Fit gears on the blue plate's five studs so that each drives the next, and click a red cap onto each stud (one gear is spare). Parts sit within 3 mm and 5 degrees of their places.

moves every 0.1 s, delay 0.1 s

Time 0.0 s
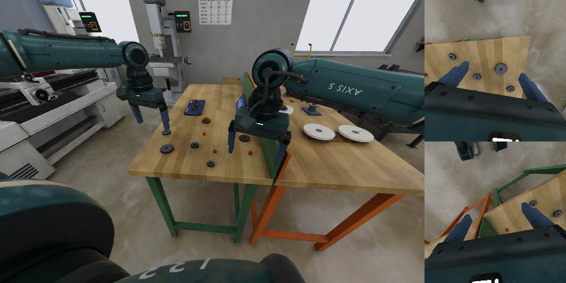C538 R529568321500600501408499539110e591523277 L449569360500600499408501539110e401508303 E523538

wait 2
B500502500
B500504500
B500506500
B500507500
B500509500
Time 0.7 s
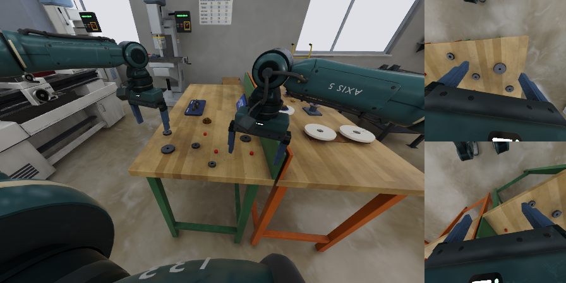C538 R529568321499600501408499539110e591523277 L449569360500600499408501538110e401508303 E523538

B500511500
B500512500
B500514500
B500516500
B500518500
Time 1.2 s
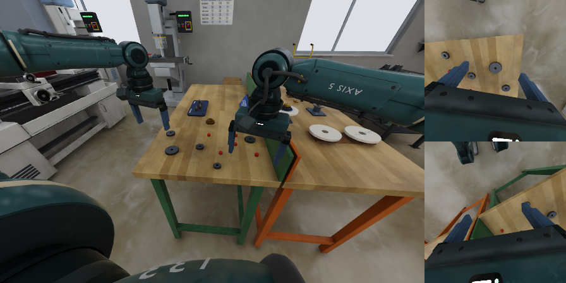C537 R529568321499600501408499539110e592523277 L449569360500600499408501539110e402508302 E523538

B500519500
B500521500
B500522500
B500524500
B500525500
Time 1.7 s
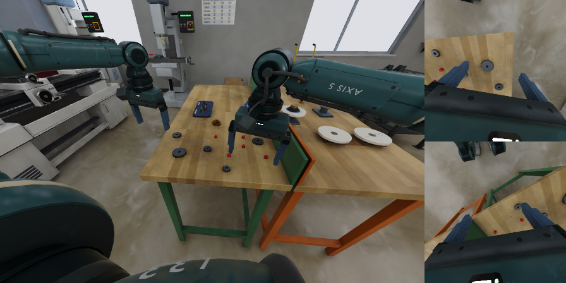C538 R529568321499600501408499539110e592523277 L449569360500600499408501539110e402508302 E523538

B500527500
B500528500
B500530500
B500531500
B500532500
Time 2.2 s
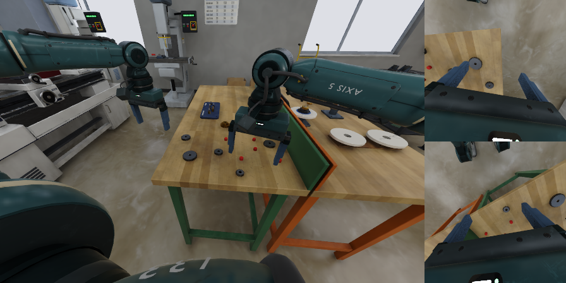C538 R529568321499600501408499539110e592523277 L449569360500600499408501538110e402508302 E523538

B500533500
B500534500
B500535500
B500536500
B500536500
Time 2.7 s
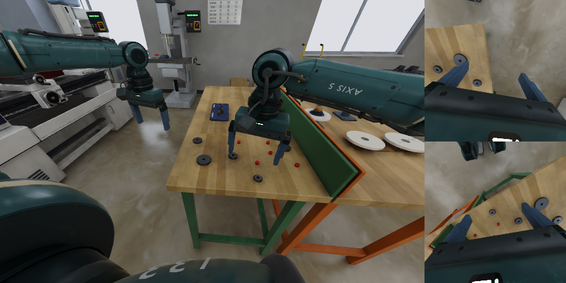C538 R529568321500600501408499539110e593523277 L449569360500600499408501538110e403508302 E523538

B500537499
B500538499
B501539500
B501540500
B500540500
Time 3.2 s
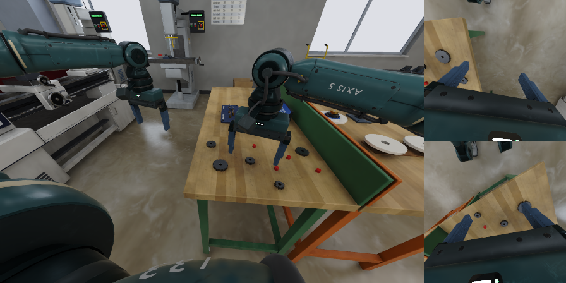C537 R529568321500600501408499539110e593523277 L449569360500600499408501538110e403508302 E523538

B499540500
B500541500
B500542500
B500541500
B500541500
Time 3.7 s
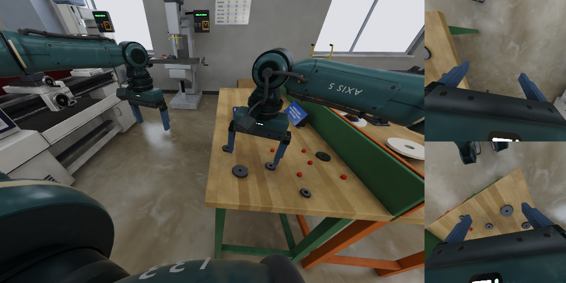C538 R529568321500600501408499539110e593523276 L449569360500600499408501538110e403508302 E523538

B500541500
B500541500
B500541500
B500541500
B500541500
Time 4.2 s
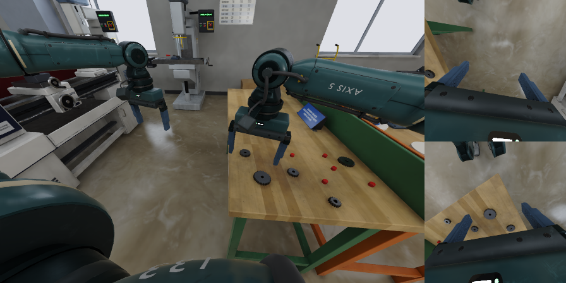C538 R529568321500600501408499539110e593523277 L449569360500600499408501539110e403508302 E523538

B500540500
B500539500
B500539500
B500539500
B500538500
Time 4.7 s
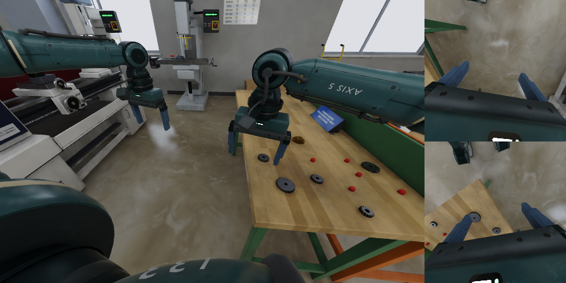C537 R529568321499600501408499539110e593523277 L449569360500600499408501538110e403508302 E523538

B501537500
B501537500
B500535500
B500535500
B500534499
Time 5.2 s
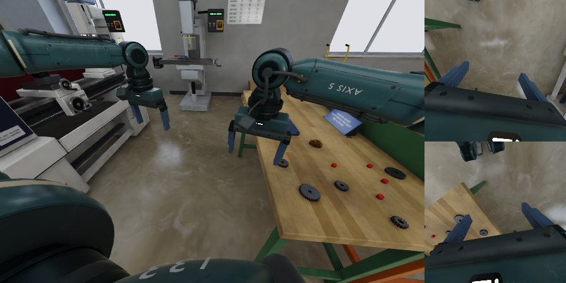C538 R529568321500600501408499539110e593523277 L449569360501600499408501539110e403508302 E523538

B500533499
B500531500
B500530500
B500529500
B500527500
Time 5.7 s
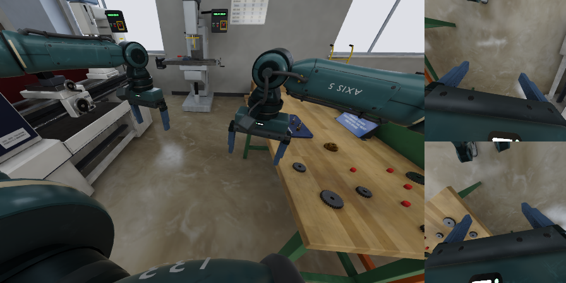C538 R529568321500600501408499539110e592523277 L449569360501600499408501539110e402508302 E523538

B500526500
B500525500
B500523500
B500522500
B500520500
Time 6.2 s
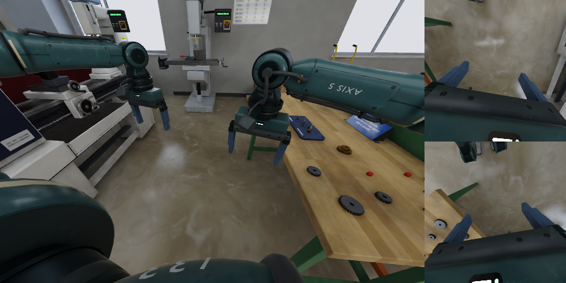C538 R529568321500600501408499539110e592523277 L449569360501600499408501539110e402508302 E523538

B500519500
B500517500
B500515500
B500513500
B500512500
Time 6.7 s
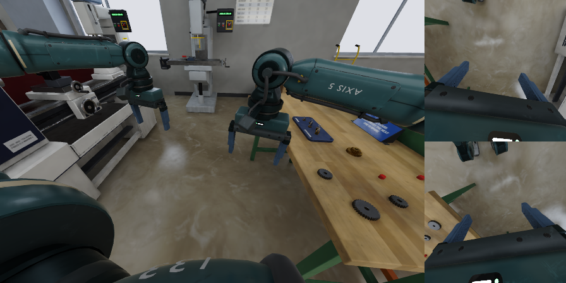C538 R529568321500600501408499539110e592523277 L449569360501600499408501539110e402508302 E523538

B500510500
B500508500
B500507500
B500505500
B500503500
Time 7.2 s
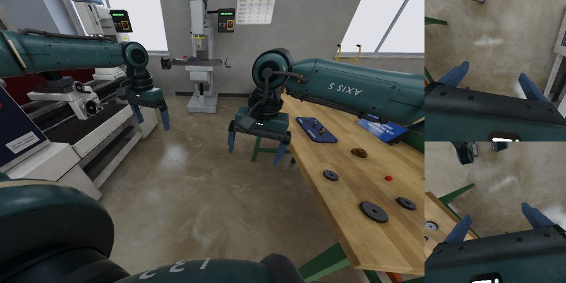C538 R529568321499600501408499539110e591523277 L449569360500600499408501539110e401508303 E523538

hold
B503502498
B509504496
B516507492
B522509489
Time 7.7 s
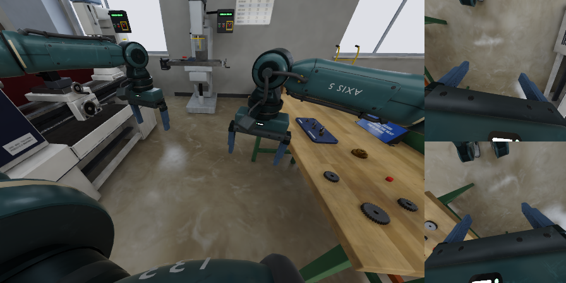C537 R529568321500600501408499539110e591524277 L449569360501600500408501539110e401508302 E523538

B528512485
B534515483
B539517480
B544519477
B549520475
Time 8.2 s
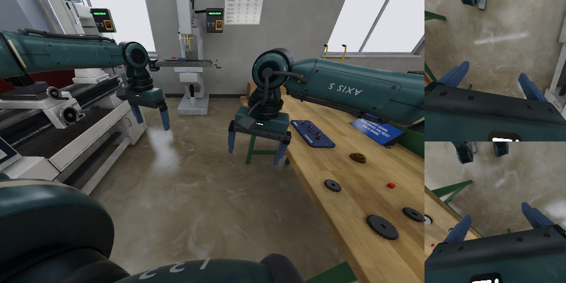C537 R529568321500600501408499539110e591523276 L449569360501600499408501539110e400508299 E523538

B553522473
B557524471
B560525469
B563526468
B565526467
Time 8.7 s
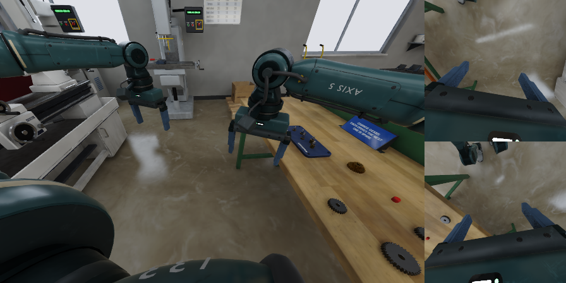C538 R529568321500600501408499539110e591523275 L449569360501600499408501539110e400508298 E523538

B567527466
B567528465
B567528465
B567527466
B566527466
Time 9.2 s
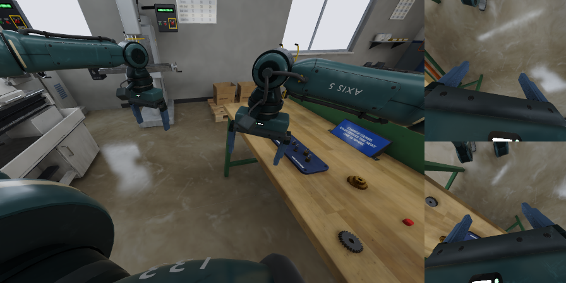C538 R529568321500600501408499539110e590523275 L449569360501600499408501539110e400508298 E523538

B565527467
B563526468
B560525469
B556523471
B552522473
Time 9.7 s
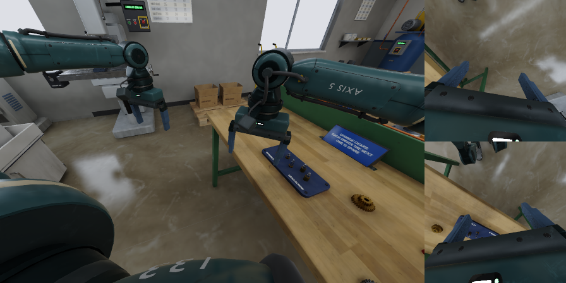C538 R529568321499600501408499539110e590523275 L449569360500600499408501539110e400508298 E523538

B547520476
B543518478
B538516481
B532514483
B525511486
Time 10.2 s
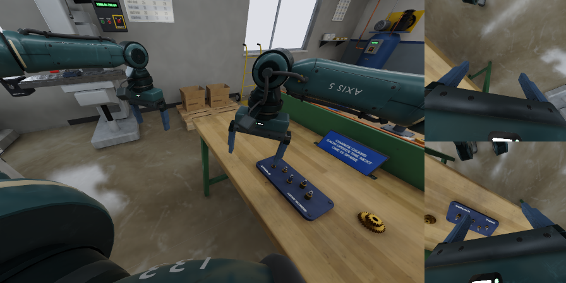C538 R529568321499600501408499539110e591523276 L449569360500600499408501539110e400508300 E523538

B519508490
B514506494
B507503497
hold
hold
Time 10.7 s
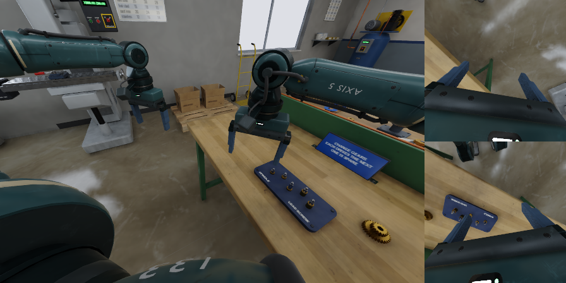C538 R529568321499600500408499539110e591523277 L449569359500600499408501539110e401508302 E523538

hold
hold
hold
hold
hold
R500496500e500496500 L500496500e500496500
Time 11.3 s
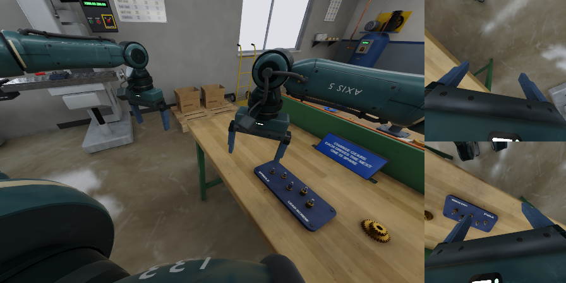C537 R529568321500600501408499539110e591523278 L449569360500600499408501539110e401508303 E523538

R500489500e500489500 L500489500e500489500
R500481500e500482500 L500481500e500482500
R500475500e499477500 L500475500e501478500
R500474500e499477500 L500474500e501477499
R500478500e500479500 L500477500e500479500
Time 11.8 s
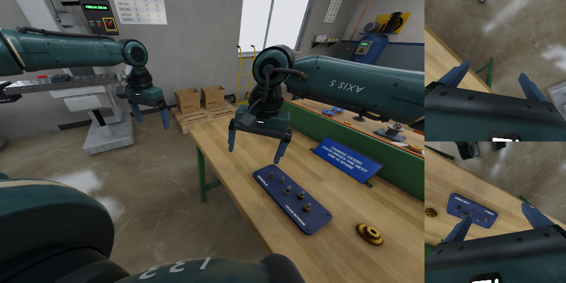C538 R529566321499600501408499539110e591524277 L449567360501600499408501538110e401509303 E523538

R500480500e500479500 L500479500e500479500
R500481500e500480500 L500481500e500480500
R500481500e500480500 L500481500e500480500
R500480500e500480500 L500480500e500480500
R500480500e500480500 L500481500e500480500
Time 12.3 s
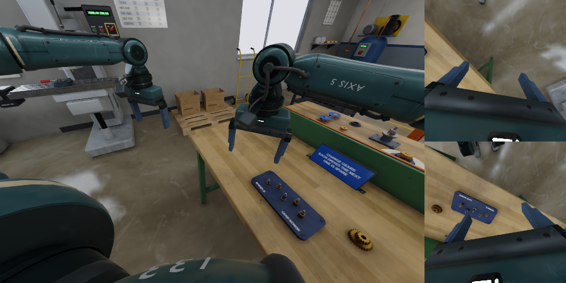C538 R529566321500600501408499539110e591524277 L449567360501600499408501538110e401508302 E523538

R500485500e501483500 L500485500e499482501
R500493500e501489501 L500492500e499488501
R500499500
R500500500 L500501500
hold
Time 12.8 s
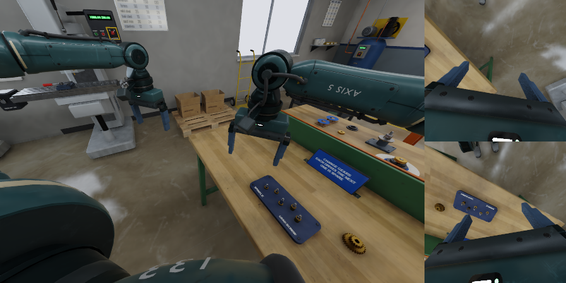C538 R529568321500600501408499539110e591524278 L449569360500600499408501539110e401508303 E523538

hold
hold
E488501
E463502
E429503
E397504
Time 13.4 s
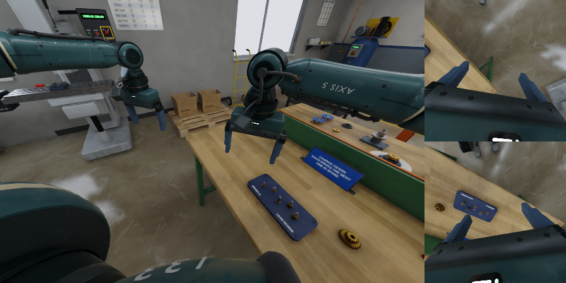C538 R525568322499600501406499534110e588524282 L443569357501600499406501534110e397508298 E520538

E372505
E359506
E359506
E371505
E396504
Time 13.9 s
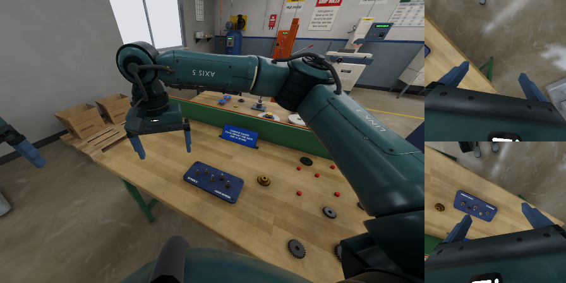C539 R463567317499600500404499471110e539523323 L377568296501600500404501471110e376507221 E483539

E431503
hold
hold
hold
hold
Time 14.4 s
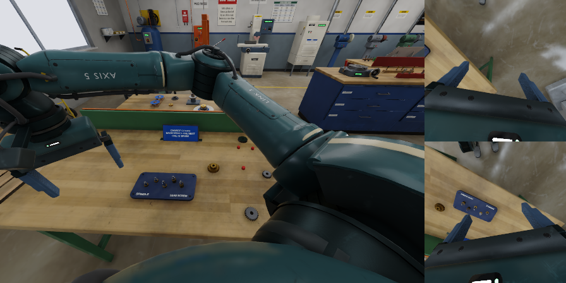C540 R433567296499600500422499438110e501523330 L361568245501600500422501437110e388507175 E461540

hold
hold
R502501501500501500465
R509506508500504500500
R518512517500508500500
R527518525500513500500
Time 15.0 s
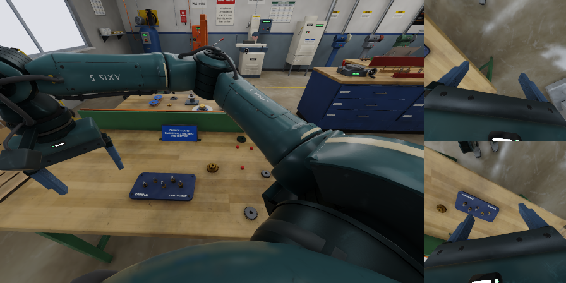C540 R436569299499600500420499440093e502523331 L361568244501600500422501437110e388507175 E461540

R533522530500515500500
R536524532500516499500
R536524532500517499500
R536523532500517499500
R536523532500516500500
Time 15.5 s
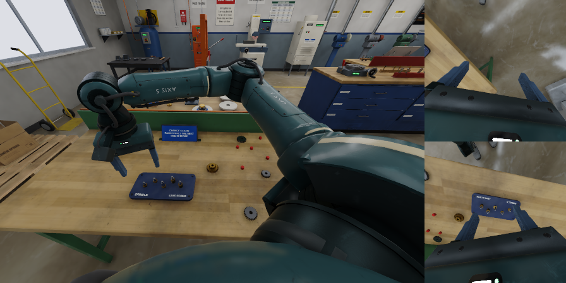C540 R454581315499600500406500466075e522530342 L361568244501600500422501437110e388507175 E461540

R536524532500516500500
R535523532500516500500
R535523532500517499500e541508502
R535524532500517499500
R535523532500517500500
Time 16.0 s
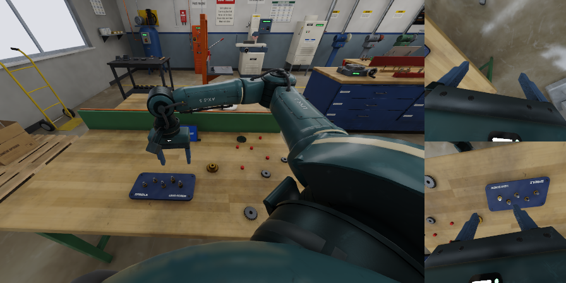C540 R473593333500600500400500497075e545536345 L361568244501600500422501437110e388507175 E461540

R536523532500516500500
R536524532500516499500
R535524533500517499500
R534524532500517500500
R534525531501516500500
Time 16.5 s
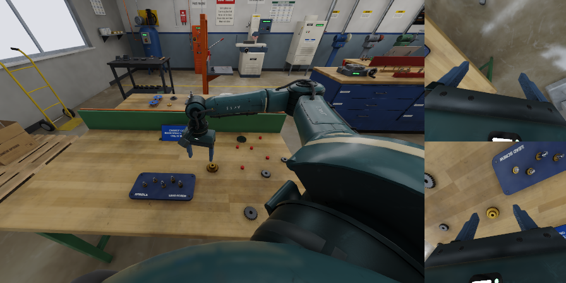C540 R492606350500600500404500528075e565542343 L361568244501600500422501437110e388507175 E461540

R531525528501512500500
R524523522500507500500
R515519514500504500500
R507515507
R502509502
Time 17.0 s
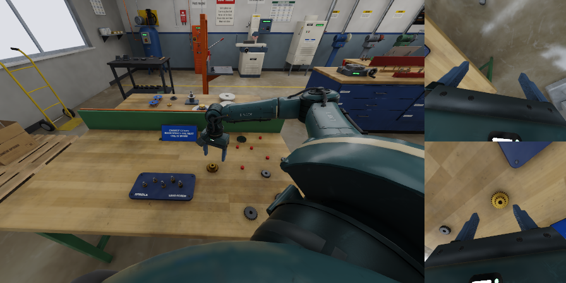C540 R504618362500600500410500543075e574546339 L361568244501600500422501437110e388507175 E461540

hold
hold
hold
hold
R497508502500499500500e493499503
R494517505500498500500
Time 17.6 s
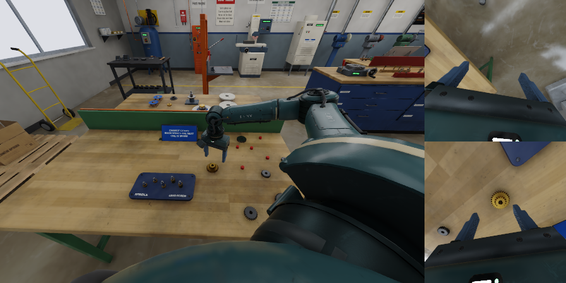C540 R505620362500600500410500543075e574546339 L361568244501600500422501437110e388507175 E461540

R493523506500498500500
R495527504500498500500
R497530502500498500500
R498529502500498500500
R499523501
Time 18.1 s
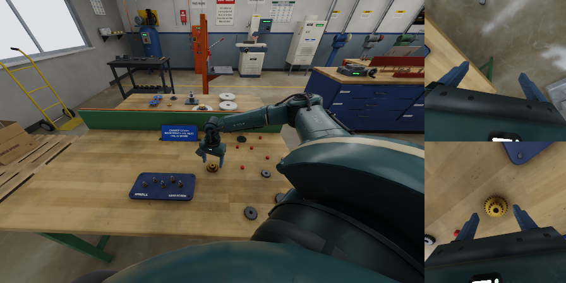C540 R502634364500600500408500540075e568550341 L361568244501600500422501437110e388507175 E461540

R500517500
R500509499
hold
hold
R500500501501500500460
R500500501501500500460
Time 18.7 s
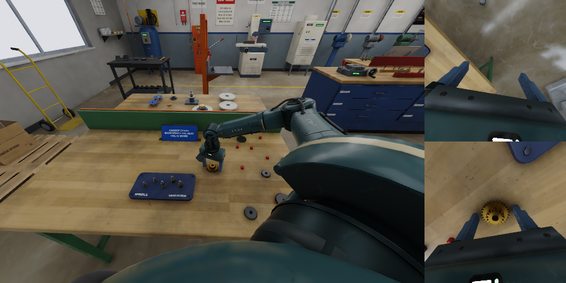C540 R502640364500600500408500539075e566553341 L361568244501600500422501437110e388507175 E461540

R500500500500500500460
R500500500500500500460
R500500500500500500490
R500500500500500500490
R500500500500500500490
hold
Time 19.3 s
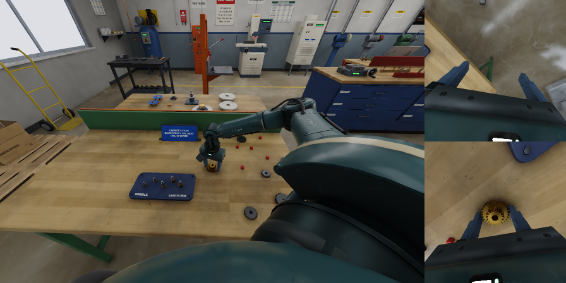C540 R502640365500600500408500539059e566553341 L361568244501600500422501437110e388507175 E461540

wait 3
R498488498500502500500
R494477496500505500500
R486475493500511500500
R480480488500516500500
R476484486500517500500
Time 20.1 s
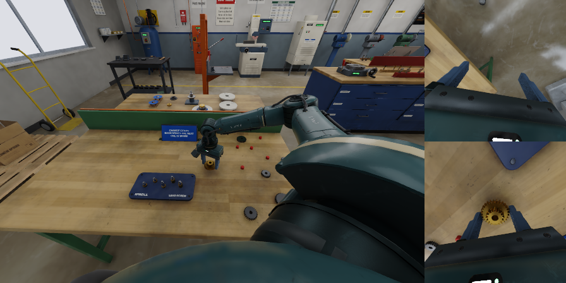C540 R498632362500600500413500549059e566551342 L361568244501600500422501437110e388507175 E461540

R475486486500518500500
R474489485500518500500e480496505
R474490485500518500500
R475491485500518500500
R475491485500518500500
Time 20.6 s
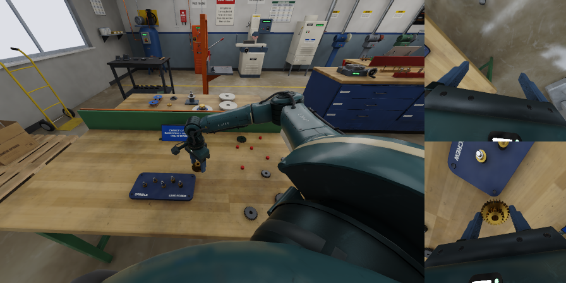C540 R484626354500600500434500575059e557550344 L361568244501600500422501437110e388507175 E461540

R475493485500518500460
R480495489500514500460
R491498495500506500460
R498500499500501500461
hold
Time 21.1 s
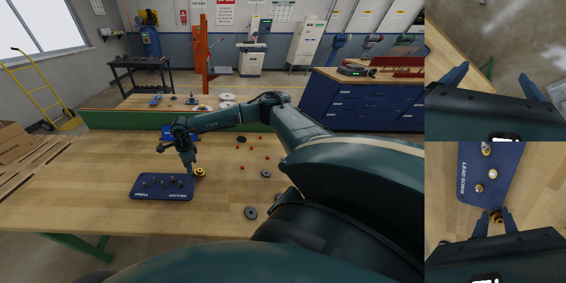C540 R475623349500600500453500588025e548550345 L361568244501600500422501437110e388507175 E461540

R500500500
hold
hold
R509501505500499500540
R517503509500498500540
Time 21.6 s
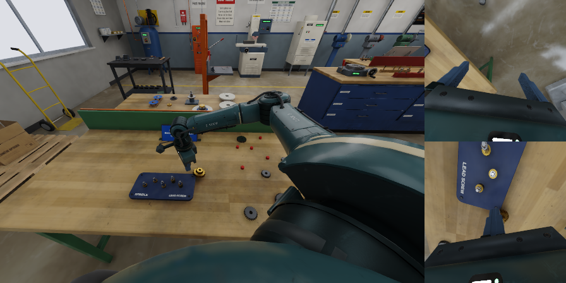C540 R475623349500600500452500588000e548550345 L361568244501600500422501437110e388507175 E461540

R523504512500498500540
R523504512500498500540
R519503510500498500540
R513502507500499500540
R506501503500500500540
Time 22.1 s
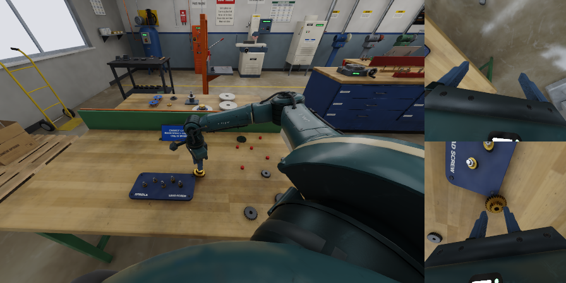C540 R486625355500600500449500586040e557550344 L361568244501600500422501437110e388507175 E461540

R502501501
hold
hold
hold
hold
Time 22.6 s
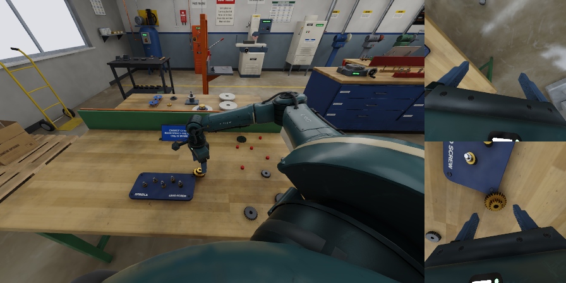C540 R487625355500600500449500586075e559550344 L361568244501600500422501437110e388507175 E461540

R500505501497497506500
R501510502494495511500
R502512502493495513500
R501513501493495513497
R498514500494496512500
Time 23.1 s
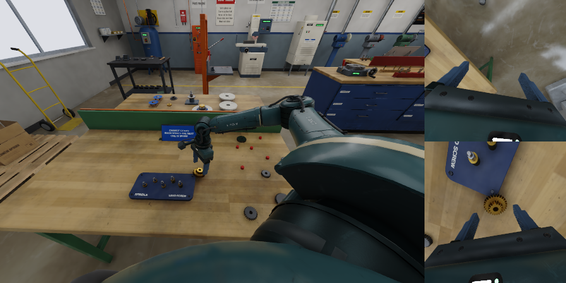C540 R487629356485599491444499583074e564552342 L361568244501600500422501437110e388507175 E461540

R496515498495497510500
R495515498497498505500
R496515497
R497510498
hold
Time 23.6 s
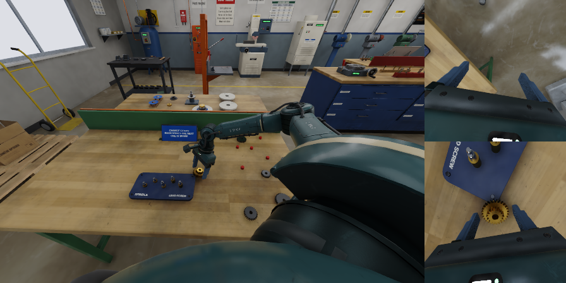C540 R485637355475596484440498580072e566557341 L361568244501600500422501437110e388507175 E461540

R500500500
R500500499500500500460
R500500500500500500460
R500500500500500500460
R500500500500500500460
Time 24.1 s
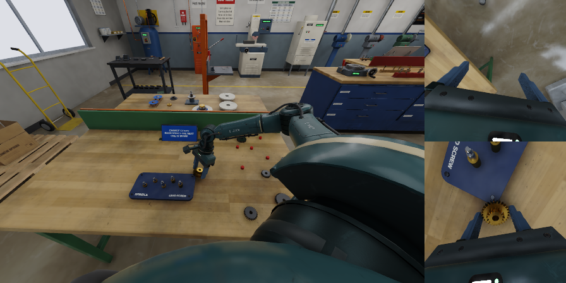C540 R485638355475596484440497580059e565557341 L361568244501600500422501437110e388507175 E461540

R500500500500500500490
R500500500500500500490
R500500500500500500490
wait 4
R499489499501502499500
R496478498501505498500
R487473494503508495500
R479476489504511492500
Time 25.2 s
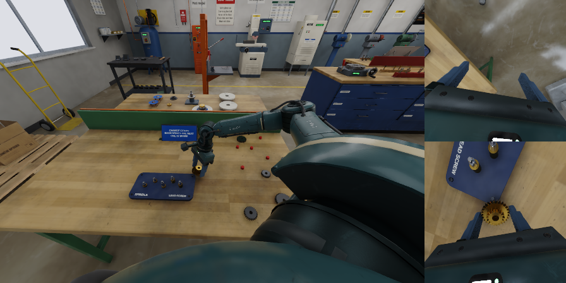C540 R484632354477596487445498583059e566555341 L361568244501600500422501437110e388507175 E461540

R474480486504513492500e472491508
R473484485504513492500e466490508
R472486484503513491500
R472487484503513491500
R473488484502512492500
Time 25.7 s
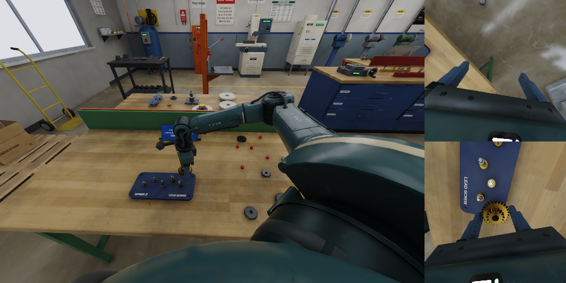C540 R470622346491600497465499594059e551550345 L361567244501600500422501437110e388507175 E461540

R475490484502511493500
R481495489501507495500
R488500493500503498500
R495502497
hold
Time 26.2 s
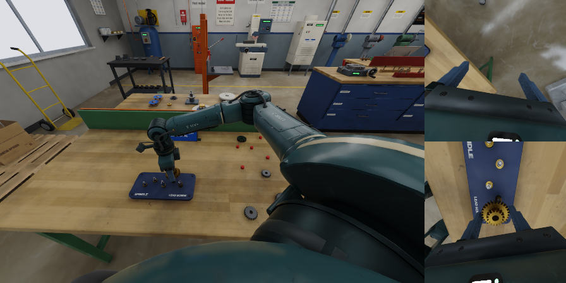C540 R460620340500600500478500598059e534549345 L361567244501600500422501437110e388507175 E461540

hold
hold
hold
R492500497
R483501494
R476503492
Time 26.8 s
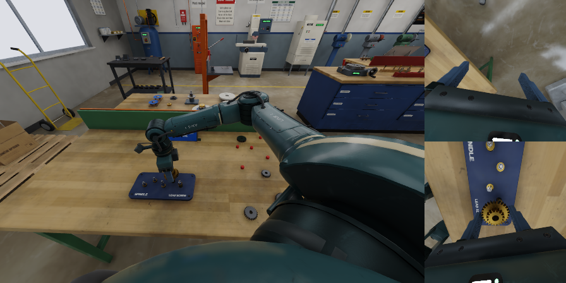C540 R457620339500600500478500598059e532550344 L361567244501600500422501437110e388507175 E461540

R475506492
R481509494
R490510496
R497507499
R500502500
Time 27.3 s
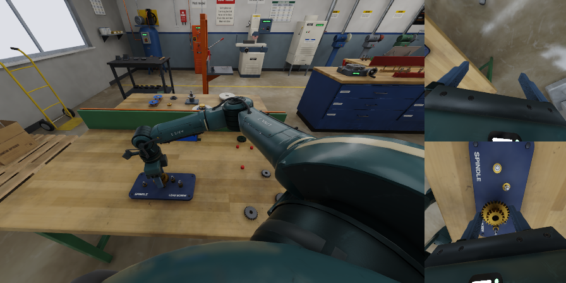C540 R448625336500600499478501598059e522553342 L361567244501600500422501437110e388507175 E461540

hold
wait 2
R500500500
R501502500
R501504499
R501505499
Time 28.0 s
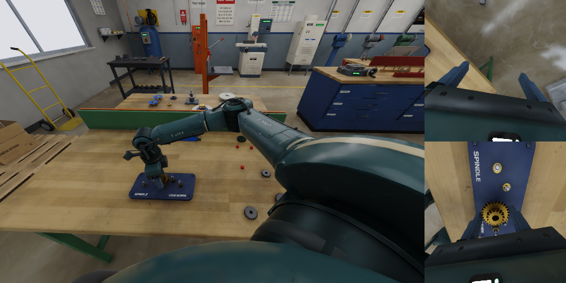C540 R449626336500600500478500598059e522553342 L361567244501600500422501437110e388507175 E461540

R501505500
R501505500
R500505500
R500507500
R500499500
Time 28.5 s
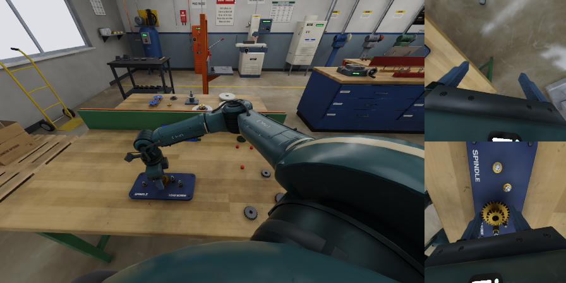C540 R448628336499600500478500598059e522554342 L361567244501600500422501437110e388507175 E461540

hold
hold
hold
hold
hold
R500500500
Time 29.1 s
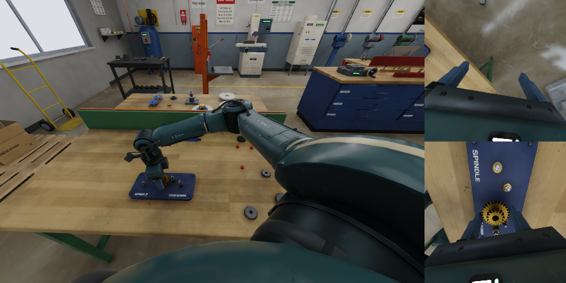C540 R449628336500600500478500598059e522554341 L361567244501600500422501437110e388507175 E461540

R500501500
R500502500
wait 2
R500503500
hold
R500503499
R500503500
R499503501
R500502501
hold
R502503500
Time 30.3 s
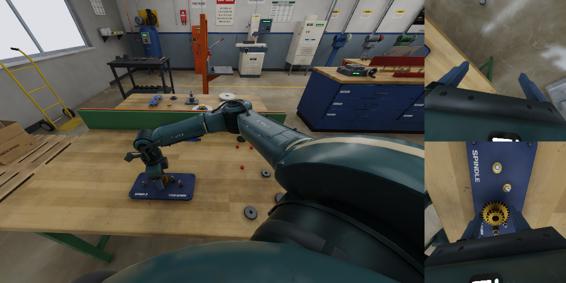C540 R448628336500600500478500598059e522554342 L361567244501600500422501437110e388507175 E461540

hold
R503502499
R503503499
R503503498
R502503498
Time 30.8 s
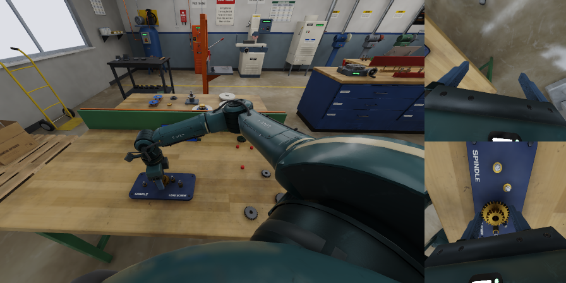C540 R449628336499600500478500598059e522554342 L361567244501600500422501437110e388507175 E461540

R501503498
R501503497
R500503498
hold
R499503498
R498503499
R499503500
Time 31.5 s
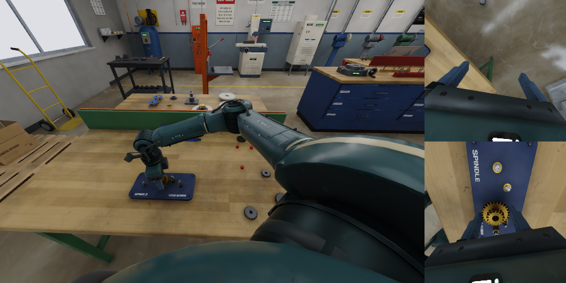C540 R448628336500600500478500598059e521554342 L361567244501600500422501437110e388507175 E461540

hold
hold
R500500499
R500501499
R500502499
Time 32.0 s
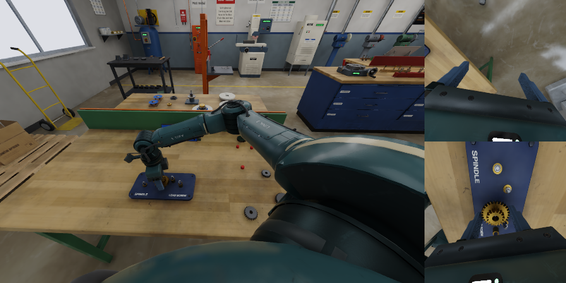C540 R448629336500600500478500598059e521555341 L361567244501600500422501437110e388507175 E461540

R500503500
R500503500
R500503500501500500500
R500503500
R500503500
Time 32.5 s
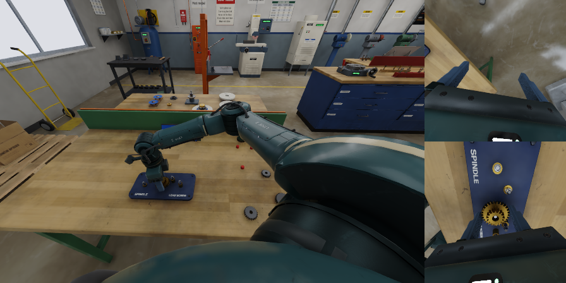C540 R448631336500600500478500598059e521556341 L361567244501600500422501437110e388507175 E461540

R500502500
R500502500
R500503500
R500503500
R500503500
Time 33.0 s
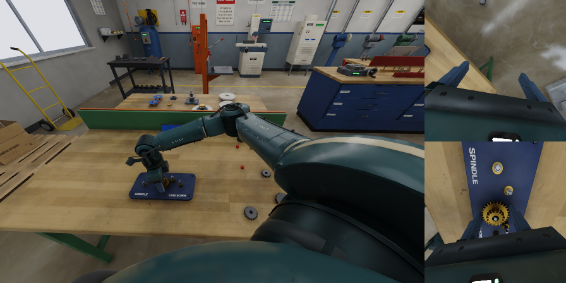C540 R448633336500600501478499598059e521557341 L361567244501600500422501437110e388507175 E461540

R500503500
R500503500
R500503500
R500504500
hold
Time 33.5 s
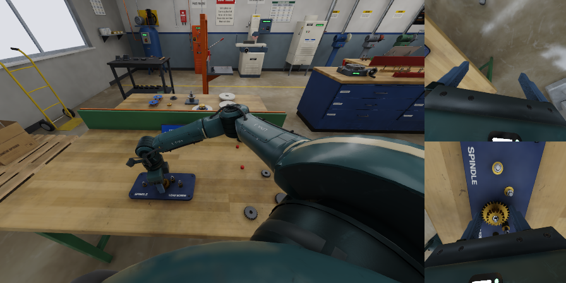C540 R448634336500600501478499598059e520558341 L361567244501600500422501437110e388507175 E461540

hold
R501504500500500499500
hold
R501503500
hold
R500499500
hold
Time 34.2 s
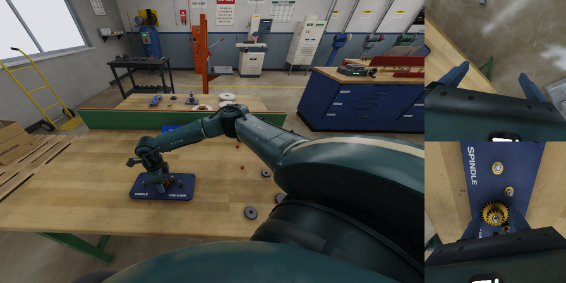C540 R448634336500600501478499598059e520558340 L361567244501600500422501437110e388507175 E461540

hold
hold
hold
R500500500500500500510
hold
hold
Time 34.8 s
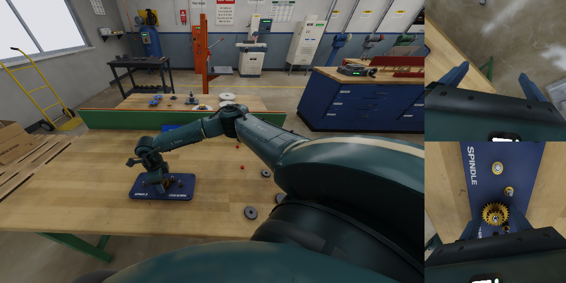C540 R448634336501600501478499598068e520557340 L361567244501600500422501437110e388507175 E461540

hold
R500493500
R500479500
R510473498500498501500
R529478492500493502500
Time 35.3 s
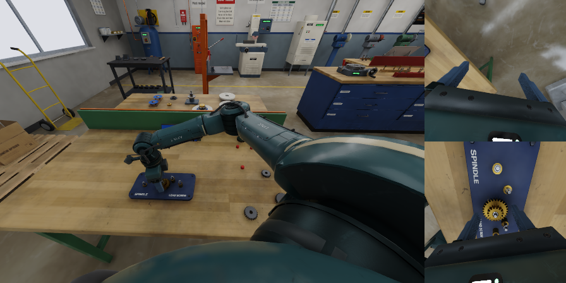C540 R448628336500600501478499598069e520555341 L361567244501600500422501437110e388507175 E461540

R545488488499489502497
R552496486498488502500
R553501485498488503500
R553504484498487503500
R554504484498487502500
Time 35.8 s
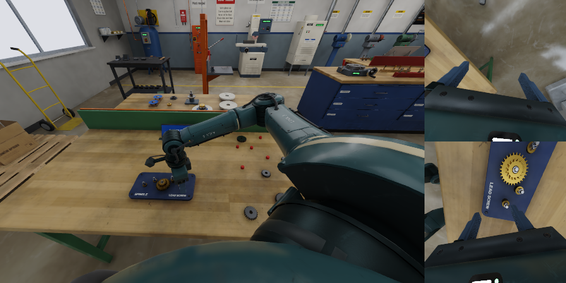C540 R473624330495600500459498591066e544551345 L361567244501600500422501437110e388507175 E461540

R554504484497487502500
R552504485497488502500
R552504485498488502500
R553504484498487502500
R553503484497487502500
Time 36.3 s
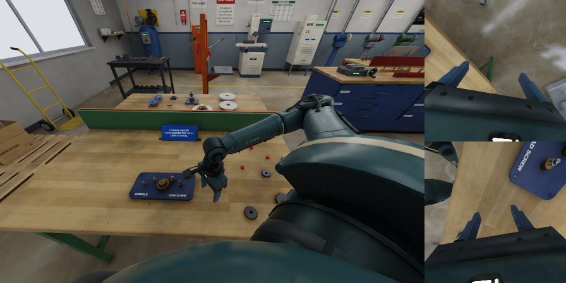C540 R502627322491599495438499579066e574550339 L361567244501600500422501437110e388507175 E461540

R553504484497488502500
R552504484497488502500
R549505484498489501500
R544506485499491501500
R533507486499495500500
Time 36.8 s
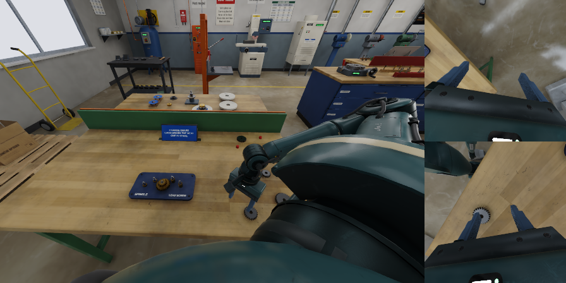C540 R529629313490599489423499563066e602544319 L361567244501600500422501437110e388507175 E461540

R519508488499498500500
R508506492
R503503496
R501501499
hold
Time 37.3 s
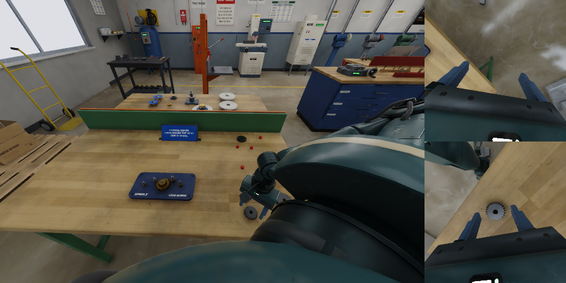C540 R537632309490599488421499561066e608540311 L361567244501600500422501437110e388507175 E461540

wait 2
R503509502500501500500
R505518503500502500500
R504520503
R501517501
R500510500
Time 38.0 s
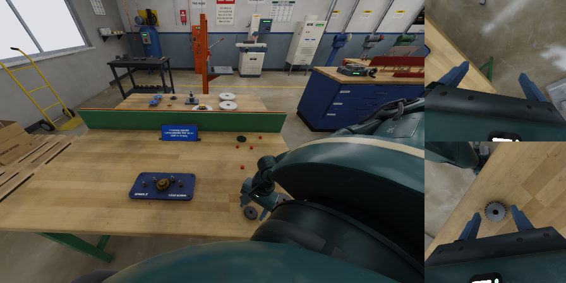C540 R538638310490599488422500562066e607542313 L361567244501600500422501437110e388507175 E461540

hold
hold
R500500500500500500460
R500500500500500500460
R500500500500500500460
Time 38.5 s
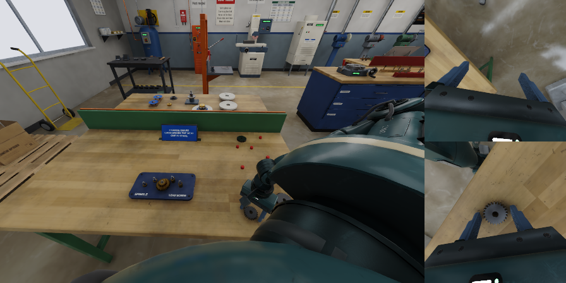C540 R538641310490599488422500562059e605542315 L361567244501600500422501437110e388507175 E461540

R500500500500500500460
R500500500500500500490
R500500500500500500490
R500500500500500500490
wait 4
R496488502
R489477504500501500500
R474477508500505500500
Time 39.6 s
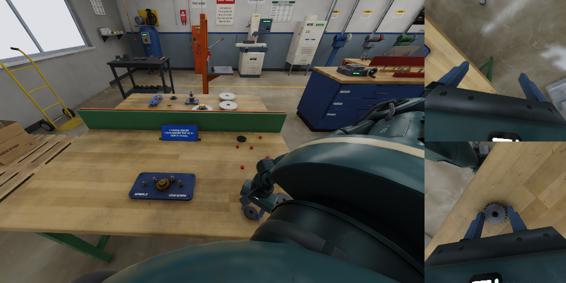C540 R538639310489599488422499562051e606542314 L361567244501600500422501437110e388507175 E461540

R460484513500510499500
R452490516500514499500
R450493517500516500500e460510537
R450495517500517500500
R451496517501517500500
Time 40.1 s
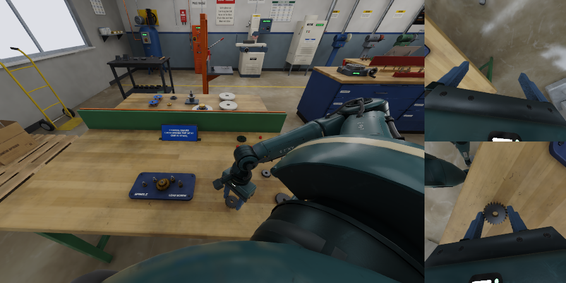C540 R517631316488599489435500576051e593547327 L361567244501600500422501437110e388507175 E461540

R451496516501516500500
R450495517501516501500
R450493517500517501500
R450492517500517500500e454502515
R451490517501516500500e456500512
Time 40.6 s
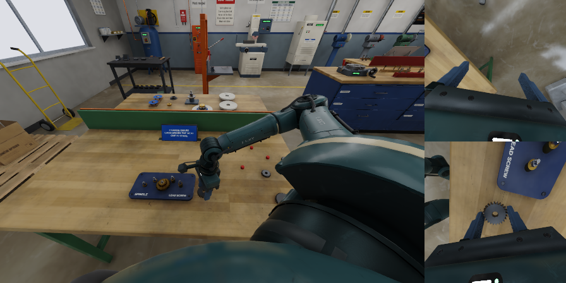C540 R490628325485599494462500592051e569551341 L361567244501600500422501437110e388507175 E461540

R451489517501516500500e456499509
R451488516501517500500e457499506
R452487516501517500500e456499503
R452487517501516501500e459496501
R451487517500516501500e457497498
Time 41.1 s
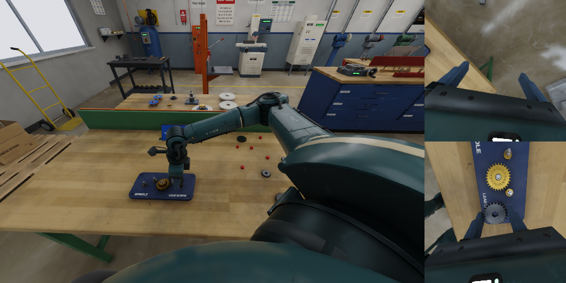C540 R464622334485599499492500600051e545551345 L361567244501600500422501437110e388507175 E461540

R451492517500516500500
R453499516501516500500
R465513512501511500500
R478523507501506501500
R492524503501503501500
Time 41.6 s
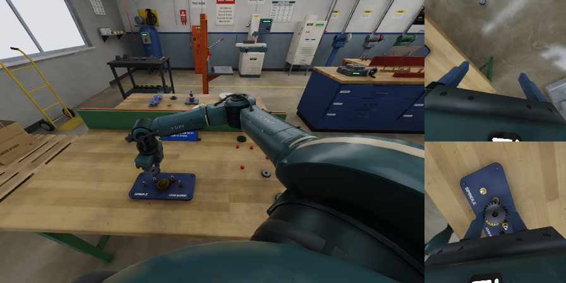C540 R439620342485599503520500598051e522552342 L361567244501600500422501437110e388507175 E461540

R499518501
R501509500
hold
R500500500
hold
hold
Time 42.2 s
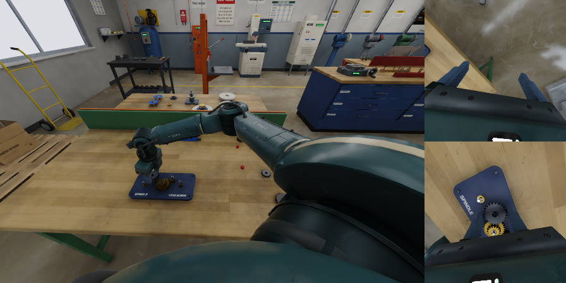C540 R437628343484599504523499597051e519556340 L361567244501600500422501437110e388507175 E461540

R500500500500499500500
R500502500500498500500
R500504500
R500505500
R500505500
R500505500
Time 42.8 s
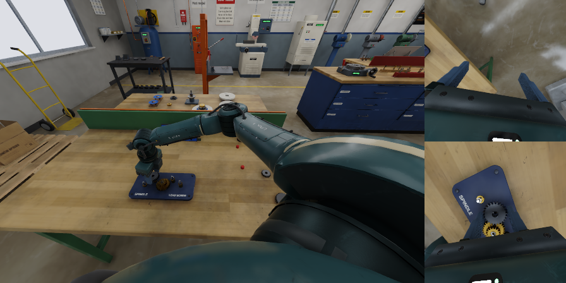C540 R437630343484599504521500598051e519557340 L361567244501600500422501437110e388507175 E461540

R501506500
R501506500
R500505500
R500505500
R500505500
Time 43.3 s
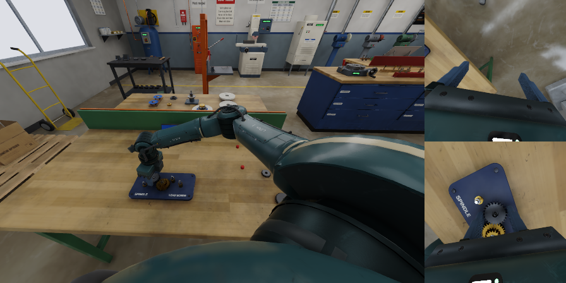C540 R437633343484599504521499598051e518558339 L361567244501600500422501437110e388507175 E461540

R500505500
hold
hold
R500502500500500500511
hold
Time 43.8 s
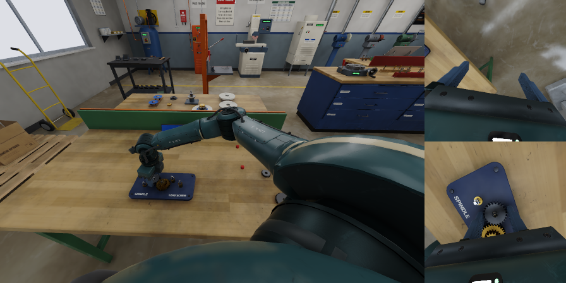C540 R437635343484599504521499598051e518559339 L361567244501600500422501437110e388507175 E461540

hold
hold
R500499500
R500489500
R500475500
R513471501500498499500
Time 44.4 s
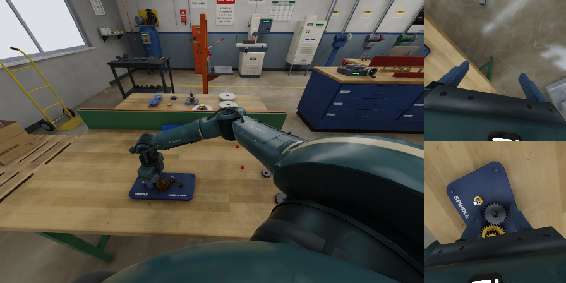C540 R437633343484599504521499598062e518558339 L361567244501600500422501437110e388507175 E461540

R533477503499495499497
R548487504499493498500
R554496504499492498500
R556501504499491498500
R556503504499490497500
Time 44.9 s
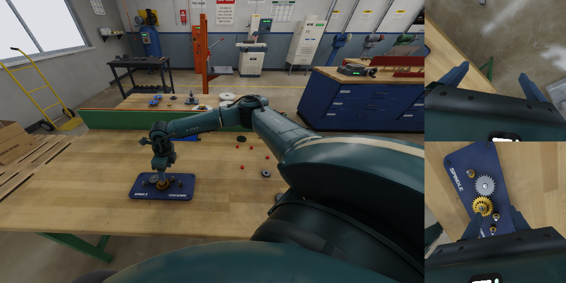C540 R455623344486599502512499599059e536552345 L361567244501600500422501437110e388507175 E461540

R556504504499490497500e549494498
R556504504499490498500e547492495
R555504505500491498500
R556504505500491497500
R556503505500490497500
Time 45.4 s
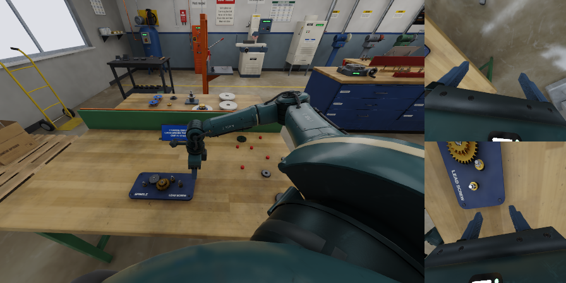C540 R485625347490599500494499600059e563549343 L361567244501600500422501437110e388507175 E461540

R556503504500490498500
R555504504500491498500
R555504505500491498500
R555503505500491498500
R556503505500490498500
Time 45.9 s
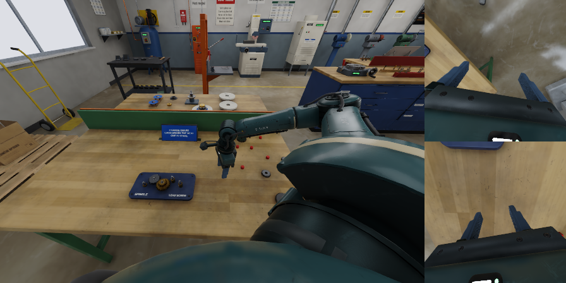C540 R515627350494600499476499597059e587546332 L361567244501600500422501437110e388507175 E461540

R555503505500490497500
R555503505501491497500
R555503505501491498500
R556504505501490498500
R551505505501492498500e519494474
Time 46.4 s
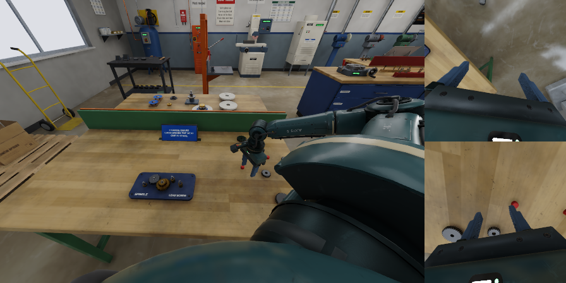C540 R545629353498600500459499591059e605542316 L361567244501600500422501437110e388507175 E461540

R545506505500496499500e516497478
R532507503
R518508502500499500500
R508507501
hold
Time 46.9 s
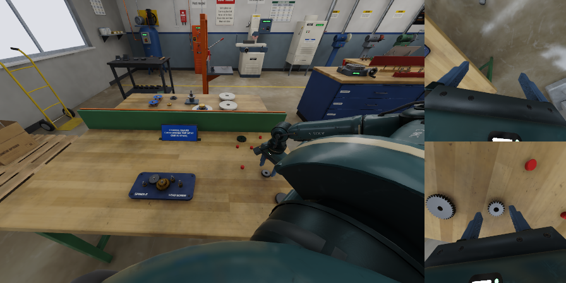C540 R566632355499600500452499588059e611540306 L361567244501600500422501437110e388507175 E461540

hold
hold
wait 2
R500508502500502500500
R500515503500503500500
R500517502500503500500
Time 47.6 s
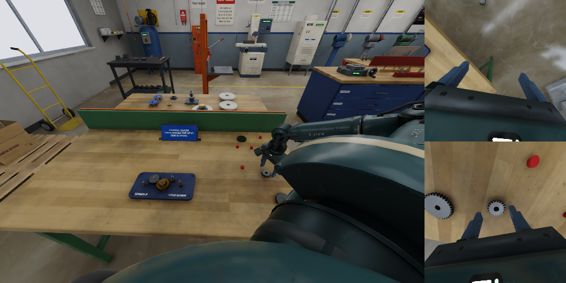C540 R566634355499600500453499588059e611540307 L361567244501600500422501437110e388507175 E461540

R500514501
R500508500500501500500
hold
hold
R500500500500500500460
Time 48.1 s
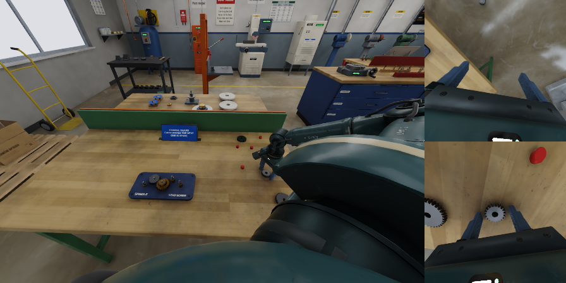C540 R566640356499600500456500590059e609541310 L361567244501600500422501437110e388507175 E461540

R500500500500500500460
R500500500500500500460
R500500500500500500460
R500500500500500500490
R500500500500500500490
R500500500500500500490
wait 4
R495488499
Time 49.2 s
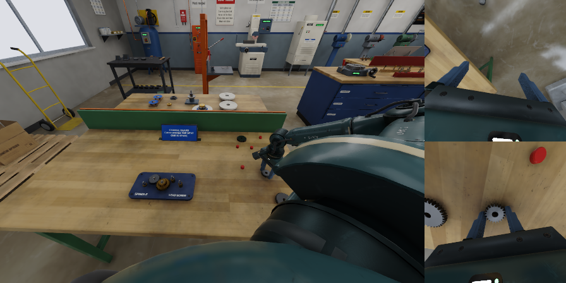C540 R566640356499600500456500590043e609541310 L361567244501600500422501437110e388507175 E461540

R488477498
R473477497
R458484495500499500500
R449490494500498500500
R448494493500498500500
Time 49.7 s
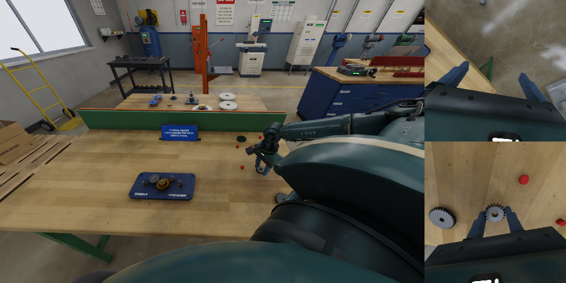C540 R555632354499600500455500589043e607541312 L361567244501600500422501437110e388507175 E461540

R447496493500498500500
R447497493500498500500
R448497494500498500500e467505531
R448497493500498500500
R448497494500498500500
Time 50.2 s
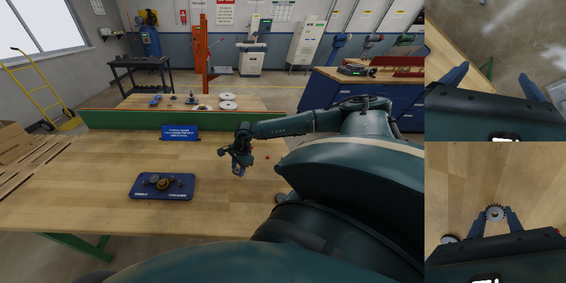C540 R527630350500600500452500588043e593546328 L361567244501600500422501437110e388507175 E461540

R448498493500498500500
R447497493
R448497493500498501500
R448496494500498501500
R448494494501498500500e452502513
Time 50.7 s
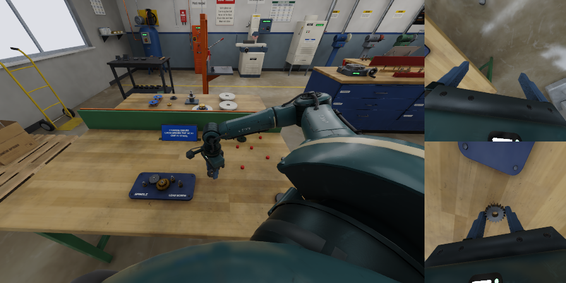C540 R498628347500600500449500586043e570549341 L361567244501600500422501437110e388507175 E461540

R448493494501498500500e450500510
R448492494500498500500e451500506
R448490494500498501500e451499503
R448488493500498501500
R450487494500498500500
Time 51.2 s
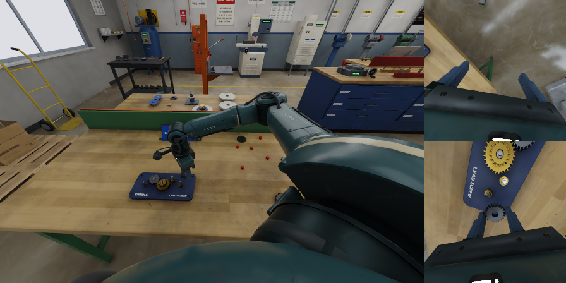C540 R470624343500600500446500584043e543550345 L361567244501600500422501437110e388507175 E461540

R449485494501498500500
R449486494501498501500
R449488494500498501500
R449495494500498500500
R452504494501498500500
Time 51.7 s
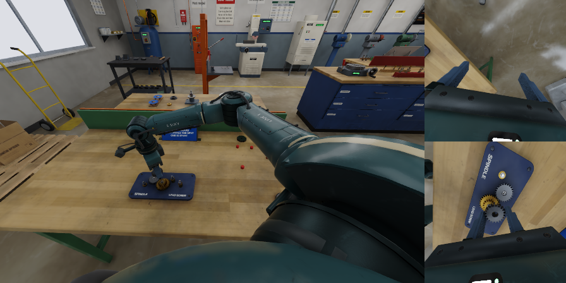C540 R443617339499600500443500582043e518548341 L361567244501600500422501437110e388507175 E461540

R466518495
R482528498
R494526500500500501500
R499518501
R500508500
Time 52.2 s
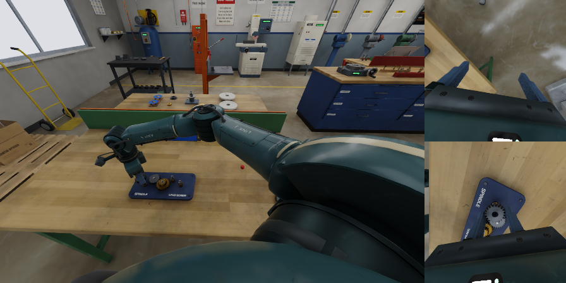C540 R427626337500600500442500581043e501554332 L361567244501600500422501437110e388507175 E461540

hold
hold
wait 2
R501501500
R502503500500501500500
R502505500
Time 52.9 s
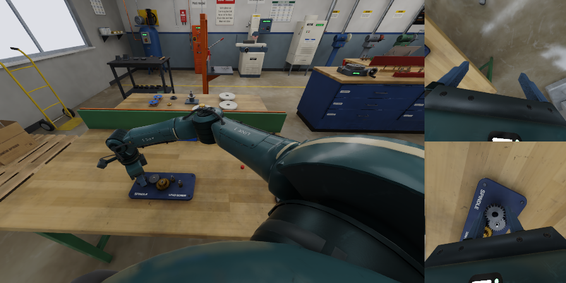C540 R427628337499600500442499581043e501556332 L361567244501600500422501437110e388507175 E461540

R501505500
R501506500
R500506500
R500506500
R500505500
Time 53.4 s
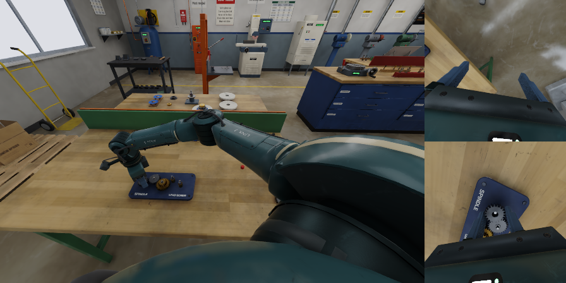C540 R428631337499600500442500582043e501557331 L361567244501600500422501437110e388507175 E461540

R500505500
R500505500
R500506500
R500505500
R500503500
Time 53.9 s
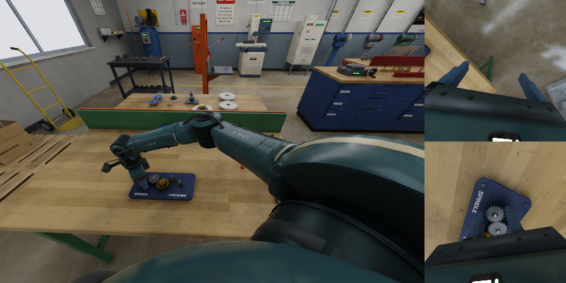C540 R428634337499600500442500582043e501559330 L361567244501600500422501437110e388507175 E461540

hold
hold
R500502500500500500511
hold
hold
R500500500
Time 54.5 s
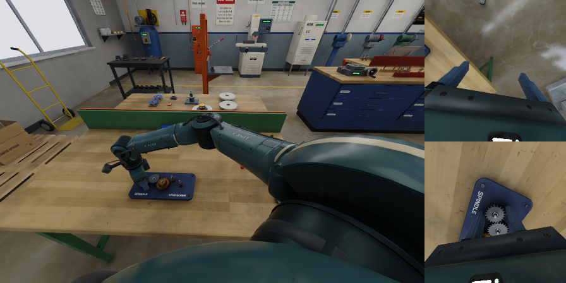C540 R428635337499600500442500582051e501559330 L361567244501600500422501437110e388507175 E461540

R500492500
R500478500
R508472506500500499500
R522475515501499499500
R534483524501497499521
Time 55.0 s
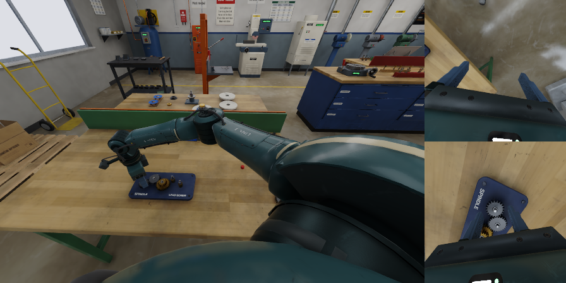C540 R429628338500600500442500582054e503555333 L361567244501600500422501437110e388507175 E461540

R541492529501495498500
R544499530501494497500
R545502531502494497500
R545503531502494497500
R545503531502494497500
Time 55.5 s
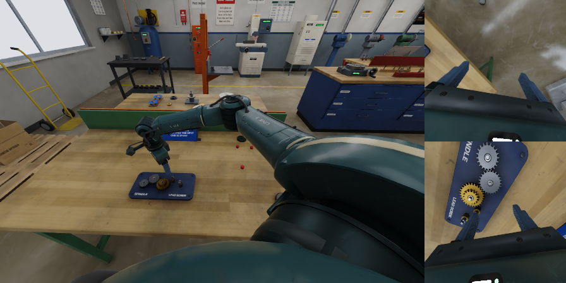C540 R450624353503600504435499576075e522551342 L361567244501600500422501437110e388507175 E461540

R544502530502494497500
R544502531502494497500
R544502531502494498500
R544503531502494498500e529494502
R544503531502494497500
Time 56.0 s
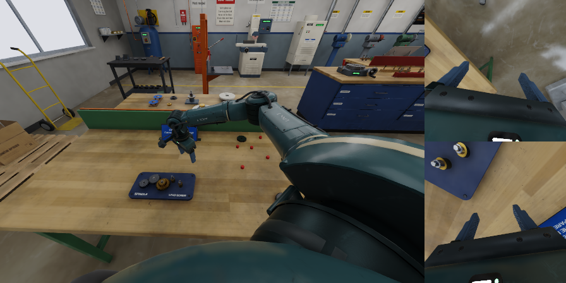C540 R475625370507599508427499568075e541550345 L361567244501600500422501437110e388507175 E461540

R544502531502494498500
R544502531502494498500
R545502532503494498500
R544502531503494498500
R544502531503495498500
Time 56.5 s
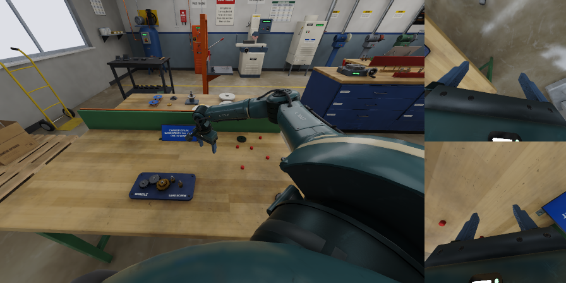C540 R498627387509599514420500560075e556548344 L361567244501600500422501437110e388507175 E461540

R543502531503495498500
R544503532503494498500
R544502532503494498500
R544502532503494498500
R544502531503494498500
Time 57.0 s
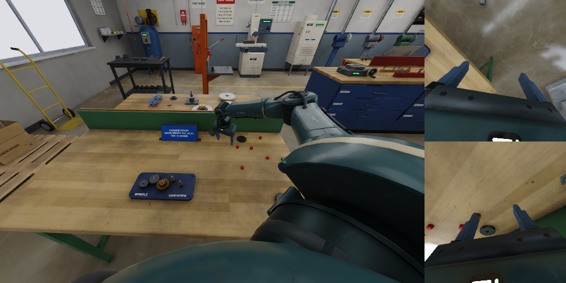C540 R522628404511597520414500551075e566549342 L361567244501600500422501437110e388507175 E461540

R544503531503494499500
R541503529502495499500
R536504526
R525505519
R515508511
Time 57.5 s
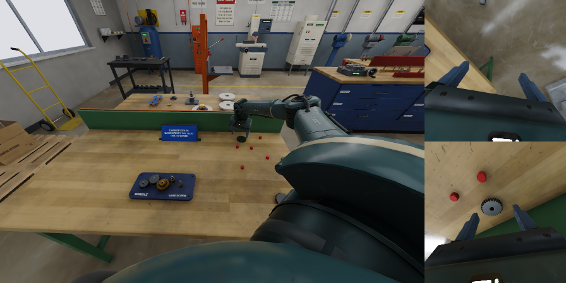C540 R545630420511596524410500543075e567552341 L361567244501600500422501437110e388507175 E461540

R506506505501500500500
R502503501
hold
hold
hold
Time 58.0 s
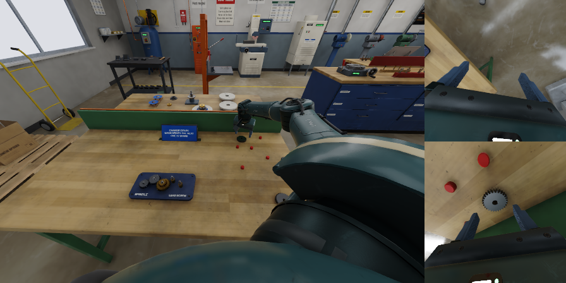C540 R549632423511596525410500543075e565554342 L361567244501600500422501437110e388507175 E461540

hold
R497508498500501500500
R495515497500503500500
R496517498
R499515499
R500509499
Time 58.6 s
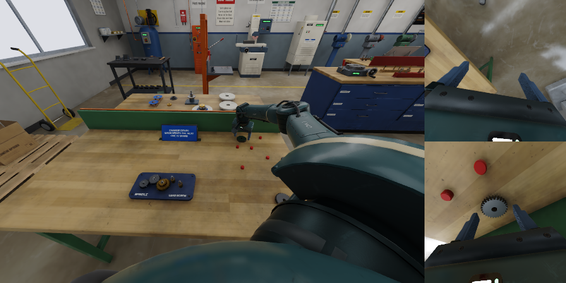C540 R547637422512596524411500545075e563556342 L361567244501600500422501437110e388507175 E461540

hold
hold
R501500500500501500460
R501500501500501500460
R500500500500500500460
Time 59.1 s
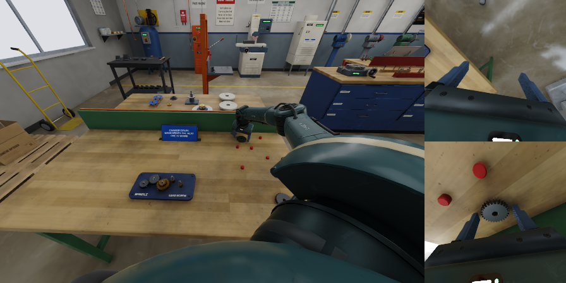C540 R548640421512596524411500546069e562558342 L361567244501600500422501437110e388507175 E461540

R499500500500500500460
R500500500500500500490
R500500500500500500490
R500500500500500500490
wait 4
R496488497
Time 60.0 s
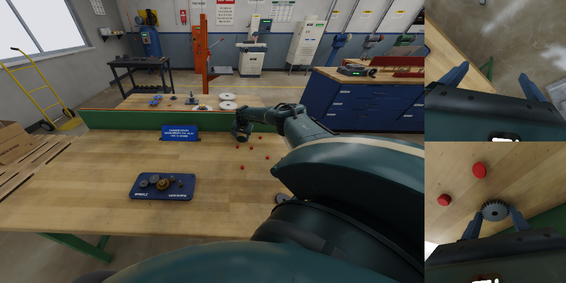C540 R547640421512596524411500546059e562558342 L361567244501600500422501437110e388507175 E461540

R490478491
R478478480500504500500e516478499
R467486470500508500500
R460493464500511500500
R459497463500512500500
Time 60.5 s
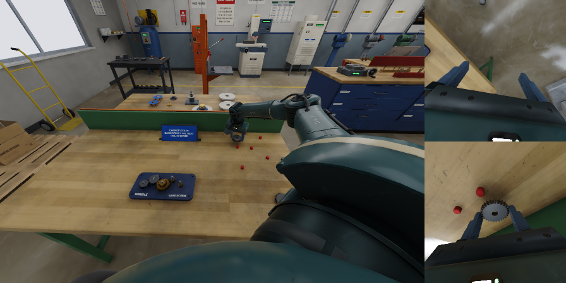C540 R536631412514596524415499553059e568550341 L361568244501600500422501437110e388507175 E461540

R459498463499512500500
R459499463499513500500
R459500464500513500500
R459500464500513500500
R459499464500513500500
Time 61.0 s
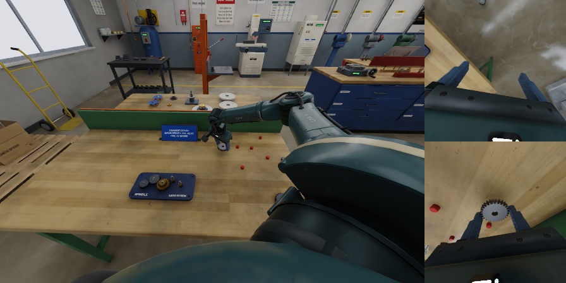C540 R514631392519596520429500571059e563549343 L361568244501600500422501437110e388507175 E461540

R459498463500512500500e474499505
R459496463500512500500
R459494464500513500500
R459494464500513500500
R459494464500513500500
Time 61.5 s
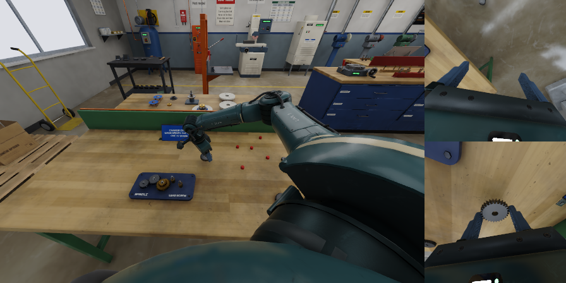C540 R492629372523596514448500585059e549550345 L361567244501600500422501437110e388507175 E461540

R459492464500513501500
R460490464500512500500
R459490464501512500500
R460491465501512500500
R463493468500509500500
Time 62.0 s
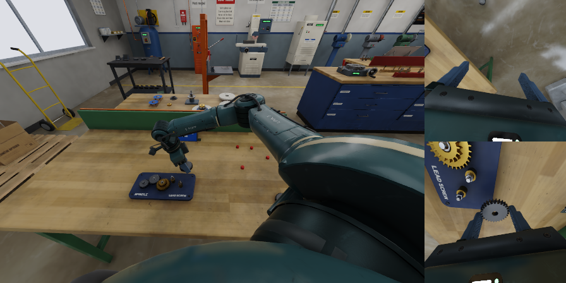C540 R470625353526596509469499595059e531551344 L361567244501600500422501437110e388507175 E461540

R469496473500505500500
R479502482500502501500
R489506491
R496504497
R499501499500500500500
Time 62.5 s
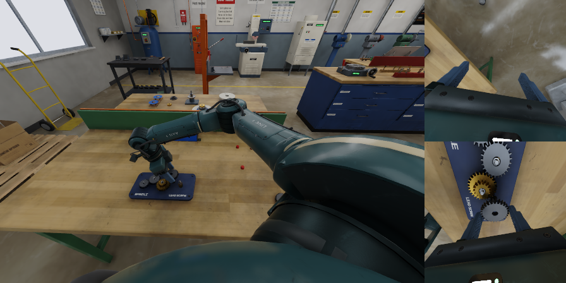C540 R458625342526596507476500597059e517553340 L361567244501600500422501437110e388507175 E461540

hold
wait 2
R500501501
R501502501
R501503501
R500504500
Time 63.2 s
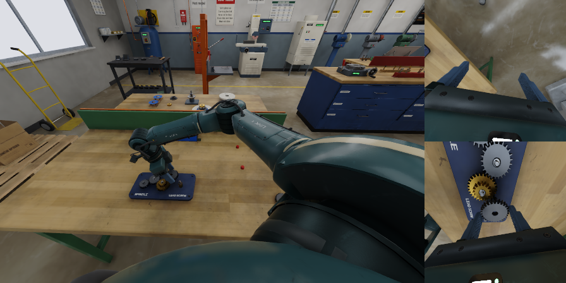C540 R458626342526596507476500597059e517554340 L361567244501600500422501437110e388507175 E461540

R500505500e499499500
R500505500
R500504500
R500505500
R500506500
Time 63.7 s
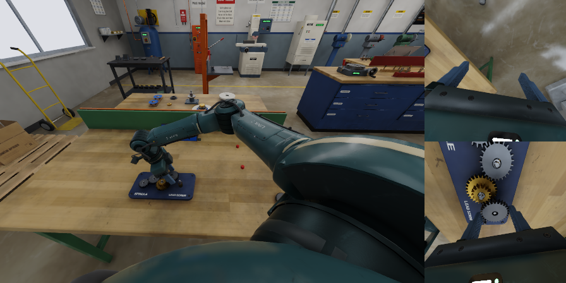C540 R458628343526596507476500597059e517553340 L361567244501600500422501437110e388507175 E461540

R500505500
R500505500
R500503500
R500502500
hold
hold
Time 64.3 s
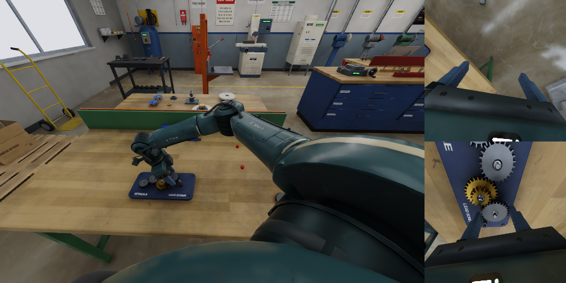C540 R458630343526596507476500597059e516555340 L361567244501600500422501437110e388507175 E461540

R500500500
hold
hold
hold
R500499500 L500500500
hold
hold
hold
R500500500500500500510
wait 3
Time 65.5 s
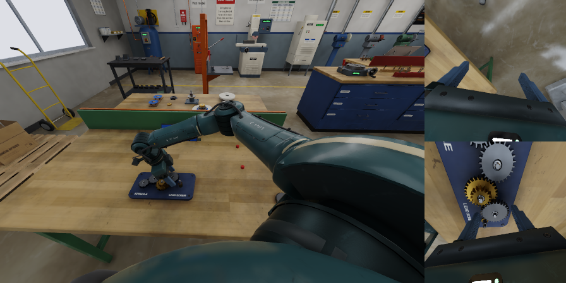C540 R458630343526596507476500597069e516555340 L361567244501600500422501437110e388507175 E461540

hold
R502491500
R505479501
R520478505
R540487510499500501482
R552496513499501502500
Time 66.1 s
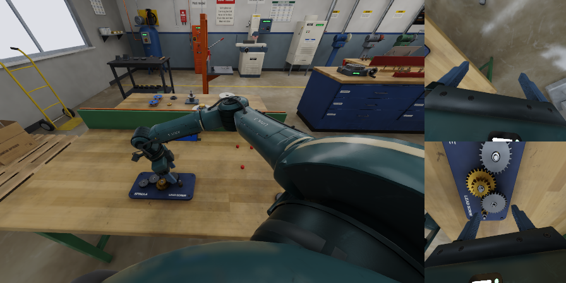C540 R462624343526596507476499597069e521551342 L361567244501600500422501437110e388507175 E461540

R554500513499501503500
R553502512499501503500
R553503512499501503500
R554504512499501503500
R555503513499500503500
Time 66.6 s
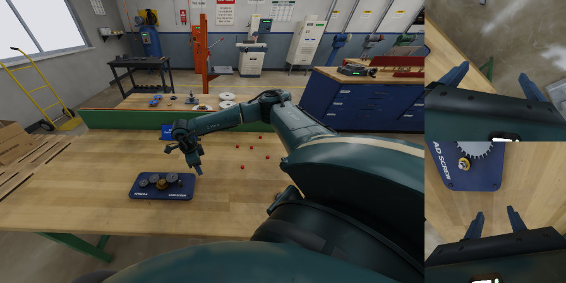C540 R490624350521598506477499597051e552549345 L361567244501600500422501437110e388507175 E461540

R554503513498500503500
R554503513499501503500
R553504513499501503500
R553504513499501503500
R552503513499501503500
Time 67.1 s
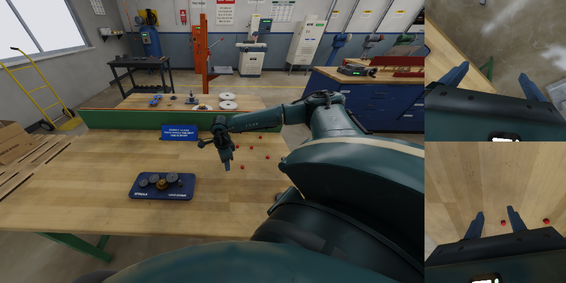C540 R520625358515599504478500598051e581547336 L361567244501600500422501437110e388507175 E461540

R553503513499501503500
R553503512499501504500
R553503513499501504500
R554503514500501503500
R553503513500501503500
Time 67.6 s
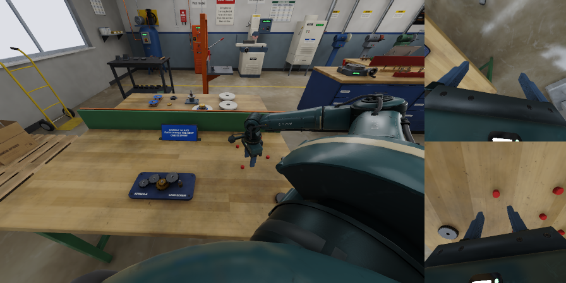C540 R549627365508600502480500598051e600544321 L361567244501600500422501437110e388507175 E461540

R554503513499501503500
R553503513499501503500e513499483
R553503514499501503500e510501486 Le500503500
R553503514500500503500
R549504513500500502500
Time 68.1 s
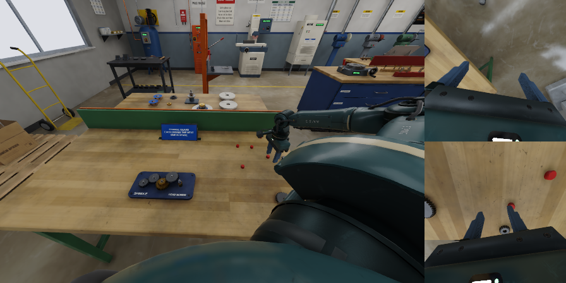C540 R578628372502600500481500598051e608541311 L361566244501600500422501437110e388507175 E461540

R544506510
R532507508500500500500
R518509504
R507507502
R502503501
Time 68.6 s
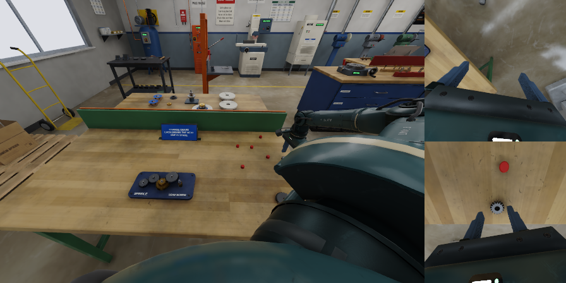C540 R598632377500600500482500598051e608541311 L361566244501600500422501437110e388507175 E461540

hold
hold
hold
R499507501500502500500
R499514503500504500500
R500516503500504500500
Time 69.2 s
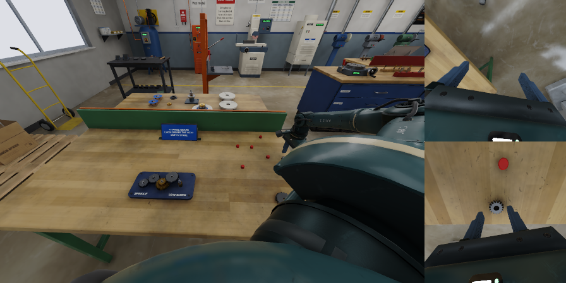C540 R598633377500600500483500598051e608542312 L361566244501600500422501437110e388507175 E461540

R500514501
R500508500500501500500
hold
hold
R500500499500500500460
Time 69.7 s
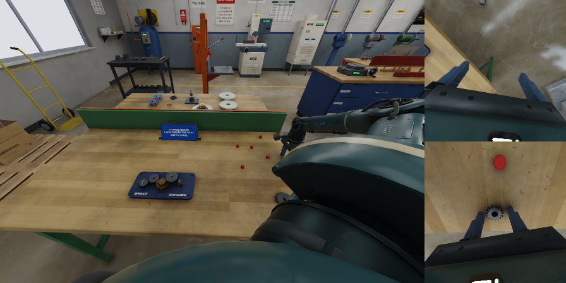C540 R598639378500600500487500599051e605543315 L361566244501600500422501437110e388507175 E461540

R500500499500500500460
R501500500500500500460
R501500500500500500460
R500500500
hold
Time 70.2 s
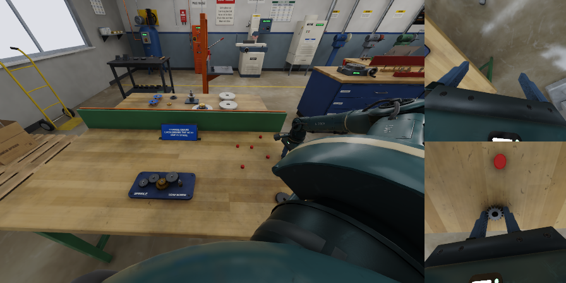C540 R598639378500600500487500599034e605543315 L361566244501600500422501437110e388507175 E461540

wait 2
R495489499
R487478497
R472479492500503500500
R459486487500505500500
R451493484500507500500
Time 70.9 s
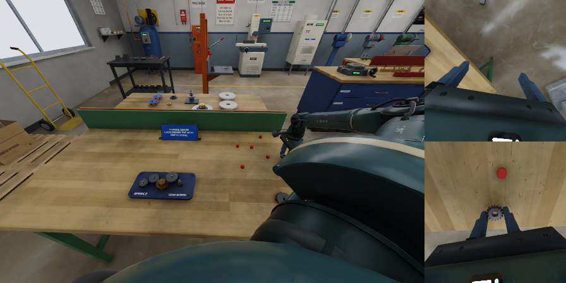C540 R592633376500600500488500599034e608541312 L361566244501600500422501437110e388507175 E461540

R450497484500509500500
R449499484500510500500
R449500483500510500500
R449500484500509501500
R450500484500509501500
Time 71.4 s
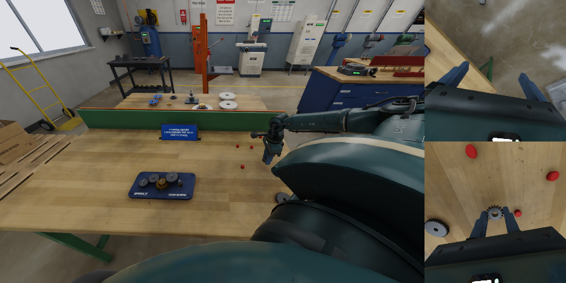C540 R565631368500600501504499600034e606541314 L361566244501600500422501437110e388507175 E461540

R449500484500510500500
R450500484500510500500e482505521
R450500484499510500500e477503523 Le499499500
R450499484500510500500e474503524
R450498485500510500500e472503524
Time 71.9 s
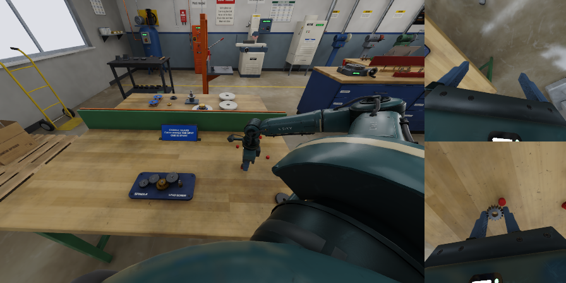C540 R538632359500600500521500598034e597545324 L361567244501600500422501437110e388507175 E461540

R451498483500510500500
R450496484500509500500
R450495485500509500500
R451493485500510500500
R450492484500510501500
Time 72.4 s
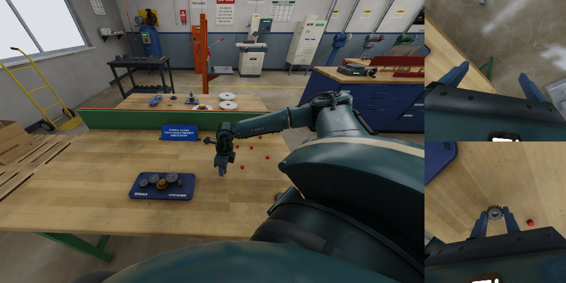C540 R511630350500600500538499592034e580547337 L361567244501600500422501437110e388507175 E461540

R450491484500510501500
R451490485500510500500e456501513
R451490485500509500500e451498511
R451491485501508500500e453501507
R457494486501506500500e459501504
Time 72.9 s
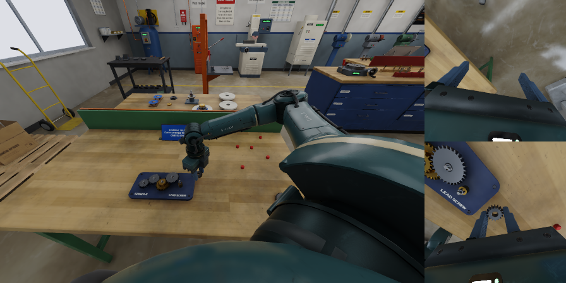C540 R484625342500600500554500584034e556548344 L361567244501600500422501437110e388507175 E461540

R463497488
R476502493
R487505497
R496505499
hold
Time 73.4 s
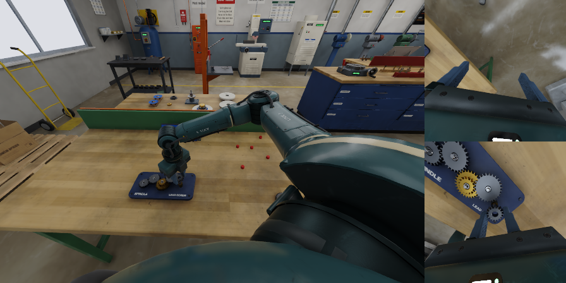C540 R467624336500600501559499581034e540550345 L361567244501600500422501437110e388507175 E461540

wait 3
R500501500
R500503501
R500504501
R500505501
R500505500
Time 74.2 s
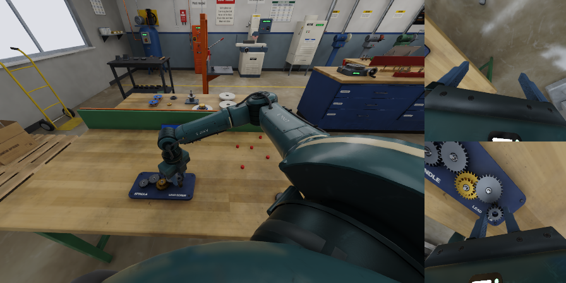C540 R467626337500600501559499581034e539550345 L361567244501600500422501437110e388507175 E461540

R500505500
R500506500
R500506500
R500505500
R500505500
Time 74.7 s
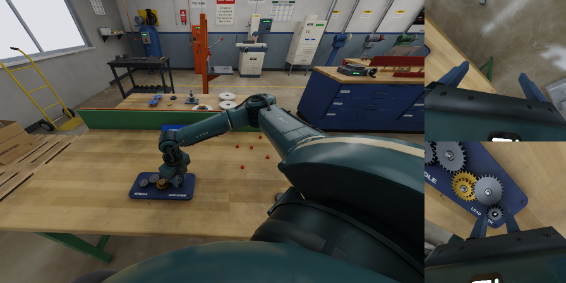C540 R467629336500600501559500581034e539552345 L361567244501600500422501437110e388507175 E461540

R500506500
R500505500
R500503500
hold
R500501500
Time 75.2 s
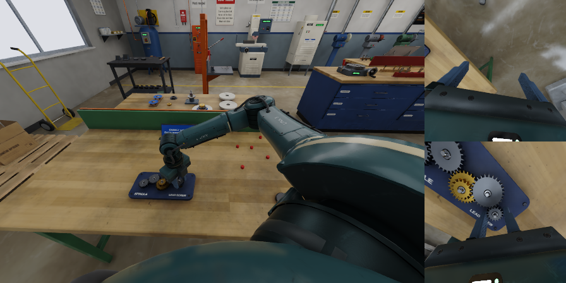C540 R467631337500600501559500581034e539553345 L361567244501600500422501437110e388507175 E461540

hold
R500500500
hold
hold
hold
R500500500500500500511
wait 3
R500498500
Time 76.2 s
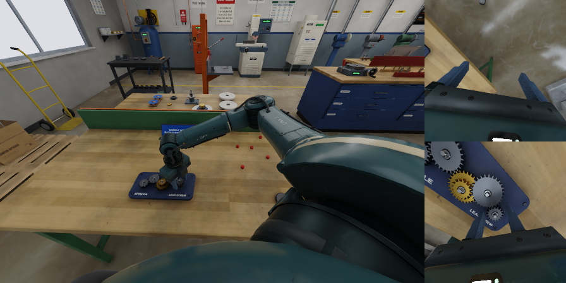C540 R467631337500600501559500581045e539553345 L361567244501600500422501437110e388507175 E461540

R501487501
R504476502500502500500
R516480507500508500500
R529489511500514500488
R536497513500517500500
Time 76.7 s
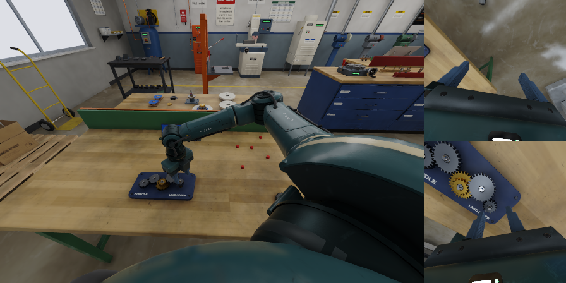C540 R472624339500600501565500576045e543550345 L361567244501600500422501437110e388507175 E461540

R537501514500518500500
R536503513499518499500
R536504514499518499500
R536504514500518500500
R536504514501518500500
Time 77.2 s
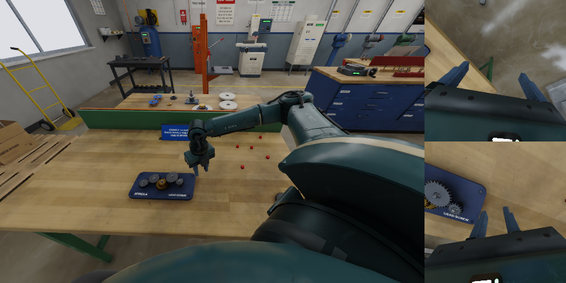C540 R492624346500600500586500550033e562549343 L361567244501600500422501437110e388507175 E461540

R536504514500518500500
R536504514500518499500e528495489
R536504514500518499500e527495488
R535504514500518500500e526496487
R536504514500518500500
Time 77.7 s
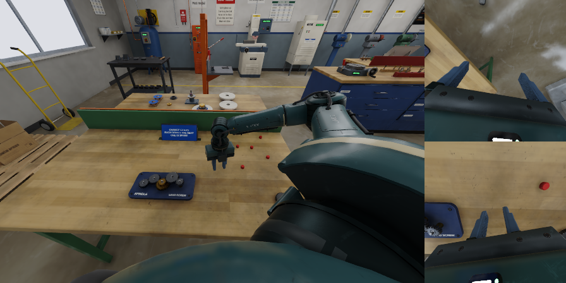C540 R511626354500600500598500518033e579547337 L361567244501600500422501437110e388507175 E461540

R536504514500518500500
R536505514500518499500
R535505514500517499500
R534505514500515500500
R533507513500512500500
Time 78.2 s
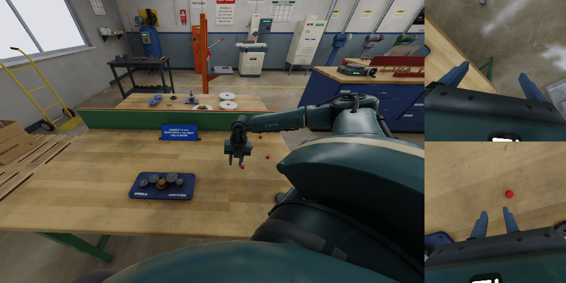C540 R531629362500600500599500486033e591546329 L361567244501600500422501437110e388507175 E461540

R524509509501507500500
R513509505
R506506502
hold
hold
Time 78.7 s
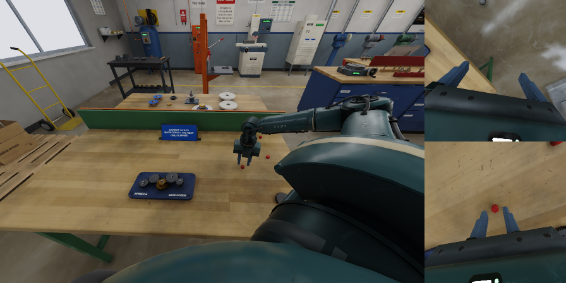C540 R540633365500600501597500477033e596545325 L361567244501600500422501437110e388507175 E461540

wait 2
R499507500
R499513499
R499515499
R499512499
R499507499
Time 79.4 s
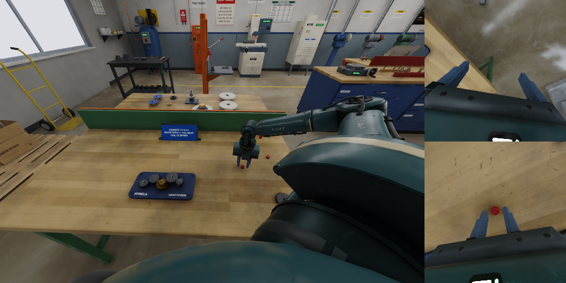C540 R539637365500600501597500477033e594546327 L361567244501600500422501437110e388507175 E461540

R500502500
hold
R500500500500500500467
hold
hold
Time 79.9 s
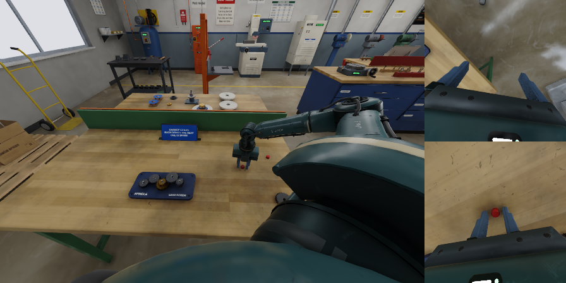C540 R539639365500600501597500477027e594547327 L361567244501600500422501437110e388507175 E461540

hold
hold
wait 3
R495488499
R487477497500501500500
R471477493500504500500
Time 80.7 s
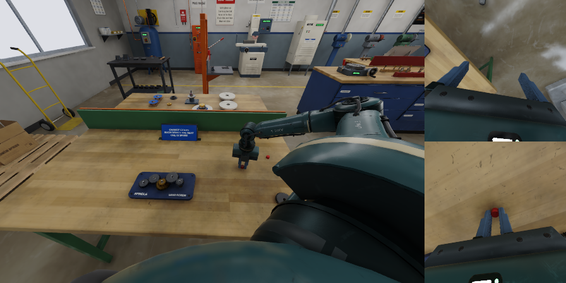C540 R538637364500600501597500477017e594547327 L361567244501600500422501437110e388507175 E461540

R455484489499508499500
R447491488499510499500e468502523
R445494488500512500500
R446496487501512500500
R447497487500512500500
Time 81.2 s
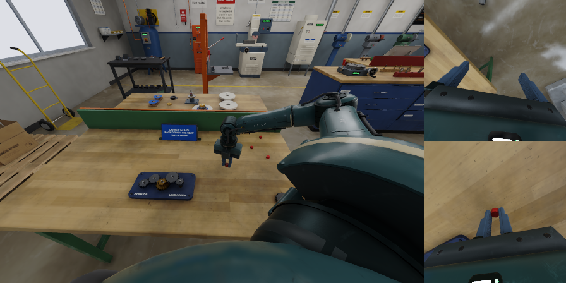C540 R516629359501600500593499463017e582547335 L361567244501600500422501437110e388507175 E461540

R446497487500512500500
R446496487500513500500
R445494487501513501500e454502511
R447493487500512501500e453501508
R447492488500512500500e452502505
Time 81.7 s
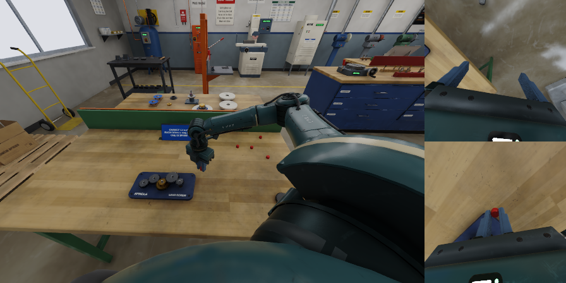C540 R486627352501600500582499443017e558551344 L361567244501600500422501437110e388507175 E461540

R447491488500512500500e450501502
R446488488501512500500
R447486488501512500500
R448486488501512500500
R447486487500513501500
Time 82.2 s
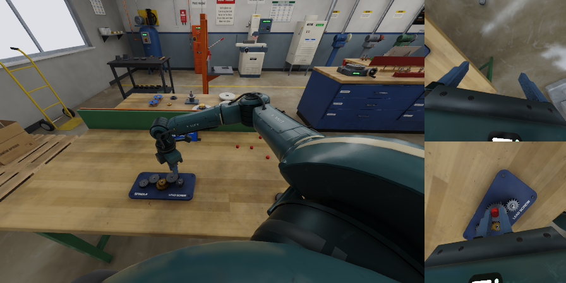C540 R458621345501600500567499426017e531551344 L361567244501600500422501437110e388507175 E461540

R447490487500512501500
R448496488501511501500
R459511490501509500500
R473523494500505500500
R487525498500502501500
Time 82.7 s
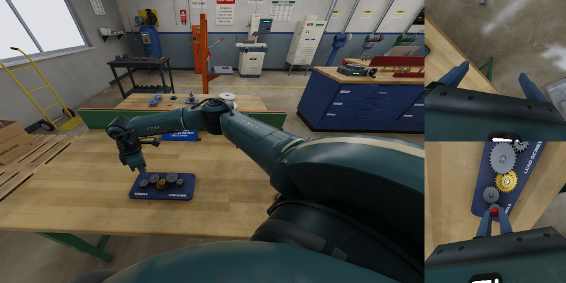C540 R431619338501600500550499413017e505552335 L361567244501600500422501437110e388507175 E461540

R496519500
R500510500
hold
hold
hold
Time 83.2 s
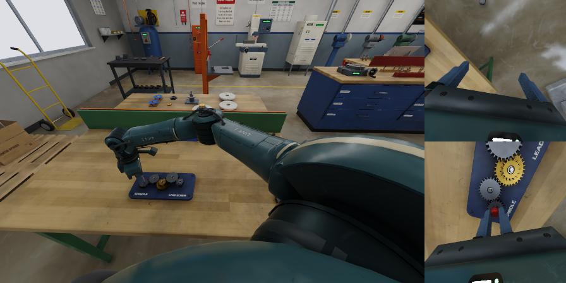C540 R427627337500600500548500412017e501556331 L361567244501600500422501437110e388507175 E461540

hold
R500503500
R500507500
R500508500
R500507500
R500506500
R500508501
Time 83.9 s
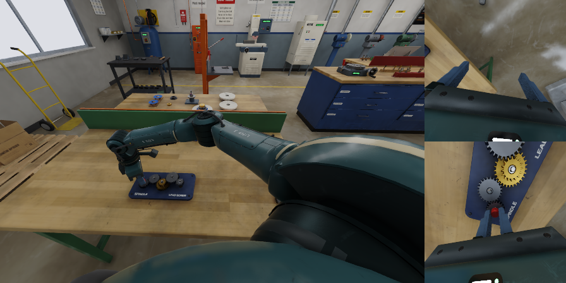C540 R427629337500600499548500412017e501558331 L361567244501600500422501437110e388507175 E461540

R500508501
R500511501
hold
R501512501
hold
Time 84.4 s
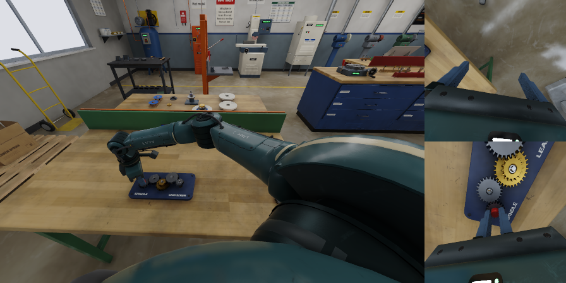C540 R427631338500600500548500412017e500559331 L361567244501600500422501437110e387507175 E461540

hold
R501513501
R501515501
hold
hold
hold
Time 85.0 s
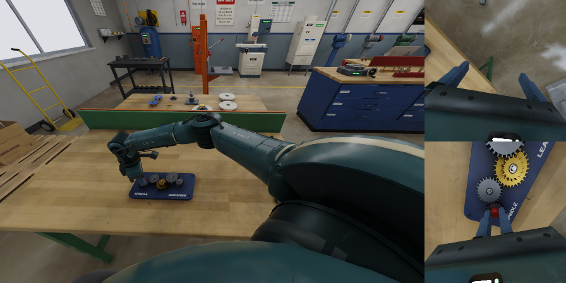C540 R427631338500600500548500412017e500559331 L361567244501600500422501437110e387507175 E461540

R501507501
R501501501500500499511
R501500501
hold
hold
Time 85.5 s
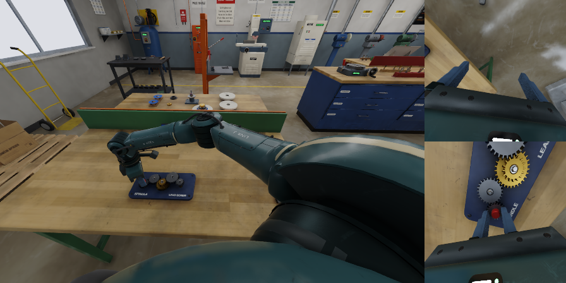C540 R428631337501600500548499412028e500559330 L361567244501600500422501437110e388507174 E461540

R500498499
R499491500
R499484500
R500488500
R500495500
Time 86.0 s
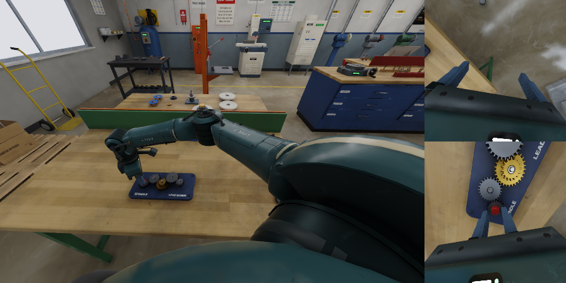C540 R427627337500600500548500412028e501557331 L361567244501600500422501437110e388507175 E461540

hold
hold
R500501500500500500472
hold
hold
hold
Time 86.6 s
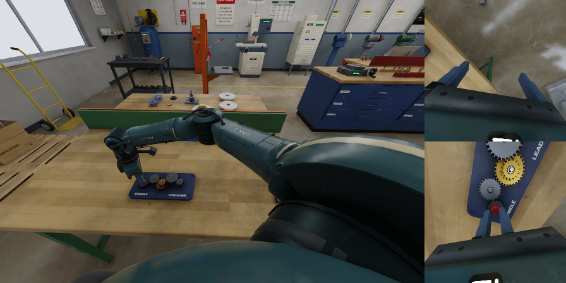C540 R427627337500600500548500412015e501556331 L361567244501600500422501437110e388507175 E461540

hold
hold
hold
R500503500
R500506500
R500508500
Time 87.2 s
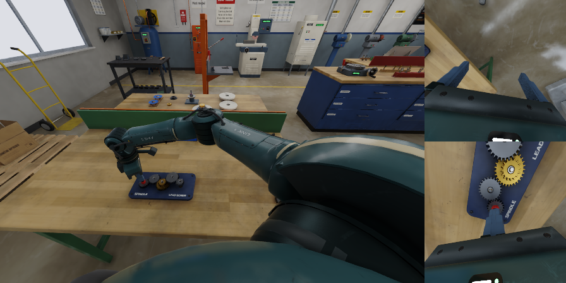C540 R427627337500600500548500412000e501556331 L361567244501600500422501437110e388507175 E461540

R500508500
R500510500
R500514500
R500518500
R500520500
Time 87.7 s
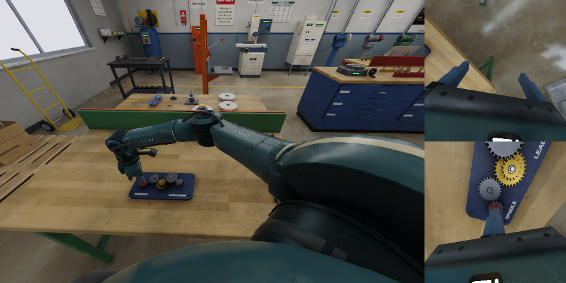C540 R427628338500600500548500412000e500557331 L361567244501600500422501437110e387507175 E461540

R500520500
hold
hold
R500509500
R500500500
R500497500
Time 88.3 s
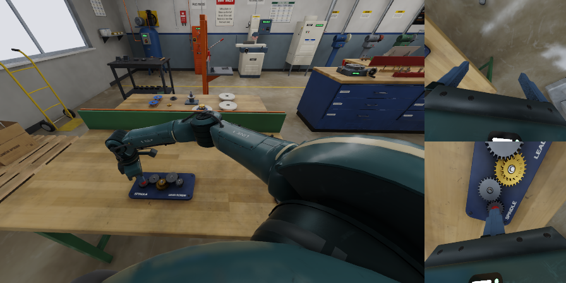C540 R427628338501600500548500412000e500557331 L361567244501600500422501437110e387507175 E461540

R500497500500500501528
hold
hold
hold
hold
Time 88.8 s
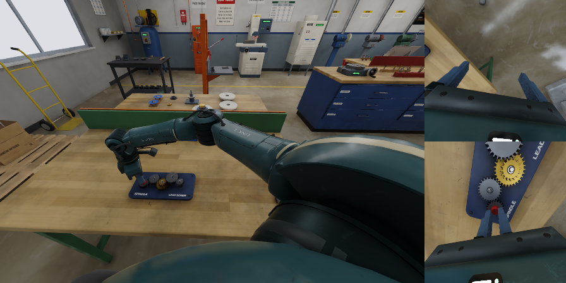C540 R427628337500600500548500412019e501557331 L361567244501600500422501437110e388507175 E461540

hold
R500501500
R500504500
R500507500
R500507500
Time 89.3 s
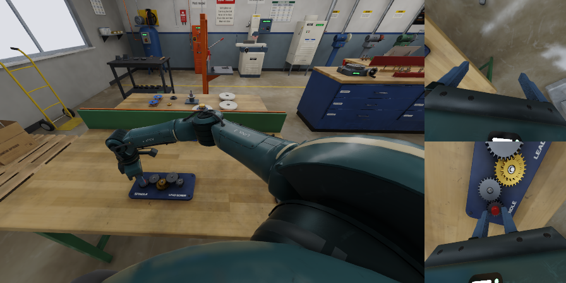C540 R427629337500600500548500412028e501557331 L361567244501600500422501437110e388507175 E461540

R500505500
R500503500
hold
hold
R500500500500500500472
hold
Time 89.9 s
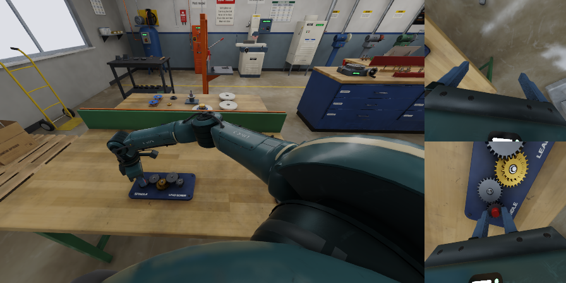C540 R427630337500600500548500412028e500558330 L361567244501600500422501437110e388507175 E461540

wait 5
R499499501
hold
hold
hold
R499498501
hold
R499497501
hold
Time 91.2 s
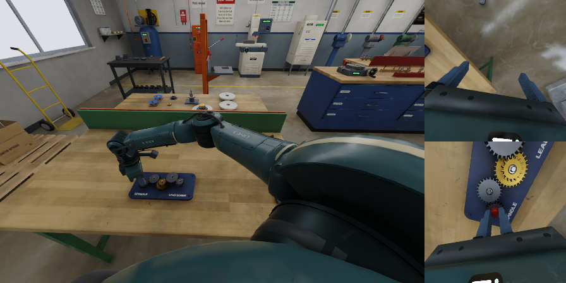C540 R427630337500600499548499412017e500558330 L361567244501600500422501437110e388507175 E461540

hold
R500500500500500500500
hold
hold
hold
R500500500500500500511
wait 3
R502496501
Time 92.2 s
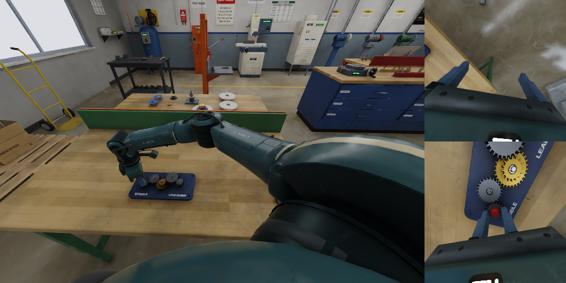C540 R427630337500600500548499412028e500558330 L361567244501600500422501437110e388507175 E461540

R506484504
R514478509500501500500
R529484518
R542494524500500500506
R546500527
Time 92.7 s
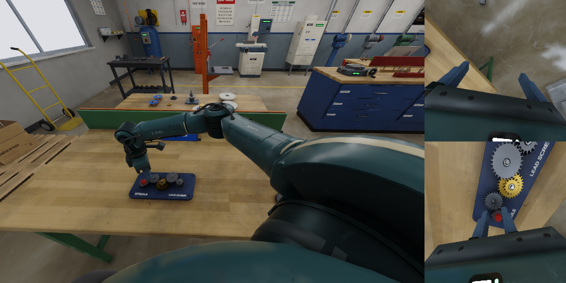C540 R437623343500600500548500412028e508554336 L361567244501600500422501437110e388507175 E461540

R546502527
R547503527
R547503527
R546504527
R546504527
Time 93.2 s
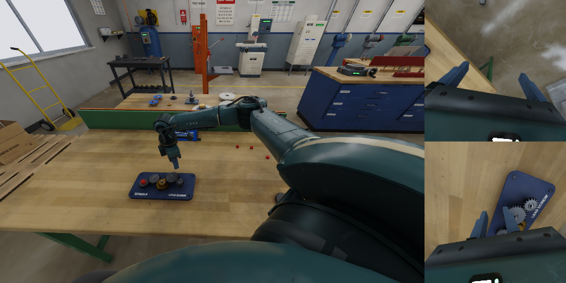C540 R462624357500600500548500412034e532553344 L361567244501600500422501437110e388507175 E461540

R547503527
R547503527
R546503527
R545503527
R546503527
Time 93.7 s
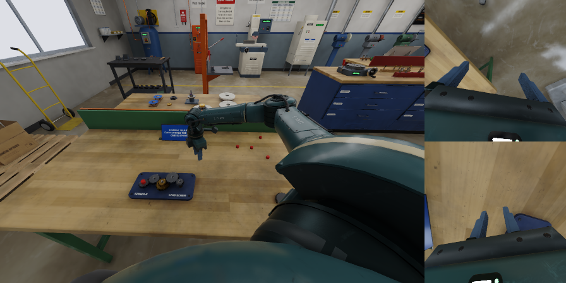C540 R487626372500600500548500412034e553552344 L361567244501600500422501437110e388507175 E461540

R546503527e525494496
R547503527
R546503527
R546504527
R546503528
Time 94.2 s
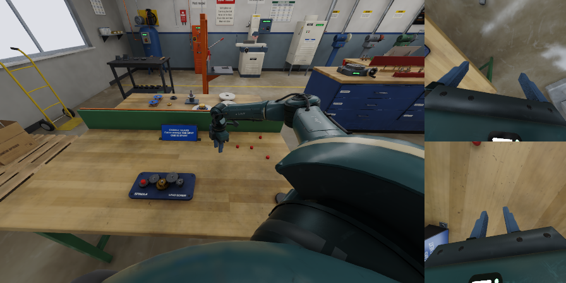C540 R512628387500600500548500412034e567551342 L361567244501600500422501437110e388507175 E461540

R546503528
R544504526
R539505523
R531506518
R519508511
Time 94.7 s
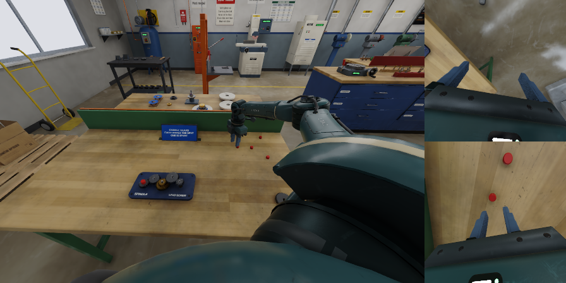C540 R535630401500600500548500412034e572552339 L361567244501600500422501437110e388507175 E461540

R509508506
hold
hold
hold
R500500500
hold
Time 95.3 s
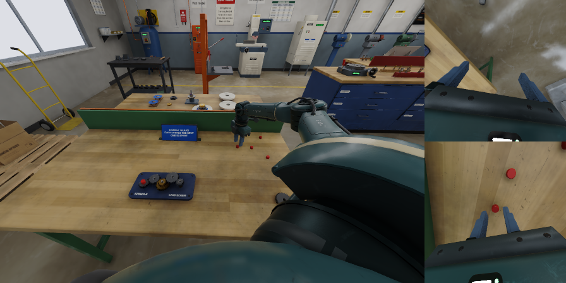C540 R539633403500600500548500412034e572553339 L361567244501600500422501437110e388507175 E461540

hold
R499507500
R498513500
R498515500
R499513500
R500507500
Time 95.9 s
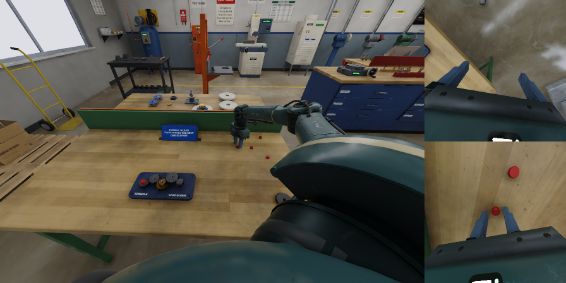C540 R538638403500600500548500412034e570555340 L361567244501600500422501437110e388507175 E461540

R500502500
hold
R500500500500500500466
hold
hold
hold
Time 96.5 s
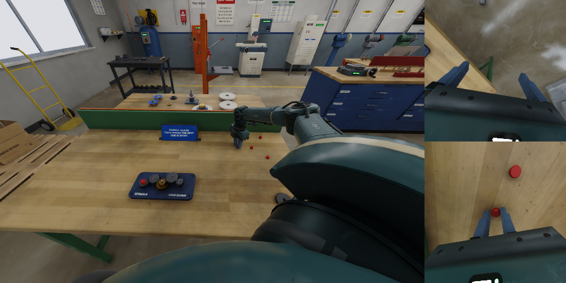C540 R538639403500600500548500412019e569556340 L361567244501600500422501437110e388507175 E461540

hold
hold
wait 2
R495488497
R488478493
R475479485
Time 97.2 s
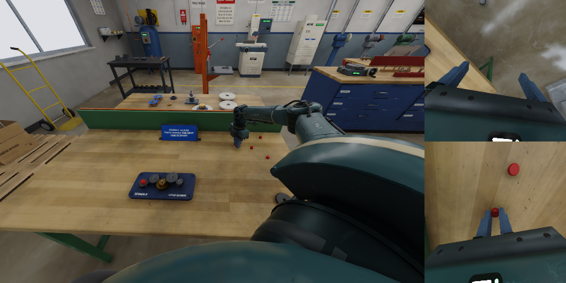C540 R536636402500600500548500412017e570555340 L361567244501600500422501437110e388507174 E461540

R462487477
R455494473499500500500
R453498472e486497506
R453500472
R453500472500500500500
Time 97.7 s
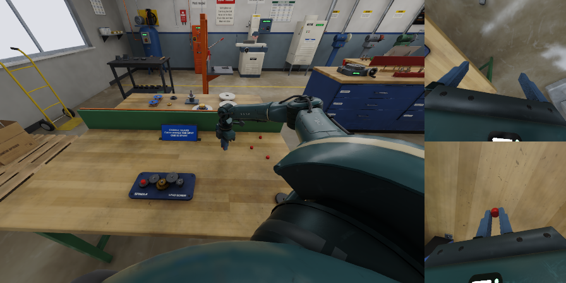C540 R515631389500600500548500412017e569552341 L361567244501600500422501437110e388507175 E461540

R453500472
R453500473
R453499472
R453498472
R453496473
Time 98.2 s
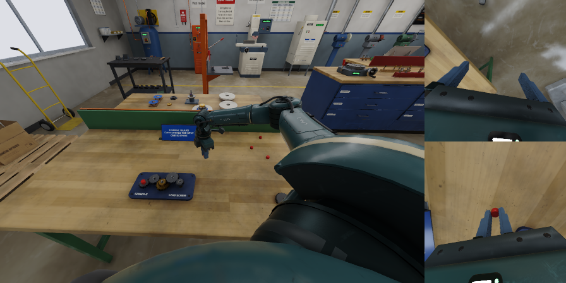C540 R490630374500600500548500412017e557553344 L361567244501600500422501437110e388507175 E461540

R454495473e465499503
R454494472
R454493473
R453491473
R454490473
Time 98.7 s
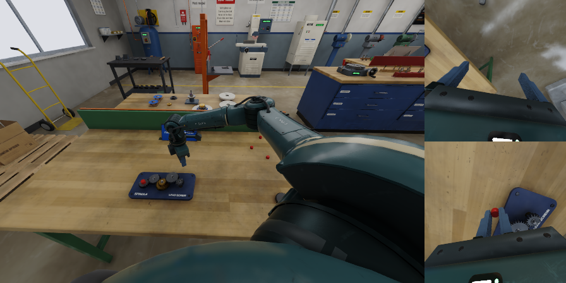C540 R465627359500600500548500412017e538554345 L361567244501600500422501437110e388507175 E461540

R454491473
R455493474
R458497476
R465503479
R478509487
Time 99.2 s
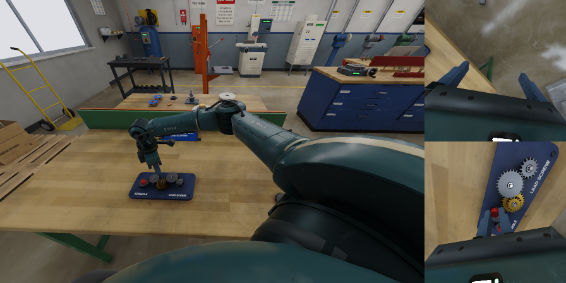C540 R441624345501600499548499412017e516554340 L361567244501600500422501437110e388507175 E461540

R490511494
R498508499
hold
hold
R500500500
hold
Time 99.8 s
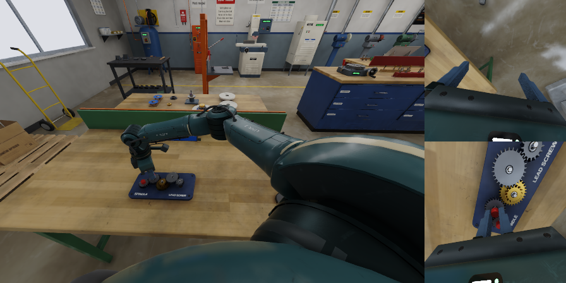C540 R437627343500600499548499412017e510556337 L361567244501600500422501437110e388507175 E461540

hold
R500502500
R501504500
R500505500
R500505500
R500505500
R500505500501500500511
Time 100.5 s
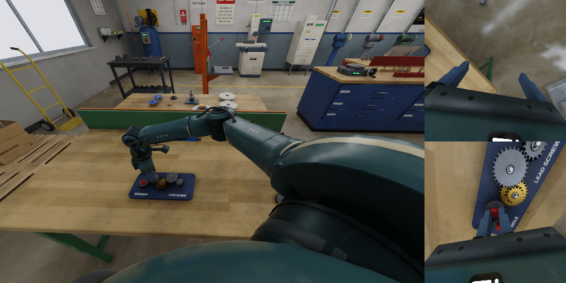C540 R437629343500600499548499412017e510557336 L361567244501600500422501437110e388507175 E461540

R500503500
hold
hold
R500499500
R500492500
R500485500
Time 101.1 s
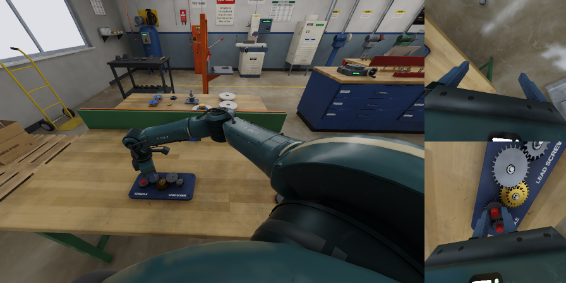C540 R437631343500600500548500412028e510558336 L361567244501600500422501437110e388507175 E461540

R500488500
hold
hold
R500500501500500500472
hold
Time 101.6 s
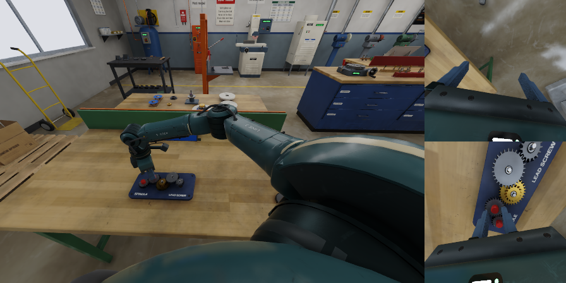C540 R437626343500600500548500412028e510556337 L361567244501600500422501437110e388507175 E461540

R500500500
hold
hold
hold
R500501500
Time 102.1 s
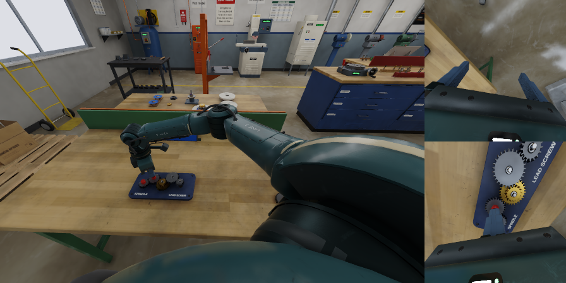C540 R437626343500600500548500412000e510556337 L361567244501600500422501437110e388507175 E461540

R500503500
R500506500
R500508500
R500508500
R500510500
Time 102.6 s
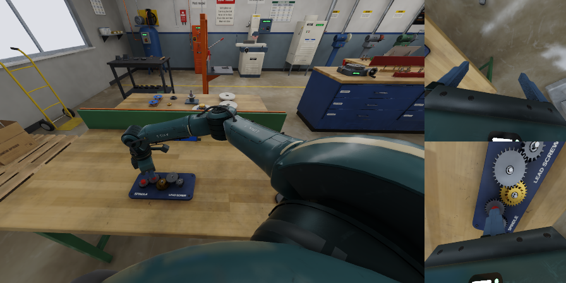C540 R437628343500600500548500412000e510557337 L361567244501600500422501437110e388507175 E461540

R500514500
R500517500
R500519500
R500520500
hold
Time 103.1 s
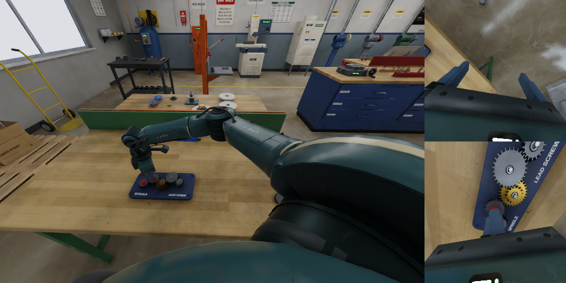C540 R436629344500600501548501412000e509557337 L361567244500600500422501437110e387507176 E461540

hold
R500509500
R500500500
R500498500
R499497500500500500528
hold
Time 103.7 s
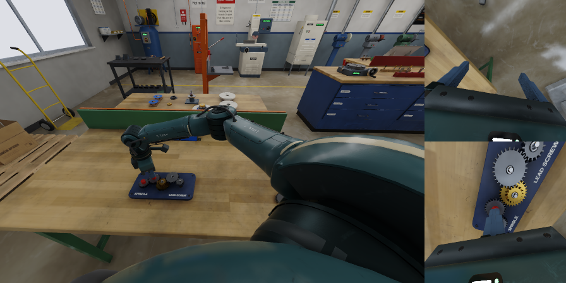C540 R437628343501600500548500412000e510557336 L361567244501600500422501437110e388507174 E461540

hold
hold
hold
hold
R500501500
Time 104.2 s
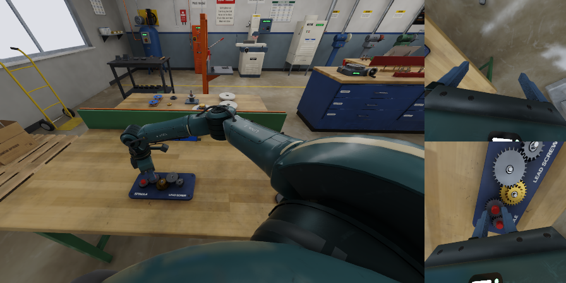C540 R437627343501600500548500412028e510557336 L361567244501600500422501437110e388507175 E461540

R500505500
R500508500
R500507500
R500505500
hold
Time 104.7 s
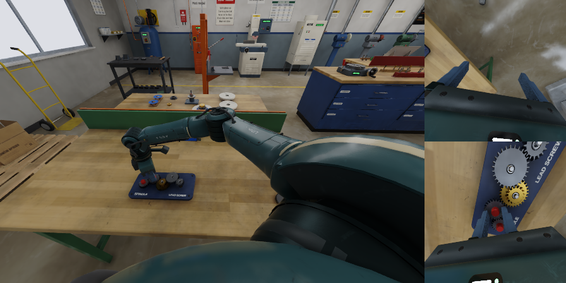C540 R437630343501600500548500412028e510558336 L361567244501600500422501437110e388507175 E461540

hold
R500500500500500500472
hold
hold
hold
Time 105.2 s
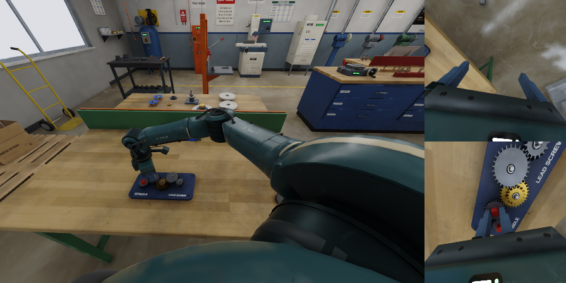C540 R437631343501600500548500412017e509558336 L361567244501600500422501437110e388507175 E461540

R500500501
hold
hold
hold
R500499501
hold
R500498501
hold
hold
R500500500
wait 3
R500500500500500500511
hold
hold
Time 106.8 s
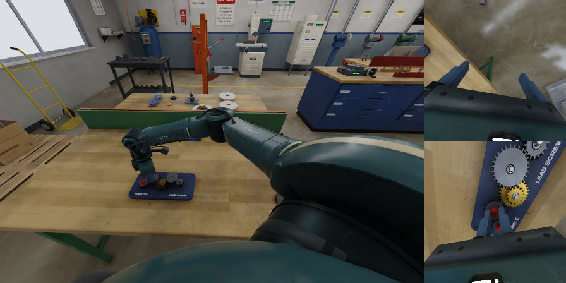C540 R437631343501600500548500412019e510558336 L361567244501600500422501437110e388507175 E461540

hold
R502495501
R506484503
R516478508
R532484516
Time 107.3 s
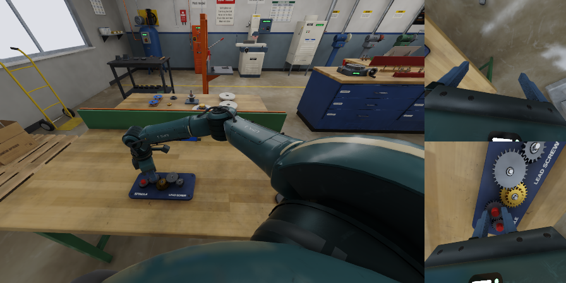C540 R438628343501600500548500412028e511557337 L361567244501600500422501437110e388507175 E461540

R546494521499499500506
R551499524
R550502524500499500500
R550503523500498500500
R551504523
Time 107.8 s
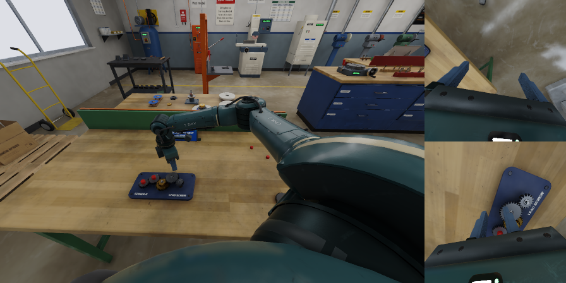C540 R460623354500600500549500413034e534553344 L361567244501600500422501437110e388507175 E461540

R551504524
R551504524499499499500
R550503523499498499500
R550503523500498500500
R550503524
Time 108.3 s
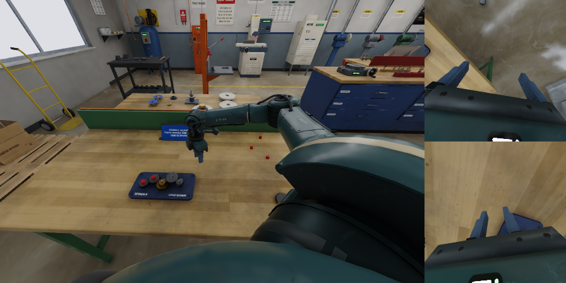C540 R488625367501600499552499414034e557552344 L361567244501600500422501437110e388507175 E461540

R551503524500499500500e531494492
R550503524e528494491
R550503524500498500500e527494490
R551503524
R550503524500499500500
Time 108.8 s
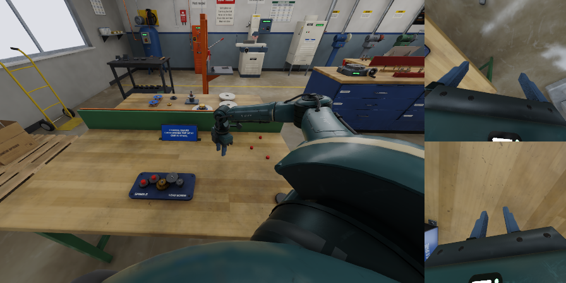C540 R515627380500600500554500416034e574549339 L361567244501600500422501437110e388507175 E461540

R550503524500499500500
R551504524500498499500
R551504524
R548504523501499500500
R543505521
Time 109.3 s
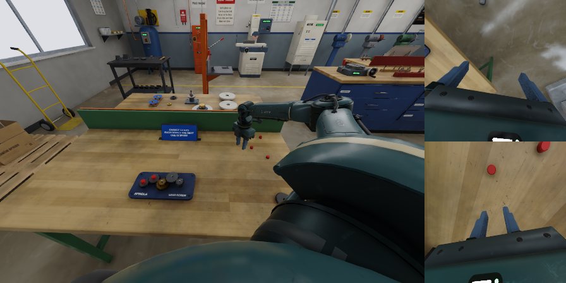C540 R543629393501600499556499417034e583549335 L361567244501600500422501437110e388507175 E461540

R535506517
R522508510
R510507505
R504504502
hold
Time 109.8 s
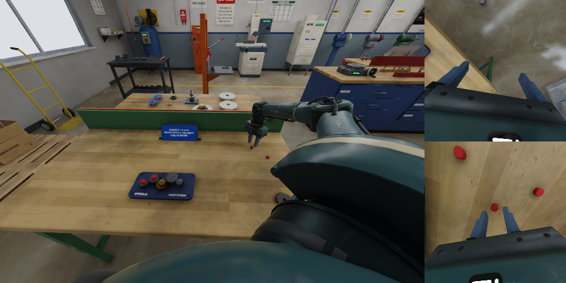C540 R559632400500600500556500417034e583551334 L361567244501600500422501437110e388507175 E461540

hold
R499500500
hold
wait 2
R498507500
R497513501
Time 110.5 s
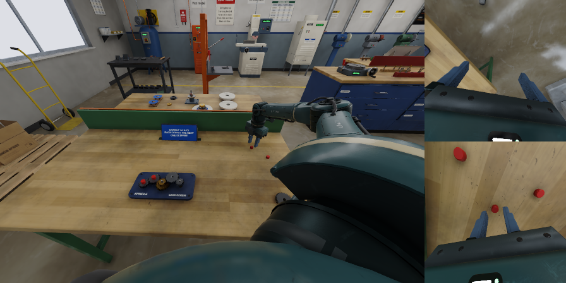C540 R559633401500600500556500417034e583551334 L361567244501600500422501437110e388507175 E461540

R498515500
R499513500
R500507500
hold
hold
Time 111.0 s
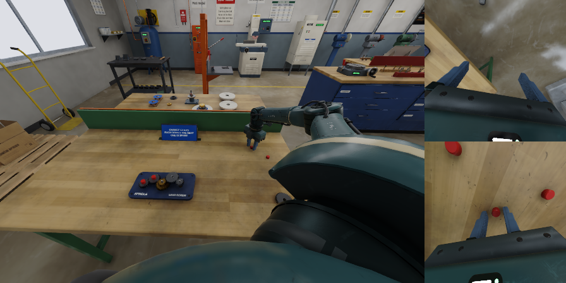C540 R558639401500600500556500417034e580554335 L361567244501600500422501437110e388507175 E461540

R500500500500500500466
hold
hold
hold
hold
hold
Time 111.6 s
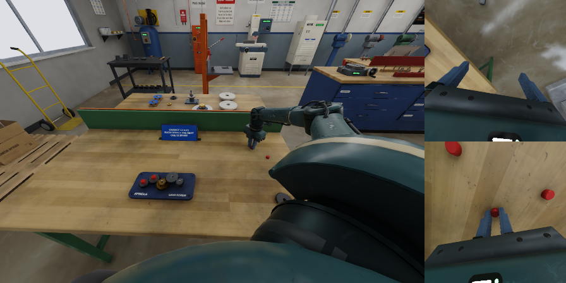C540 R558639401500600500556500417017e580554335 L361567244501600500422501437110e388507175 E461540

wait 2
R496488497
R489478493
R475479485
R462487478
R455493474
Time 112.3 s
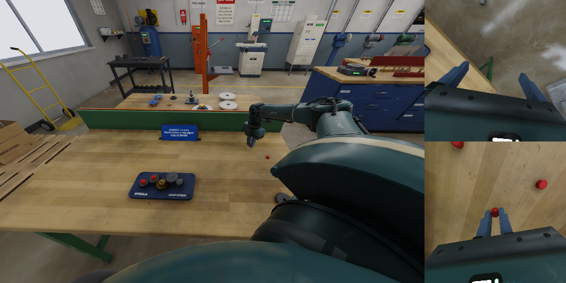C540 R552632398500600500556500417017e583550334 L361567244501600500422501437110e388507175 E461540

R453497473e494496504
R453499472
R454499472
R454500472
R454499473
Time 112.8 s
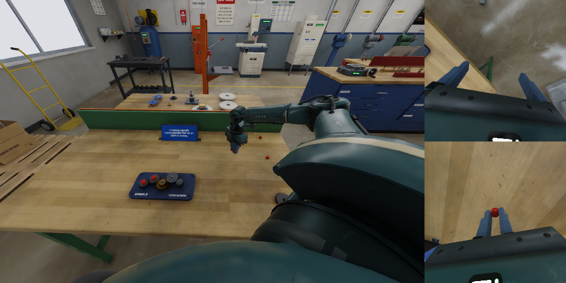C540 R528631383500600500556500417017e581550336 L361567244501600500422501437110e388507175 E461540

R453499473
R453499473
R454498473e472500511
R453497472e470501510
R454495473e467504509
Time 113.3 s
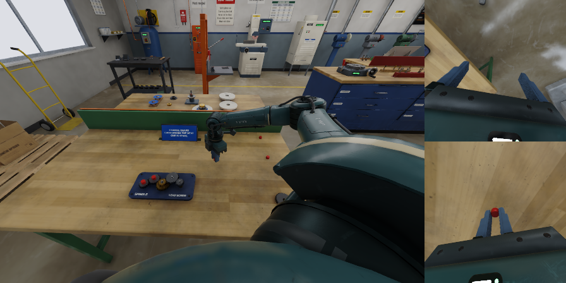C540 R503630368500600500556500417017e569551341 L361567244501600500422501437110e388507175 E461540

R454495473e467504507
R455493474e465503506
R455491474e462501505
R454490474
R454489474
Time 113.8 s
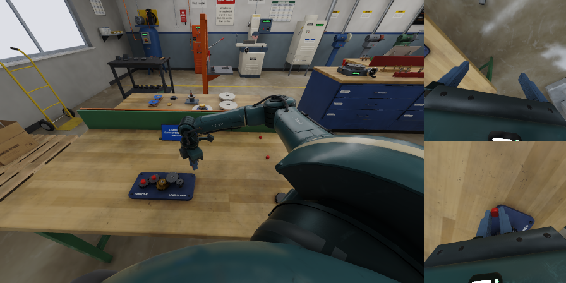C540 R478626354500600500556500417017e550553345 L361567244501600500422501437110e388507175 E461540

R455490474
R455491474
R459494476
R466499480
R479506488
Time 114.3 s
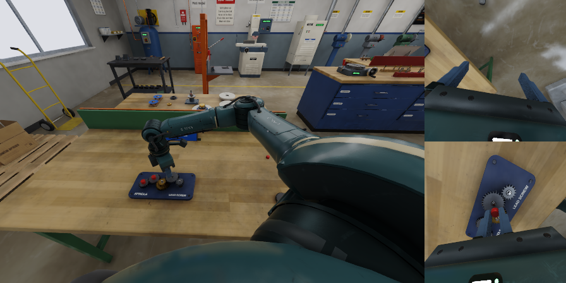C540 R454621339500600500556499417017e528553343 L361567244501600500422501437110e388507175 E461540

R491510495
R498507499
R500503500
hold
hold
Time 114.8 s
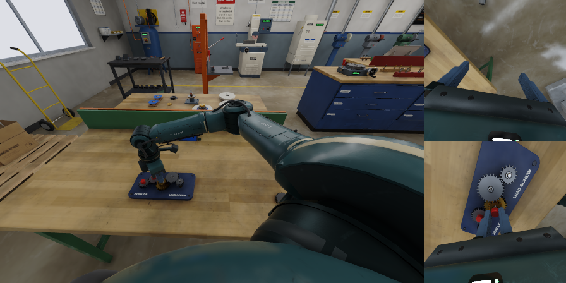C540 R448624336500600500556500417017e522555341 L361567244501600500422501437110e388507175 E461540

hold
R501502501
R501504501
R501506501
R500506500
R500505500
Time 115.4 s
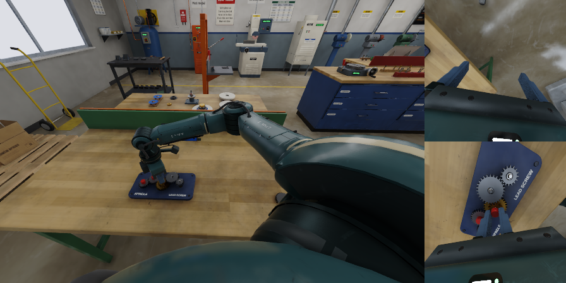C540 R448626336500600499556500417017e522556341 L361567244501600500422501437110e388507175 E461540

R500505500500500500511
hold
R500501500
hold
R500499500
R500492500
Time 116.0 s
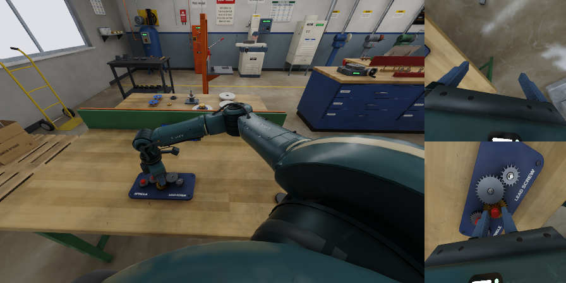C540 R448627336500600499556500417028e522557341 L361567244501600500422501437110e388507175 E461540

R500485500
R500488500
hold
hold
R500500500500500499472
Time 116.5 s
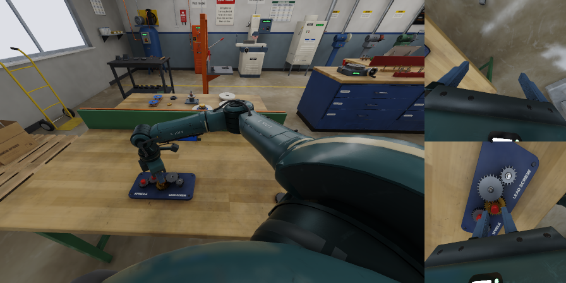C540 R448623336500600499556500417028e522555342 L361567244501600500422501437110e388507175 E461540

R500500500
hold
hold
hold
hold
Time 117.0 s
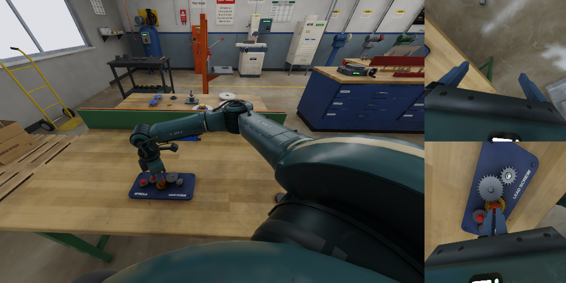C540 R448623336501600499556499417000e522555341 L361567244501600500422501437110e388507175 E461540

R500501500
R500503500
R500506500
R500508500
R500508500
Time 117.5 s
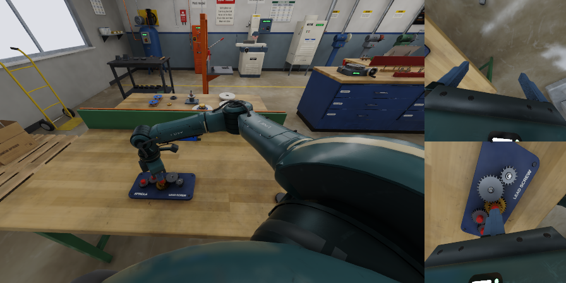C540 R448624336501600499556499417000e522555341 L361567244501600500422501437110e388507175 E461540

R500511500
R500514500500500500500
R500517500
R500520500
hold
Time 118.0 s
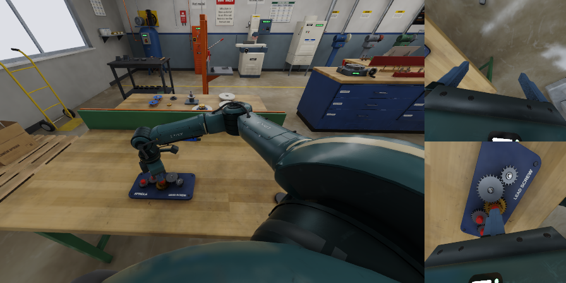C540 R447625337500600500556500417000e521556342 L361567244501600500422501437110e387507175 E461540

hold
hold
R500509500
R500499500e501496501
R500497500e500495501
R500497500500500501528e501496501
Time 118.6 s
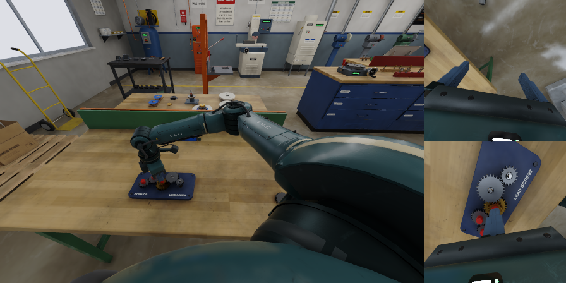C540 R448625336501600500556499417000e522555341 L361567244501600500422501437110e388507175 E461540

hold
hold
hold
hold
R500500500
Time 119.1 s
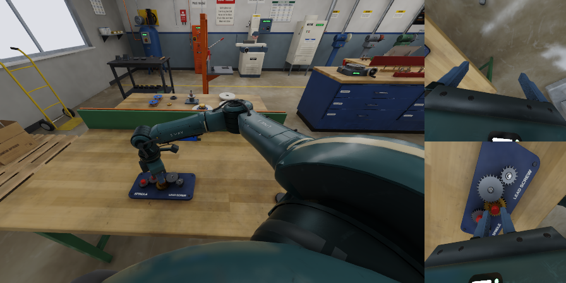C540 R448624336500600500556499417028e522554341 L361567244501600500422501437110e388507175 E461540

R500501500
R500504500
R500507500
R500507500
R500506500
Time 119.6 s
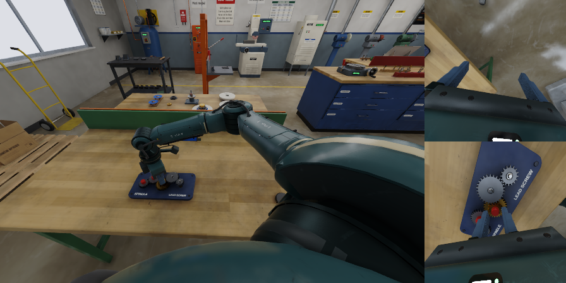C540 R448626336500600500556499417028e522555341 L361567244501600500422501437110e388507175 E461540

hold
hold
R499500500500500500472
hold
hold
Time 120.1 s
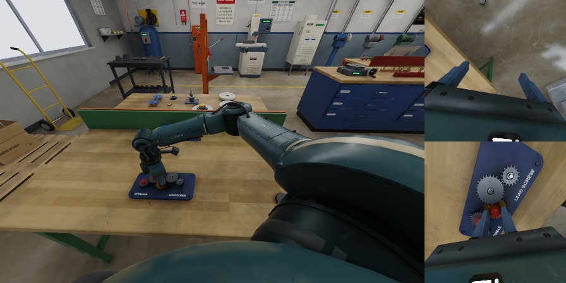C540 R448627336501600500557499418022e521556341 L361567244501600500422501437110e388507175 E461540

hold
hold
hold
R500499501
R500498501
hold
hold
hold
R500500500
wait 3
R500500500500500500511
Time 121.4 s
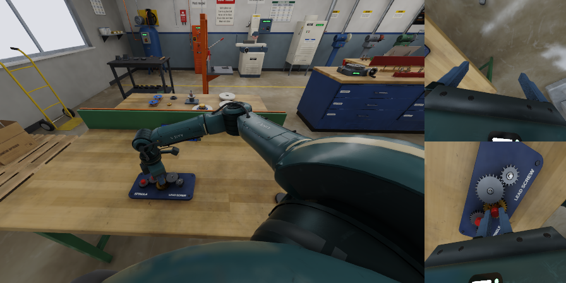C540 R448627336500600499556499417017e522556341 L361567244501600500422501437110e388507175 E461540

hold
hold
hold
R503496501
R510487504
R520483508500498500500
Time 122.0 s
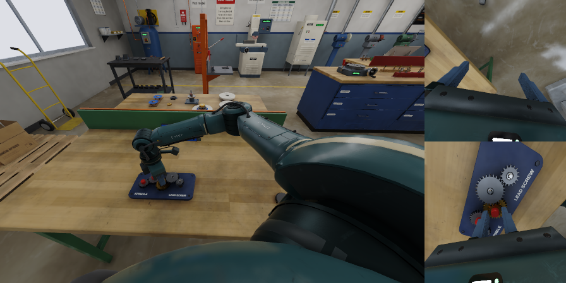C540 R449627336500600500556499417028e522556341 L361567244501600500422501437110e388507175 E461540

R535488512500493500500
R545496515500489500505
R548501516500485500500
R548503516499483500500
R548504516499482499500
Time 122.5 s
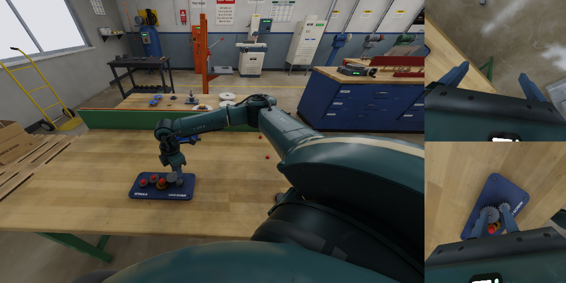C540 R467622343500600500568500427033e541552345 L361567244501600500422501437110e388507175 E461540

R548504516500482499500
R547503516500482500500
R548503516499482500500
R548504516499482500500
R547504516500482500500e538492487
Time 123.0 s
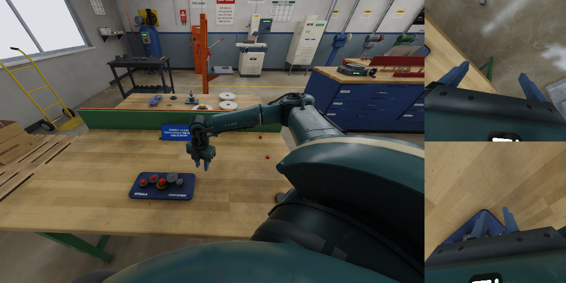C540 R493624352500600500589500454033e565550342 L361567244501600500422501437110e388507175 E461540

R547504516500482500500
R546503517500482500500
R547503517500482500500
R547503517500482500500
R548504516500482500500
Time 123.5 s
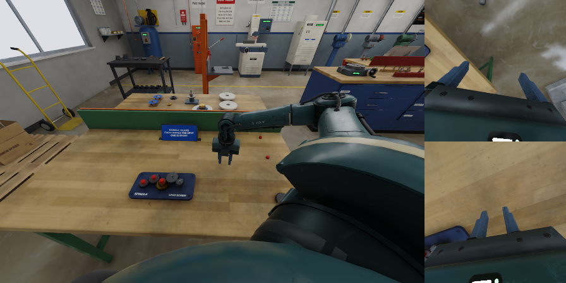C540 R518626361500600500599500485033e585547334 L361567244501600500422501437110e388507175 E461540

R548504516500481500500
R547503517500481500500
R548503517500482500500
R548504517500482500500
R547504516500482500500
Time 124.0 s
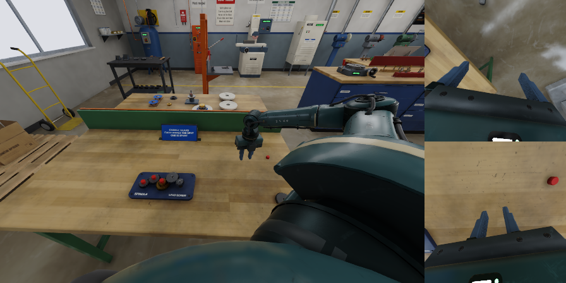C540 R544628370500600500598500519033e598544324 L361567244501600500422501437110e388507175 E461540

R547504517500481500500
R546504516500483500500
R542505515500490500500
R534507512500495499500
R521508507
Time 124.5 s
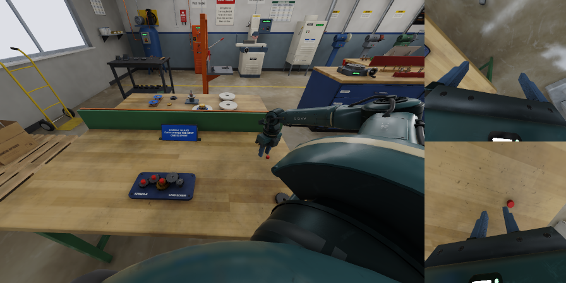C540 R569630379500600500589500546033e602543319 L361567244501600500422501437110e388507175 E461540

R510508504
hold
R501501500
hold
hold
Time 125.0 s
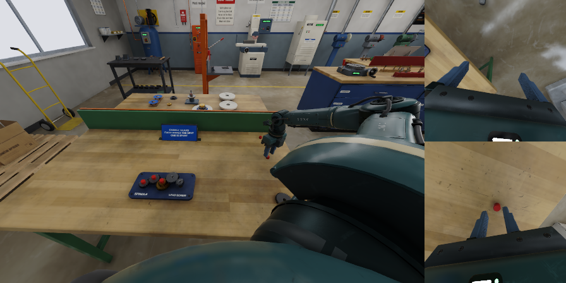C540 R575633381500600500588500548033e602543319 L361567244501600500422501437110e388507175 E461540

hold
R501507501
R503513502
R503515501
R501513500
R500508500
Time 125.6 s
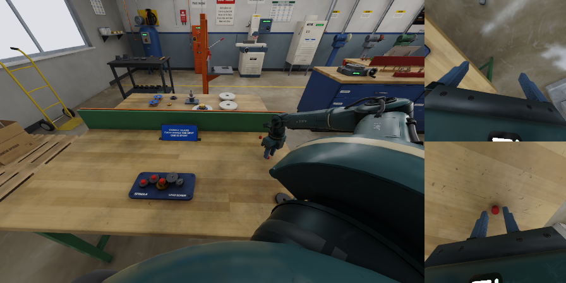C540 R576637381500600500588500548033e601544321 L361567244501600500422501437110e388507175 E461540

hold
hold
R500500500500500500467
hold
hold
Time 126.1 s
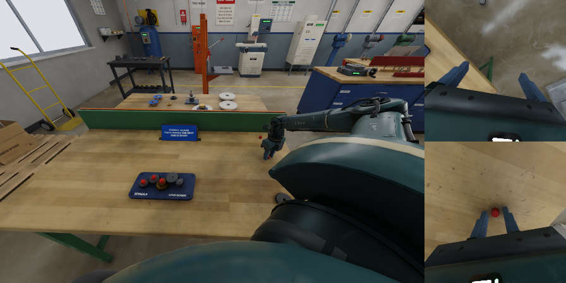C540 R576639381501600500588499548029e600545321 L361567244501600500422501437110e388507175 E461540

hold
hold
hold
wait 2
R495488499
R488478496500499501500
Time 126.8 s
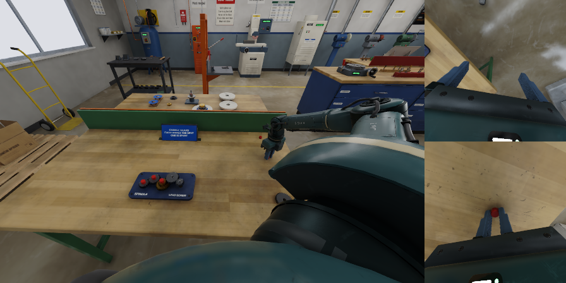C540 R576639381501600500588499548017e600545321 L361567244501600500422501437110e388507175 E461540

R474479491500496500500
R460487487500492500500
R452493485500489500500
R450497484500487500500
R449499483500486500500
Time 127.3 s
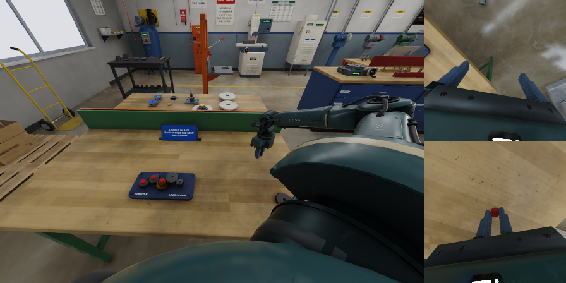C540 R558631375500600501581499559017e601544320 L361567244501600500422501437110e388507175 E461540

R450501483499486500500
R450501484499486501500e481503518
R450500484500486501500e478501519
R450499484500486500500
R451500483500486500500
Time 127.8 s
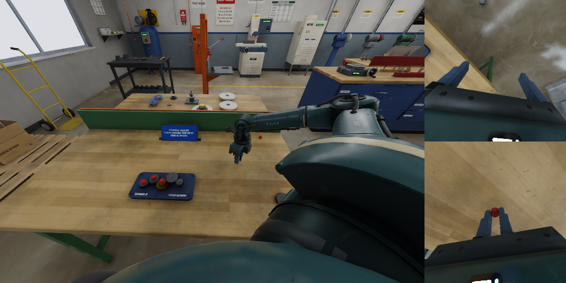C540 R530631366500600501563499578017e591546329 L361567244501600500422501437110e388507175 E461540

R450499484500486500500
R450498484500485500500
R450496484500486501500
R451495484500486501500
R450494484500486500500
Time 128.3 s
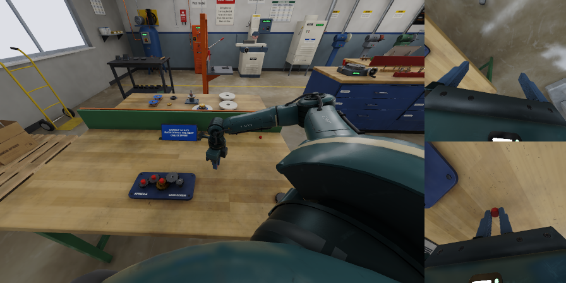C540 R503629357500600501540499592017e575549339 L361567244501600500422501437110e388507175 E461540

R450493485500486500500
R450491485500486500500e457498510
R451490485500486501500
R451491484500486501500
R452492485500487500500
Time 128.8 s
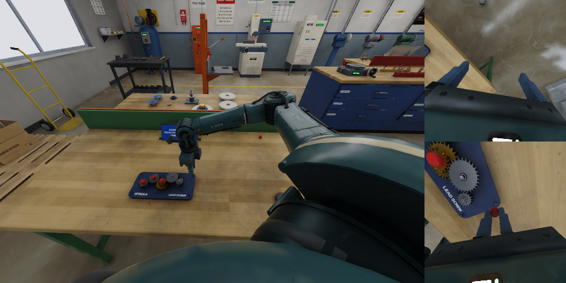C540 R476625349500600501514499599017e552550345 L361567244501600500422501437110e388507175 E461540

R456493486500490500500
R464496488500495500500
R477502492
R488506496
R495505499
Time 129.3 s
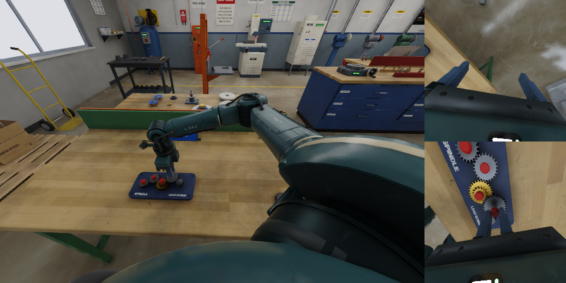C540 R458623342500600500502500600017e532551344 L361567244501600500422501437110e388507175 E461540

hold
hold
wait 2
R502502501
R503503501
hold
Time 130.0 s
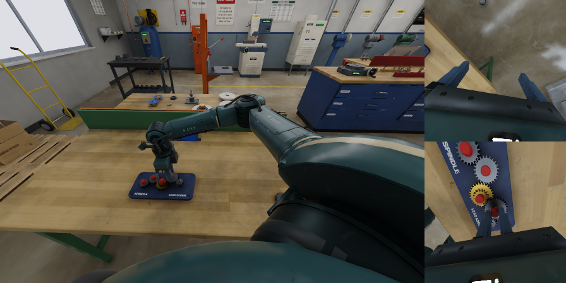C540 R457624342500600501503499600017e531552344 L361567244501600500422501437110e388507175 E461540

R501501500
R500503500
R500505500
R500505500
R500505500500500500511
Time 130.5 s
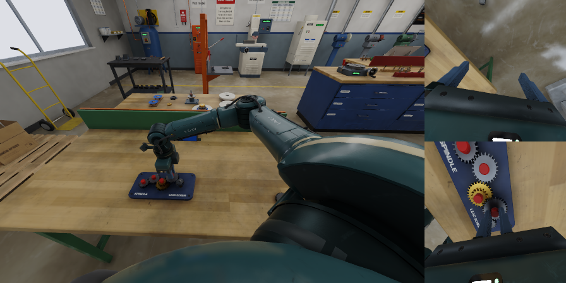C540 R458626343500600500503500600017e531553344 L361567244501600500422501437110e388507175 E461540

hold
hold
R500500500
R500499500
R500492500
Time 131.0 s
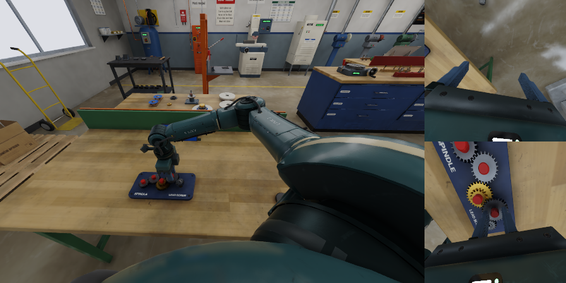C540 R458627343500600500503500600028e531553344 L361567244501600500422501437110e388507175 E461540

R499485499
R499488499
hold
hold
R500500501500500500472
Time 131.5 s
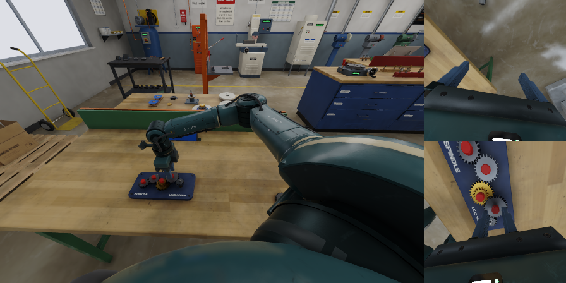C540 R458623342500600500503500600028e531551344 L361567244501600500422501437110e388507175 E461540

hold
hold
hold
hold
hold
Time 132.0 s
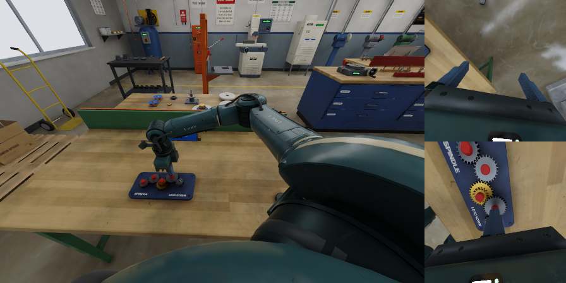C540 R458623342500600500503500600000e531551344 L361567244501600500422501437110e388507175 E461540

hold
R500503500
R500506500
R500508499
R500508499
R501510499
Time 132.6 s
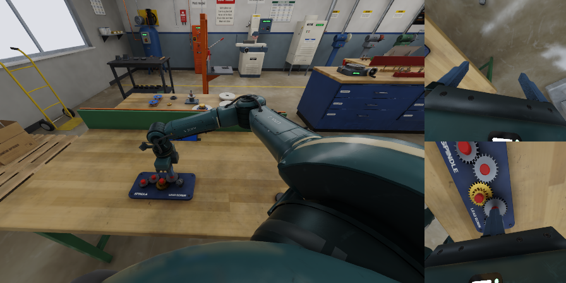C540 R457625343500600501503499600000e531552344 L361567244501600500422501437110e388507175 E461540

R501513500
R501517500
R501519499
R501520499
hold
hold
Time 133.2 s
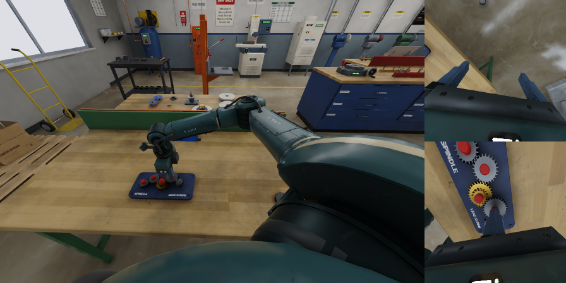C540 R457625343499600501503499600000e531553345 L361567244501600500422501437110e387507176 E461540

R501509500
R501499500
R500497499
R500497499500500500528
hold
hold
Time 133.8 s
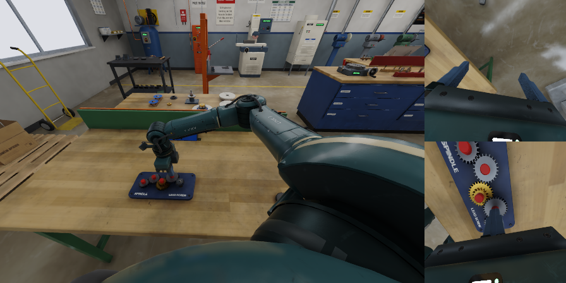C540 R458624342500600500503500600000e531552344 L361567244501600500422501437110e388507175 E461540

hold
hold
hold
R500501500
R500504500
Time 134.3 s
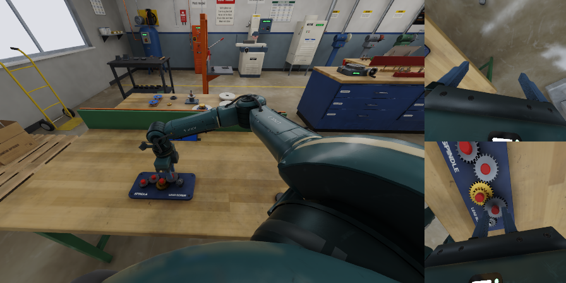C540 R458624342500600501502499600028e531552344 L361567244501600500422501437110e388507175 E461540

R500508500
R500508500
R500505500
hold
R500501500
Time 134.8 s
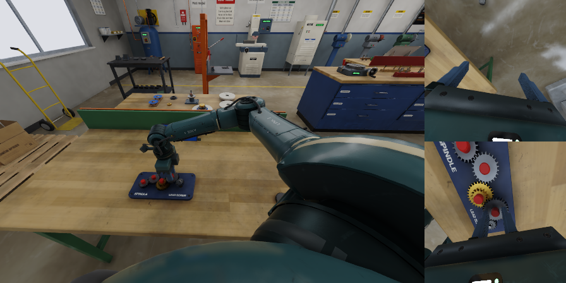C540 R458627342500600500503500600028e531553344 L361567244501600500422501437110e388507175 E461540

R500500500500500501472
hold
R500500501500500500500
hold
hold
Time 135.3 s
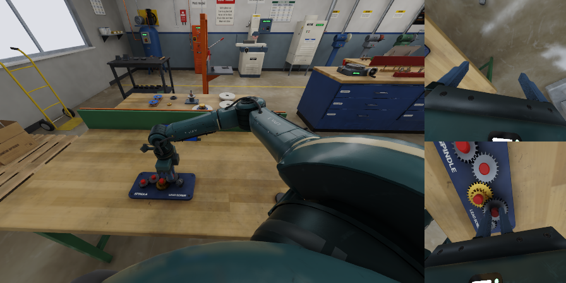C540 R458627342499600500502500600017e531553344 L361567244501600500422501437110e388507175 E461540

hold
R500500500
R500499500
hold
hold
hold
R500499500500500500511
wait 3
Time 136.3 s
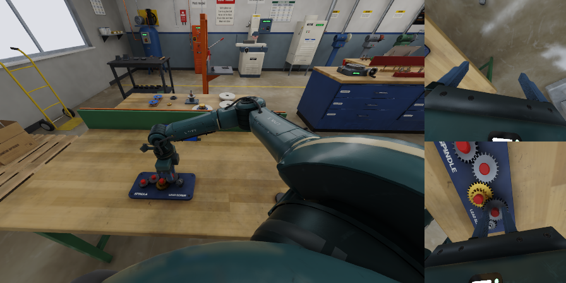C540 R458627342499600500502500600028e531553344 L361567244501600500422501437110e388507175 E461540

R503494501
R507483504e509487503
R517480512500503501500
R531487521500507501500
R540495526500511502505
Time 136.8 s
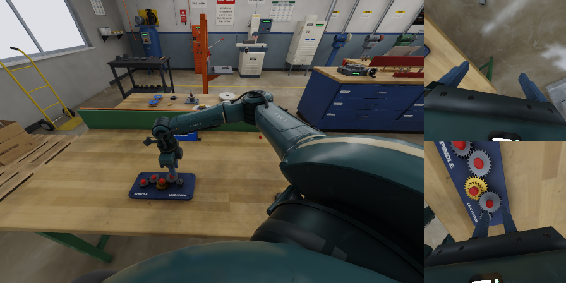C540 R463621346499600501505499600028e536549345 L361567244501600500422501437110e388507175 E461540

R541500528500515504500
R541503528501517505500
R541504528501518504500
R540504528501518504500
R540504528502518504500
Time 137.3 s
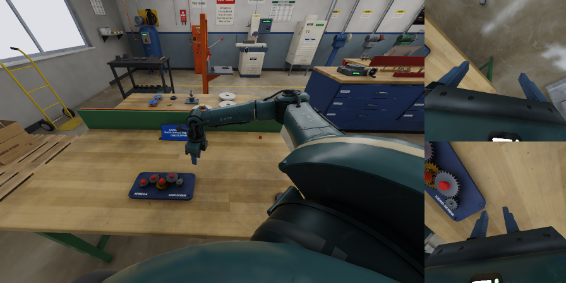C540 R485621361492600503534500594033e559549344 L361567244501600500422501437110e388507175 E461540

R541504528502518504500
R541504528502517503500
R541504529503517503500
R540503530504518503500
R541503529503518503500e523495488
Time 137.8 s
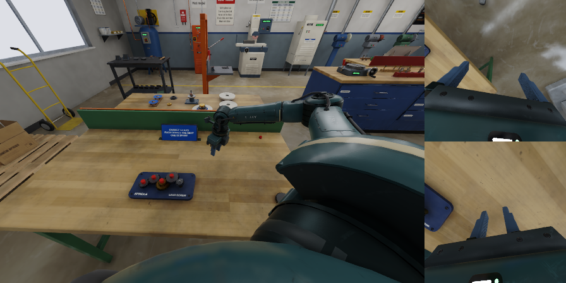C540 R508623377487599511563500578033e578548337 L361567244501600500422501437110e388507175 E461540

R541504529503518503500e521495488
R541504529504518503500e517496490
R542504529504517502500
R542503530504517502500
R542503529504518502500
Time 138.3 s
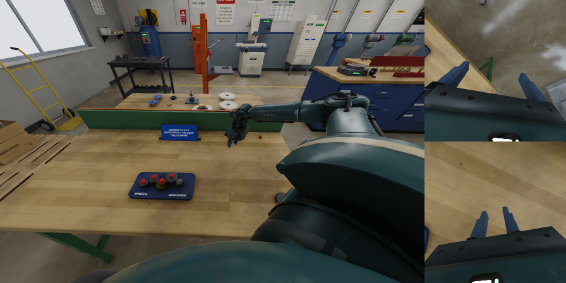C540 R530625393487597521585500553033e588546332 L361567244501600500422501437110e388507175 E461540

R542504529505518502500
R542504529505517501500
R542503529505518501500
R543503530505518501500
R543503529505518500500
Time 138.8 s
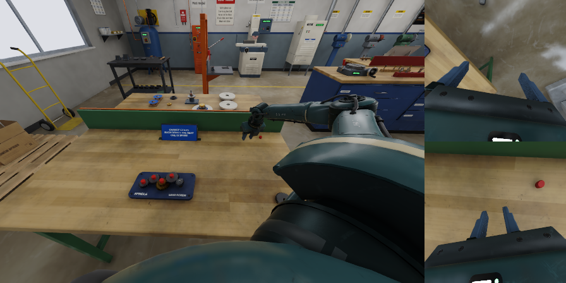C540 R553627408493594533598500522033e591547329 L361567244501600500422501437110e388507175 E461540

R543503530505518500500
R541505528504514500500
R538506525502508500500
R528507519501503500500
R517508512
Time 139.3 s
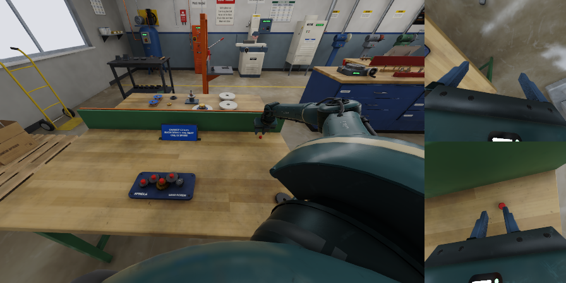C540 R575629423501592539600500498033e587550332 L361567244501600500422501437110e388507175 E461540

R508506506501500499500
R502503502
R500501500
hold
hold
hold
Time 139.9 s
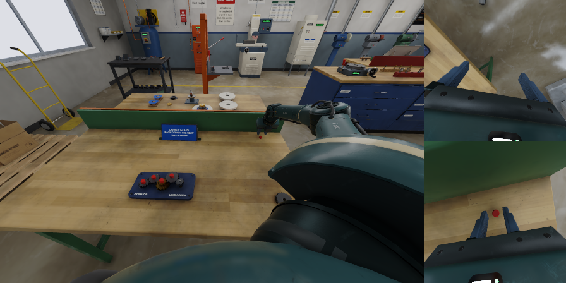C540 R578632425501592540600500497033e583553334 L361567244501600500422501437110e388507175 E461540

R499507500
R499513500
R499515500
R499513500
R499508500
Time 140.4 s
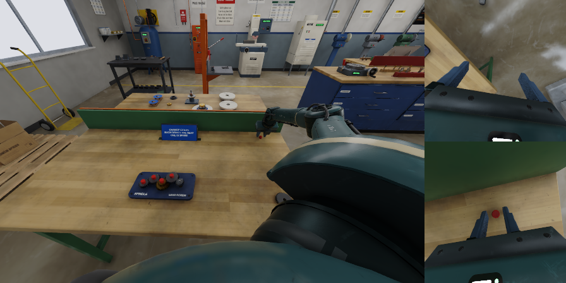C540 R577637425502592539600499497033e581555334 L361567244501600500422501437110e388507175 E461540

hold
hold
R500500500500500500467
hold
hold
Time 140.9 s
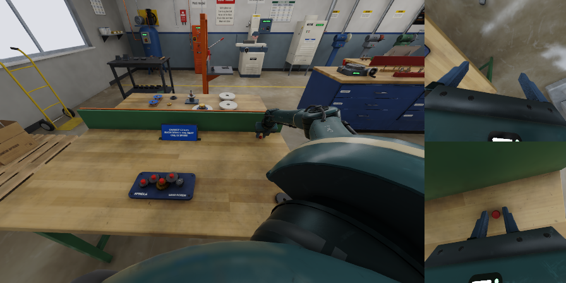C540 R577638425501592540600500497027e580556335 L361567244501600500422501437110e388507175 E461540

hold
hold
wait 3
R496488497
R490478492
R478479481499497500500
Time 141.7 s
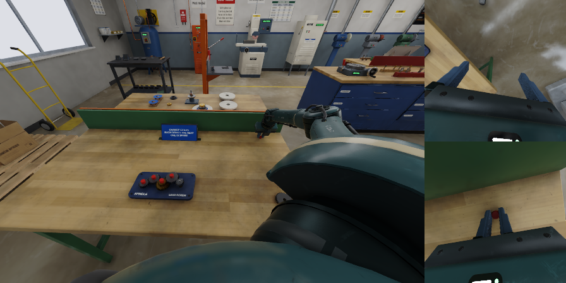C540 R576636425501592540600500497017e582555334 L361567244501600500422501437110e388507174 E461540

R465487472499494500500
R459494468500491501500
R457498466500489501500
R456500465499488501500
R456501465499487500500e505493498
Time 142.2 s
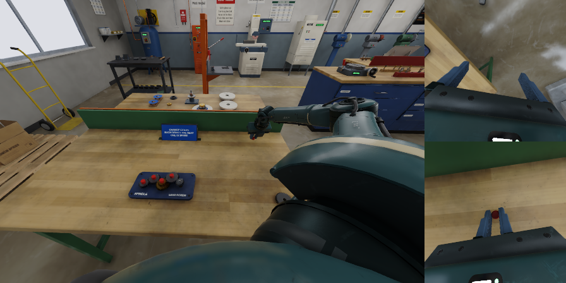C540 R559630411497592540600499510017e593548328 L361567244501600500422501437110e388507175 E461540

R457501466499487500500e502495498
R456500467500488501500
R457501466499488500500
R456500466500487500500
R457500466500488500500
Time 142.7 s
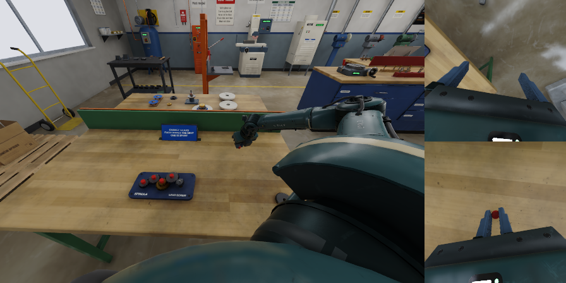C540 R536630393488592538595499532017e594546327 L361567244501600500422501437110e388507175 E461540

R458500466499488501500
R457499466499488501500
R457498466500488500500
R457496466500488500500e483502512
R458495466499488500500
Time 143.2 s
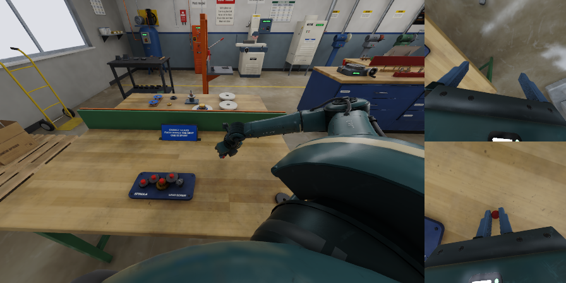C540 R512629374480592534585499553017e588549331 L361567244501600500422501437110e388507175 E461540

R458493467500488500500
R458493466500487500500
R458492466500487500500
R458491466499488500500e471503513
R458490467499488501500e465500513
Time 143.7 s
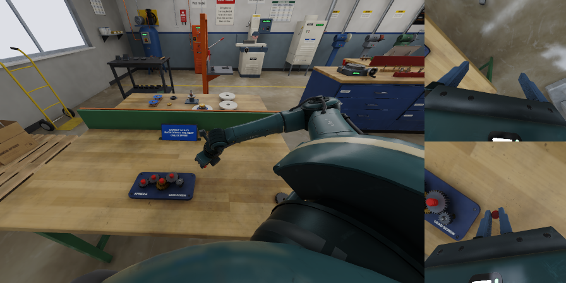C540 R489625356473592528570499571017e576551338 L361567244501600500422501437110e388507175 E461540

R459491467500488501500e464503511
R463494470500492500500e463506509
R470497476e467505507
R480502484
R490506492
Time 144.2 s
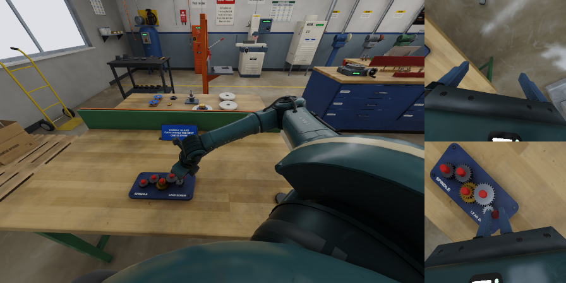C540 R469622339468592523558500581017e558553344 L361567244501600500422501437110e388507175 E461540

R497505498
R499502499
hold
R500500500
hold
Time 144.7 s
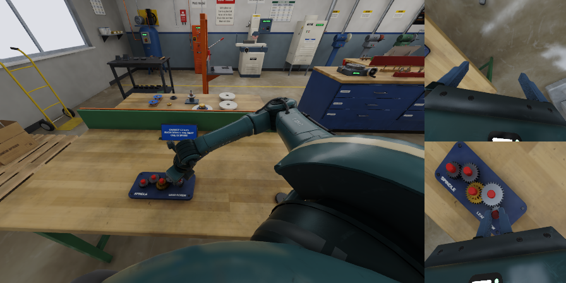C540 R466623337468592523558500581017e554554344 L361567244501600500422501437110e388507175 E461540

hold
R500502501
R499503502
R499505502
R499506501
R500506500
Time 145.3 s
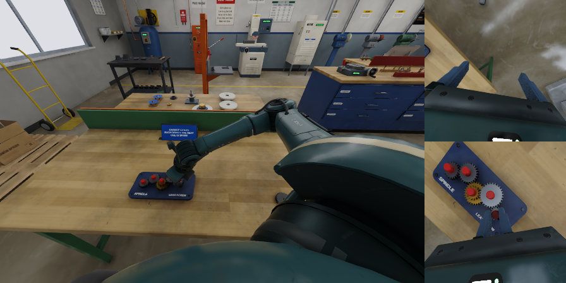C540 R466625338468592523558500581017e554555344 L361567244501600500422501437110e388507175 E461540

R500504500500499500511
R500503500
R500502500500500500500
hold
R500499500500500499500
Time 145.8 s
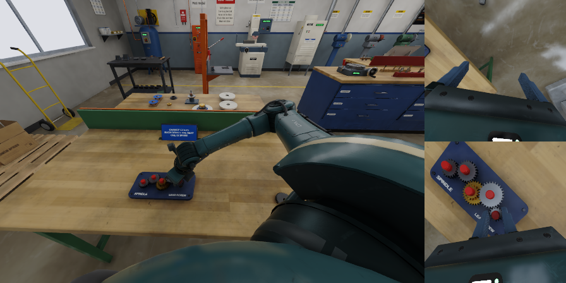C540 R466627338468592523558500581028e554556344 L361567244501600500422501437110e388507175 E461540

R500497500498500496500
R500495500495500493500
R500495500493500490500
R500495500492500489500
R501496499492500488500
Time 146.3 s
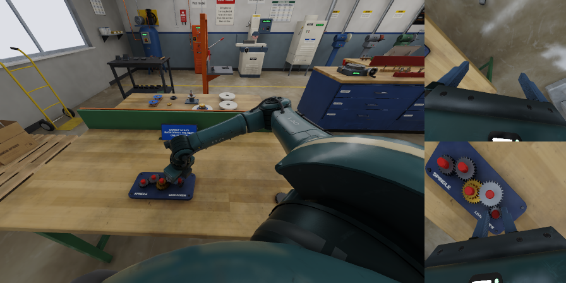C540 R466625338479597515558499582028e550554344 L361567244501600500422501437110e388507175 E461540

R502496499492500488500
R501496499492500489500
R501496499493500490500
R501497499495500493500
R500499500
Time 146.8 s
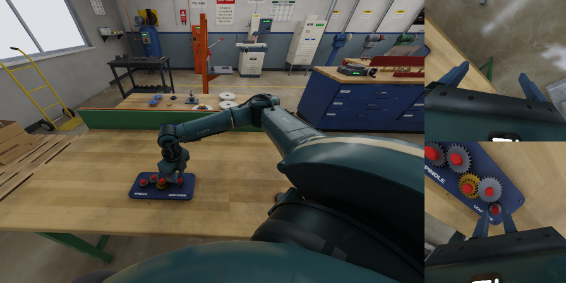C540 R467623337499600501558500582028e541552345 L361567244501600500422501437110e388507175 E461540

hold
hold
R500500500500500500472
hold
hold
hold
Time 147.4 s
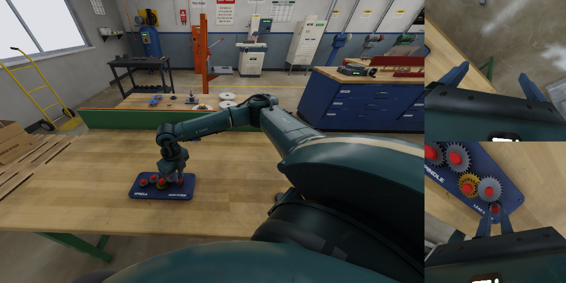C540 R467623337500600500558500582014e540552345 L361567244501600500422501437110e388507175 E461540

hold
hold
R500501500
R500503500
R500506499
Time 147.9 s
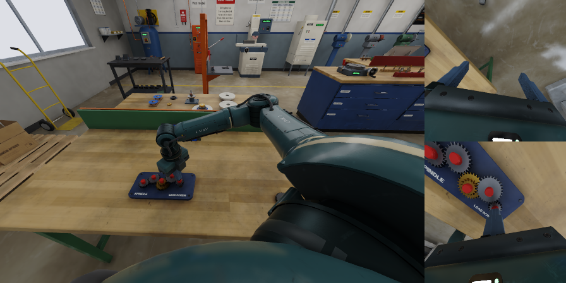C540 R467623337500600500558500582000e540552345 L361567244501600500422501437110e388507175 E461540

R500508499
R500508500
R500510501
R500513501
R500516501
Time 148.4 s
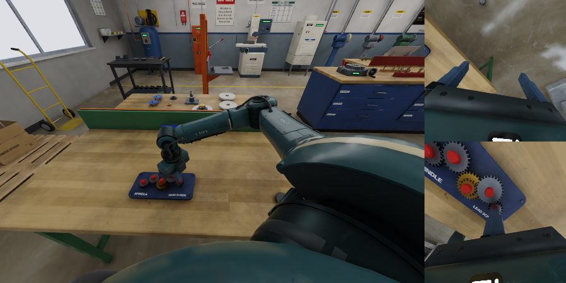C540 R466625337500600500558500582000e539553345 L361567244501600500422501437110e388507175 E461540

R500519501
hold
hold
hold
R500509501e500499500
R500500501
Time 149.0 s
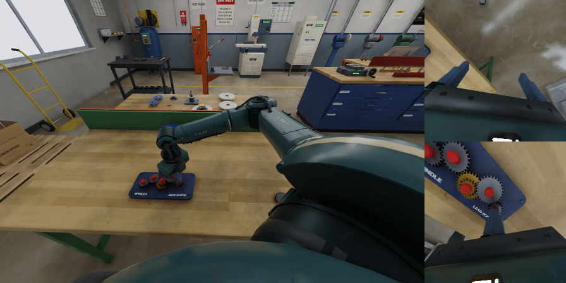C540 R466625338500600501558499582000e539553346 L361567244501600500422501437110e387507176 E461540

R500498501
R500498500501500501528
hold
R500499500500500500500
hold
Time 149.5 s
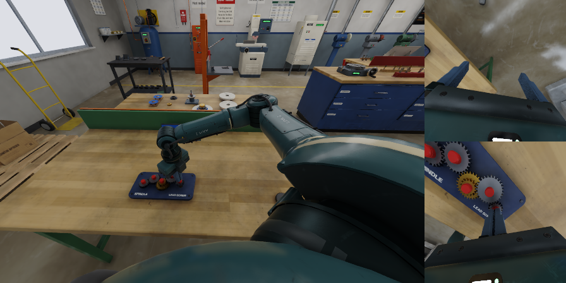C540 R467625337500600501558499582007e540552345 L361567244501600500422501437110e388507175 E461540

hold
hold
R500501500
R500504500
R500508500
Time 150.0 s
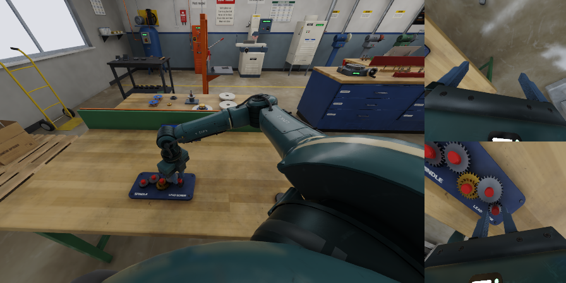C540 R467625337500600500558500582028e540552345 L361567244501600500422501437110e388507175 E461540

R500507500
R500505500
hold
hold
R500500500500500500472
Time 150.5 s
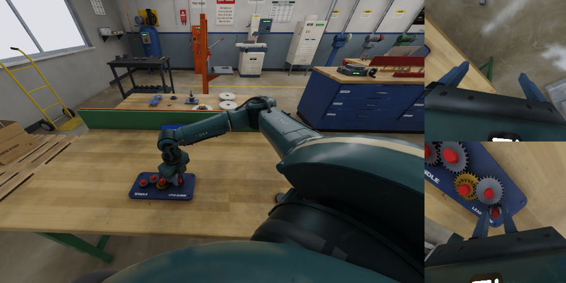C540 R467627337500600500558500582028e539553345 L361567244501600500422501437110e388507175 E461540

hold
hold
R500500500
hold
hold
R500499500
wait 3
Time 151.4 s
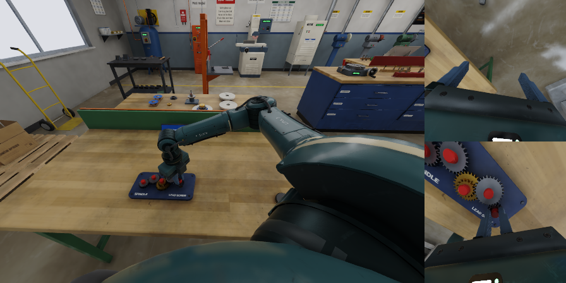C540 R467627337500600500558500582017e539553345 L361567244501600500422501437110e388507175 E461540

hold
R500498500500501500511
hold
R500499500500500500500
hold
R500494500
R500482500
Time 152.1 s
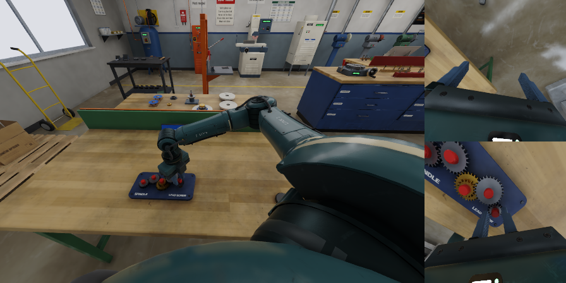C540 R467627337500600500558500581028e539553345 L361567244501600500422501437110e388507175 E461540

R501469499500500500532
R504461496
R507458494
R510461491
R510468490
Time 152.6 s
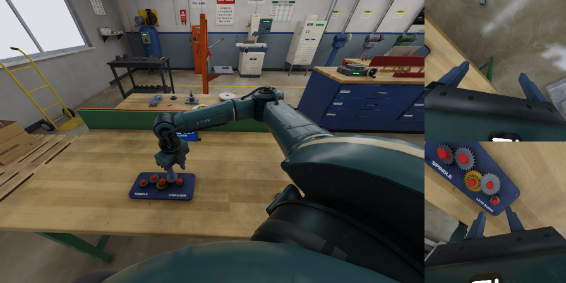C540 R468610335500600501558500581049e543546346 L361567244501600500422501437110e388507175 E461540

R509477492
R506486495
hold
hold
hold
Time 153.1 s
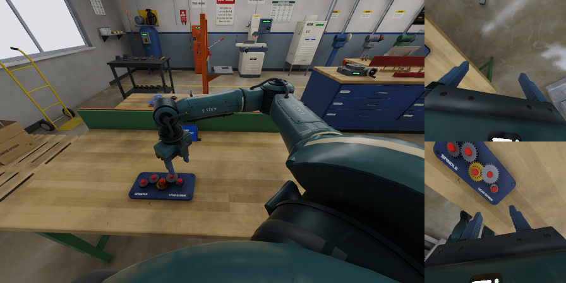C540 R472599332500600500558500582060e546542346 L361567244501600500422501437110e388507175 E461540

hold
hold
hold
hold
hold
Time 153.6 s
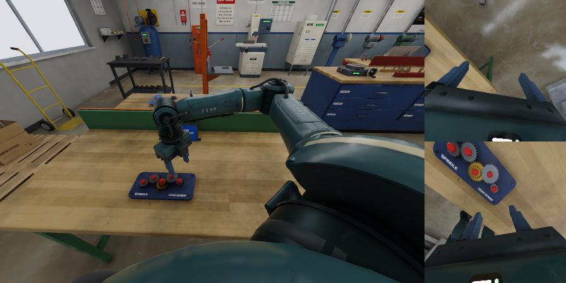C540 R472600332500600500558500582060e546542346 L361567244501600500422501437110e388507175 E461540

hold
hold
hold
hold
hold
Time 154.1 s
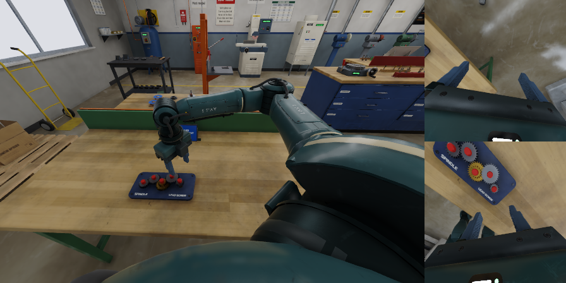C540 R472600332500600500558500582060e546542346 L361567244501600500422501437110e388507175 E461540

done
